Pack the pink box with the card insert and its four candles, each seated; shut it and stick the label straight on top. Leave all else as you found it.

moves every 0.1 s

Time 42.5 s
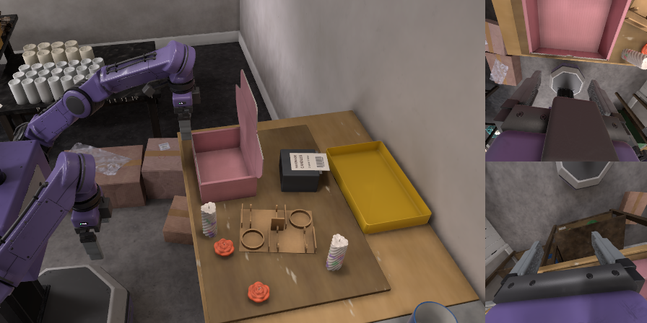C543 R419698395500600500488500599094e378676329 L461685483500600500511500401094e388670496

hold
R500499500 L500499500
R500496500e500496500 L500496500e500496500
R500491500e500491500 L500491500e500491500
R500486500e500486500 L500485500e499484500
R499481500e500481500 L500480500e500480500
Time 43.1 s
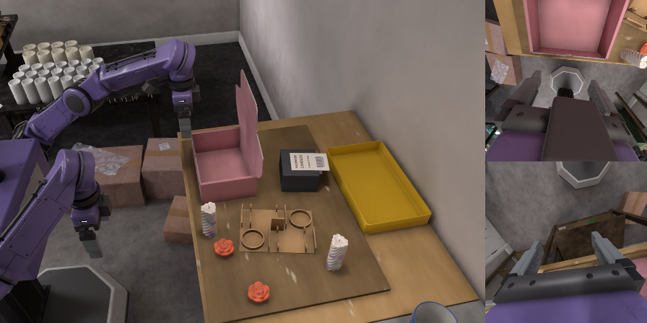C543 R419696395500600500488500599094e378673329 L461683483500600500511500401094e388667496

R499476500e500476500 L500476500e500476500
R500472500e500472501 L500472500e502476499
R500467500e499470502 L500468501e507482497
R500467500e499469502 L500466500e508484496
R500467500e499469502 L500468500e506480497
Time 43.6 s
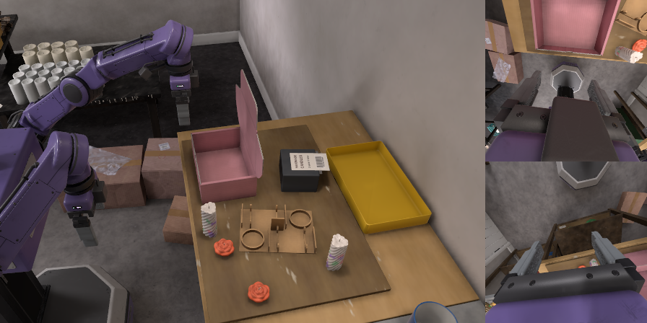C543 R419684395500600500489500599094e377662329 L461671483500600500511500401094e390659495

R500471500e500471501 L500471500e502474499
R500472500e500472500 L500472500e499471501
R500471500e500471500 L500471500e500472500
R500471500e500471500 L500470500e500472500
R500470500e500471500 L500470500e501472500
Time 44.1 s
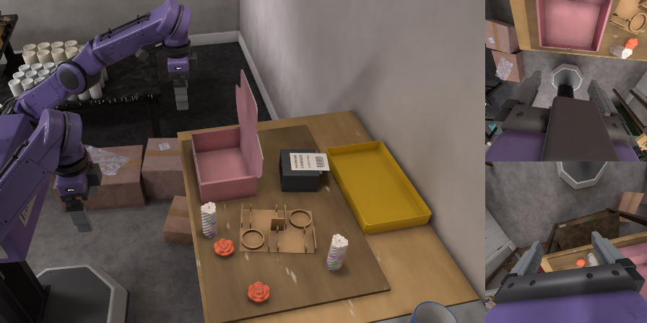C543 R419671395500600500488500599094e377649330 L461658483500600500511500401094e390647495

R500471500e500471500 L500471500e500471500
R500470500e500471500 L500471500e500472500
R500472500e500472500 L500472500e499470501
R499472501e500472500 L500471500e499471500
R499472501e500471500 L500471500e500471500
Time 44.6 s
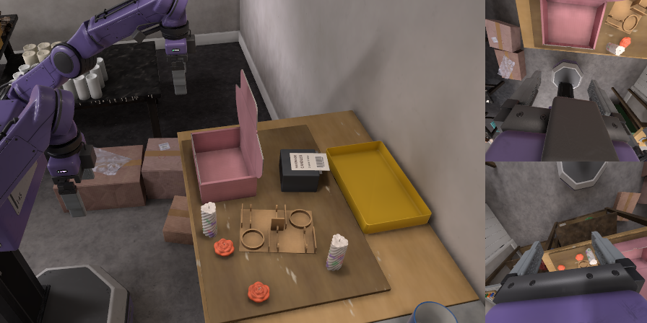C543 R419659395500600500489500599094e377637330 L461646483500600500511500401094e390635495

R500471500e500471500 L500470500e500472500
R500470500e499471500 L500471500e500472500
R500471500e500471500 L500471500e500472500
R500471500e500471500 L501472500e499471500
R500471500e500471500 L500470500e500471499
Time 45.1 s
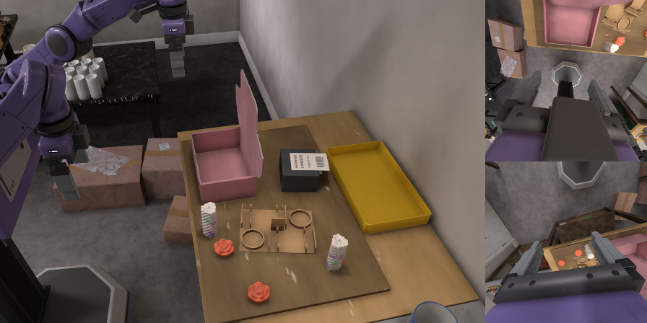C543 R419648395500600500488500599094e377625330 L461635483500600500511500401094e390623495

R500471500e500471500 L500471500e499470500
R500471500e500471500 L500471500e499470500
R499471500e500471500 L500471500e500471500
R500471500e500471500 L500470500e500471500
R500470500e500471500 L500470500e500471500
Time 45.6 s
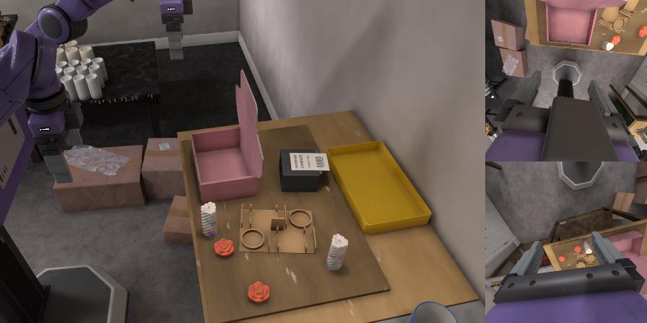C543 R419635395500600500488500599094e377613330 L461622483500600500511500401094e390610495

R500470500e500471500 L500470500e499471500
R500472500e500472500 L500472500e497468501
R500476500e501474499 L500476500e494464503
R500481500e501478498 L500481500e491463504
R499486500e501484499 L500485501e493473503
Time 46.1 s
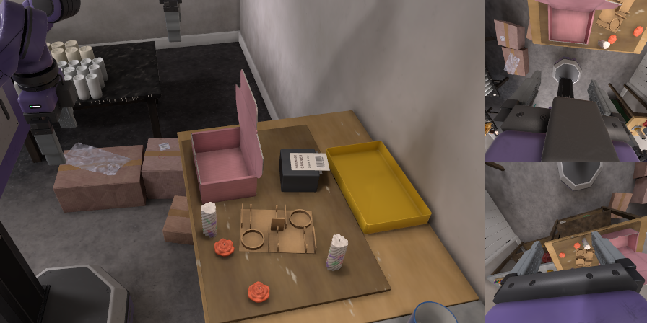C543 R419624395500600500488500599094e377601329 L461611483500600500511500401094e389596496

R499491501 Le497485501
L500495501
hold
L500499500
hold
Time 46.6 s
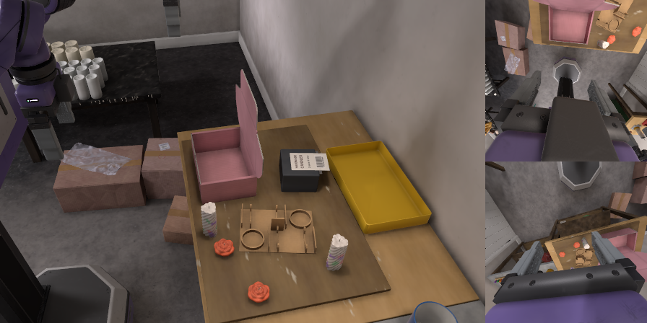C543 R419622395500600500489500599094e378599329 L461608483500600500511500401094e388593496

hold
hold
B508500503
B522500510
B539501517
B551501523
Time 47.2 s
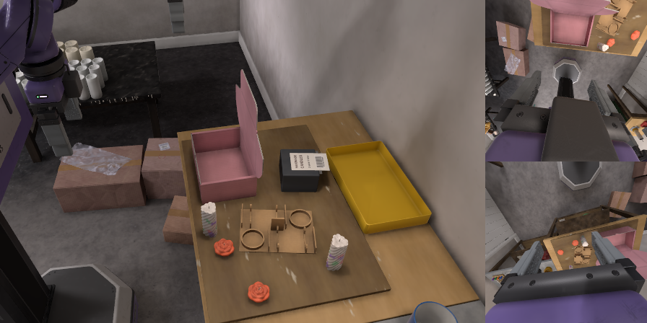C543 R425621397501600500486500599094e388599331 L465607487501600500514500401094e394593498

L509505504 B557501525
R506501502 B556501524
B548501522
B535501516
L493496498 B518500508
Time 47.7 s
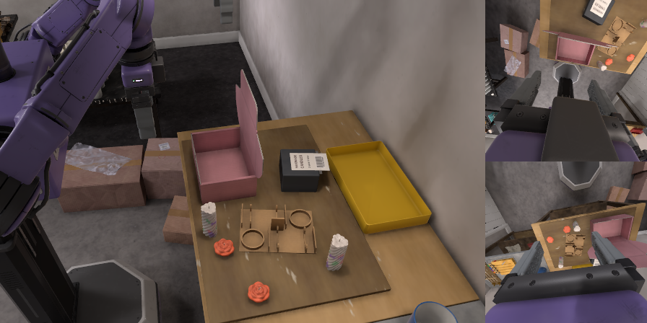C543 R457622411500600500478500598094e421599341 L490609503500600500521500402094e414593508

hold
hold
L496497497
hold
hold
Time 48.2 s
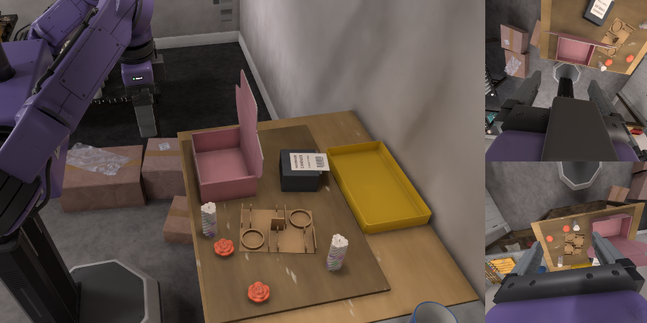C543 R456621410501600500478500598094e422599341 L489608502500600500521500402094e416593508

hold
hold
hold
hold
R499500501
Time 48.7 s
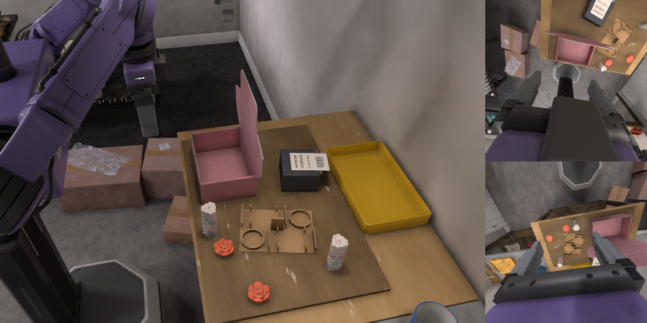C543 R456621410500600500478500598094e422599341 L489608503500600500522500402094e416593508

R498502504502500502500
R495504508504500506500
R490505512507500510500
R485506517510501513500e502502500
R482506523513502517500e502502500
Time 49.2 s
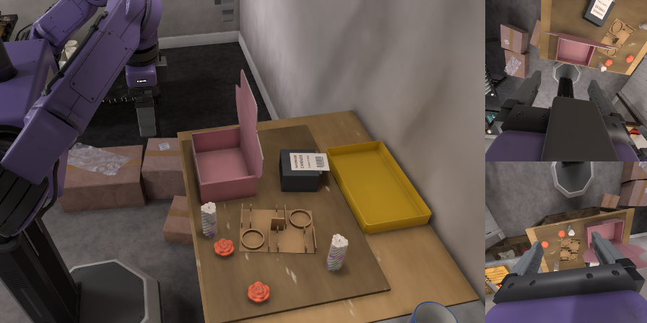C543 R454623414491599507479492597094e423600341 L489608503500600500522500402094e416593508

R479504529516503520500e503503500
R478501535519504523500e506506500
R479496540523505526500e507507500
R482490544526508528500e507508499
R487483547529511530500e507509498
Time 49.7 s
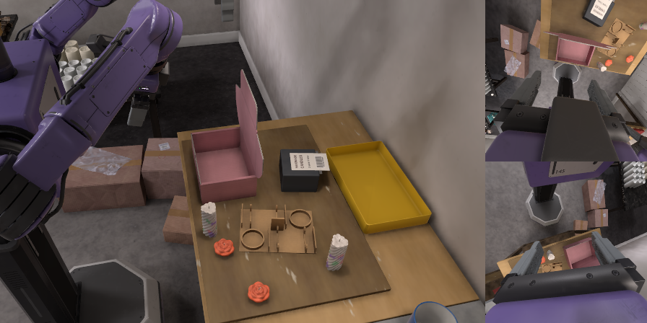C543 R445623429462586534493460591094e425601341 L489608503500600500522500402094e416593508

R495476549530514531500e507510498
R506470550532518532500e508511498
R521466549532522533500e508512498
R539465545532528533500e508513498
R557468539530533533500e508515497
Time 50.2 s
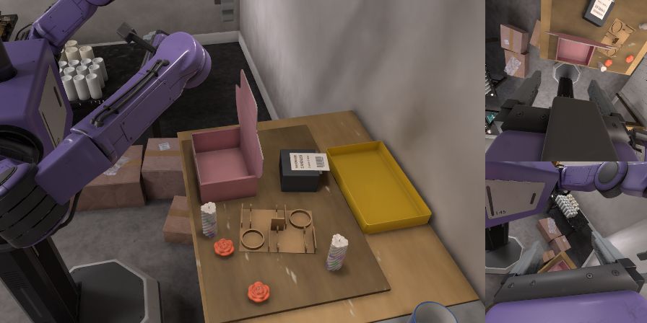C543 R449611449447538576539431562094e429605341 L489608503500600500522500402094e416593508

R575475531527538533500e507515497
R590486522523542533500e507514497
R603502510519546532500e507514498
R612519498513548532500e506512498
R616538486507550533500e506511499
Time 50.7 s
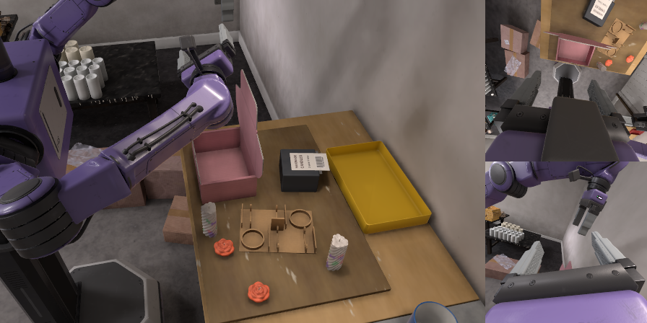C543 R485607458495494600587450501094e432611340 L489608503500600500522500402094e416593508

R614555475500550535500e507508502
R606570465495549536500e507505504
R593580456490547536500e507501507
R578586449486545537500e508496511
R561586444484542537500e508492514
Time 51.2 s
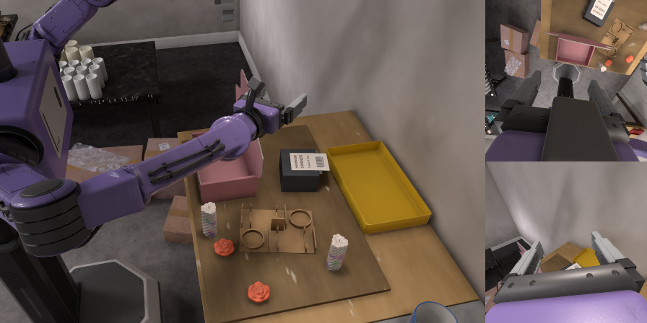C543 R525630446554509583584489446094e435612343 L490608503500600500522500402094e416593508

R544582441483539537500e508489516
R528575441483536536500e508488518
R514566442483534535500
R501557445484531534500
R491547450486527533500
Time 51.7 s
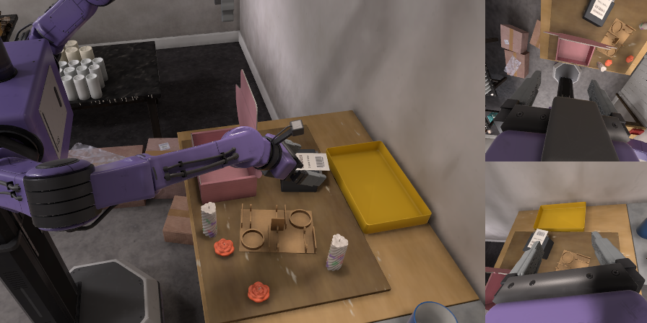C543 R540665420569563536540507409094e438607350 L490608503500600500522500402094e416593508

R483537456488524530500e504485520
R479528463490521528500e503485520
R476521469491519524500e502486519
R476515476493516522500e502490516
R478510481494513518500e502492513
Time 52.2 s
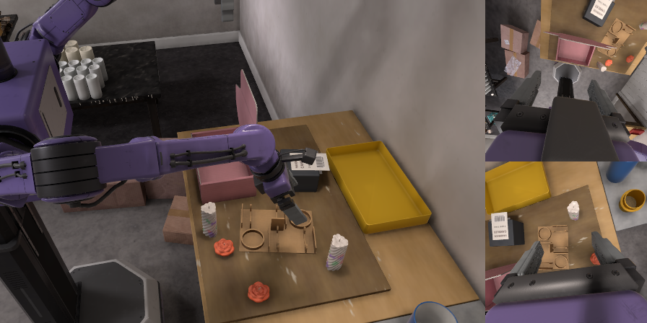C543 R532678404546589507509504400094e440602357 L489608503500600500522500402094e416593508

R482507486496510515500e502493511
R486504490497508511500
R490502494498505508500
R494501497
hold
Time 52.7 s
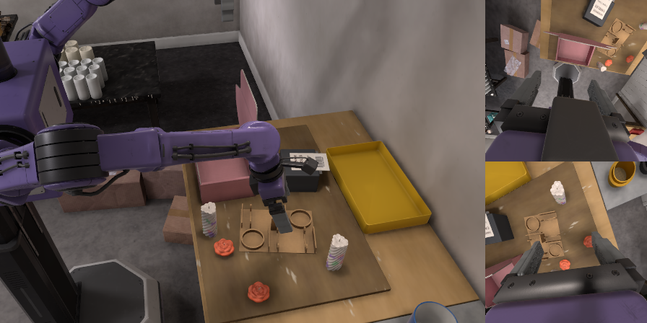C543 R526680400531595499497500400094e440600360 L489608503500600500522500402094e415593508

hold
hold
R500501502500500500460
R500507509500500500460
R500516519500500500460
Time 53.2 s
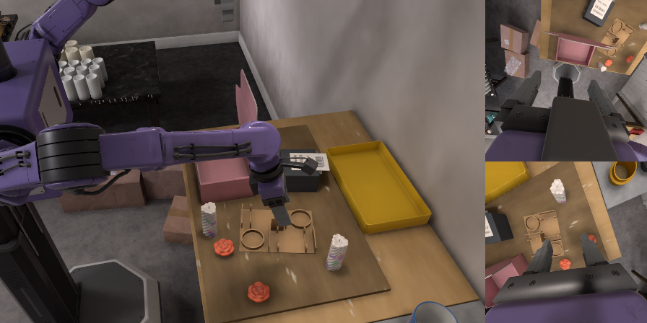C543 R526681401531595499497500400046e441601360 L489608503500600500522500402094e415593508

R501526531500500500475
R501534539
R502538545
R501540547
R501540547
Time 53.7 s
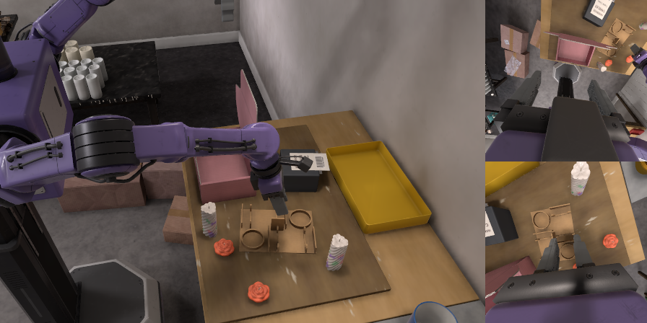C543 R526695418530595499497500400031e448606371 L490608503500600500522500402094e415593508

R501541545501500499500
R501542533
R500542520
R500537508e508518514
R500530502
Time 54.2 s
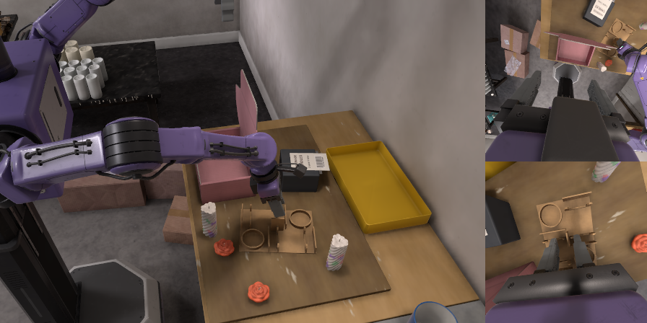C543 R527712429531595499497500400031e455616383 L490608503500600500522500402094e415593508

R500518500
hold
R500502500
hold
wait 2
R499511499
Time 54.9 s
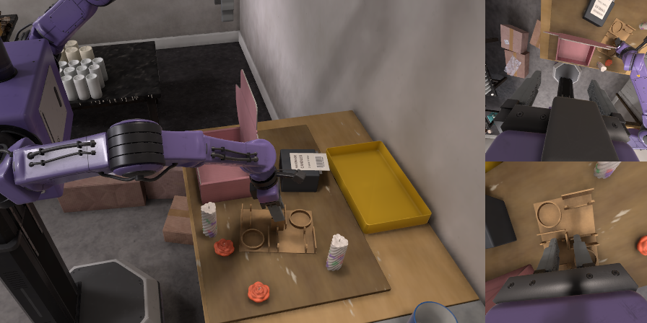C543 R527716429531595500497500400031e456618384 L489608503500600500522500402094e416593508

R498522499
R497528499499500501500
R499524500
R499516500
hold
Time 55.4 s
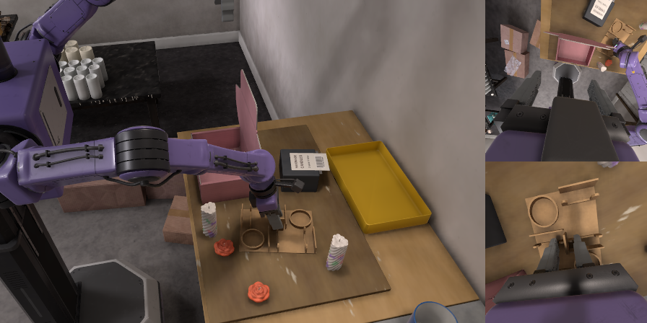C543 R526725429530595499497500400031e457623386 L490608503500600500522500402094e416593508

hold
hold
hold
hold
R501500500500500500496
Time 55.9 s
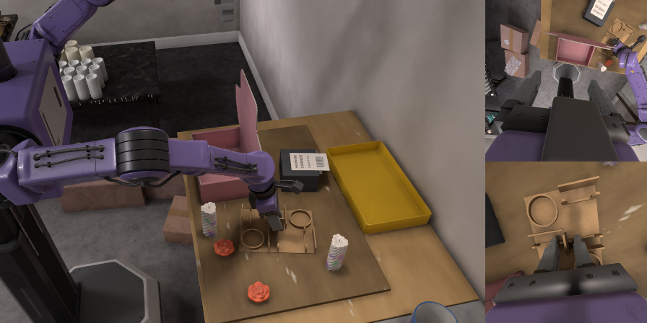C543 R526725429530595499497500400028e457623386 L490608503500600500522500402094e416593508

hold
R500500500500500500496
hold
R499500500500500500496
hold
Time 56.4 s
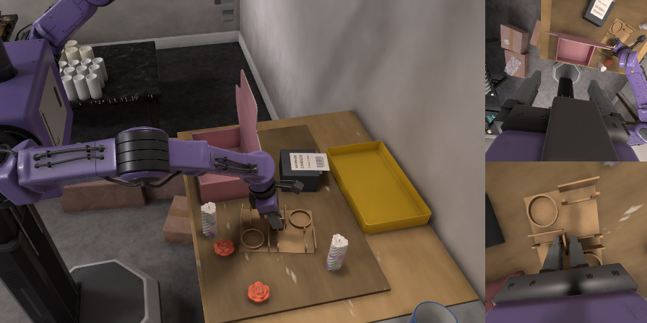C543 R526725429530595499497500400019e457623386 L489608503500600500522500402094e416593508

R500499500500500500496
hold
R500499500500500500496
hold
R500500500500500500497
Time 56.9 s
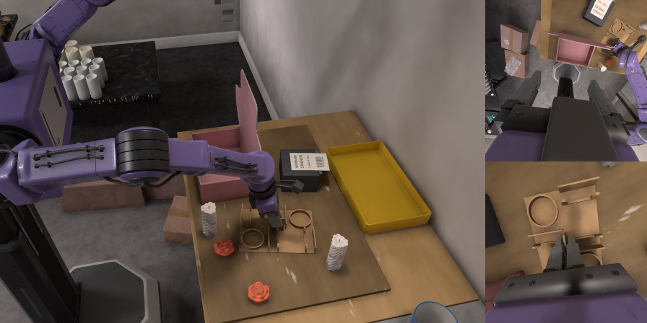C543 R526725429530595499497500400005e457623386 L489608503500600500522500402094e416593508

hold
R500500500500500500497
hold
R500494500
R500481500500500499500
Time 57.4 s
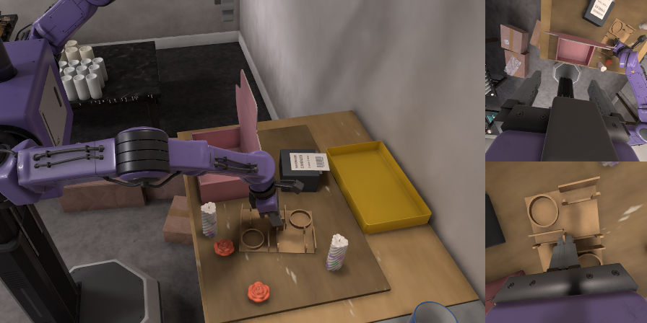C543 R526725429530595499497500400003e457623386 L490608503500600500522500402094e416593508

R499466495500497500500
R498454486499492502505
R493448475498487505500
R487446467498482507500
R478447465498479508500
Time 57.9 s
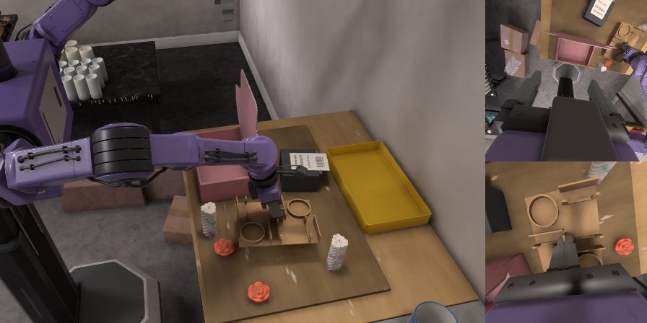C543 R524705421526597502513498401003e453613376 L489608503500600500522500402094e416593508

R469451467498477508500
R460456473498477507500e471473460
R453462480498476507500
R449468489499476507500
R447474497499476506500
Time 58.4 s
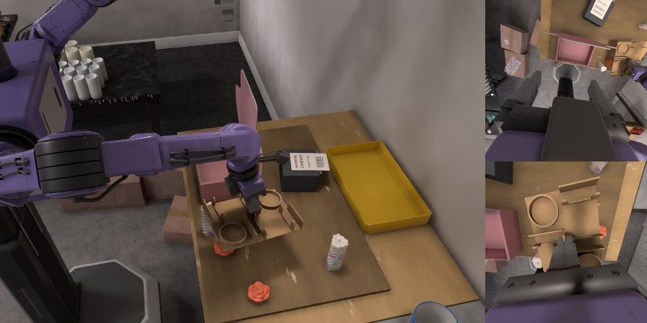C543 R506688411516599507545499411003e440602358 L489608503500600500522500402094e416593508

R448480505500476505500
R449486513500476505500
R452491522501475504500
R456495530502475504500
R462499536502475503500
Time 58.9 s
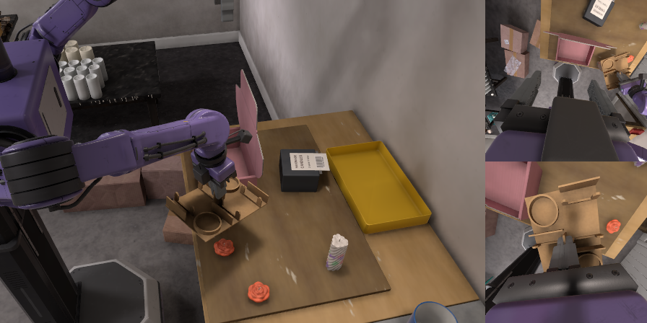C543 R486683419507599512573503432003e433599351 L489608503500600500522500402094e416593508

R467502541503476502500
R473505546503476501500
R478506550504476500500e517501525
R484508553505476500500e520503531
R490509556506476500500
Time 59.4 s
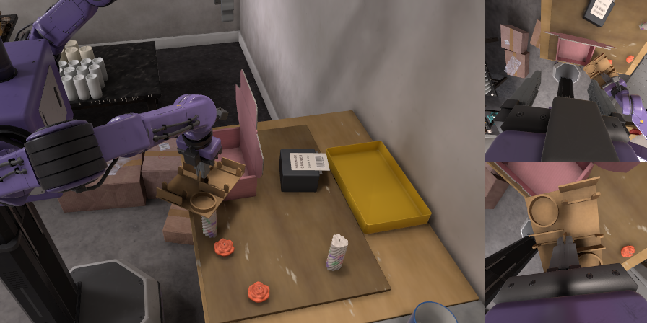C543 R476685439501598517592506461003e439599359 L489608503500600500522500402094e416593508

R495510559506476499500
R499511561506476498500
R503511563506476498500
R508512565507477497500
R511512565507477497500
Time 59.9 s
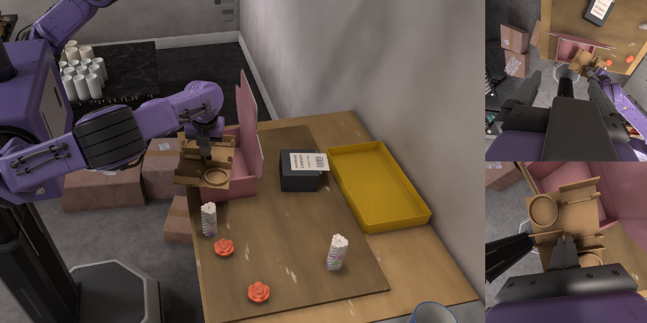C543 R477690462496597524600506492003e449605377 L490608503500600500522500402094e416594508

R514512564507478496500
R514511557506481496500
R513509547505485497500
R510506531504490498500
R506502517
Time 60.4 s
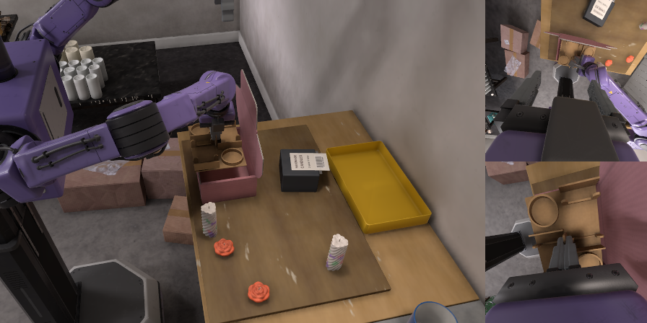C543 R482694485493595530598501520003e455615394 L490608503500600500522500402094e416594508

hold
hold
hold
hold
hold
R506510501
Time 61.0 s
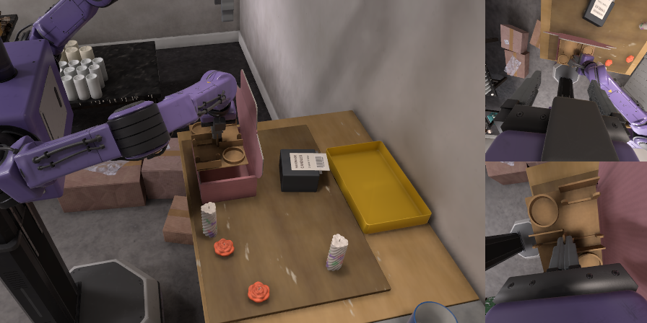C543 R482694486493595530598501521003e455616395 L489608503500600500522500402094e416594508

R510520502499500500500e502510510
R511533503
R509540503
R505546502
R502548500
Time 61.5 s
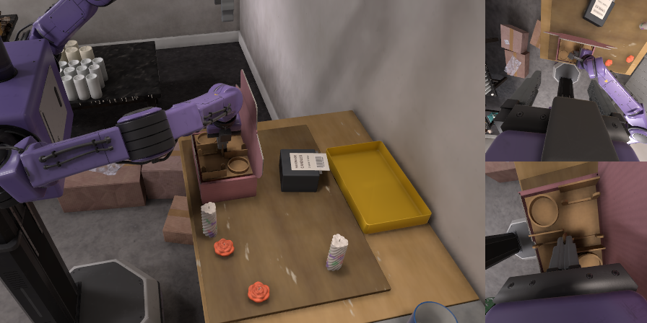C543 R486707487493595529598501521003e457624400 L490608503500600500522500402094e416593508

R500545499
R500540499
R499531500
R499522500
R500512500
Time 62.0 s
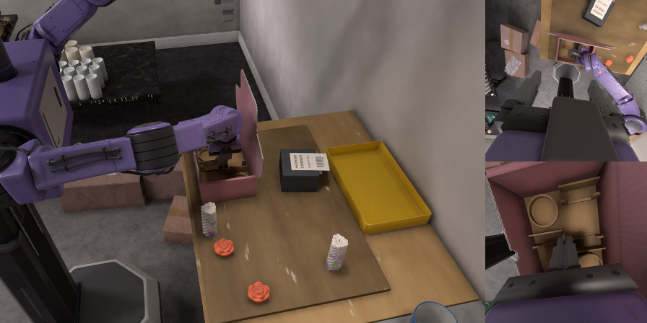C543 R486723487493595530598501521003e458633402 L490608503500600500522500402094e416593508

hold
R500501500
hold
hold
R501501499500500500490
R502502497
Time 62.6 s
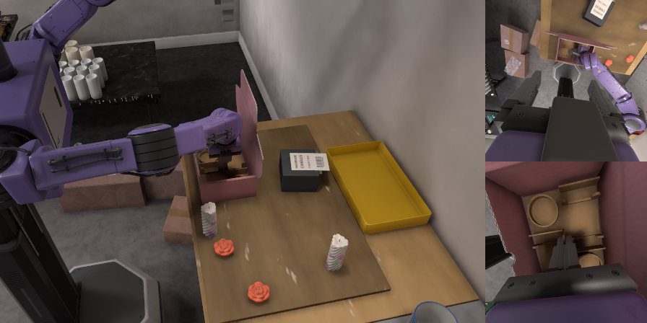C543 R486724487493595530598501521003e458634403 L489608503500600500522500402094e416593508

hold
R501502498500499500523
hold
R500501500
hold
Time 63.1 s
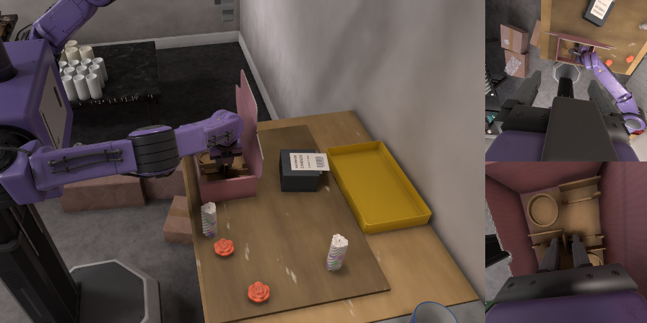C543 R487725486493595529598501521026e458635402 L490608503500600500522500402094e416593508

hold
hold
R500489500500501500500
R500476500
R500460500e498474494
R499449499500500500512e496467492
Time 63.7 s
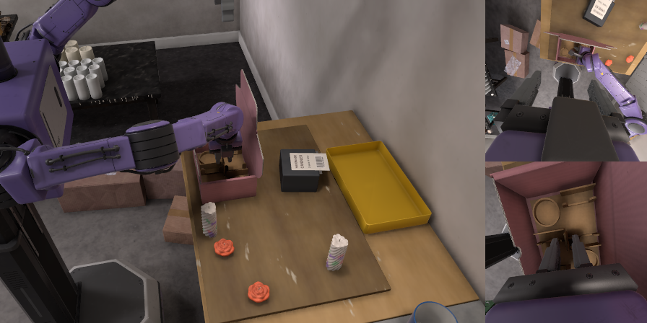C543 R487717486493595530598501521026e458631401 L490608503500600500522500402094e416593508

R499443495499499499500
R499445487498497499531
R500461468495493498500
R502479448492488497500
R504493433489485496500
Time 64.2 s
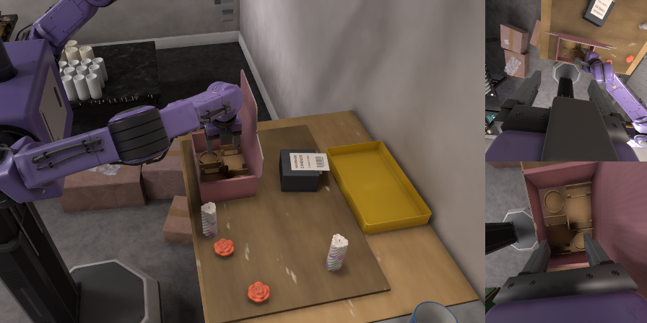C543 R487699475494597523596499529065e455617393 L489608503500600500522500402094e416594508

R506498427488483496500
R509500426488483495500e491482464
R512501427489483495500e490484466
R514502428489483494500
R517503428489484494500
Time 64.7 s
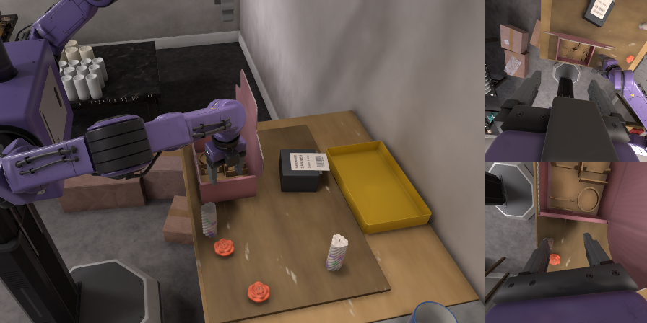C543 R491699444498600507586498551065e452610377 L489608503500600500522500402094e416594508

R519505428489484493500
R521507429489484493500
R521510429489484492500
R521511430489485491500
R521514430489486489500
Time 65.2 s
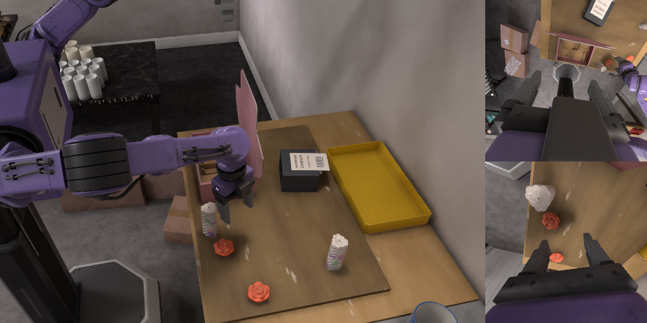C543 R499702415510599493572498569065e447608364 L490608503500600500522500402094e416594508

R519516431489486489500e487497475
R518519431489486488500
R517521433489486488500
R515527441490489489500
R514532451491491491500
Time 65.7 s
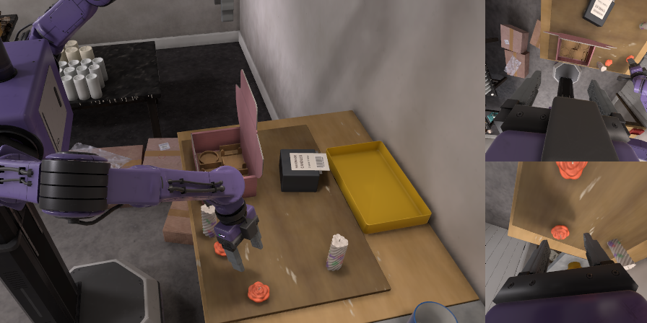C543 R506711388528594482557498582065e441608353 L489608503500600500522500402094e416593508

R513533467
R511530481
R508519492
R504510497
hold
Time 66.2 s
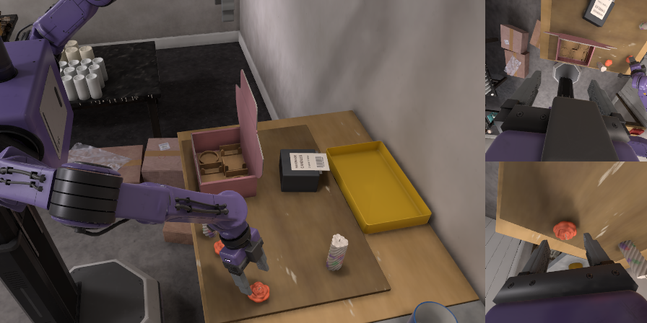C543 R510720381531593480555500584065e444613353 L490608503500600500522500402094e416593508

R499500500
hold
hold
hold
R503508498
R505515496
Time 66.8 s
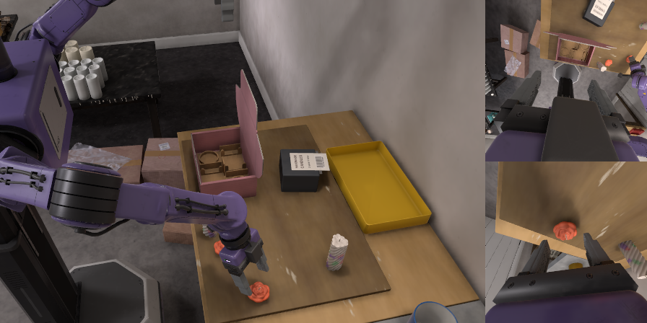C543 R510721381532593480555500584065e444613353 L489608503500600500522500402094e416593508

R507522494
R508523494
R507520495
R505515497
R502509499
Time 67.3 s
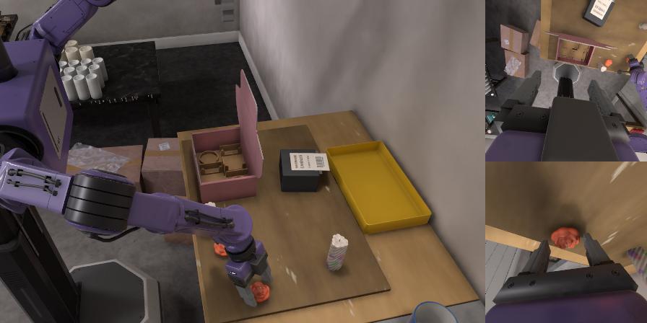C543 R513730379531593480555500584065e447619355 L490608503500600500522500402094e416593508

hold
R500501500
hold
hold
R500499500500500500481
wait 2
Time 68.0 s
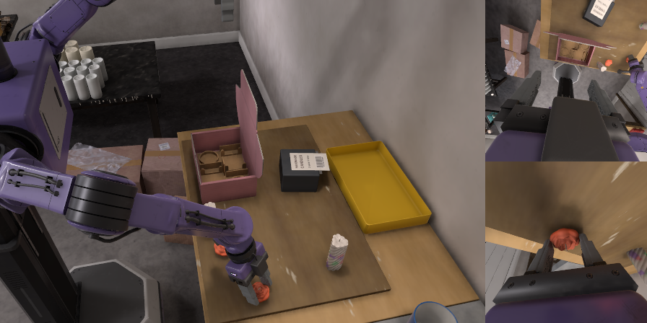C543 R513730379532593480555500584051e448620355 L490608503500600500522500402094e416593508

hold
R498494501
R494482504499499500494
R490471509499499499500
R486464516498500497500
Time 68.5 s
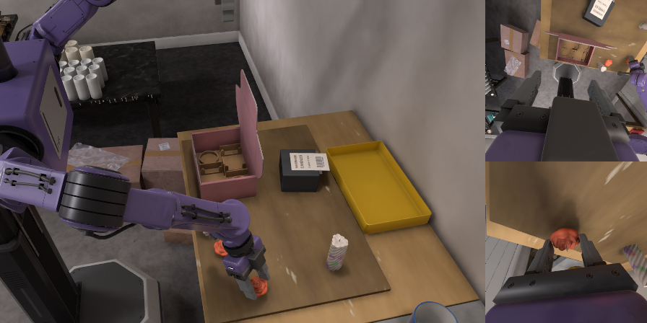C543 R511724380532592479554500584051e446617354 L490608503500600500522500402094e416593508

R486465529497500493500
R487470545496500488500
R488476559495499484500
R489479566494499483500
R489480568495498485500
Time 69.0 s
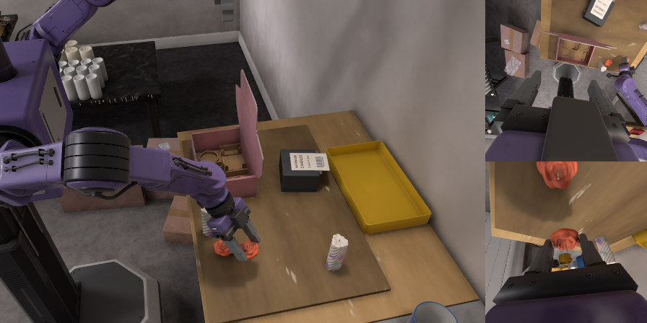C543 R506713401549583474553496585051e446607365 L490608503500600500522500402094e416593508

R489481568496498487500
R489482568497498490500
R490483569
R491485570499498497500
R491487571499498501500
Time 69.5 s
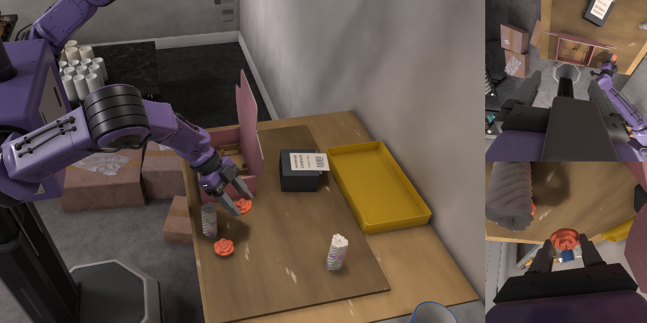C543 R502705430558576472550493586051e449604388 L489608503500600500522500402094e416593508

R493490571500497504500
R494491572502497507500
R495494571503497510500
R497496570504497513500
R498498562504497513500
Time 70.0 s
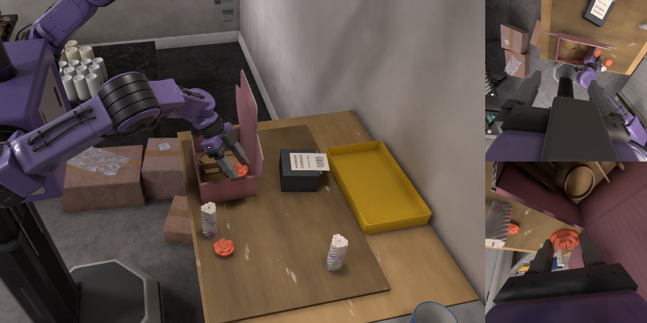C543 R500702460549583475548497588051e450609406 L489608503500600500522500402094e416593508

R499499550504498511500
R500499533503498508500
R500499517502499504500
hold
hold
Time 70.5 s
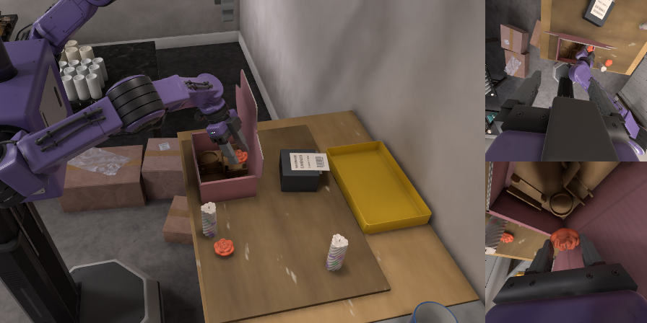C543 R500702471542588479547499588051e450615413 L490608503500600500522500402094e416593508

hold
hold
hold
R501511500
R501523500501501500500
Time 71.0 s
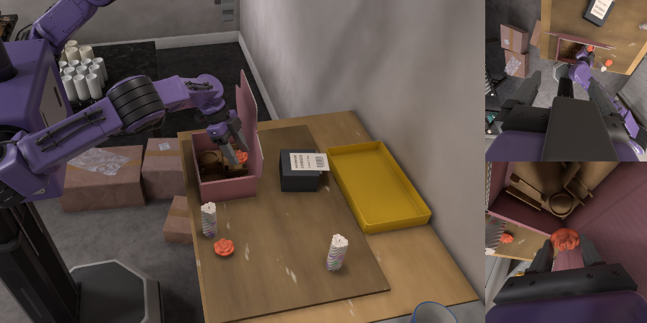C543 R500704471542588479547499588051e450615413 L489608503500600500522500402094e416593508

R501536500
R500542500
R500543500
R499540500
R500532500
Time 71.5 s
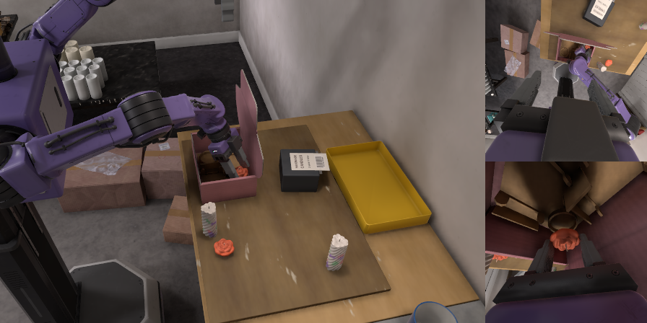C543 R500721471542588479547498588051e452625416 L490608503500600500522500402094e416593508

R499524500
R500518500
R500514500
R500510500
R500505500
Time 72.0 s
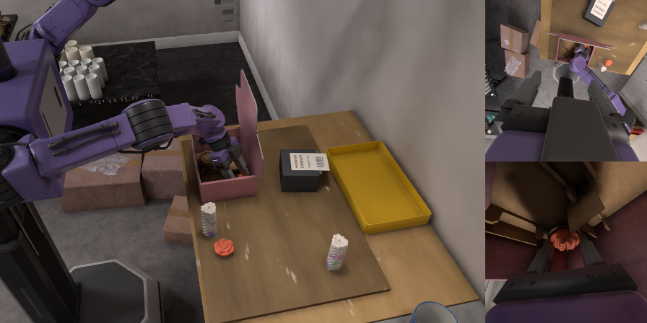C543 R500728471542588479547498588051e453631418 L490608503500600500522500402094e416593508

hold
hold
hold
R499500500500500500510
R500500500500500500504
hold
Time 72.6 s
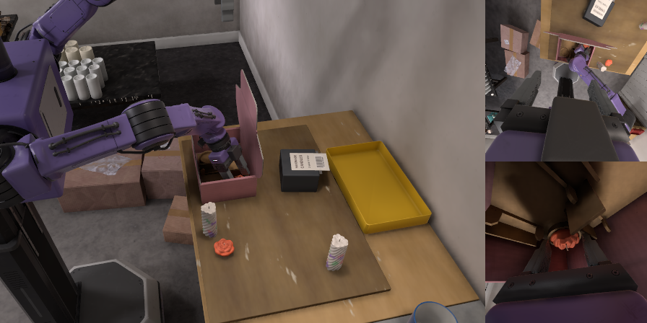C543 R500728471542588480547498588055e453631418 L489608503500600500522500402094e416593508

hold
hold
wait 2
R499489500
R498477500
R498461501
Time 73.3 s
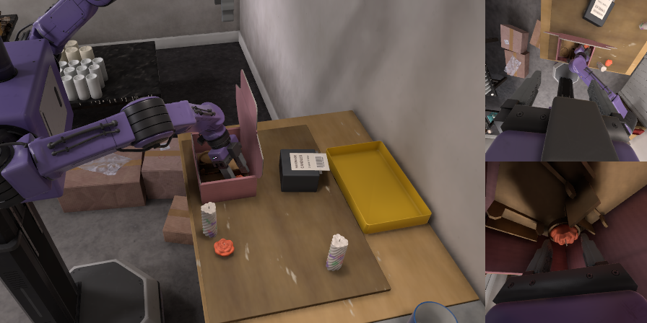C543 R500725471542588480547498588055e453629417 L490608503500600500522500402094e416593508

R498451500
R499444498500501500500
R498445493501502502510
R495458480505506505500
R492474465509510509500
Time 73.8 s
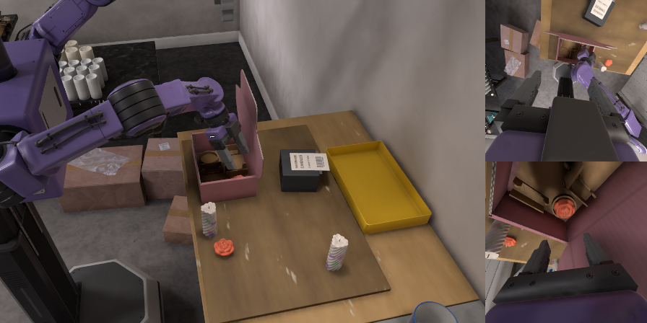C543 R499703468539590481550496586065e451615410 L489608503500600500522500402094e416593508

R490486452512514511500
R491491445513515513500
R492493441513515513500
R493494439513516513500
R494497437512516513500
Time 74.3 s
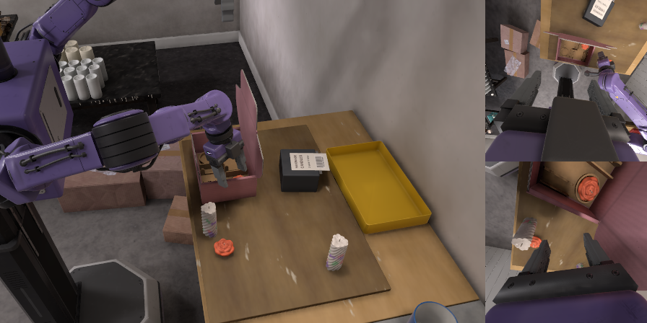C543 R495699445520598493568491572065e453611382 L490608503500600500522500402094e416593508

R495501437512516514500
R495507437512515514500
R495513439512515515500
R494521443512515514500
R493528448512514514500
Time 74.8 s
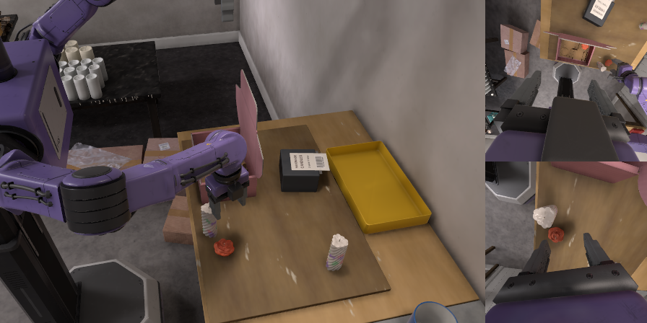C543 R493703419500600509584495554065e446617354 L490608503500600500522500402094e416593508

R493537460510512512500
R493542472507509510500
R494541487504506506500
R496533497
R498520502
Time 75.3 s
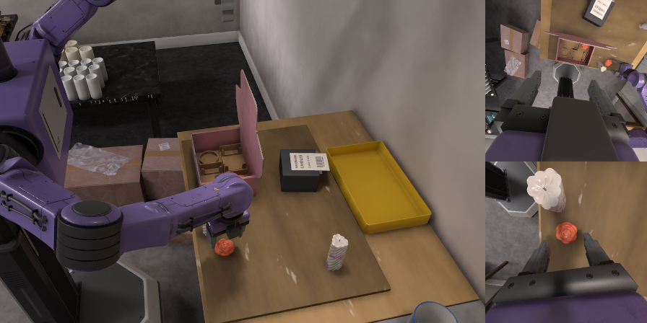C543 R490719410491598518589500545065e444627346 L490608503500600500522500402094e416593508

hold
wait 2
R500500500
hold
hold
R499508502
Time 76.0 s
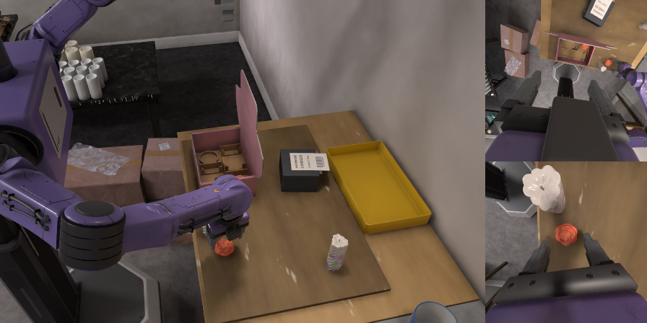C543 R490720411491598518589500545065e444628346 L490608503500600500522500402094e416593508

R498516503
R497523504501499501500
R497524505
R498521504
R498517503500500500500
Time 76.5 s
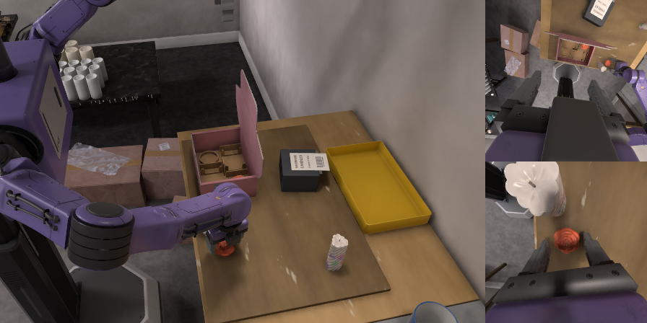C543 R489729412490598519589501546065e446632348 L490608503500600500522500402094e416593508

hold
R499504501
hold
hold
R500500500500500500481
hold
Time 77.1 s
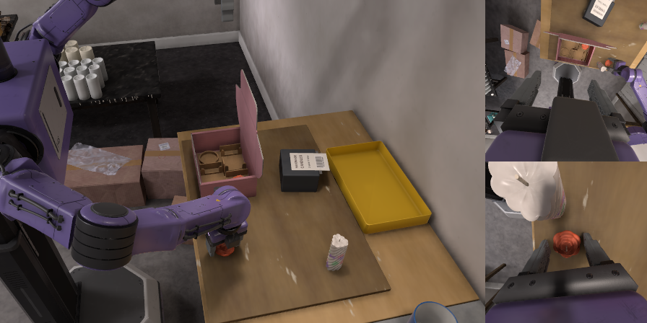C543 R489731413490598519589500546057e447633349 L489608503500600500522500402094e416593508

hold
hold
R500493499
R502482497500501499492
R505469497
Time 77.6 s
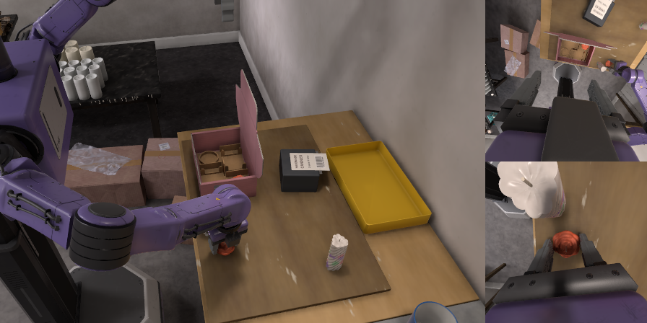C543 R490728412491598519589500545052e446632349 L490608503500600500522500402094e416593508

R509460500499502498500
R516457510499505497500
R525458526498508495500
R527462542498512493500
R522465553497516493500
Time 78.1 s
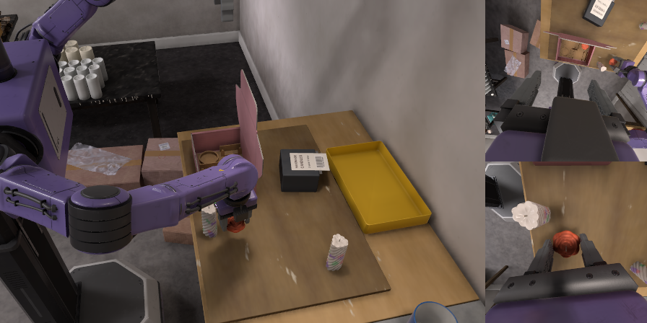C543 R498711421498599517593495536052e447625351 L489608503500600500522500402094e416593508

R510470560498519494500
R495476563499520496500
R483483564500521498500
R475489564501521500500
R472494564502521502500
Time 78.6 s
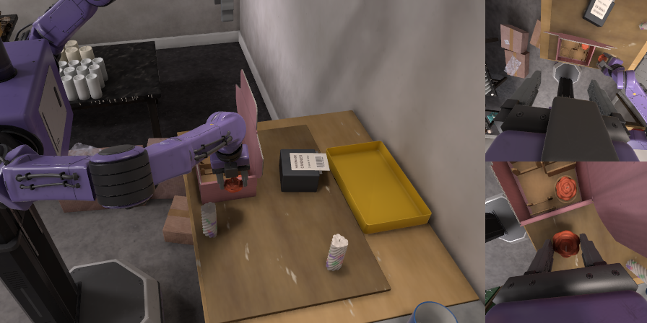C543 R496703444507599514599492510052e453619368 L489608503500600500522500402094e416593508

R471497564502520504500
R471499564502520505500
R472500565502520505500
R473501566502520506500
R475501566501520506500
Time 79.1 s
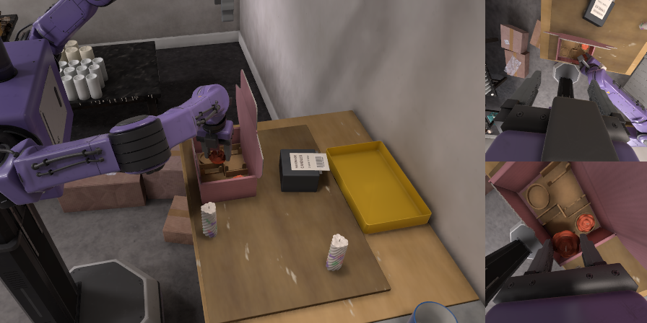C543 R483702474504599515597499478052e456619389 L489608503500600500522500402094e416593508

R477501566501520506500
R479501564501519506500
R482501557501517505500
R487500546501513504500
R492500530501509502500
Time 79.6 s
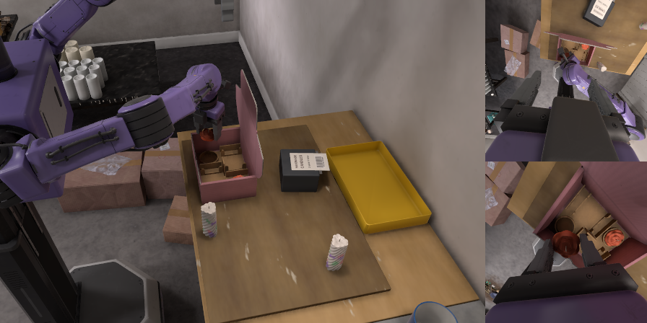C543 R476703497500599515589507456052e454624411 L489608503500600500522500402094e416593508

R496500516
hold
hold
hold
hold
hold
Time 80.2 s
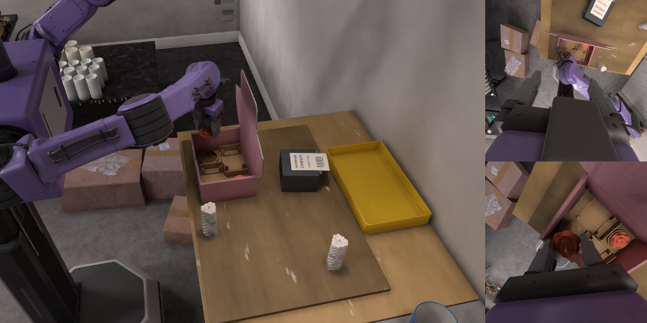C543 R475703501500599516588508452052e453626415 L489608503500600500522500402094e416593508

R501511500e499502502
R501522499
R501536500
R500541500501500500500
R500543500
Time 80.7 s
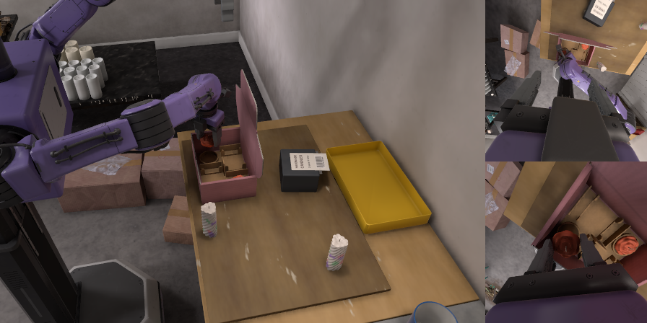C543 R475714501500599516588508452052e453630417 L489608503500600500522500402094e416593508

R500539499
R500532500500500500500
R499524500
R500519500
R500515499
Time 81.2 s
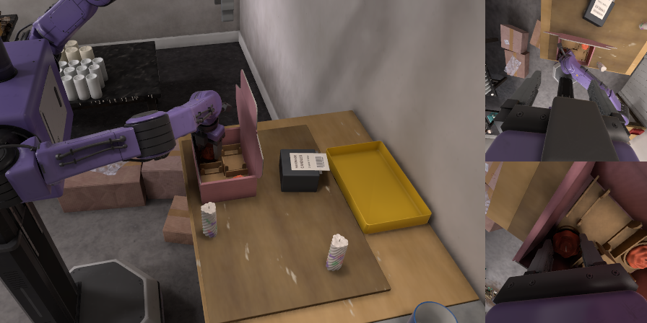C543 R475727501500599516588508452052e453638418 L489608503500600500522500402094e416593508

R500510500
hold
hold
hold
R500499500500500500510
R500499500500500500503
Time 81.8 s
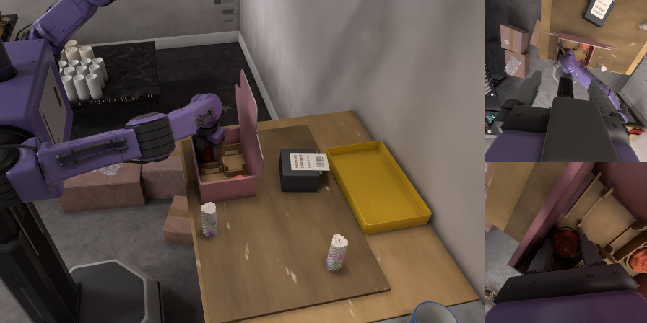C543 R475729501500599516588508452062e453640419 L489608503500600500522500402094e416593508

hold
hold
hold
hold
hold
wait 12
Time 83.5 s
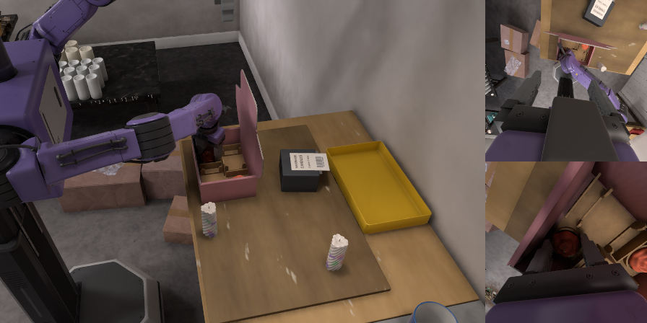C543 R475728501500599516588508452055e453640419 L489608503500600500522500402094e416593508

R501489500
R502476500
R502459500
R500448499500500500505
R498442496501500499500
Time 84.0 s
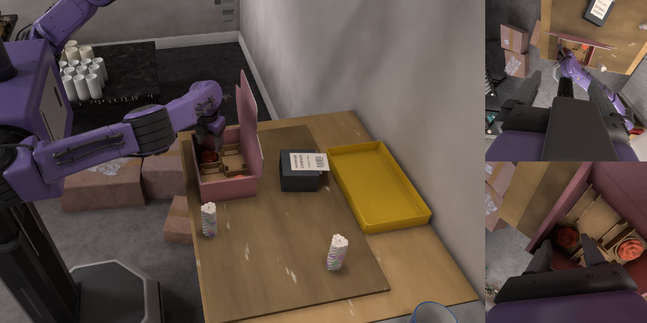C543 R476718501500599516588508452057e453634417 L490608503500600500522500402094e416593508

R495442490502500496509
R490455476504501490500
R483469463507502484500
R478485454510504482500
R476495452513505482500
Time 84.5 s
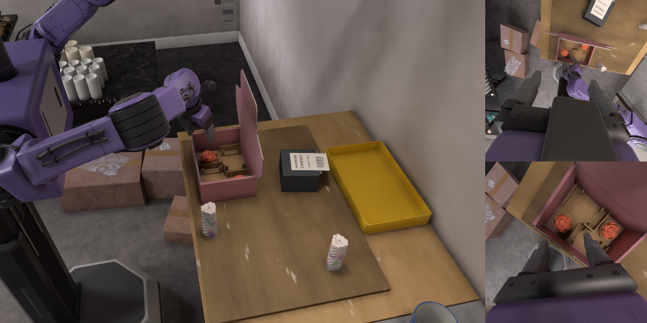C543 R470699489519595525587496450066e454616401 L489608503500600500522500402094e416593508

R476504453515507484500
R477512455516509485500
R479519458516511487500
R481524460515513488500
R484527462515516489500
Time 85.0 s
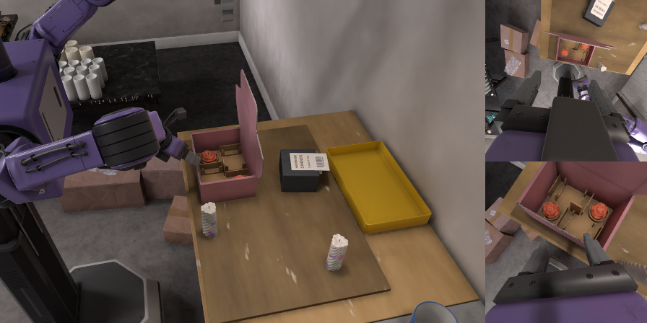C543 R462705472540583539578491438066e453611383 L489608503500600500522500402094e416593508

R487527464514518490500
R491527468513519491500
R494526470511520491500
R497524472509521491500e508525522
R499521473508522491500
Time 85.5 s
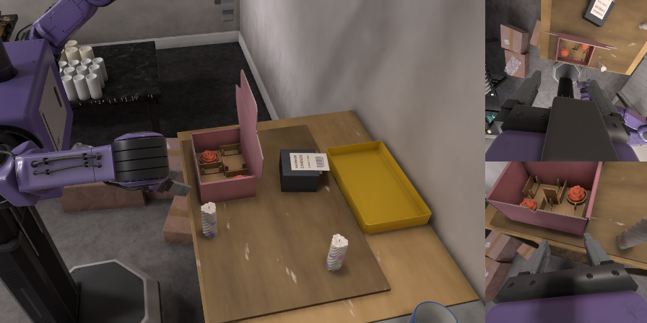C543 R458717457564568537554495416066e457623383 L489608503500600500522500402094e416593508

R501517475506522492500
R502515476505522492500
R504512476504523492500
R505509476504523491500
R506506477503523491500
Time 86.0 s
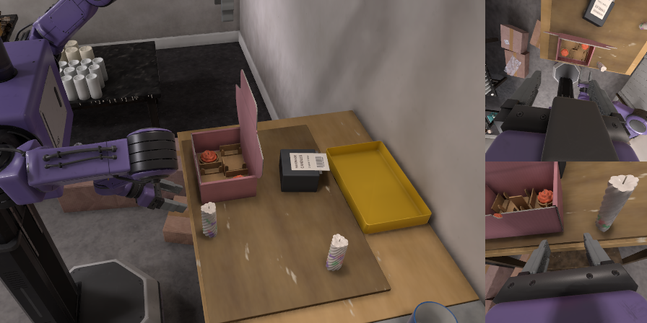C543 R459723447580557518524497403066e458631395 L489608503500600500522500402094e416593508

R507503478502523490500
R507501479501522490500
R508498479501522489500
R508495479501522489500
R508493479501522489500
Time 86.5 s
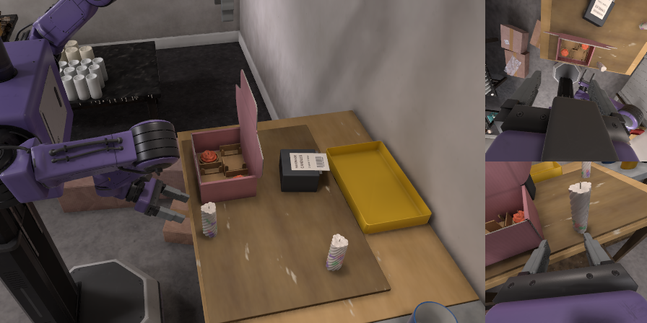C543 R462722438589544492491498400066e457635406 L489608503500600500522500402094e416593508

R509491480500521489500
R510491481499519489500
R516496484499514492500
R520501487500509495500
R516503492500504498500
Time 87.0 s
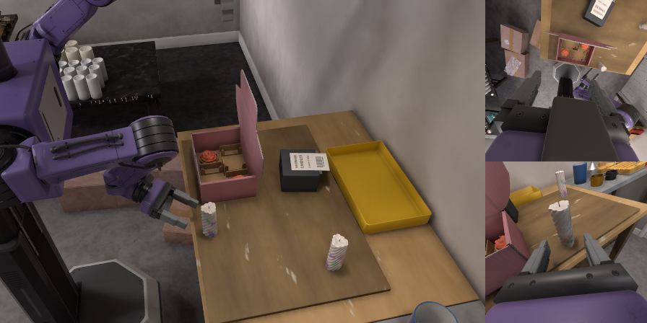C543 R467720431590533472470500405066e456636411 L489608503500600500522500402094e416593508

R509502496
hold
R500500500
hold
hold
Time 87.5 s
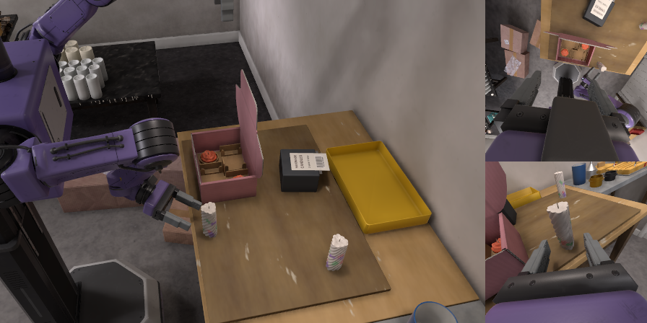C543 R469721430590533471469500405066e456637409 L489608503500600500522500402094e416593508

hold
R510503499
R520505498
R529508495
R531509492
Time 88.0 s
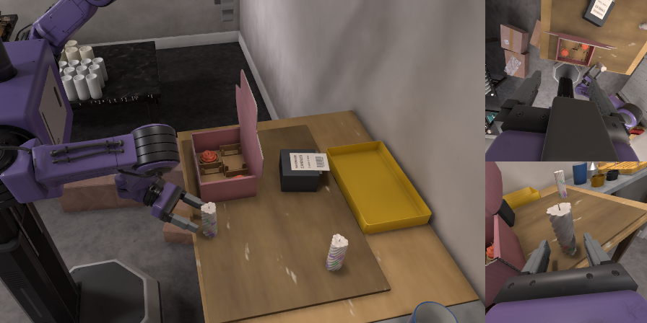C543 R476723429590533471469500405066e457638406 L489608503500600500522500402094e416593508

R527508492
R521506493
R512504496
hold
hold
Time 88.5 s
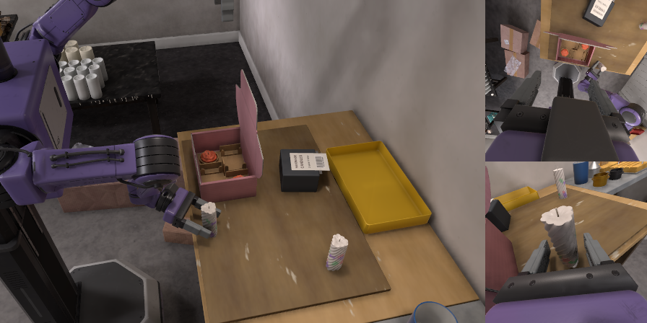C543 R483725427590533471469500405066e458639400 L489608503500600500522500402094e416593508

hold
hold
R500500500500500500469
hold
hold
hold
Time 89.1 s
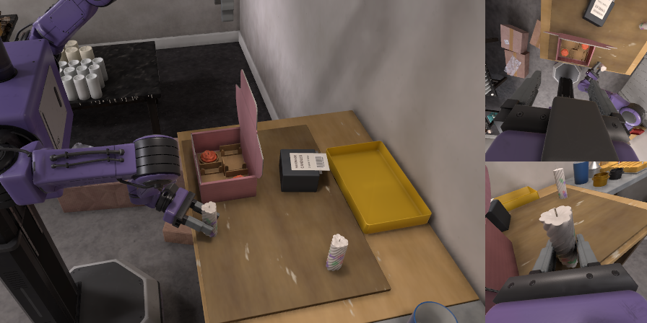C543 R483725427590533471469500405040e458639400 L489608503500600500522500402094e416593508

R499493500
R499480500501500500493
R501473500504500502500
R503475500510499506500
R505483500516499509500
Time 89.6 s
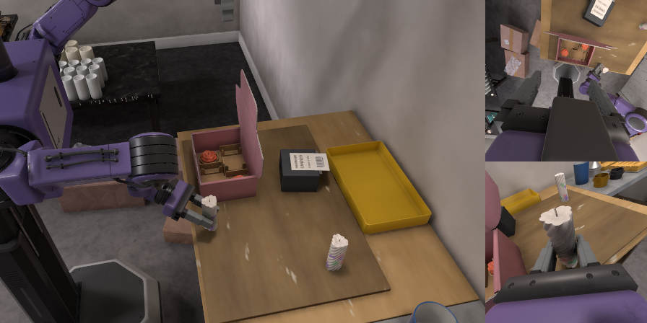C543 R483718427589538474470505405040e459634395 L489608503500600500522500402094e416593508

R507490501520499511500e498494441
R507493501521499512500e494500439
R507495503521500513500e491503440
R506494504521500514500
R506492506520501514500
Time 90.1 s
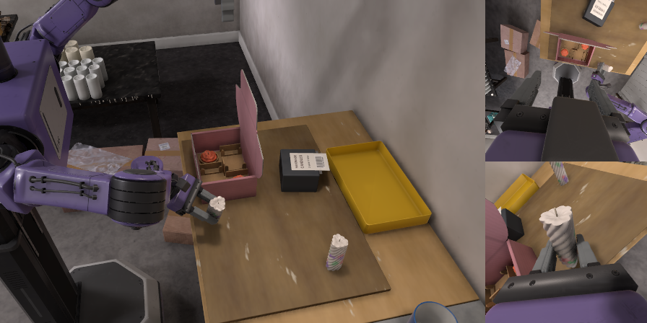C543 R486715428580559489467527410040e456633369 L490608503500600500522500402094e416593508

R505490508520502515500
R504488510519503515500
R504486514519504516500
R504484518519504516500
R504481523518505516500
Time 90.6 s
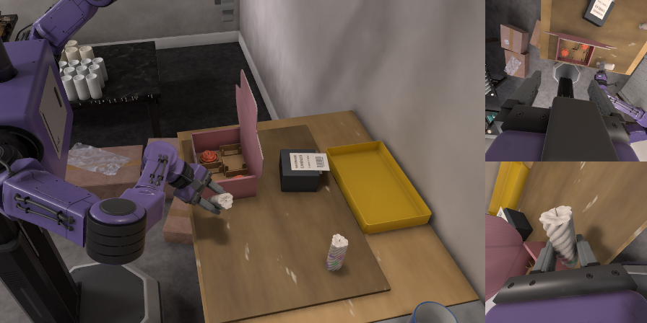C543 R488710432566575502456541420040e450636354 L490608503500600500522500402094e416593508

R503479529518506516500
R503479536517507516500
R502479544517508517500
R503481551516509516500
R503483559515511516500
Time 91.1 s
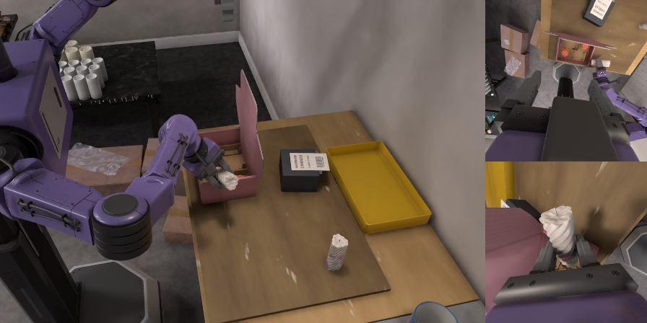C543 R490701450546587518436546439040e452637357 L490608503500600500522500402094e416593508

R503488565514512516500
R503492569514513516500
R503498571514513516500
R504502572514513516500
R505507571513514516500
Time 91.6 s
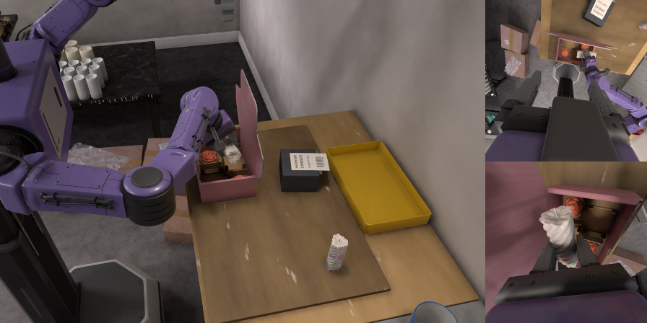C543 R492699479528591529416538462040e458642378 L490608503500600500522500402094e416593508

R506510569512514515500
R505511561510512514500
R504510549507510511500
R502507532505507507500
R501504516
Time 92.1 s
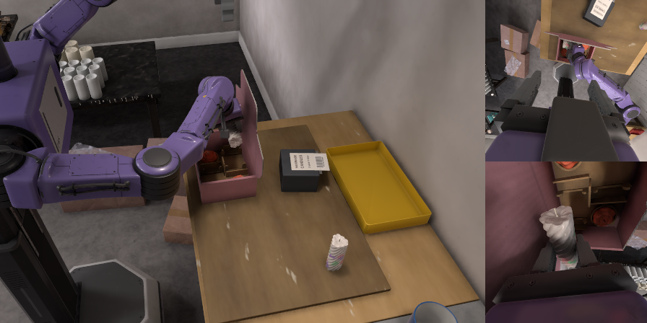C543 R494703501517591537405526480040e458649400 L490608503500600500522500402094e416593508

hold
hold
hold
hold
hold
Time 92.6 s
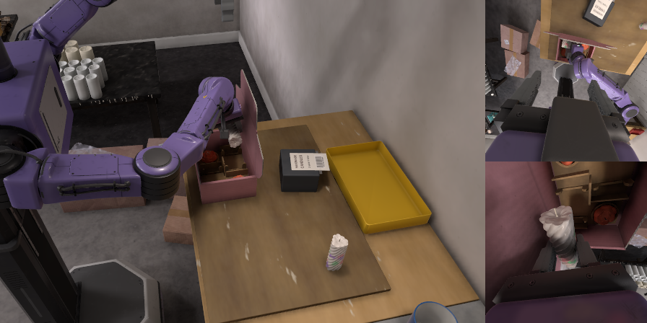C543 R494703501517591537405526481040e458650401 L490608503500600500522500402094e416593508

R501511500
R502522500
R502536500
R501542499
R501542499
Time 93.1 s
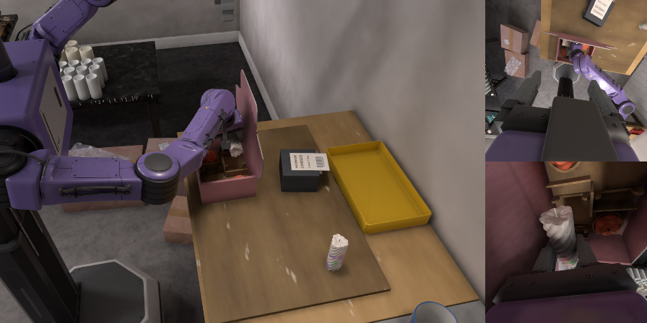C543 R494713501517591537405526481040e457655402 L490608503500600500522500402094e416593508

R500539500
R499531500
R499525500
R500518500
R500515499
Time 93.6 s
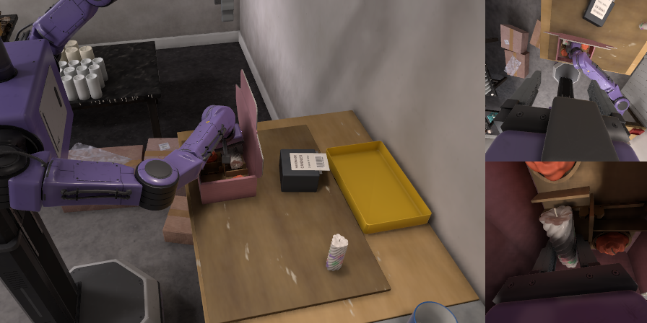C543 R494727501517591537405526481040e454661404 L490608503500600500522500402094e416593508

R500509500500499500500
hold
R499501500
hold
hold
R500500500500500500510
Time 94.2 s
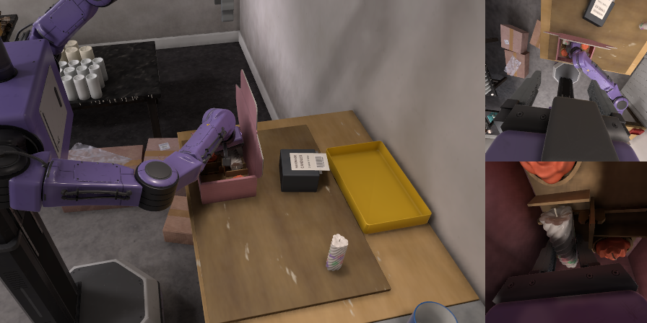C543 R494729501517591537406526480040e454663405 L490608503500600500522500402094e416593508

R500500500500500500506
hold
hold
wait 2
R498489499
R496476499
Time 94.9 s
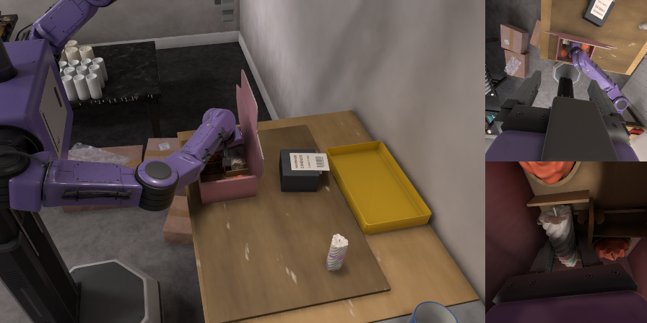C543 R494729501517591537406526480046e454662404 L490608503500600500522500402094e416593508

R496460499
R497449499500500500506
R498444495498500499500
R499445488496499497514
R500459473492497493500
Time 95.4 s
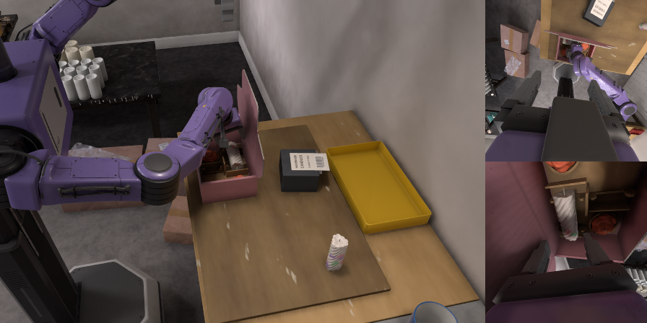C543 R493709500518592536406527479066e457652400 L489608503500600500522500402094e416593508

R501476459488495488500
R502490447484494486500
R503496442482493485500
R504498439481493486500
R504499438481492486500
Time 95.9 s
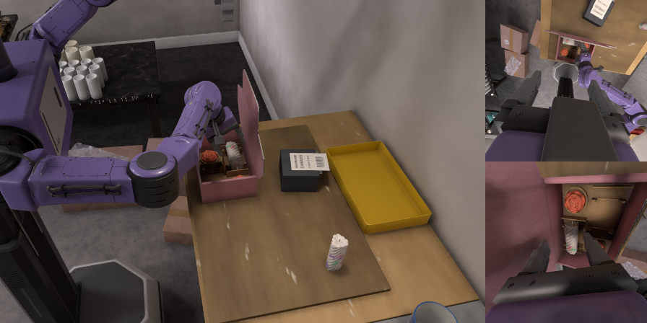C543 R494702480533592519414538465066e459640388 L489608503500600500522500402094e416593508

R505500436480492487500
R507502434480492488500
R510504433480492488500
R513507434480492488500
R517509435480491488500
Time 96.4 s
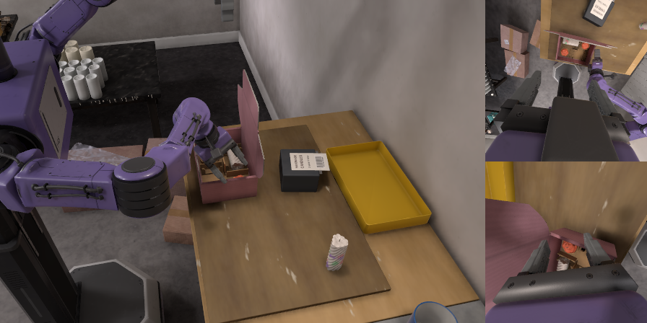C543 R497703453549587499427540444066e457631374 L489608503500600500522500402094e416593508

R522511438481490488500
R528512441481490488500
R533513446482490487500
R537514452482490487500
R541514458482490487500
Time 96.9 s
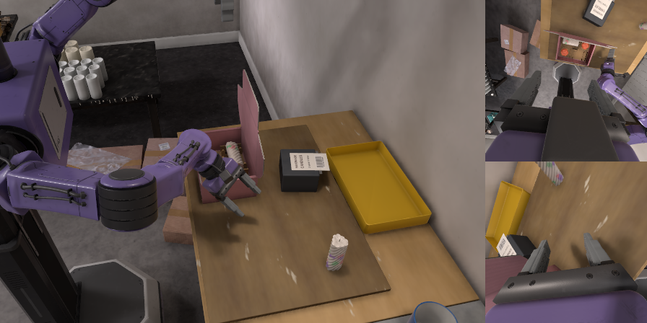C543 R508708429565574485444534425066e454629364 L489608503500600500522500402094e416593508

R544513463482490487500
R545512467481490487500
R546512471481491486500
R547511474481492486500
R548510477481493486500
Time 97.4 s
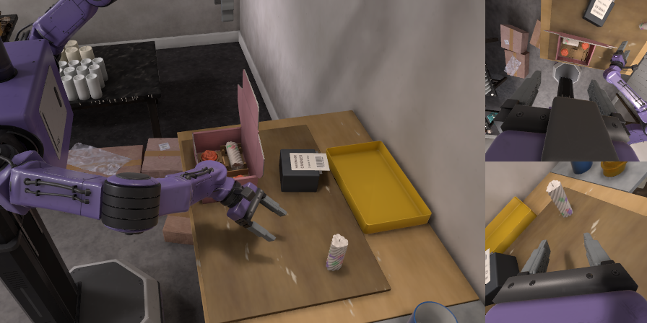C543 R525712415579558478459522412066e455632366 L489608503500600500522500402094e416593508

R548509479481494487500
R548509481481495488500
R546508483482496489500
R540509485487497492500
R532508489493498495500
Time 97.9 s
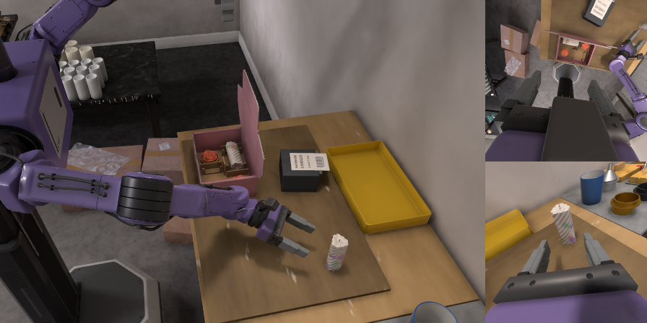C543 R547717406589535471469502405066e458640375 L490608503500600500522500402094e416593508

R520506494
hold
R502500500
R500500500500500500500
hold
R500500500
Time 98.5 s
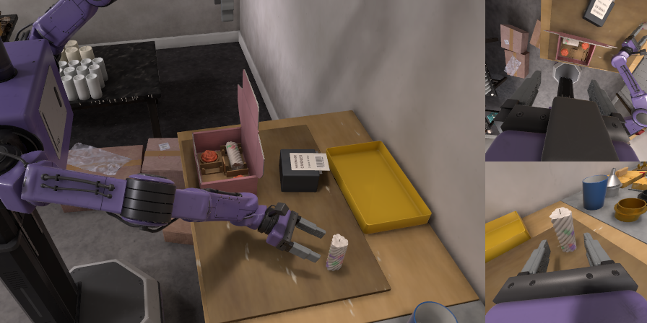C543 R552718404590532471469500405066e458643377 L489608503500600500522500402094e416593508

hold
hold
R509503498
R518506496
R527509493
R529509492
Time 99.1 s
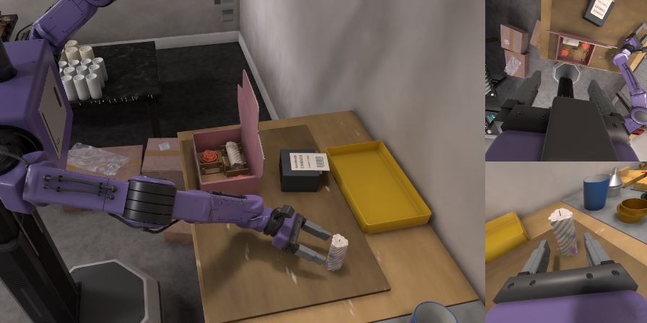C543 R556720403590532471469500405066e458647379 L489608503500600500522500402094e416593508

R526508493
R520506494
R511503497
hold
hold
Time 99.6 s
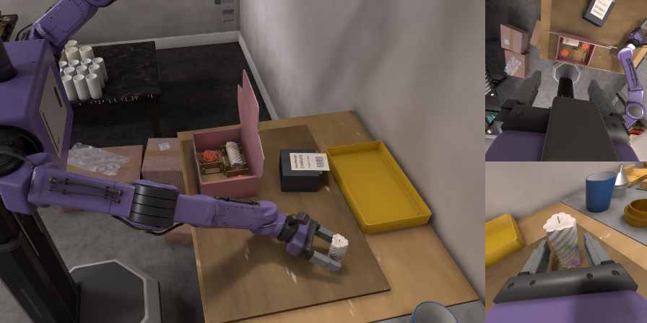C543 R564722400590533471469500405066e458653382 L490608503500600500522500402094e416593508

R500500500
hold
hold
R500500500500500500469
hold
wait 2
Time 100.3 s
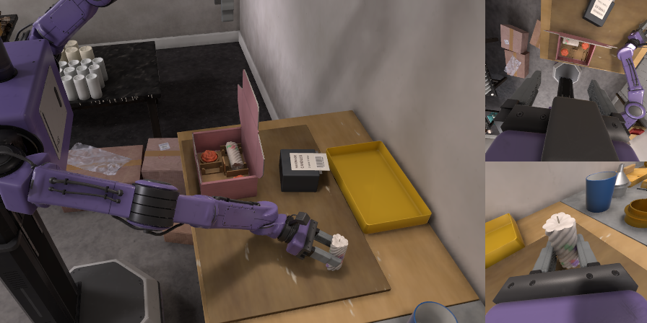C543 R564722400590533471469500405040e458653382 L489608503500600500522500402094e416593508

R500493500
R500481500500500500493
R493471502502501503504
R480468505505503508500
R466472509509505512500
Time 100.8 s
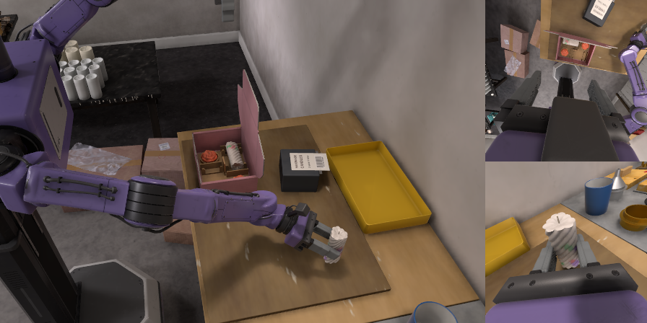C543 R562715401589536471468501405040e458645378 L490608503500600500522500402094e416593508

R456477513513507515500
R450482516515508516500
R448484519515510516500
R447486522515510516500
R448487524515511515500
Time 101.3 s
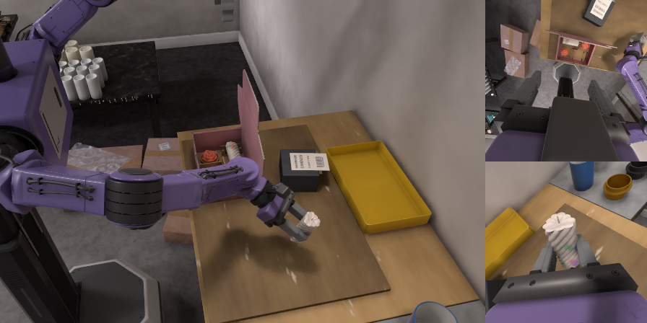C543 R540707409574562472455513412040e456631368 L490608503500600500522500402094e416593508

R448488526516512515500
R448488527516512515500
R449489529516513515500
R450490531516513514500
R452492533516513514500
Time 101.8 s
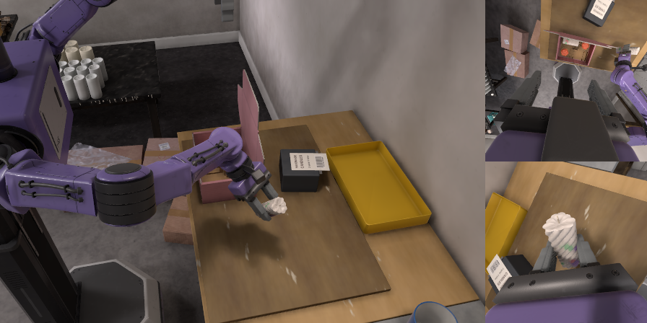C543 R521702419556579476439521424040e454626365 L489608503500600500522500402094e416593508

R454493534516513513500
R456494535516513514500
R457495536516513514500
R459496538516512514500
R461498539516512514500
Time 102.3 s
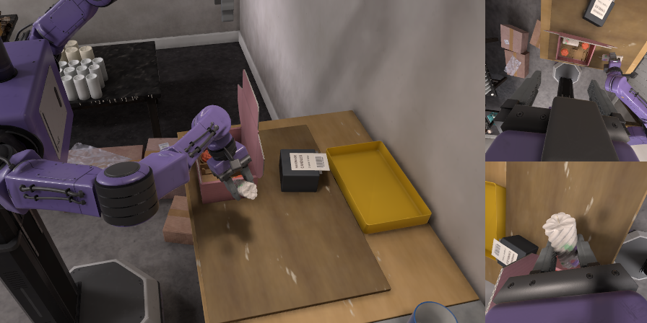C543 R502700435535593489421523444040e454626365 L489608503500600500522500402094e416593508

R463499541516512514500
R465500542516512515500
R468501543516512515500
R471502543516512515500
R474503545516511515500
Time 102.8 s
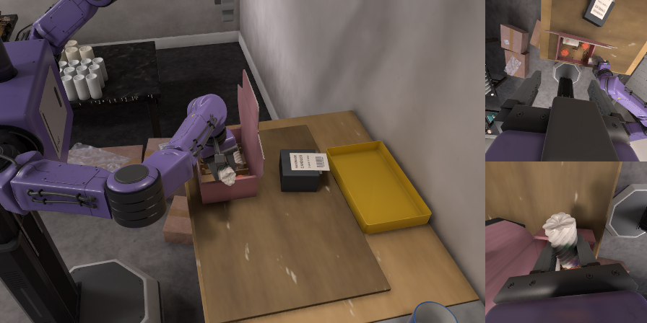C543 R488700453514599507409516463040e456632369 L490608503500600500522500402094e416593508

R476505545516510516500
R479506545516510516500
R482507545515509517500
R486506540513508515500
R490505533510506512500
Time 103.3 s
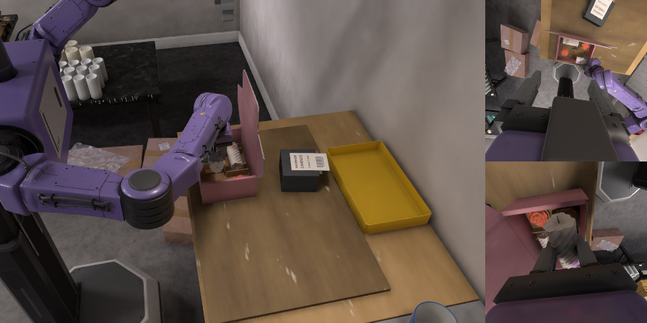C543 R480703471494596526403500477040e458641376 L490608503500600500522500402094e416593508

R493504522507504508500
hold
hold
hold
hold
hold
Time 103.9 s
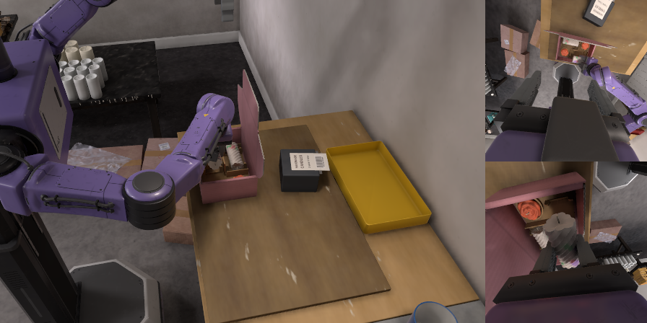C543 R479703475490595531402496479040e458645379 L489608503500600500522500402094e416593508

R500511502500501500500
R500522503
R499536503
R500541501
R500543500
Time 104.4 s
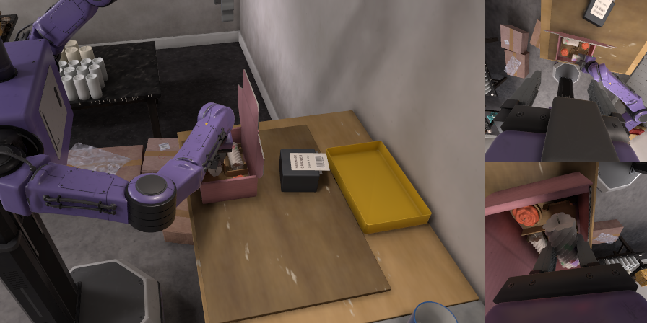C543 R479713476490595531402496480040e458649380 L489608503500600500522500402094e416593508

R500539500
R500531500
R500524500
R500519499
R500515500
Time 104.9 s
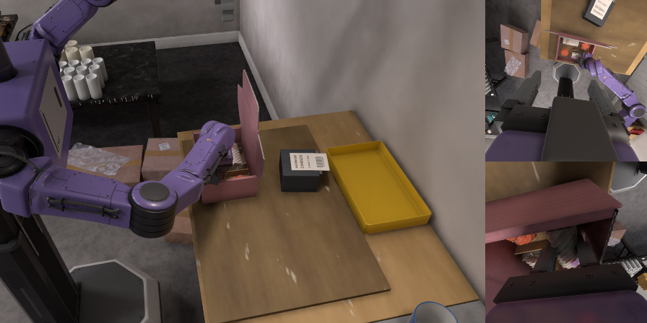C543 R479726476490595531402496480040e457656382 L490608503500600500522500402094e416593508

R499510500
hold
hold
hold
R500499500500500500510
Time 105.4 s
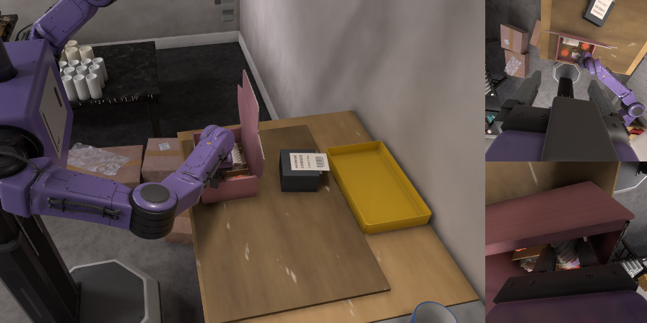C543 R479729476490595531402496480040e457657382 L490608503500600500522500402094e416593508

R500499500500500500506
hold
hold
hold
hold
R500491500
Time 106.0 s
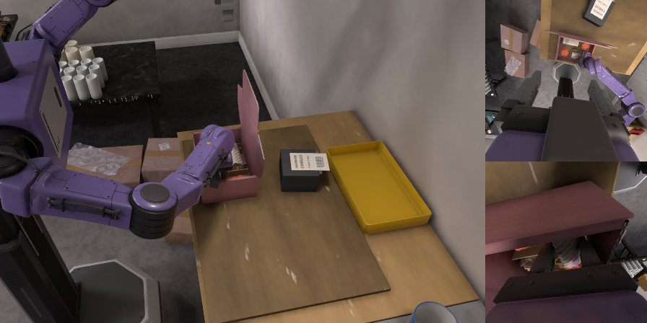C543 R479729476490595531402496480046e457657382 L489608503500600500522500402094e416593508

R500481500
R501467500
R500458500
R500452500
R500452500
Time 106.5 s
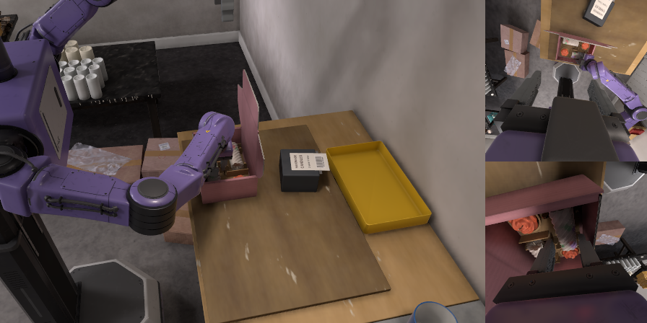C543 R480716476490595531402497480046e458651380 L489608503500600500522500402094e416593508

R500459500
R500469500
R500482500
hold
hold
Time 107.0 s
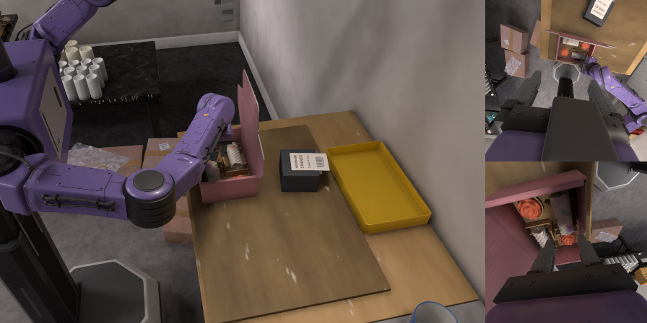C543 R480704476490595531402497480046e458645379 L489608503500600500522500402094e416593508

hold
hold
L500501499499500500500
L501502497498500500500
L502505493495501500500
L504507488491501500500
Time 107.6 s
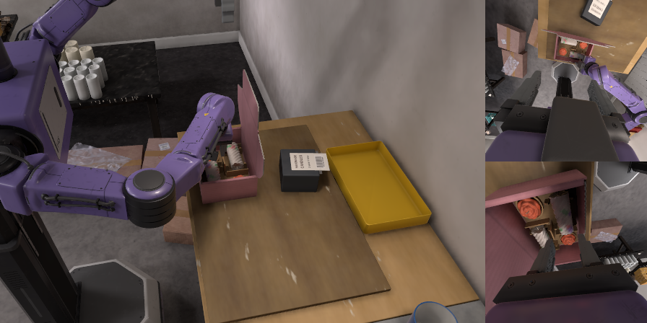C543 R480704476490595531402496480046e459645379 L490609501500600497521497402094e416593508

L506509483487502500500
L507510478484502500500
L509511473481502500500
L510511468478502500500
L512509464474502499500
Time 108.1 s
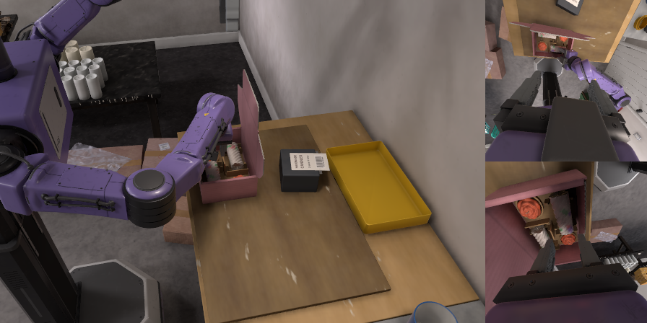C543 R480704476490595531402496480046e459645379 L493614491499596472518472406094e417594511

L513506460471501498500
L515501458469500497500e500501517
L516497456467499496500e501503518
L519490456465497496500e501505519
L522485458463495495500e501505519
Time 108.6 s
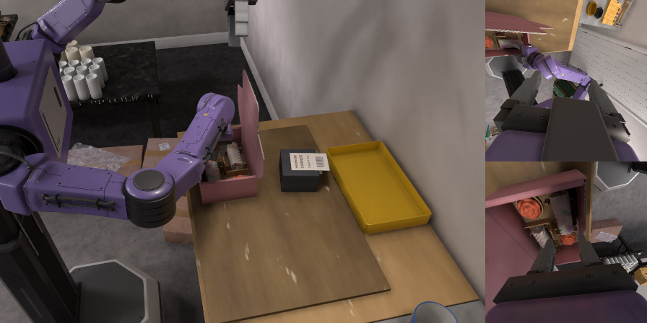C543 R480704476490595531402496480046e458645379 L500613473503573432517432428094e417596517

L525478461462492495500e500505520
L527474465462489494500e500506521
L529468472463486494500e499507522
L531465479464484494500e499508523
L533464488465481495500e499508524
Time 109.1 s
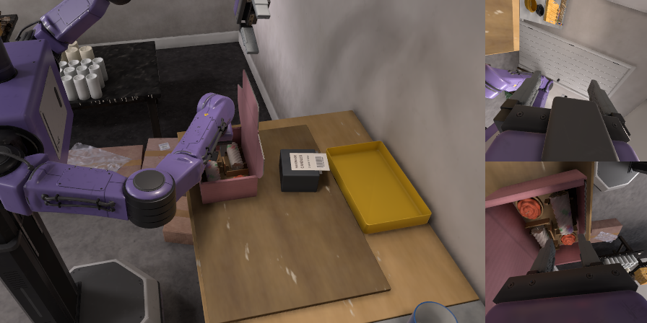C543 R480704476490595531402496480046e458645379 L511602460521528406519405476094e418599525

L535464496466478497500e498508525
L536467505468475499500e497509526
L535471514471473501500e496509526
L533477521475472503500e495510526
L530483527478471506500e494511526
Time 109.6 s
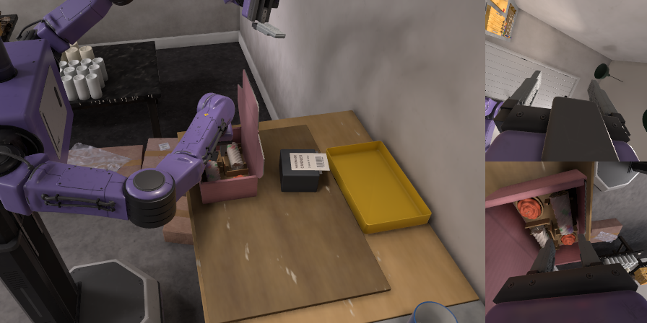C543 R480704476490595531402496480046e458645379 L526589463554489417519405525094e417603535

L526491531482471510500e494511526
L521499534485471513500
L514506535489473515500
L507513536493474517500
L500519536496476520500e490512523
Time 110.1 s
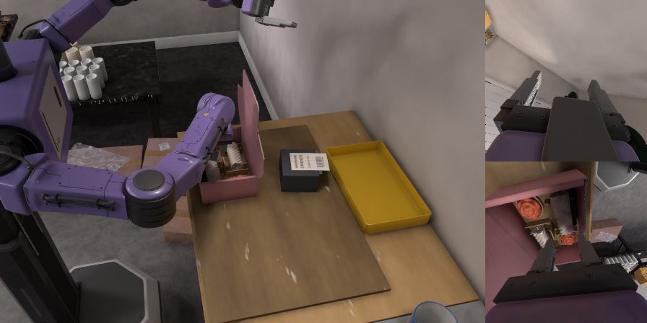C543 R480704476490595531402496480046e458644379 L533590476582488444521415548094e414607545

L493524538499478522500e489511523
L488531541502480524500e488511523
L484538547505482526500e487509522
L480546553508483529500e485508521
L475553558511486531500e484507520
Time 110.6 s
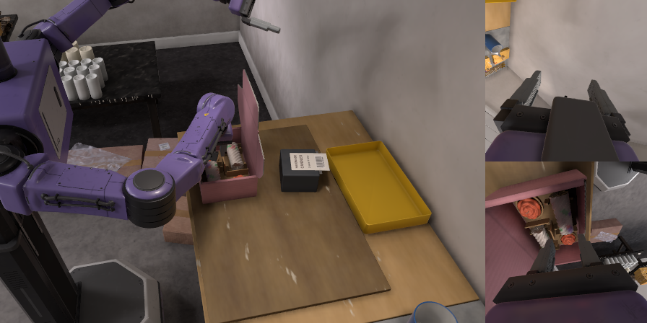C543 R480704476490595531402496480046e458644379 L528603494593520470534422553094e409612555

L470558562512489534500e481505520
L463560563512493536500e481504519
L457561562510497538500e482503517
L451558557508502538500e481503516
L447552550504506537500
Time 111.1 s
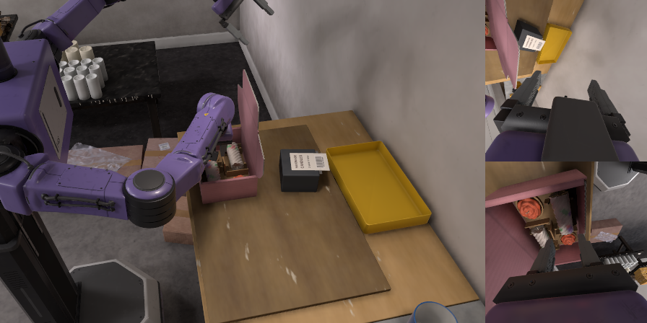C543 R480704476490595531402496480046e458645379 L511630522569571485568442544094e401614564

L444544542500509535500
L444536533496511532500
L446527525494512528500
L451519519491512523500
L456513514490512520500
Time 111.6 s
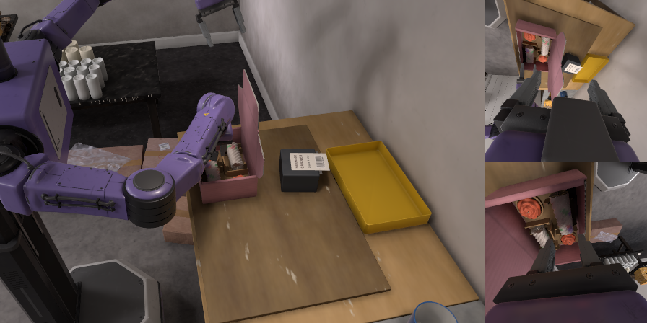C543 R480704476490595531402496480046e458645379 L489643534532590472592478533094e393616569

L461507510489511516500
L467503507490510513500
L473501504491509510500
L479499503492507508500
L485499502494505506500e495497501
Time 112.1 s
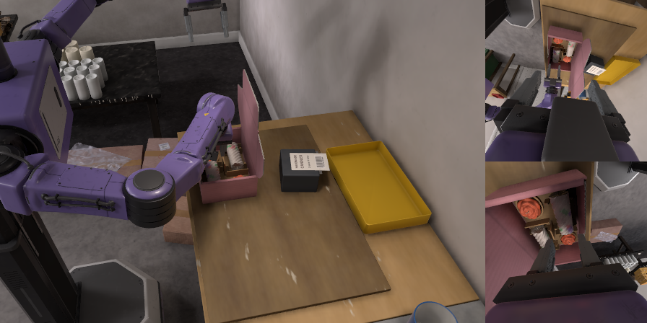C543 R480704476490595531402496480046e458645379 L476644536512589456598497521094e389617572

L491499501
hold
L498500500
hold
L500500500499500500500
hold
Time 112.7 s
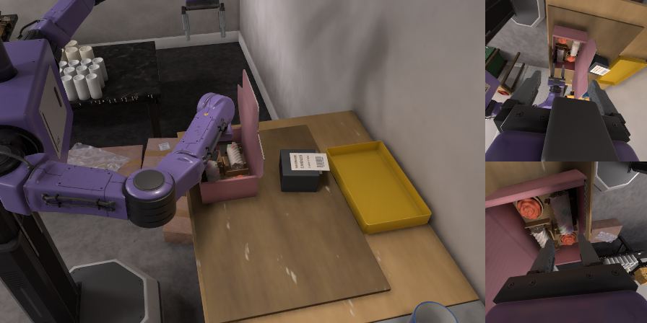C543 R480704476490595531402496480046e458645380 L474644537509588454598500520094e388617572

hold
R501500498501497497493 L507512501498500500460
R503499495502492494484 L516525502496500500460
R506499492504487491500 L526541504492499499460
R508498490505483489500 L533551506489499499476
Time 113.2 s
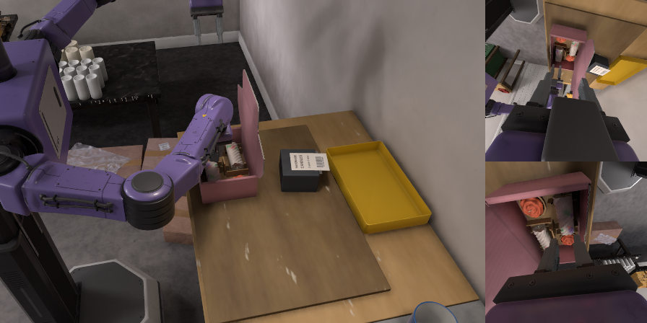C543 R480704475492594532403501475030e458644377 L477648537509587451598501520054e391619572

R509498489506481488500 L536557508486499498500
R509498488506480487500 L535560509484499497500
R509497488506480487500 L532560508483499495500
R509497487505480487500 L528558506483500495500
R509496486505480487500 L522549504485500495500
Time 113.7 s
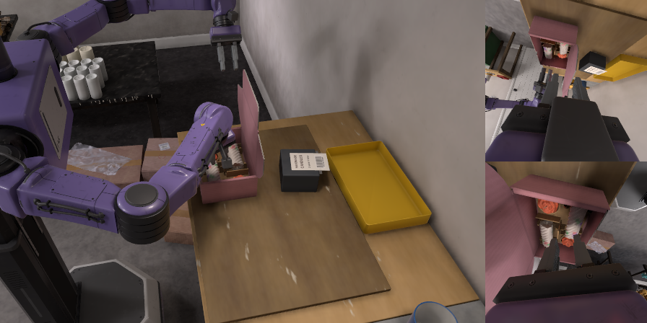C543 R484703470500592539417522448030e456644369 L492674540513572432598502520030e402633568

R510496485504480487500 L516538501488500495500
R510495484504480487500 L509523500
R510494484504480487500 L504511499497500498500
R510494484504479486500
R511494484503479486500
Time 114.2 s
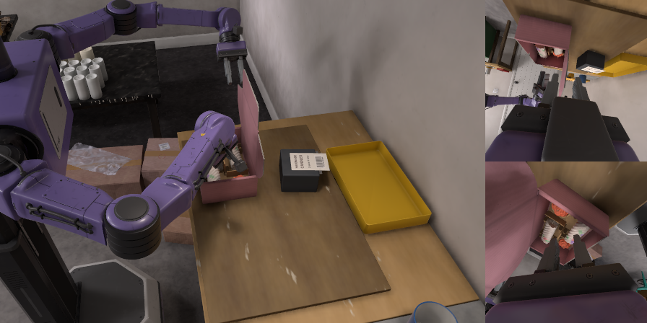C543 R488700464505589545442540429030e454644361 L496685540515564425598500520030e406640565

R511495484503479487500
R511494484503480487500
R511494484503480487500
R511493484503480487500 L499499500
R511493485503479487500
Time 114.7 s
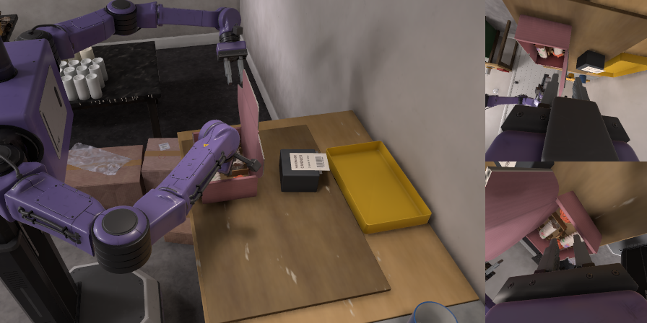C543 R493698457508586551474551418030e450643354 L496685540515564425598500520030e406640565

R511493485503479487500
R512493485502479487500
R512493485502479487500
R511493485502480487500
R511493486503479487500
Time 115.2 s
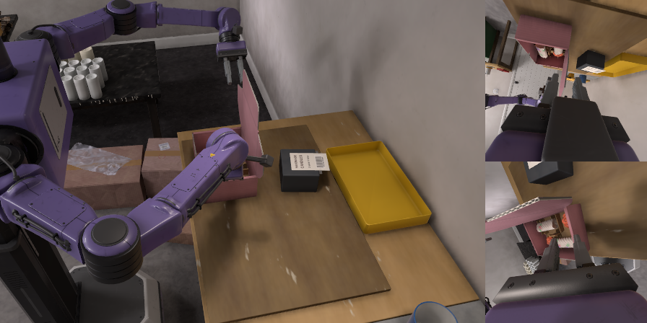C543 R498695450507582556510555417030e448643350 L496684540515564425598500520030e406640566

R511494487503479487500
R511493487503479487500
R511493488503479487500
R511493489503480487500
R510494490503480487500
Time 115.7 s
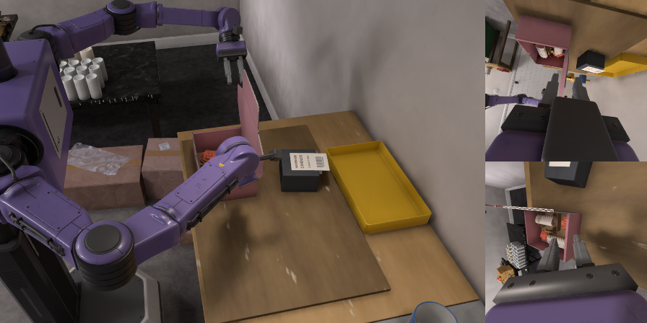C543 R502693445505579561541554426030e446644347 L496684540515564425598500520030e406640566

R510494490503480487500
R510493491503479486500
R511493492503479486500
R510494493504479487500
R510494494504479487500
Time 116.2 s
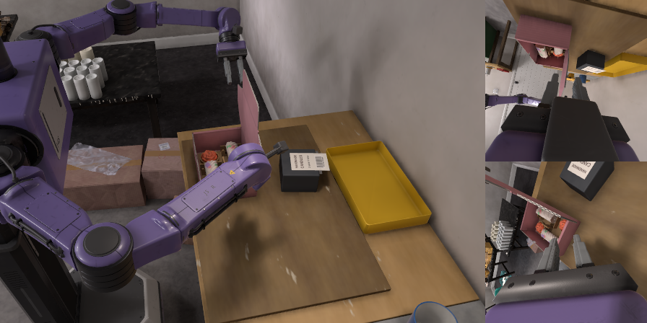C543 R507690441501576565573544448030e446644347 L496684540515564425598500520030e406640566

R510494495505480487500
R510494496505480486500
R509494496505480486500
R509494497505480486500
R509494498505480486500
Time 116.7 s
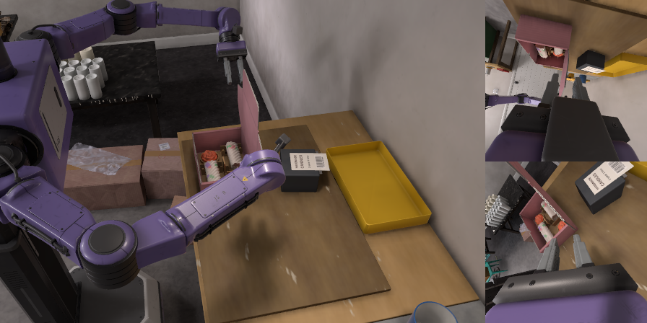C543 R511687439495571570592531475030e447645349 L496684540515564425598500520030e406640566

R509495500505480487500
R509496501506480486500
R509496502507481486500
R509496502507482486500
R508495502507483487500
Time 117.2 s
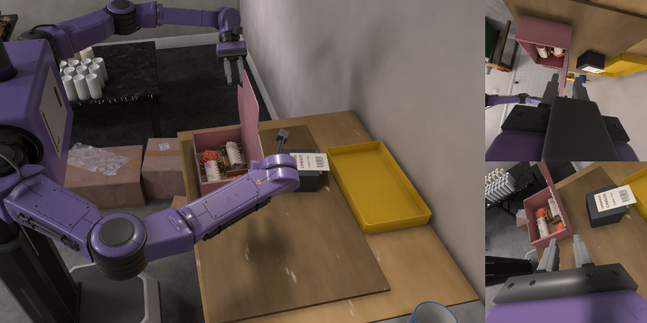C543 R515685440489567574599512504030e450647354 L496684540515564425598500520030e406640566

R506496502505485489500
R504497502504489492500
R502499501502494495500
hold
R500500500
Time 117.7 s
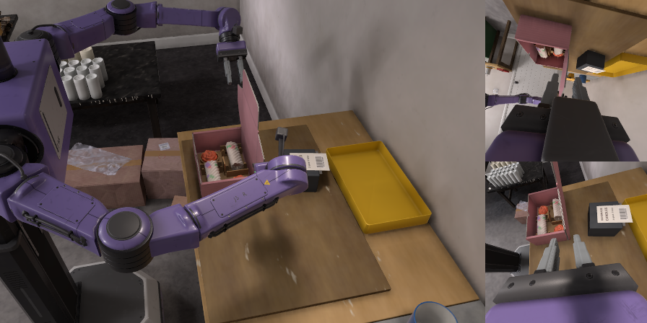C543 R516684440485564575598501519030e452647357 L496684540515564425598500520030e406640566

hold
hold
R500506507500499500500 L503506493500501500500
R499512514500498500495 L505511486500502500495
R498519521 L507518478
R498521524500498500495 L507520476500502500492
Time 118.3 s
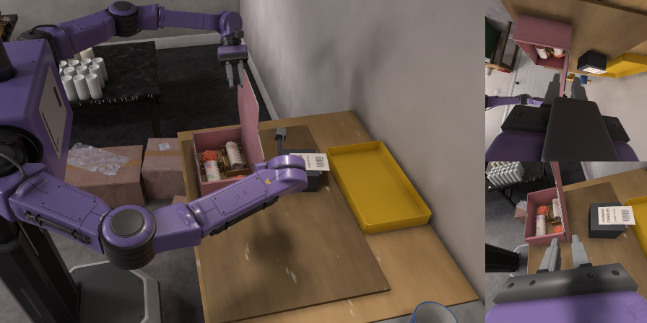C543 R516686443484564575598500521025e453648360 L497686538514564425598500518025e408641564

R497519522 L505519478
R496514518 L503514482
R497509511 L502509489
hold
L500501498
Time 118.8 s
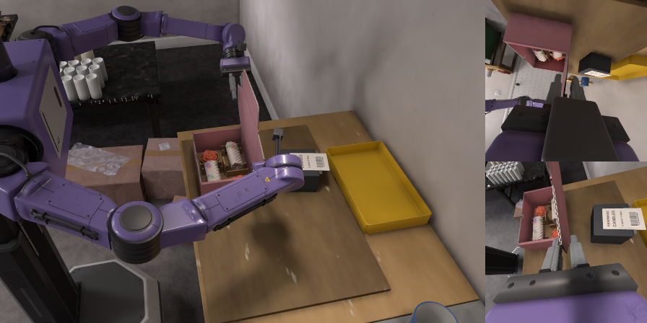C543 R515693451483564575598500522020e454651364 L499693530513564424599500517020e410644562

R500500500500500500487 L500500500500500500486
hold
hold
R499499500500500500497
R499499500500501500500 L499500500500499500500
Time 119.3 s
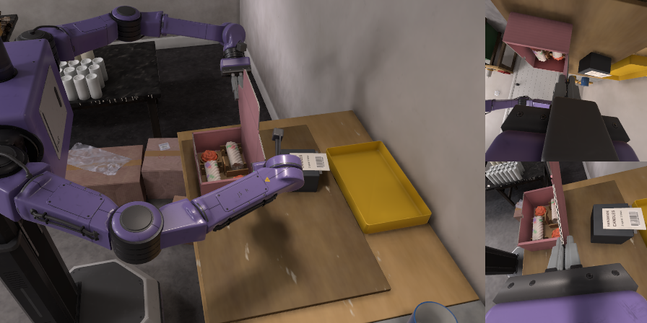C543 R515693451483564575598500522006e454651364 L499693530513564424599500517006e410644562

R497499500500505500500 L497500500500495500497
R495500499500510500500 L495500499500490500505
R492500499500516500500 L492500498500484500500
R490500499500520500500 L490500497500480500500
R489500500500523500500 L489500496500477500500
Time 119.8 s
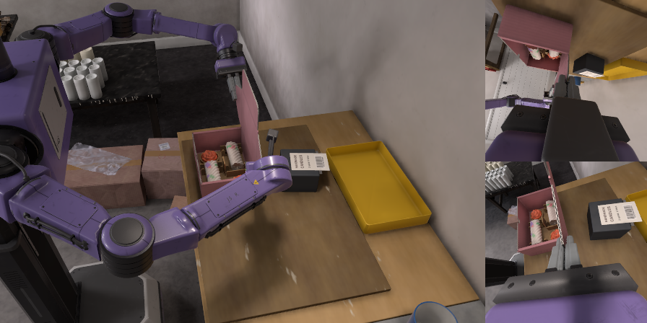C543 R514693450492564576600500510006e450652356 L498693529522565427596500529006e401644569

R489500501500524500500e483502471 L489500495500476500500
R488500502500524500500 L490500494499476500500
R488500503500524500500 L490500493499476500500
R488500504500524500500 L491500492500476500500
R489499505500524500500 L491500491500476500500
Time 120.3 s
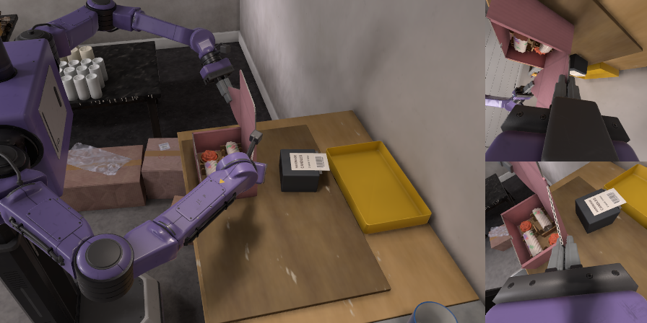C543 R508693450522564573596500472006e444651345 L493693527548564440578500563006e386642577

R489499506500523500500 L492500490500476500500
R489500507500523500500 L493500490500476500500
R490500507500524500500 L493500489500476500500
R491500508500524500500 L494500489500476500500
R492500508500524500500 L495500488500476500500e500495500
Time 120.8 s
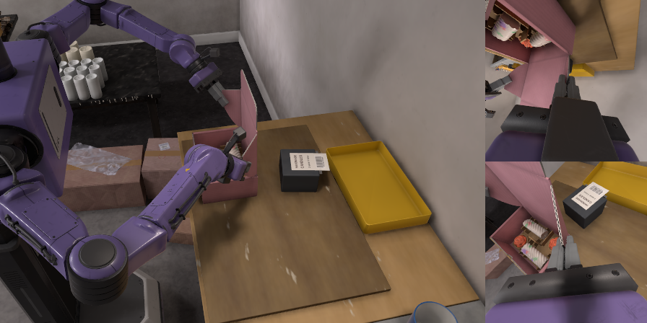C543 R504693453545564562581501441006e443648344 L489693523566564461551500586006e379637579

R493500509500524500500 L496500489500476500500e504502499
R493500509500525499500 L497500489500475500500
R494499510500525499500 L498500489501475500500
R495499510500525499500 L500500489501475499500
R495500511500525499500 L500500489501475499500
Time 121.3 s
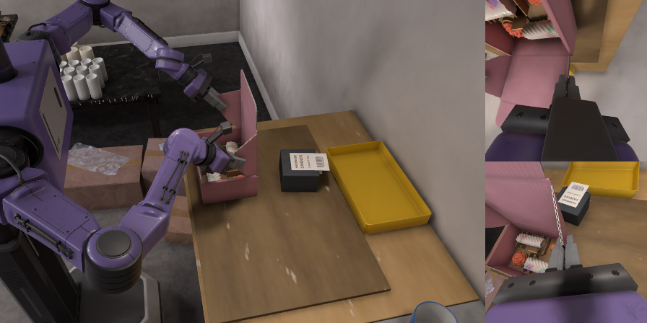C543 R500693456564564543556501417006e448651351 L487693519575565486518500598006e383638578

R495500511500525498500 L500501488500475497500
R494501510500525497500 L499502488500475496500
R493503510501524494500e516502540 L498503489501476493500
R492505509503522491500 L496505489501478491500
R490508507504518486500 L494509490502482486500
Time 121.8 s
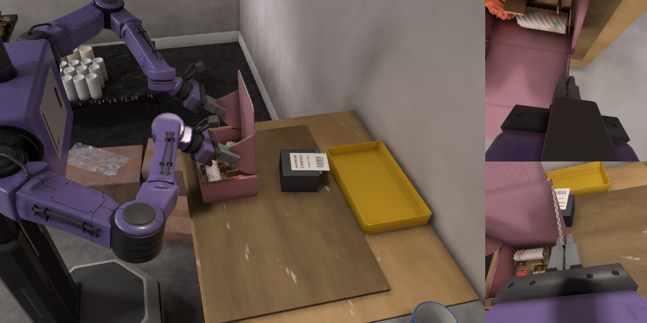C543 R497694461578559520524500403006e455651366 L486694514580559513484501599006e396639573

R489511504505514483500 L492511492503486482500
R488514501505508479500 L490514494504491479500
R488515499505504478500 L490516496505496478500e513522490
R489517498505501477500 L490518498505499477500
R491518497504500477500 L491519499506500477500
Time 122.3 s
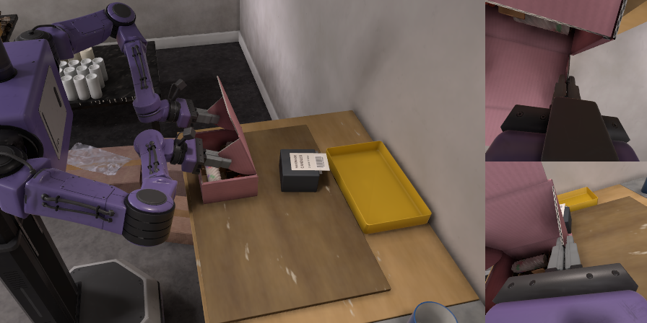C543 R492699461594533513513504401006e457654376 L482699511591533525473503596006e403645568

R493519496503498477500 L492519501506502478500
R495518495501496478500 L494518502508504480500
R497515495500495483500 L496515503508505484500
R498511496499495487500 L498512503507505488500
R500507498 L500507502
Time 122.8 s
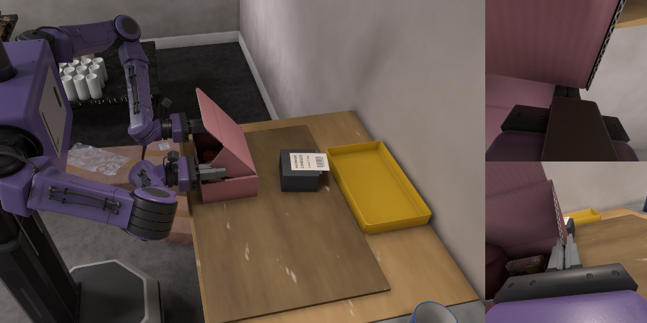C543 R489705460598504519519502402006e456658381 L478705511598505521479501598006e405654565

hold
L502502501501500499500
hold
L502501501
R502500500499500500500
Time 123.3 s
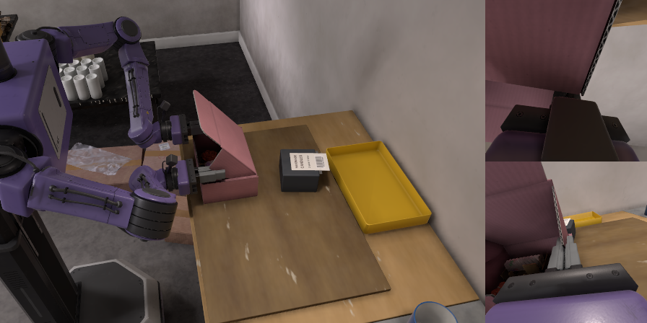C543 R489706459598501521521501402006e456659381 L478706511598502520480501598006e405654565

hold
hold
R501500500
hold
L500500500500500500500
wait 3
L501500500500500500513
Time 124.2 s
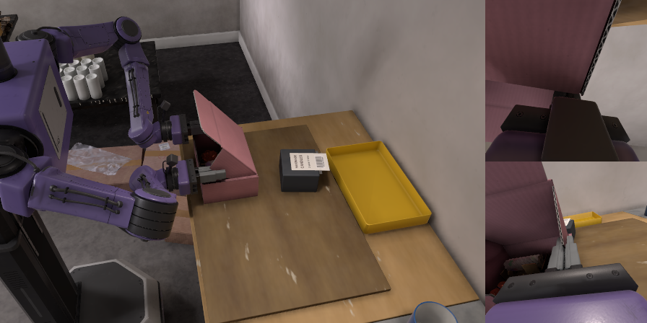C543 R489706459598501521521500402006e456659381 L478706511598502520480501598006e405654565

hold
hold
hold
L495500499
L482501497501500500500
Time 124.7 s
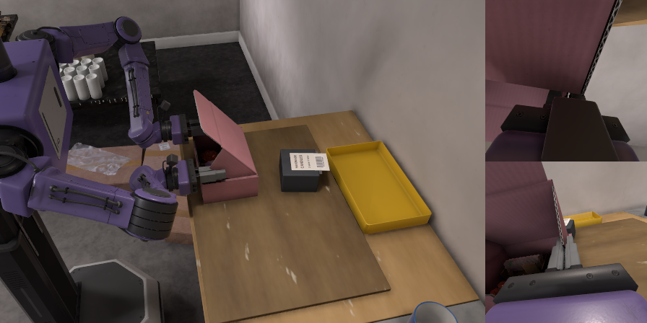C543 R489706459598502521521500402006e456659381 L478706511598502520480501598019e405654565

L469499493501500501500
L461495486502499503500
L464486477504498507504
L475474466507498513500
L488463457509499518540
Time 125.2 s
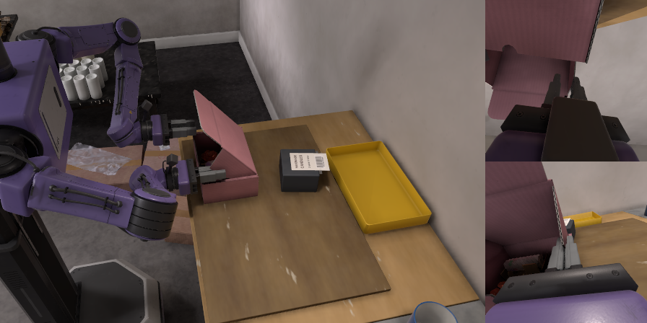C543 R489706459598502521521500402006e456659381 L464701503597510522479493598038e404655565

L496457453510500521540
L500455452510501523519
L501453454510503523500
L502451456509506523500e524474476
L504451459508508522500e519476479
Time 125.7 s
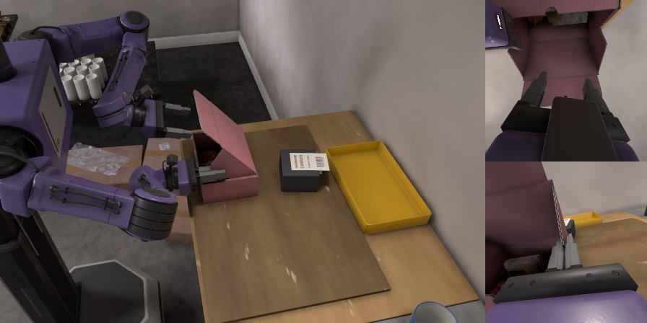C543 R489706459598502521521500402006e456659381 L464683485591535523486475596072e417645555

L506451463507510522500e515481482
Re500501499 L510452467506511521500e512483484
Re500500499 L513452473506513521500e508487488
L516455480505514520500
L518459487505516519500
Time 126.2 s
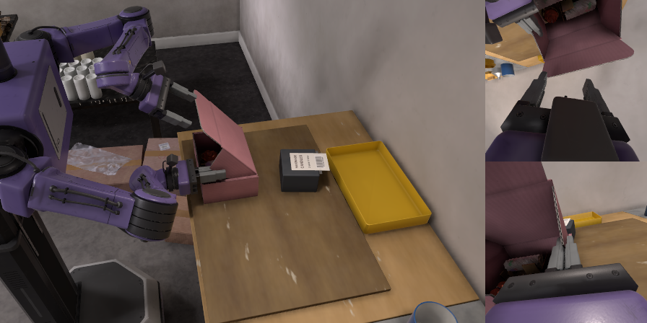C543 R489706459598501521521500402006e456659381 L469661471578562512514464592072e421638548

L520466494505517518500
L522473500505517517500
L523480506505517517500
L523486510505517517500
L522493512505518517500
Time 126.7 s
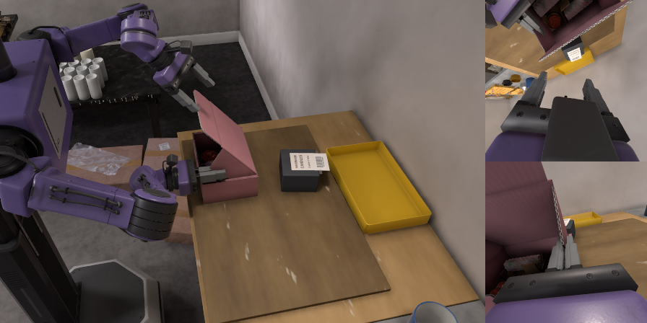C543 R489706459598501521521500402006e456659381 L478651472561579501545465582072e422635548

L520499513505518516500
L518505513506518516500
L516509513506518516500
L514513512506517517500
L512515511505517517500
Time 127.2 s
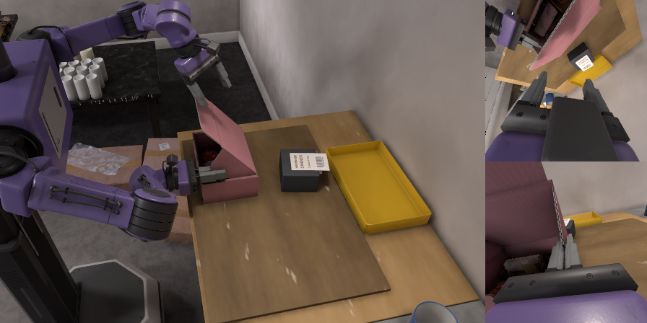C543 R489706459598501521521500402006e456659381 L484653477542591495570472566072e422633547

L510517509505517517500
L509519508504518517500
L507520506504518517500
L506521505504517517500
L504522503504517517500
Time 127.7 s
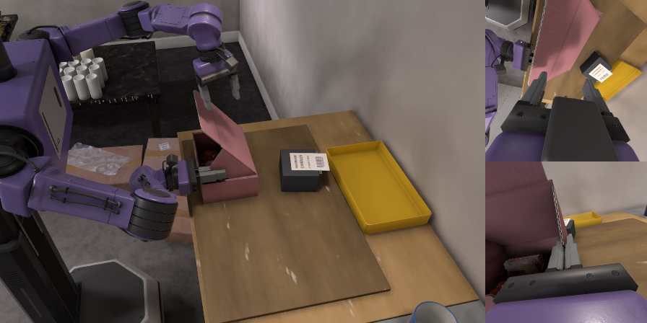C543 R489706459598501521521500402006e456659381 L488661480516599494589488544072e424631542

L504523502503517517500
L503523501502517517500
L498524500502515516500
L487525497502511512500
L478527495501507507500e500516505
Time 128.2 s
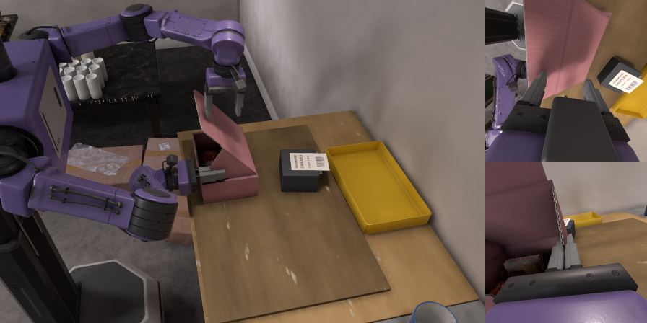C543 R489706459598501521521500402006e456659381 L487672480490599498597510521072e428630533

L475530495
L479533497
L488538499
L496538500501500498497
L502531501502500495500
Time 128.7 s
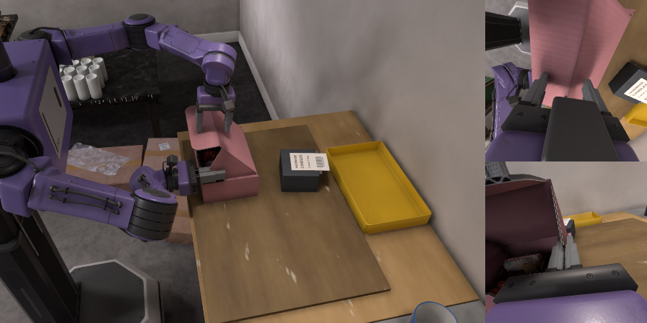C543 R489707459598501521521500402006e456659381 L481686479489599498597511520069e427639538

L505522501502500491495
L505513501503500487500
L504509501503500486496
L504506502503500485500
L503506501503500485493
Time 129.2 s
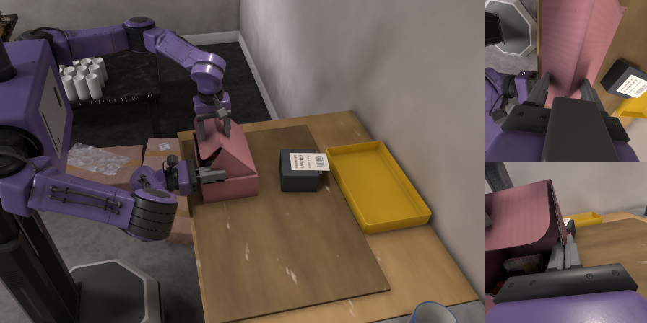C543 R489706459598501521521500402006e456659381 L483690479506600502598493520056e425643541

L504506501503500485500
L503506501503500486496
L503506501503500486500
L503506501503500486494e494509509
L503506501503500486500
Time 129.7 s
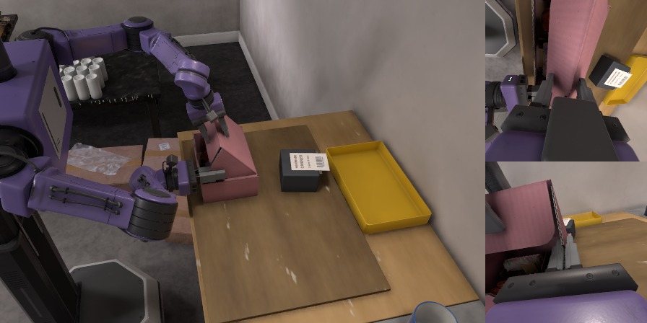C543 R489706459598501521521500402006e456659381 L484691479527596506594472519046e423645546

L502506501503501487497
L503506501502500488500
L502505501502500491500
L502505500501500495500
hold
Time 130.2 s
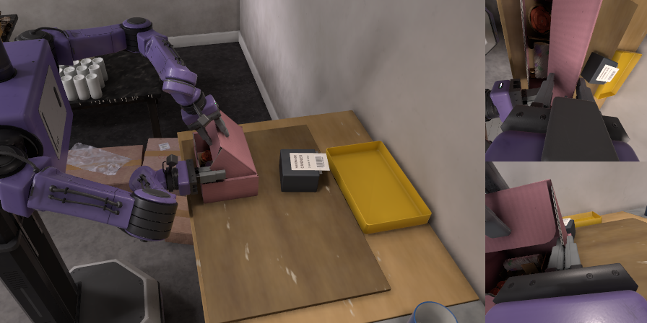C543 R489706459598501521521500402006e456659381 L484692480541591509589458518045e421646548

hold
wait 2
R501500501500501500513
hold
hold
R500501499
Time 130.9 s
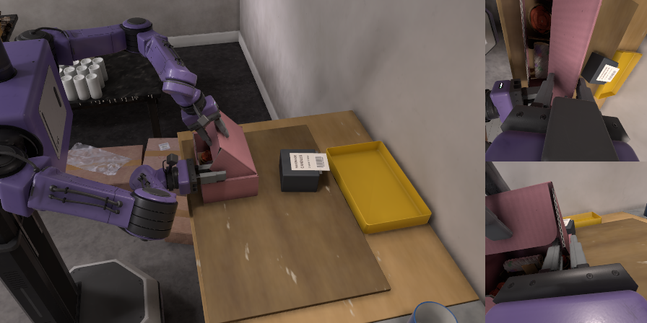C543 R489706460598501520520500402019e456659382 L484693479541591509589458518045e421647548

R495501498
R482500495
R470499490500500500506
R463497482
R469494470500500500519 L500503500500500498500
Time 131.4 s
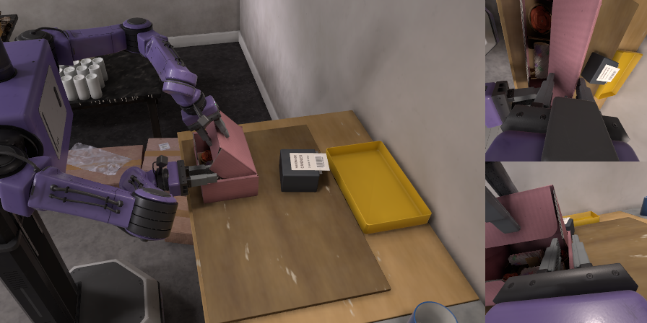C543 R481706457598501520520500402025e456659381 L484693479541591509589458518044e421647548

R485489456 L496508500501499494500
R500487448500500500508 L492513499502499490500
R507488455 L491516499503499488500
R506493473 L494512500502500491500
hold
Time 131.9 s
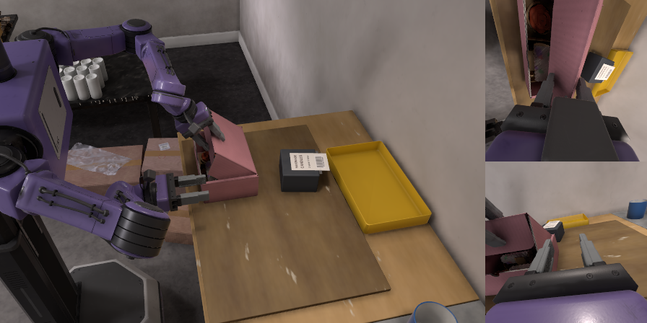C543 R478702440598502521521500402051e455652367 L482696479551586511584448517044e420649550

hold
hold
R500500500500500500500 L501500500
hold
hold
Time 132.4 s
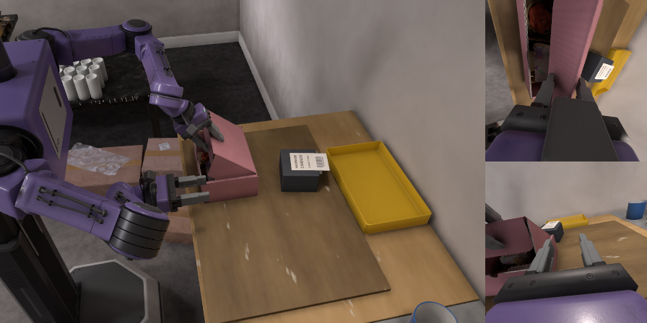C543 R478701439598502521521500402051e455652366 L481697479553584511583446517044e420649550

hold
hold
L498505501501500494500
L496511500502499489504
L491520499503499485500
L489524498503500485500
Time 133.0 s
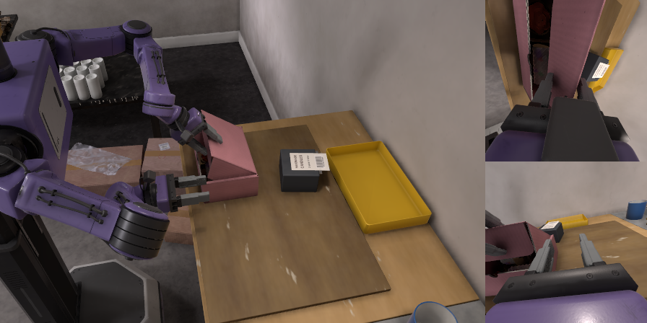C543 R478701439598502521521500402051e455652366 L480700479562577513575436516049e419650551

L489524498502500489500
L491520499501500496505
L493512499499500503500
L495506499498500509500
L496502499497500514500
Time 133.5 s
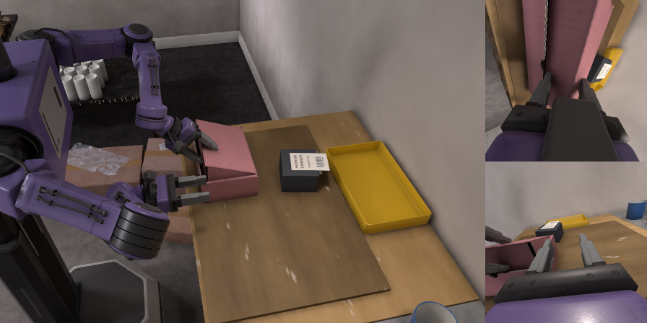C543 R478701439598502521521500402051e455652366 L476706478563576513575435516055e418653551

L496500499497500516506
L495500499496500517500e500502499
L495500499496500517506
L493501499496500518500
L493501499496500517505
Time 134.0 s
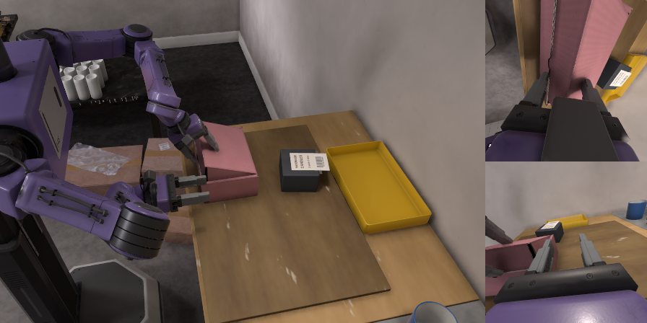C543 R479701439598502521521500402051e455652366 L474706478545589509587454518068e419653550

L492503498496500517500
L492505498496500517503
L492506498497500515500
L493507499497500512500
L495505499498500508500
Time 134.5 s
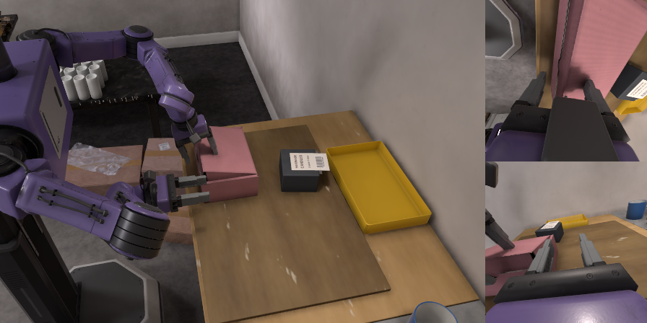C543 R479701439598502521521500402051e455652366 L471708477524597505595476520076e420653549

hold
L499501500
hold
R500500500
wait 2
L500502500
L499504500
L499507500501500500500
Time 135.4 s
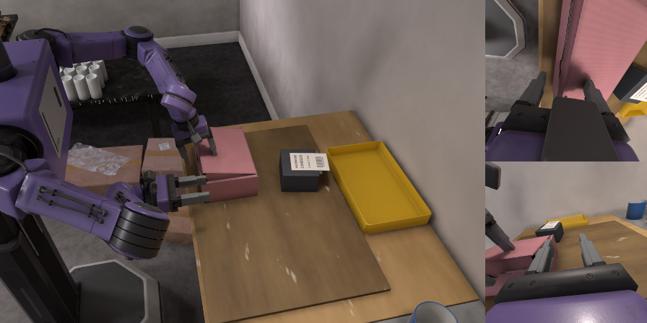C543 R478701439598502521521500402051e455652366 L471709477521598504596479520076e420654549

L499508500
L499509500
L499508500
L499508500
L499508500
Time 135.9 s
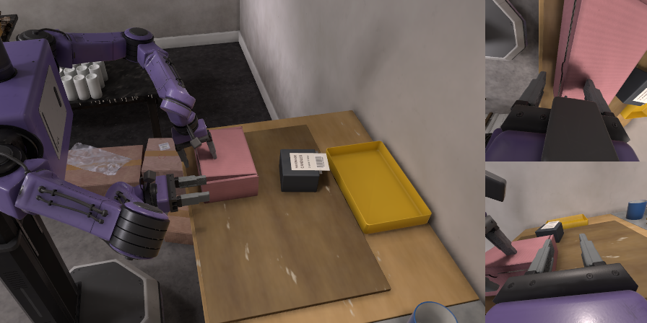C543 R478701439598502521521500402051e455652366 L470712477521598505596479520076e420655548

L500508500
L500508500
L500508500
L500508500
L500507500
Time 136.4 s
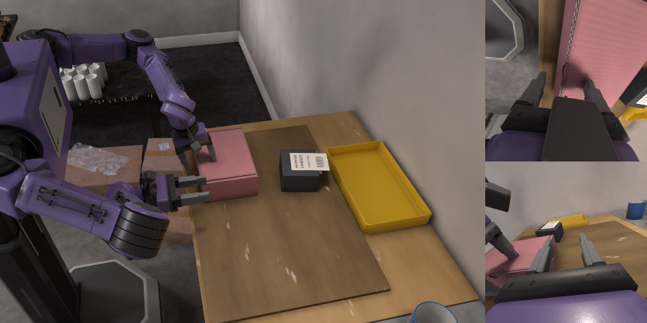C543 R478701439598502521521500402051e455652366 L470715477521598505596479520076e419656548

L500505500
hold
hold
R512496493 L498491500e500499501
R525492485 L494480500
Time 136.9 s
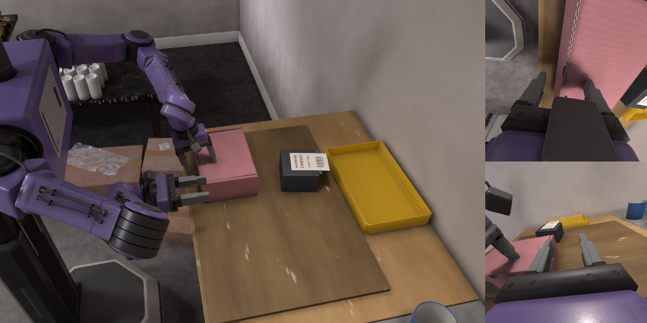C543 R479701439598502521521500402051e454652366 L470716477521598505596479520076e419657548

R541486474 L490465502500500502500
R549482468 L484457507499500503500
R554480464 L478454514499500505500
R556480463 L473455521498500507500
R557480464 L471458525499500508500
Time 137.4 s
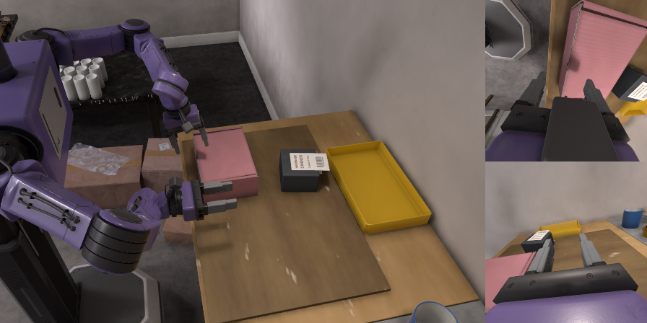C543 R499694426598501521521500402051e448640351 L463699481517599504596483520076e417649554

R557480464 L472461524498500508500
R556480464 L477468520499500506500e485487517
R553481465 L483476514499500505500e489490512
R544484471 L490486508e494495506
R533488479 L496494504
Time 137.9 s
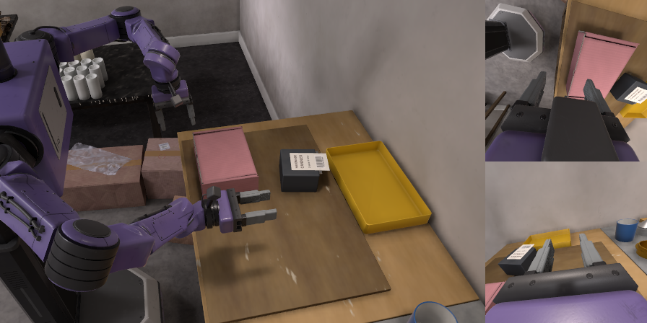C543 R522686411598502521521500402051e440633340 L454687488508600502598491520076e411643561

R519493488
R509497494
hold
hold
hold
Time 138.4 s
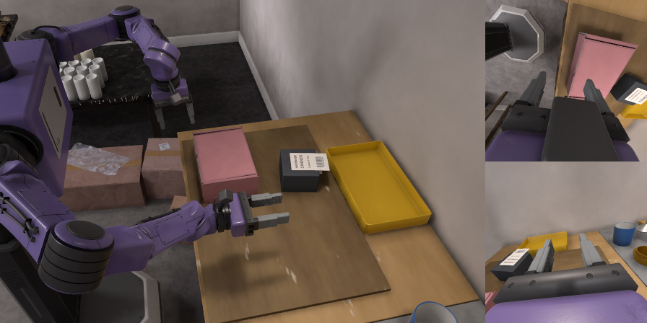C543 R527684408598502521521500402051e439632339 L454686489508600502598492520076e411643561

B501500501
B507500510
B517500526
R502501502 B530501546
R504502505 L503502503 B540502562
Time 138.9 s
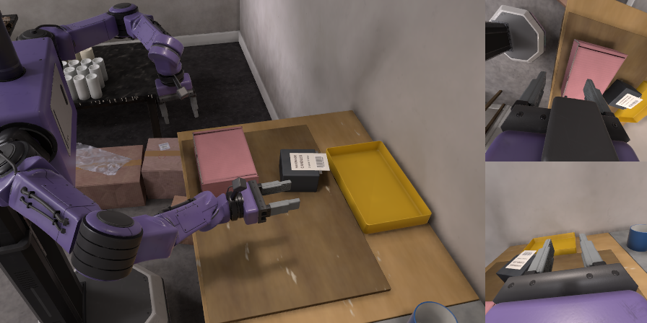C543 R536684423596501528528500404051e451632345 L457686497508600503596491528076e410643566

B546503571
L501502504 B546503571
L498500502500499500500 B542503565
R497498499 B534502552
L497498498 B523501535
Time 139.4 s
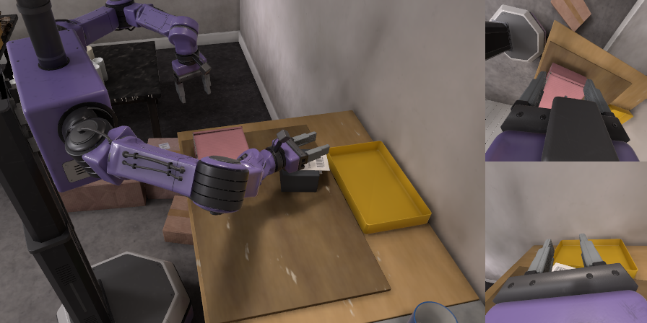C543 R557685470588502548548500412051e491632376 L464687526507600504587492548076e402643581

R498499497 L499498497
R498499495
L499498496
hold
L501501500500501500500
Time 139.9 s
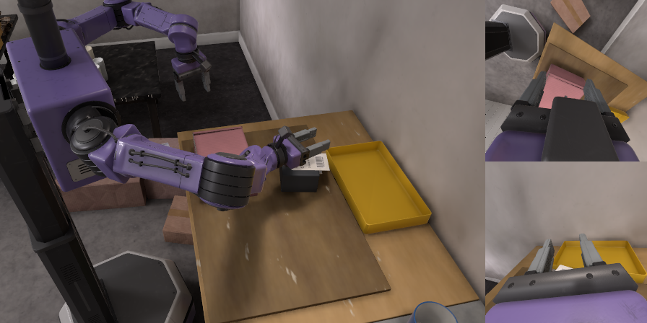C543 R557684471587501549549500413051e495632380 L464686526507600505586492550076e401642583

hold
hold
hold
R497499499499500500467
R491501502496502502500
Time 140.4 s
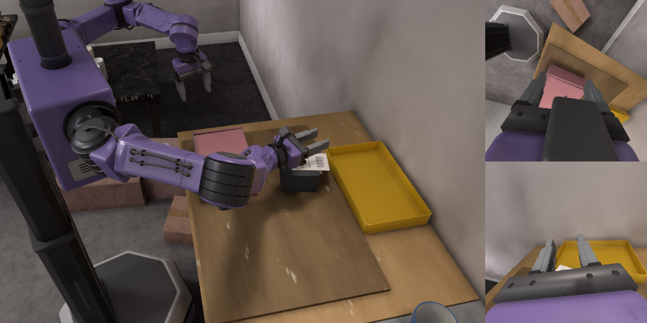C543 R557684472587502549549499413027e495632380 L464686526507600504587492549076e401642583

R484503506492503504460
R475505509487505507483
R470505509483505509500
R469506509480504511500
R473505508479503512500
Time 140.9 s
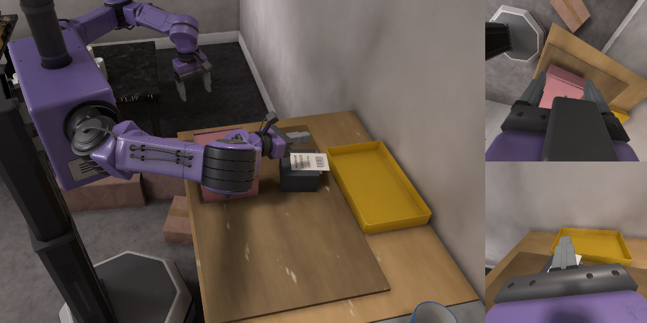C543 R547687475589522541545486412000e496627383 L464686527507600504587492549076e401642583

R478505507479501513500
R482504506480500513500
R486504504481498514500
R488504503481496514500
R491504501481495515500
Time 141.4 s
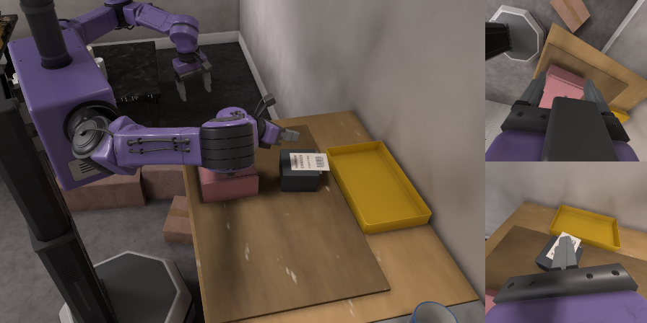C543 R540688477581549533551470419000e495618388 L464686527507600504587492549076e401642583

R493504500482494515500
R495505498483493515500
R496506497483492515500
R497507495484490515500
R497508494484489515500
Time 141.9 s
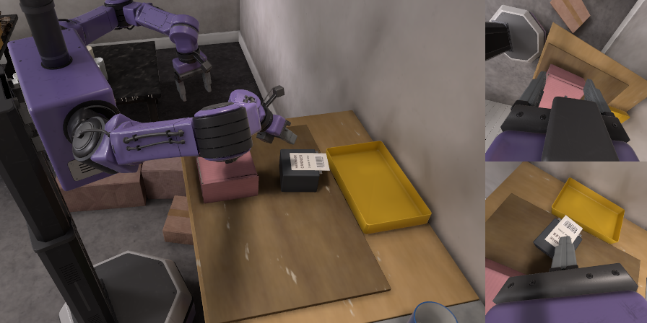C543 R538690476567570526564464432000e493612389 L464686527507600504587492549076e401642583

R498509493485489515500
R498510492485488515500
R499511491486488515500
R499512489487487515500
R499513488487486515500
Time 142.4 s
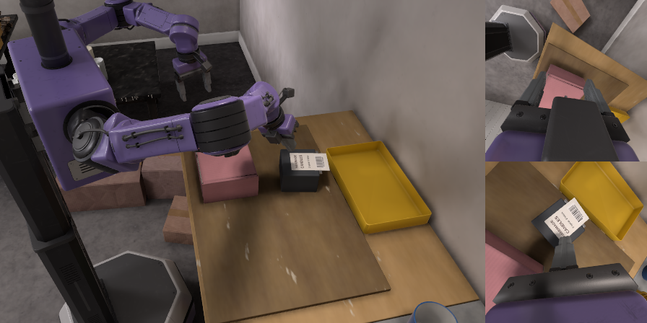C543 R538695473546587519582468452000e492609390 L464686527507600504587492549076e401642583

R499514487488485515500
R498515486488485515500
R498517485489485515500
R497519483489484515500
R497519482490484515500
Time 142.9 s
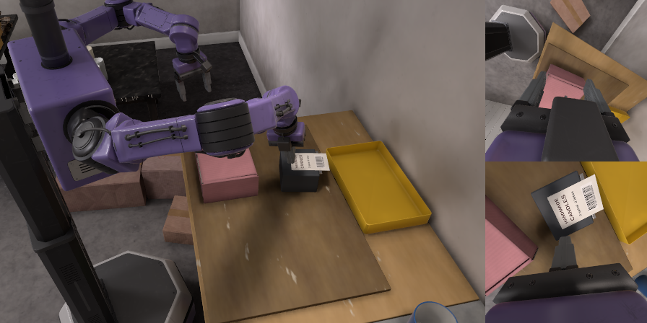C543 R537702466520598510596483479000e494612392 L464686527507600504587492549076e401642583

R497520481490484515500
R497520482491485514500
R497518484493487511500
R497514488495490509500
R498508493497494505500
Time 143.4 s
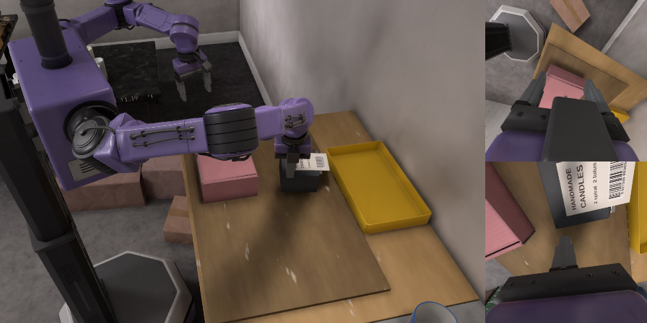C543 R536710460501600501600499498000e496616395 L464686527507600504587492549076e401642583

hold
R500500499
hold
hold
R499513499499500500500
R498525499
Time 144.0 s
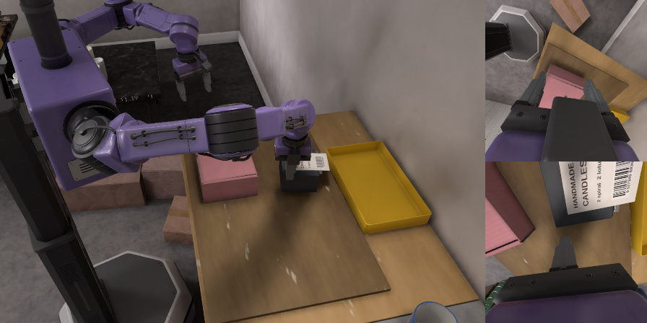C543 R535712459500600500600500500000e497617395 L464686527507600504587492549076e401642583

R498533502
R499530506
R497520509500502499500
R494510511500505499500
R491503511500507499500
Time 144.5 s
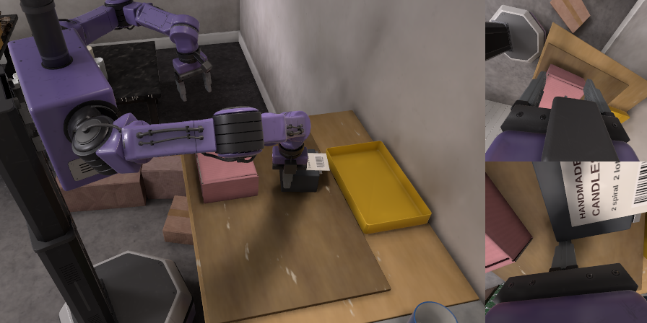C543 R534722461500600499600500498000e499621400 L464686527507600504587492549076e401642583

R490500512500509500500
R488500513500509500500
R488499515500510500500
R489499517501509500500
R489498518501510500500
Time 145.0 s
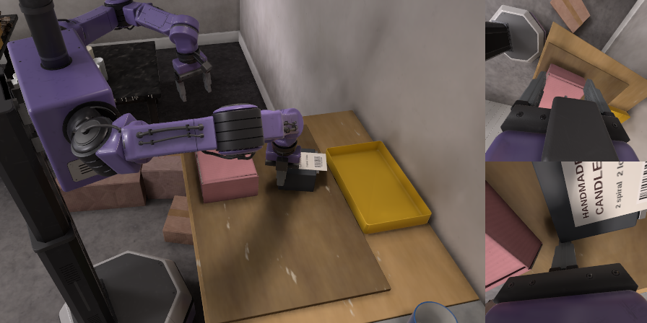C543 R530722464500600499599500484000e499621402 L464686526507600504587492549076e401642583

R490498518501509500500
R491498517500510500500
R492499516500510500500
R492499516500510500500
R493499516501510500500
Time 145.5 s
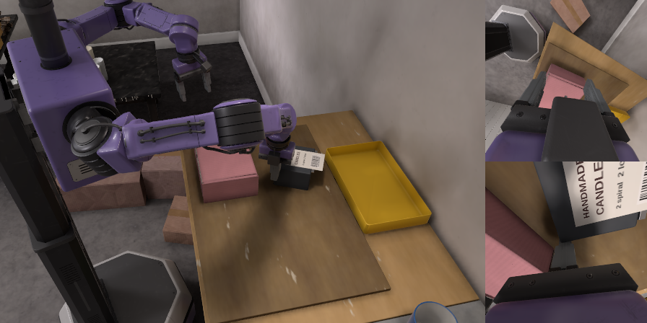C543 R526722470500600499595500469000e500621406 L464686526507600504587492549076e401642583

R493499516501510500500
R493499517501510499500
R494498517500510499500
R494498518500510499500
R495498518500510500500
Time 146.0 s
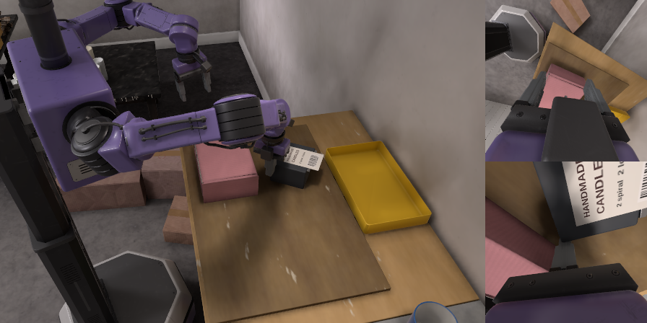C543 R522722475500600499589500455000e500621409 L464686526507600504587492549076e401642583

R495499518501510500500
R496499518501510500500
R497499518501510500500
R497499518500510500500
R498499519500510500500
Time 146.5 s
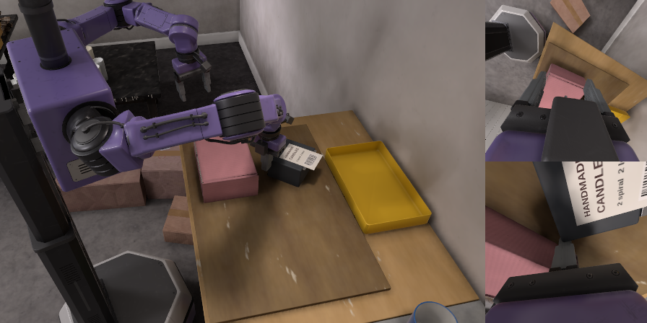C543 R520722480499600499583500444000e500621413 L464686526507600504587492549076e401642583

R498499519500510499500
R499499519501510499500
R500499518501510499500
R501498518501510500500
R501499518501510500500
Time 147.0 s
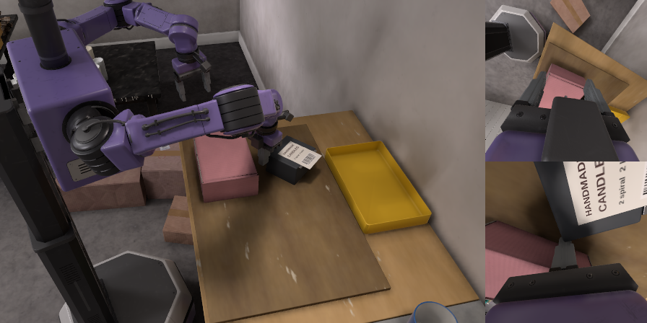C543 R518722486499600499573500431000e500622418 L464686526507600504587492549076e401642583

R501499518500510500500
R502499519500510499500
R502499519500510499500
R503499519501510499500
R504499518501510499500
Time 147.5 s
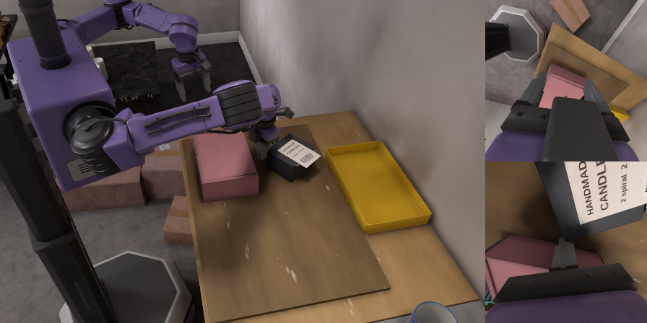C543 R517722492499600499562500421000e499623424 L464686526507600504587492549076e401642583

R505499518501510499500
R505499518501510499500
R505499518501510499500
R505500517501510500500
R506500517501510500500
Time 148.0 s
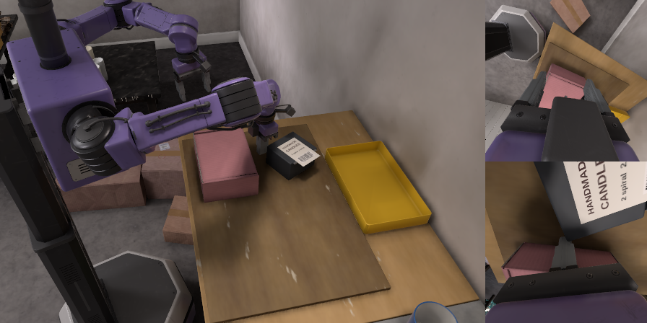C543 R517722498499600499549500413000e499624429 L464686526507600504587492549076e401642583

R507500518501510500500
R508500518500509499500
R508500517500509499500
R509500517500510499500
R509500517501510499500
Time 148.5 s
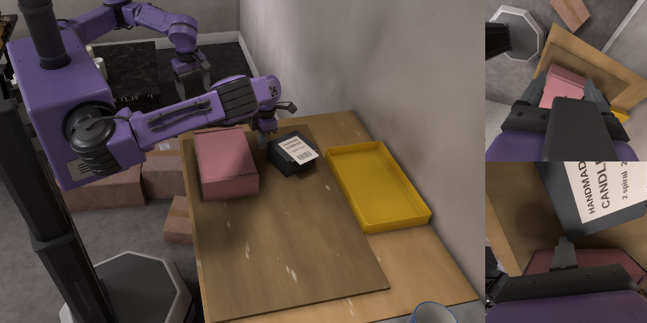C543 R518722504499600499538499407000e498626434 L464686526507600504587492549076e401642583

R509500516501510499500
R509500515501509499500
R509500513501508499500
R504497509
R498493503500503499500
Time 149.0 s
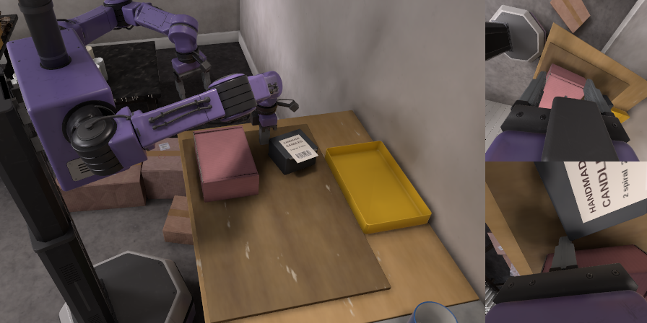C543 R519721509500600500525500403000e496628438 L464686527507600504587492549076e401642583

R495482500500501500500
R494472498
R495468498
R496471499
R498482499
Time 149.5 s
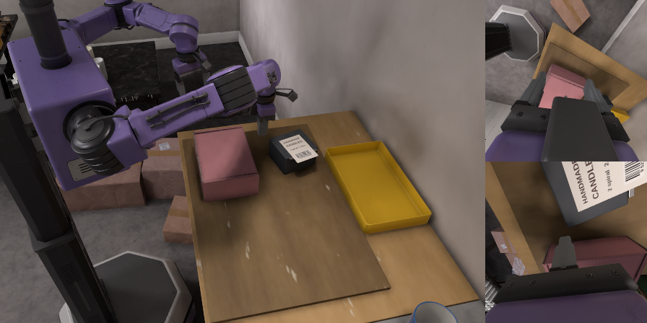C543 R517711509500600500525500403000e496622436 L464686527507600504587492549076e401642583

hold
hold
hold
hold
hold
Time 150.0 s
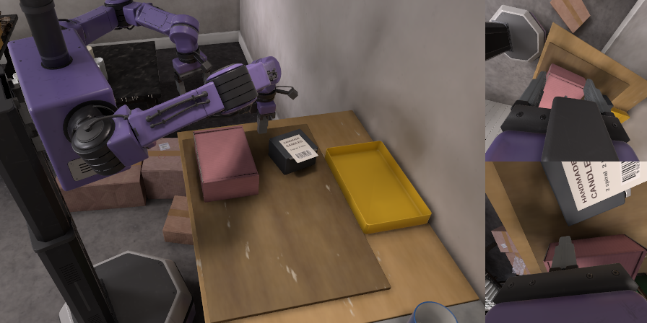C543 R517710509499600500525500403000e496621435 L464686527507600504587492549076e401642583

R504500495505499501527
R510500489510498503540e509501473
R518498480516497505527e513502454
R525495473519496507500e514509443
R532492467522495508500e512514435
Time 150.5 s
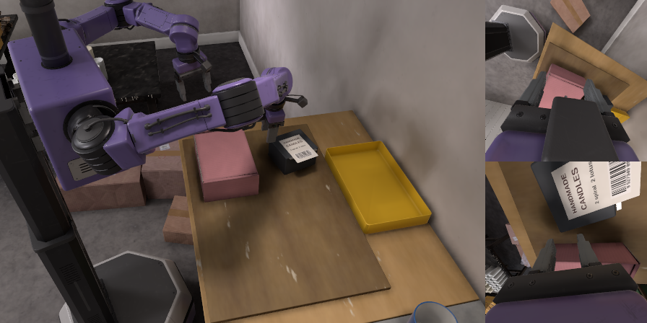C543 R523709502493598517528518406043e499621423 L464686527507600504587492549076e401642583

R537491464523495508500e509521436
R540490464523495508500e505526442
R541492465522495508500e502529453
R540495469522495509500
R538500472523495509500
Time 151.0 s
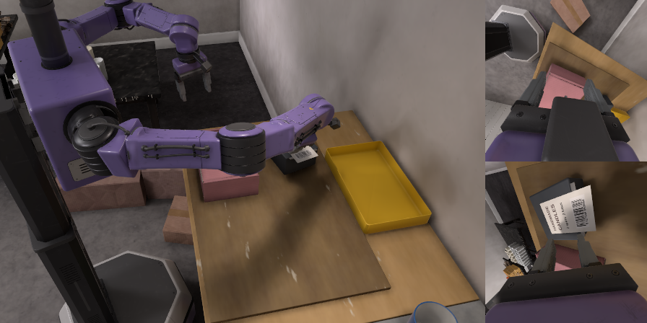C543 R540705488480586547530551419043e501632400 L464686527507600504587492549076e401643583

R534505477523495509500
R530509481523496508500
R525513486522496508500
R521516490521496508500
R516515494517497507500
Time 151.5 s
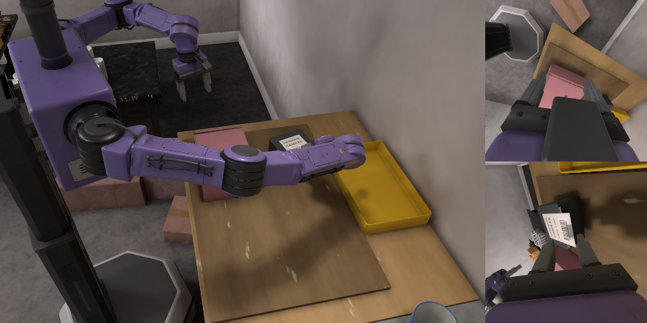C543 R551710480466564569526577442043e501646400 L464686527507600504587492549076e401643583

R511512497513498505500
R506507499508499502500
hold
hold
hold
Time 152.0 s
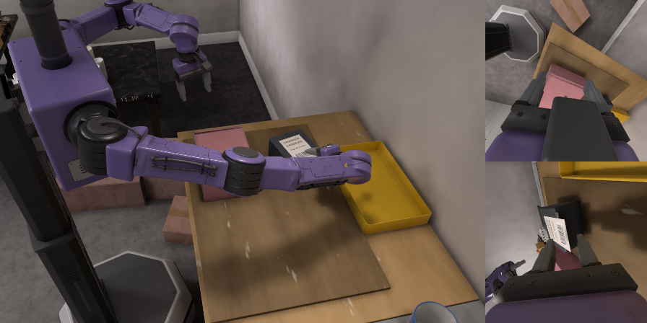C543 R553712480464556575525583450043e501653406 L464686527507600504587492549076e401643583

hold
R497505506500499500500
R494509513500498501500
R491510519
R491507521500498500496
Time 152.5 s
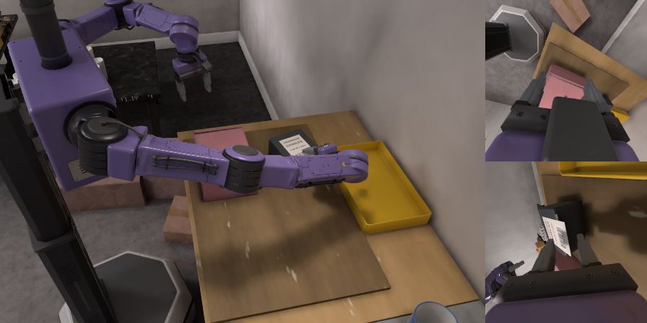C543 R551715484462556574525583450043e501655410 L464686527507600504587492549076e401643583

R492500518
R493494513500500500479
R497491505
R500492499
hold
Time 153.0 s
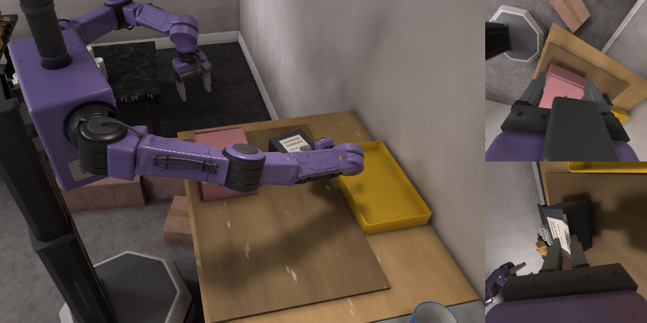C543 R550713488462556574525583450020e501654410 L464686527507600504587492549076e401643583

R501498498
hold
R500500499500500500480
hold
hold
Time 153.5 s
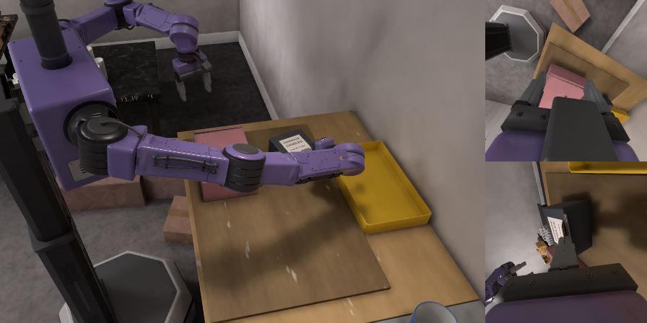C543 R550713487462556574525583450000e501654409 L464686527507600504587492549076e401643583

hold
hold
hold
R501495498499499499500
R502489495
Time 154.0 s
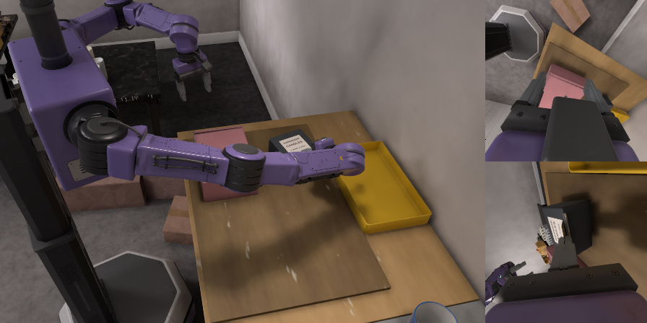C543 R550712487462556574526583450000e501654409 L464686527507600504587492549076e401643583

R505483491
R506481487
R508480480
R508480474
R509479467
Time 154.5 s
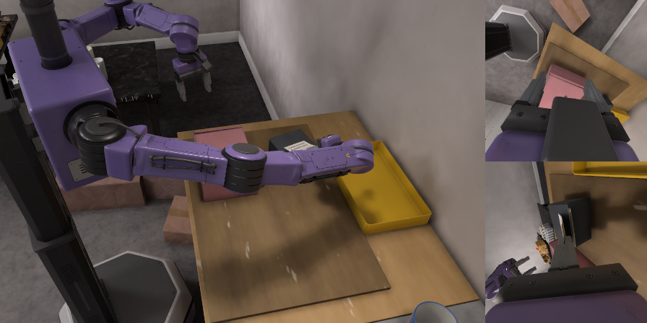C543 R553704480462556573526583450000e502649405 L464686527507600504587492549076e401643583

R508479463
R507482465
R505485472
R503491484
hold
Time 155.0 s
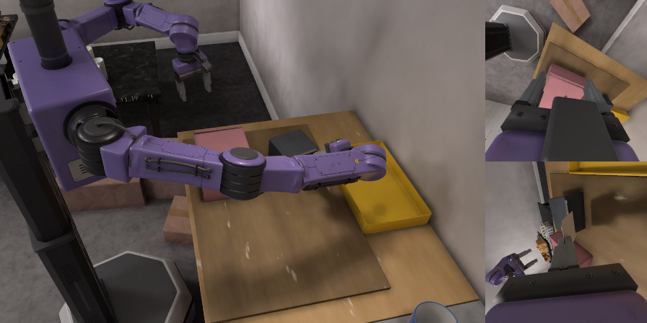C543 R555698468462556573526583450000e501646397 L464686527507600504587492549076e401643583

R500499499
hold
hold
hold
B496500497
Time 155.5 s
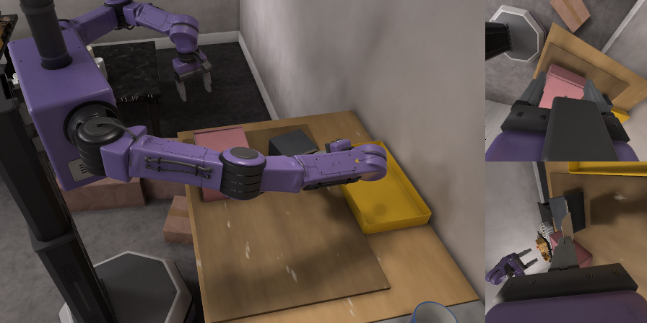C543 R555698468462556573526583450000e501645397 L464686527507600504587492549076e401643583

B483500489
B467501478
R497498495 B454501474
B452501475
B459500480
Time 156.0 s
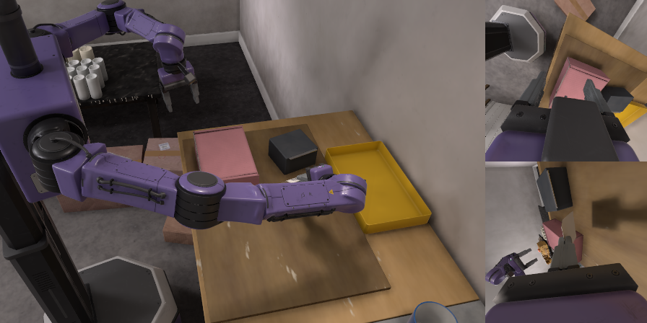C543 R539697442469556577522583448000e481646380 L454686509507600504591492540076e398643573

R500499503 B475499488
hold
hold
hold
hold
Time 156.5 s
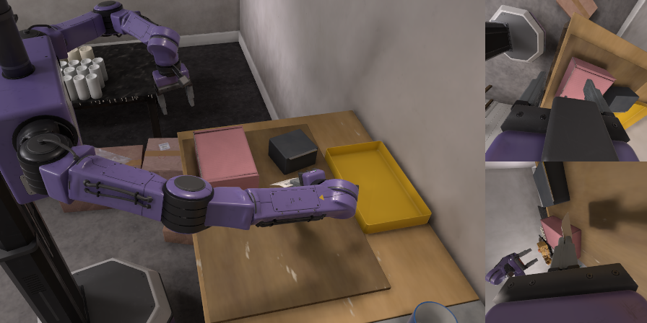C543 R537698441469557576521582447000e475646376 L452687509507600503591493540076e394643570

hold
hold
hold
hold
hold
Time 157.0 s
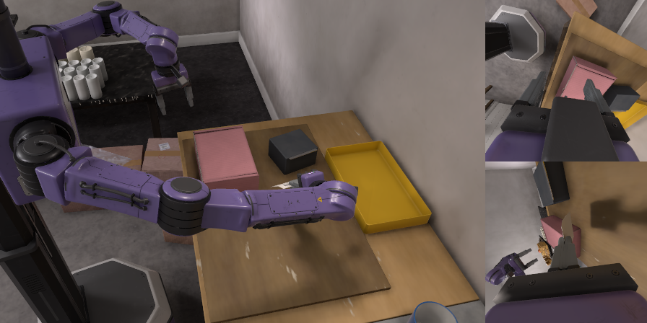C543 R536698440470557577521582447000e474646375 L452686508507600503592492539076e395643570

hold
hold
R495499499498504498500 L497503509 B500500500
R490498499496509497500 L496507520
R484496499494514495500 L492511532
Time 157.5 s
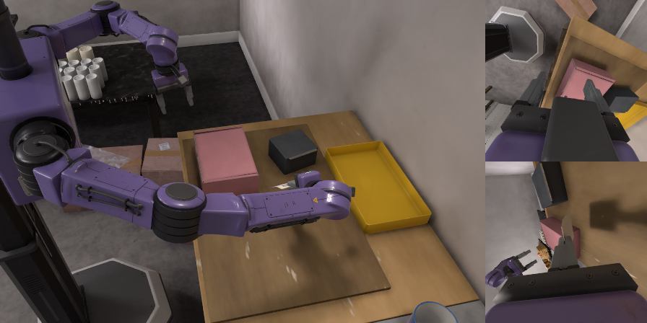C543 R534698439475559577519581444000e473644370 L451688512507600503592492539076e393643572

R479492498493518493500 L490512535
R477491498493520492500 L490511533
R477490498493521492500 L493509526
R479490499494521492500 L496505516
R481489500495521491500
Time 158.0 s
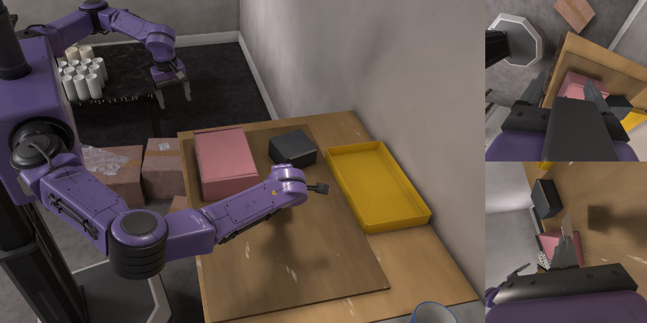C543 R525694438505568573510572432000e460639349 L448691523507600503592492539076e382644577

R482488501496521491500
R483486502497521490500
R485485503498522490500
R487484505499522490500
R489484508500522490500
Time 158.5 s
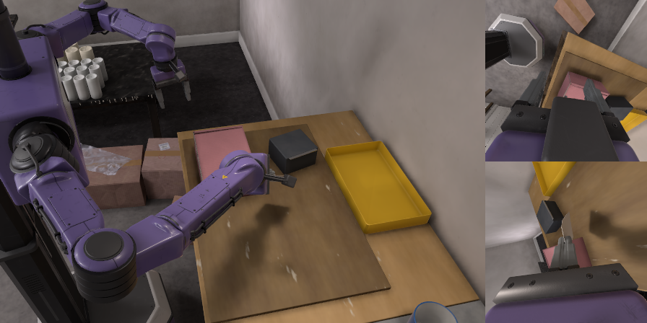C543 R519688439537568564498569427000e449638339 L448691523507600503592492539076e382644577

R491484511502521490500
R491486515504521490500
R492488520506521491500
R490491525508521491500
R489494530510521491500
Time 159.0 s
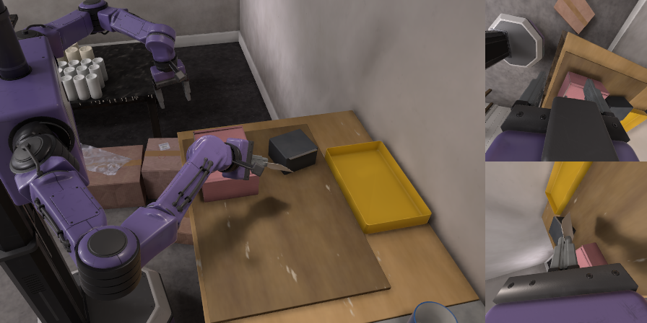C543 R515684446560559554487573433000e450637340 L448691523507600504592492539076e382644577

R485498534512521492500
R482501537513520493500
R477505539514519493500e541505550
R473509540515519493500
R469513541516518494500
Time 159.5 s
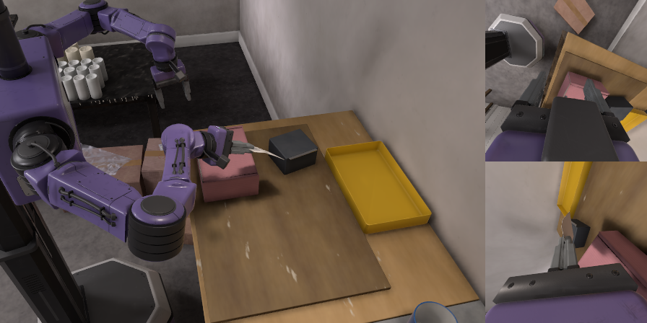C543 R507685461580543542479585452000e466638357 L448691523507600504592492539076e382644577

R467515541517518494500
R465517540517517495500
R462519539517517495500
R460520537516517495500
R460520535515516495500
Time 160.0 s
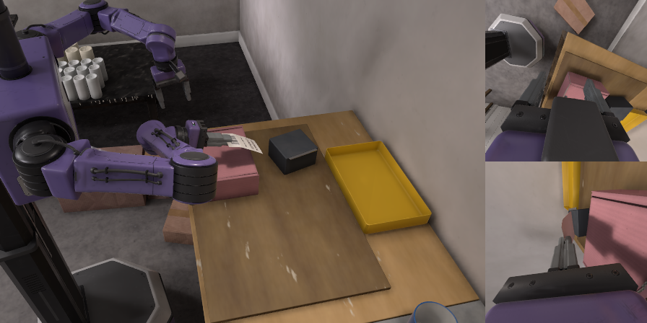C543 R493692478592528529478595480000e477644393 L448691523507600504592492539076e382644577

R466517529512513496500
R473513522510510498500
R484507512
hold
hold
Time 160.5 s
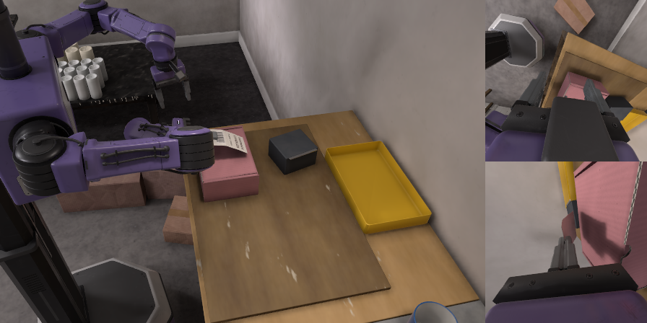C543 R482697487596521520479598496000e475647416 L448691523507600503592492539076e382644577

R501500499500500500500
hold
R500500500
hold
hold
R499508500500499500500
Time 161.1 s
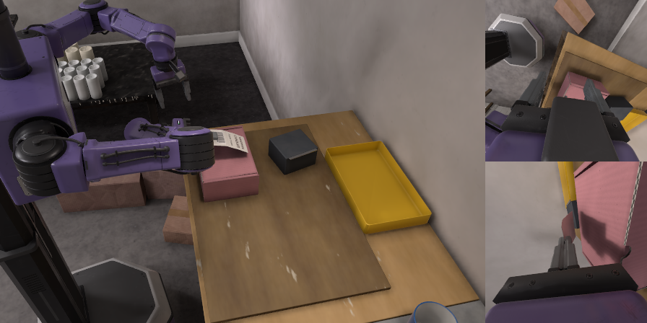C543 R483697487596521520480598496000e475647416 L448691523507600503592492539076e382644577

R497516500500497500500e499515497
R496521500e498522496
R495521499501498499500e497522498
R494519499501500498500e496518503
R493518498501500498500e495517504
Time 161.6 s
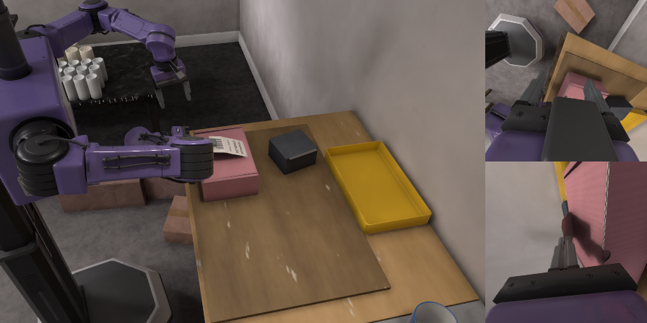C543 R481704487595520522481598496000e474654416 L448691523507600503592492539076e382644577

R492516499500500498500e495517504
R493515499500500498500e495516503
R495510499e497511501
hold
hold
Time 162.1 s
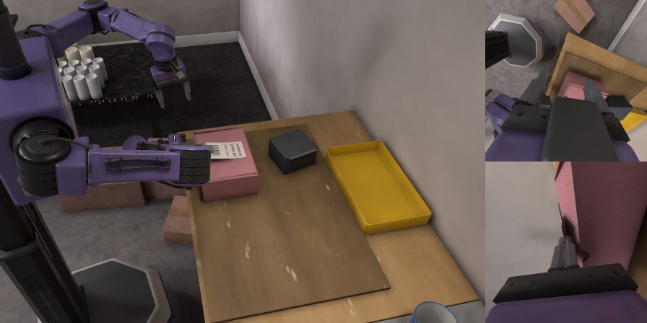C543 R479710486596517522483599496000e472659417 L448691523507600503592492539076e382644577

hold
hold
R500498500500500500510
R500496500
hold
R498497499
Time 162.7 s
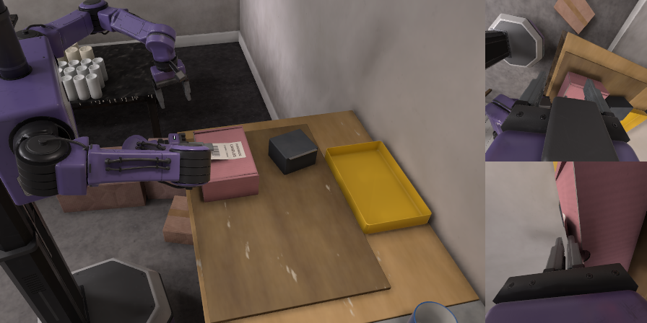C543 R479709486596517522483598496010e472659417 L448691523507600503592492539076e382644577

R490498498
R481498496500499501500
R479493496500499504500
R483488497499500508500
R498485499497501512500
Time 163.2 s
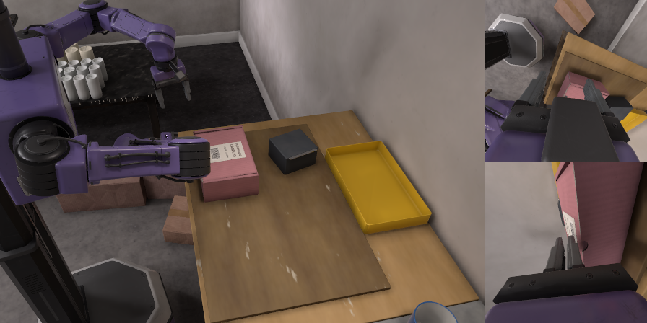C543 R473708485595520523481598496010e472656419 L448691523507600503592492539076e382644577

R513485503496501516490
R530490506495502518500
R542495508496502520500
R547502509496502520500
R547508510496501519500
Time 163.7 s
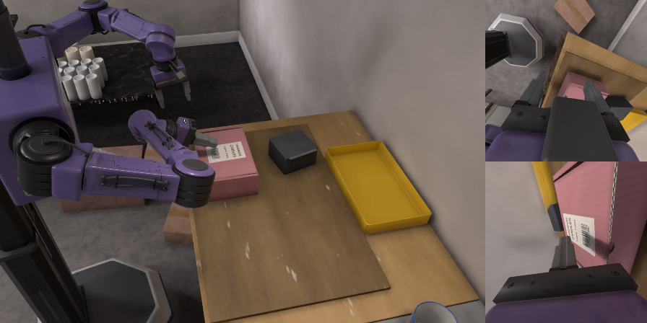C543 R482703487588543519458590491000e474662404 L448691523507600503592492539076e382644577

R543514509496500518500
R538518508497499516500
R526520506498499512500
R515520503
R505514501
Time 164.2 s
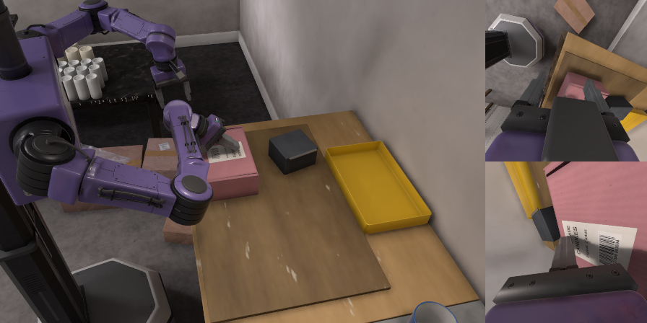C543 R498710490575564516437577487000e472668399 L448691523507600503592492539076e382644577

R500507500
R494497499
R487493497
R477492495
R472496494
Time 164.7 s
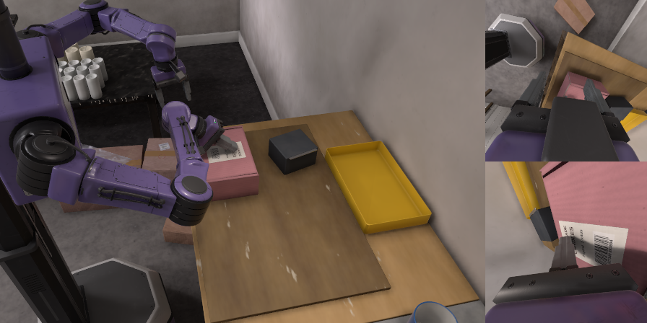C543 R495710490575564516437577487000e472668399 L448692523507600503592492539076e382644577

R477504495
R486510497
R495510499
R498505500
R494497499
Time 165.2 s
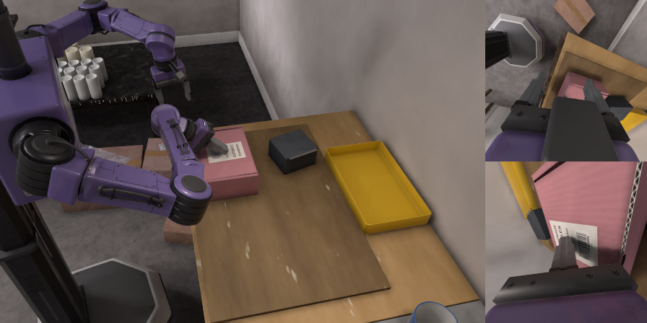C543 R489711488575564516438577487000e472668399 L448691523507600503592492539076e382644577

R487492498
R477492496
R473495494
R477504495
R487510497
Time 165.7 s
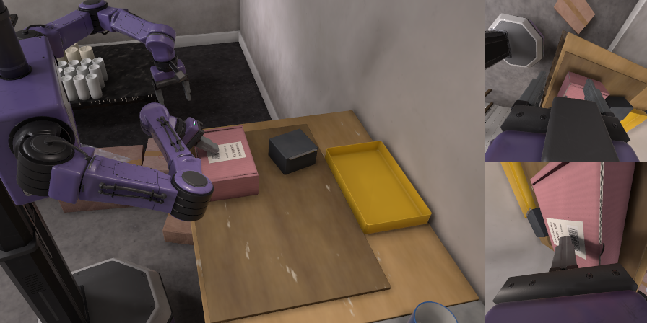C543 R481710487575564516437577487000e473666401 L448691523507600503592492539076e382644577

R496510499
hold
hold
R500491500
R499480500
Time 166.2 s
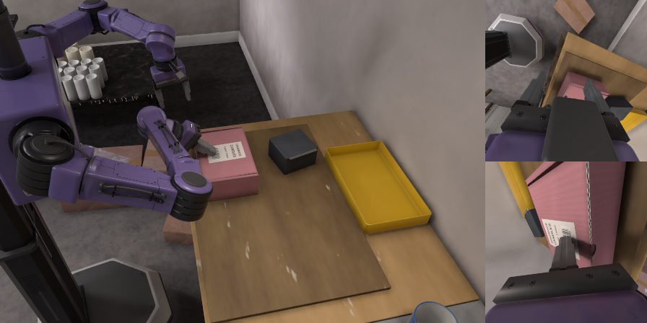C543 R480712487575564516437577487000e472667401 L448691523507600503592492539076e382644577

R495467505
R490461510
R482457518
R477457523
R475459525
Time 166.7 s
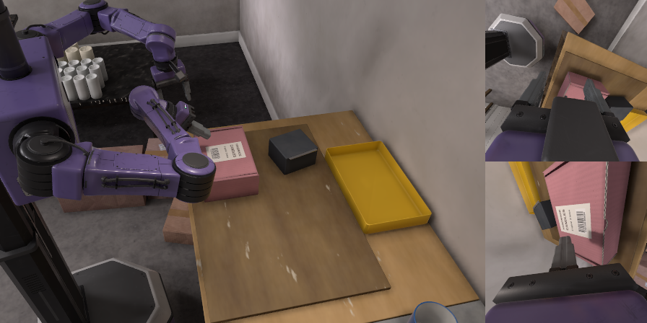C543 R475696491575564516437577487000e474657409 L448691523507600504592492539076e382644577

R476463523
R480470519
R485477514
R492487508
hold
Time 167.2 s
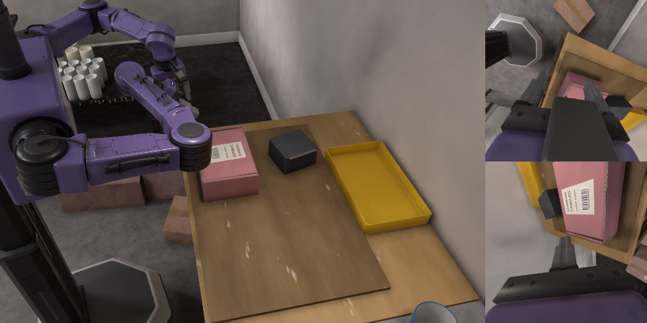C543 R467684499575564516437577487000e473648421 L448691523508600503592492539076e381644577

hold
hold
hold
B504500505
B516500517
B531501531
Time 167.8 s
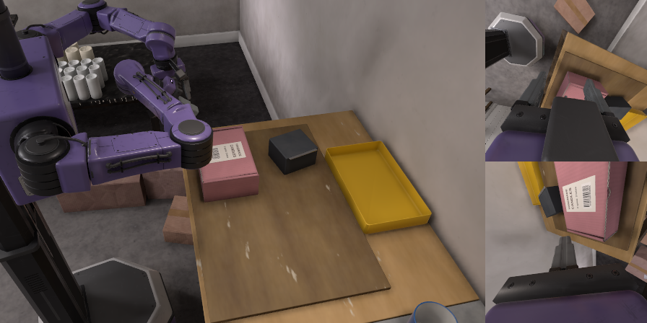C543 R467683501575564517438577486000e475648423 L448691525508600503591492541076e381644578

R503501503 B539501539
B535501535
B520500520
hold
hold
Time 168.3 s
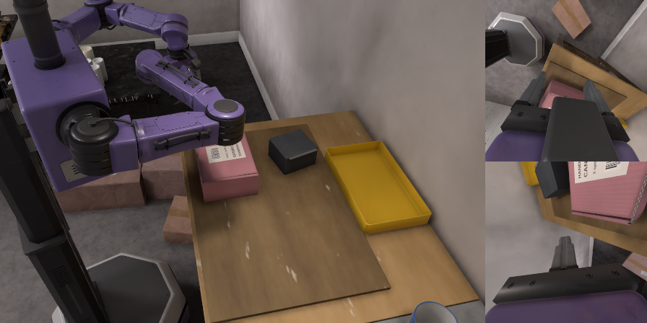C543 R477685519573565523439576480000e489647440 L455692540506600502587493549076e381644585

hold
hold
R505503503
hold
hold
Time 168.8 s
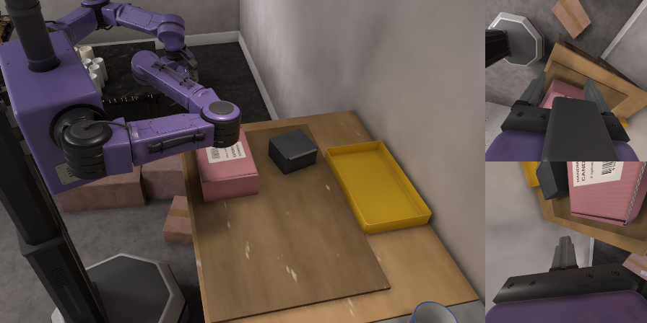C543 R475684517573564524439577480000e488648439 L453692539507600503587493549076e381644585

hold
hold
hold
hold
hold
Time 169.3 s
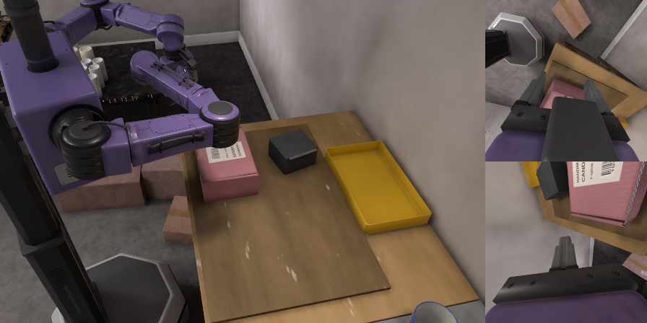C543 R474684517573564524439577481000e488648439 L453691538507600503587492549076e381644585

R508507496499499504500 L497495509500500500500
R518514492498497508500 L495489518
R533524489496495514500 L493484530
R542530488495494517500 L494482534
R548532490494493519500 L494484532
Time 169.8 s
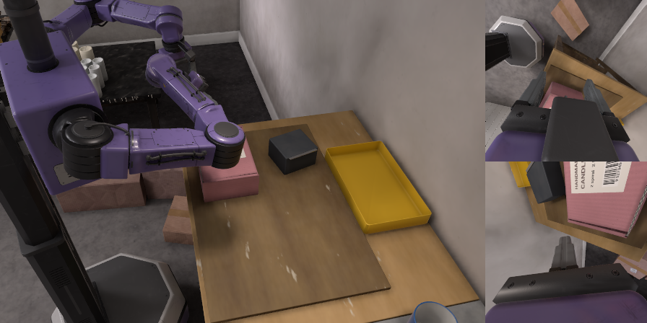C543 R483690514563573524431568475000e491658428 L451687546507600503587492549076e375641586

R550531492493494520500 L494487525
R550527496492494520500 L496492515
R549524499492495520500
R547521502491495520500
R545519505491496520500
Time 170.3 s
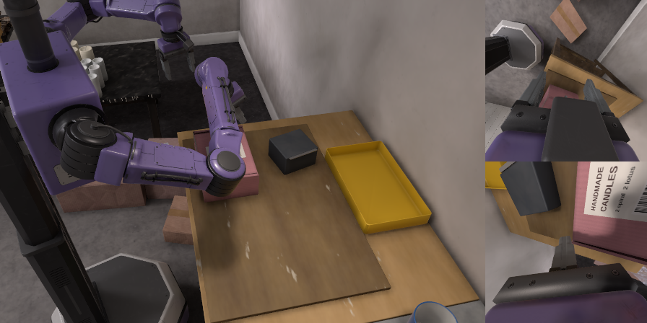C543 R504701512537591519417542462000e490667419 L450684553507600503587492549076e371639587

R542517507490497519500
R538515508490498519500
R533513508490499518500
R528512508490500517500
R521509507492500514500
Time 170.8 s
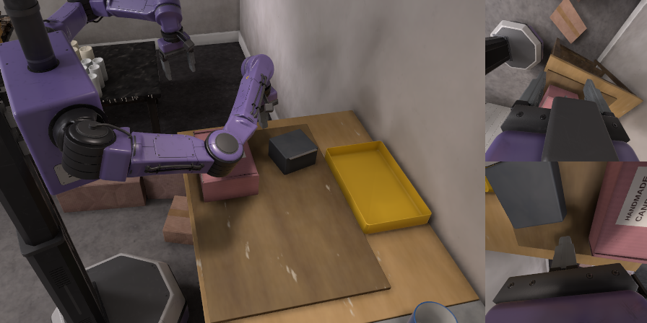C543 R520708515509599505411511456000e488662432 L450684553507600504587492549076e371639587

R515506505494500510500
R508503503
R503501501498500502500
hold
R500499500500500500500
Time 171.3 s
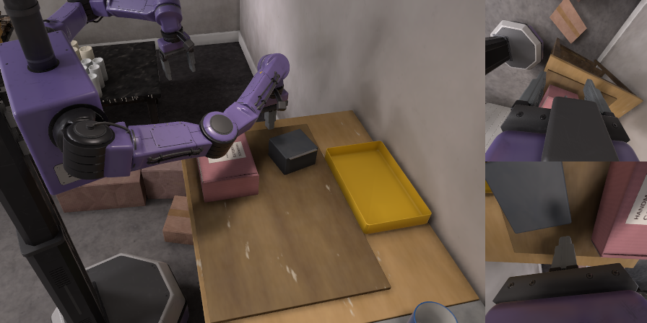C543 R524710516500600500411500455000e485657441 L450684553507600504587492549076e371639587

hold
R500500500
hold
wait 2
R500512498
R500525496
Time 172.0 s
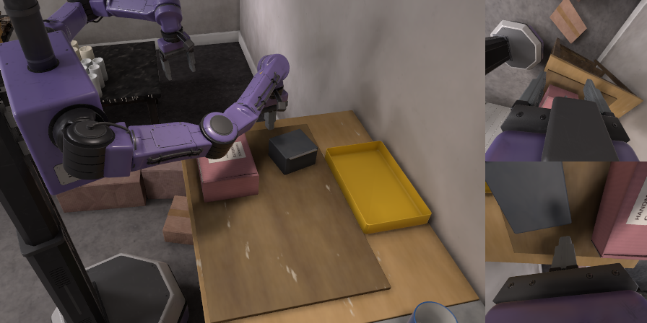C543 R524711516500600500411500455000e485658441 L450684553507600503587492549076e371639587

R501533493
R502530492 L500500500
R503520489500498500500
R501510487500496500500
R500502485500493499500
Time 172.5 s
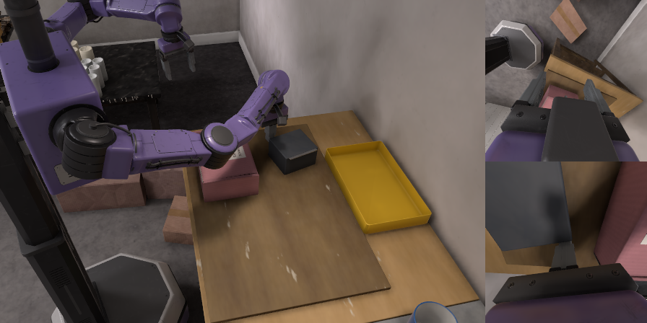C543 R524721512500600500412500453000e485663438 L450684553507600503587492549076e371639587

R498500484500491500500
R498500482500491500500
R499501480500490500500
R500501479500491500500
R501501479499490500500
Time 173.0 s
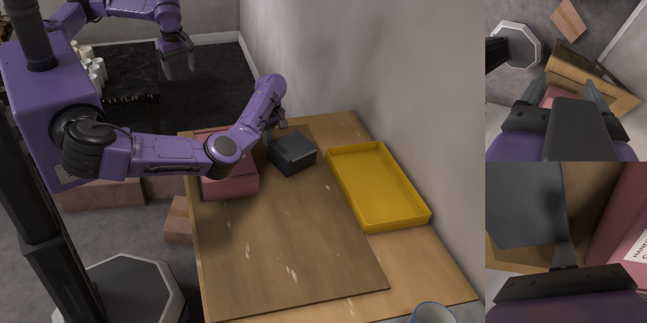C543 R522721507500600501419500441000e488665430 L449684553507600503587492549076e371639587

R502501480499491500500 L502499498
R502501481499490500500
R502501481499490500500
R503501482500490500500 L501500499
R503501481500490499500
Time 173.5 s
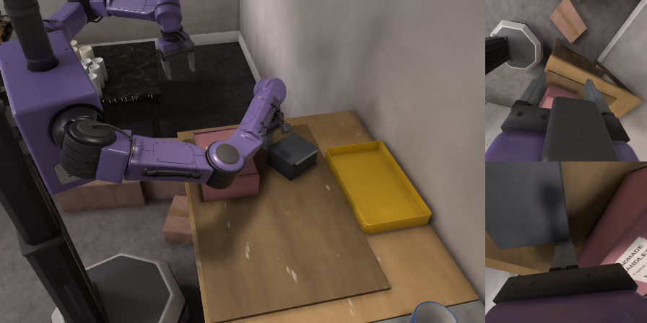C543 R521721501499600500429500430000e489665423 L450684553507600503587492549076e371639587

R504501481500490499500
R504500481499490500500
R505500482499490500500
R506500482499491500500
R506500482500491499500
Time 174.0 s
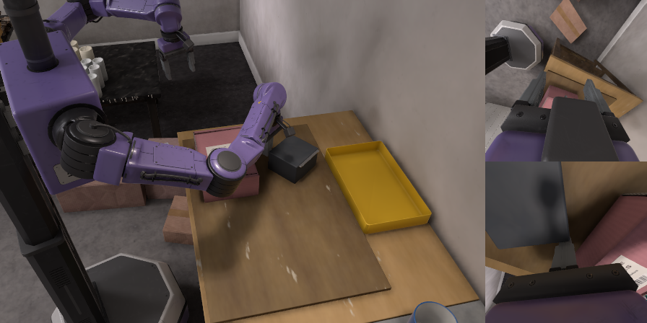C543 R521721495500600500440500420000e491665417 L449684553507600503587492549076e371639587

R507500482500491499500
R507501482500490500500
R508501482500490500500e501501486
R508500482500490500500
R509500482500490499500
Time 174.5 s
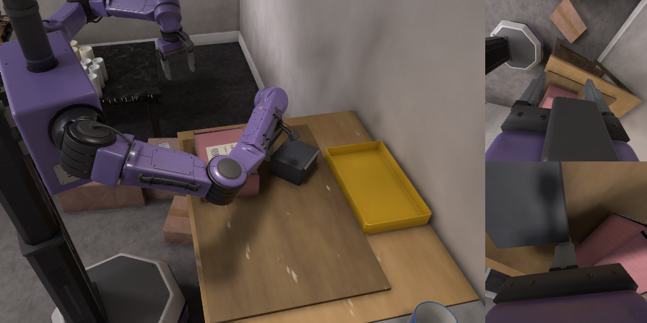C543 R521721489499600501451500413000e491665411 L449684553507600503587492549076e371640587

R509500483500490499500
R510501483499490499500
R511501483499490499500
R511501483499490500500
R512500483500490500500
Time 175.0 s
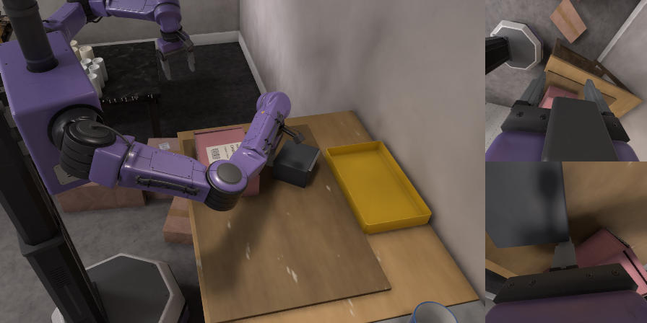C543 R523721484500600500464500407000e492664406 L449684553507600503587492549076e371640587

R512500484500491500500
R512500485500491499500
R512500485500490499500 L501500499
R513500485500490499500
R514500485500490499500
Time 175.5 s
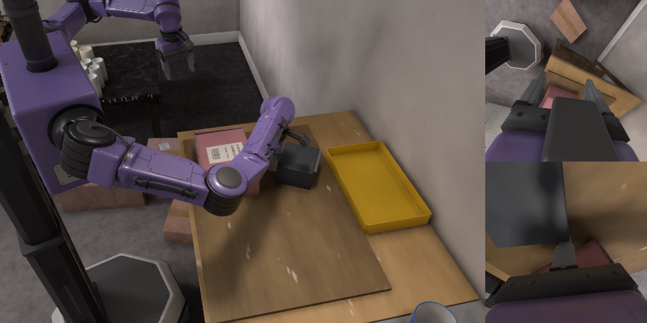C543 R525721478499600500480500402000e492663401 L449684553507600503587492549076e371640587

R514500486500490499500 L502500499
R514500486500490500500
R514500486500490500500
R515500486500490499500
R515501487500490499500
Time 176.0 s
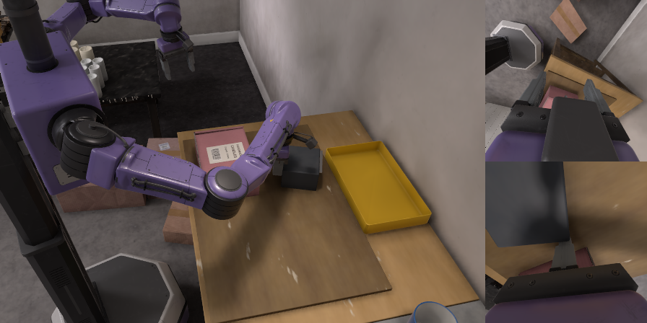C543 R529721473499600500494500400000e492661398 L449683553507600503587492549076e371640587

R515501487500490499500
R516501488500491499500
R516500489500491499500
R514500490500492499500
R507497492500494500500
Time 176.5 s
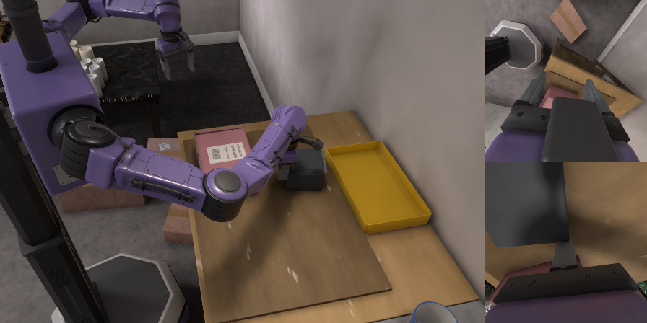C543 R532722468500600500507500400000e492660395 L449683553507600503587492549076e371640587

R499493495
R495482497
R494471499
R495468499
R496472500
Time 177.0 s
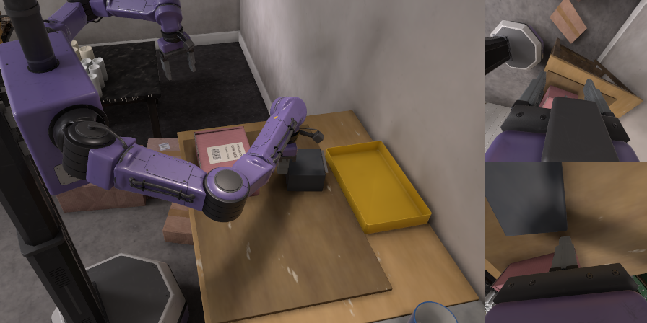C543 R531713467500600500509500400000e492656393 L450684553507600503587492549076e371639587

R498483500
hold
hold
hold
hold
R499486498500500500510e500497498
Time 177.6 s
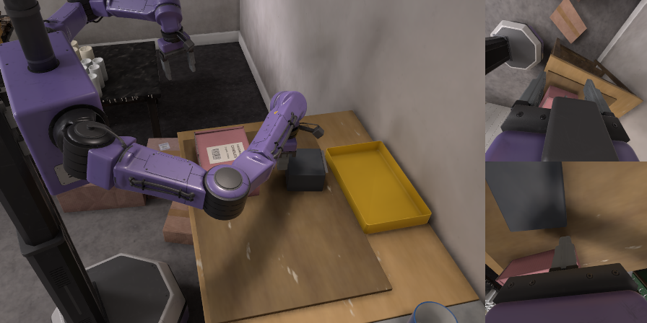C543 R531710467500600500509500400000e493654392 L450684553507600503587492549076e371640587

R499473493500500500533e500491493
R499458481e498484482
R498452469500500500525
R497450462
R497452461500500500512
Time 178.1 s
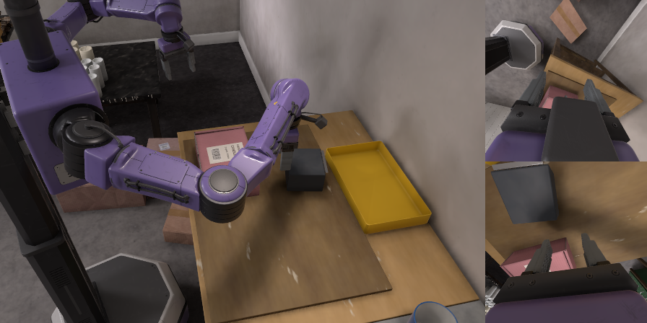C543 R530694459500600500509500400058e491648384 L450684553507600503587492549076e371639587

R497460467
R498469475
R499482486
hold
R500498498
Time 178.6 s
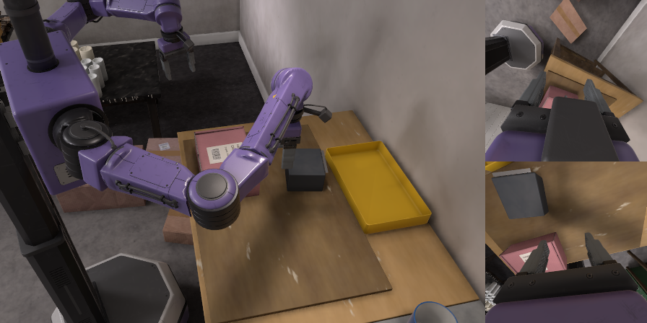C543 R529682449500600501509500400070e489642377 L450684553507600503587492549076e371639587

hold
hold
hold
hold
hold
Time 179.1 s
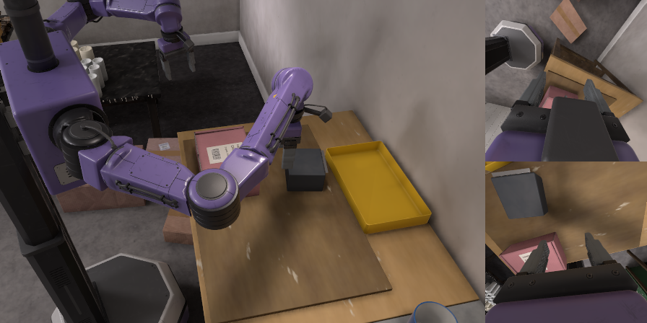C543 R529682449500600500509500400070e489642377 L450684553507600503587492549076e371639587

hold
hold
hold
hold
hold
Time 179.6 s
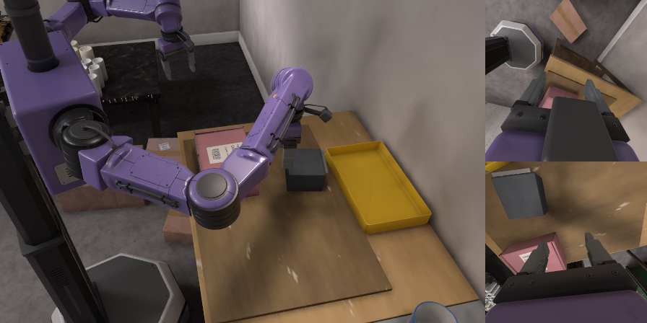C543 R529682449500600500509500400070e489642377 L450684553507600503587492549076e371639587

done
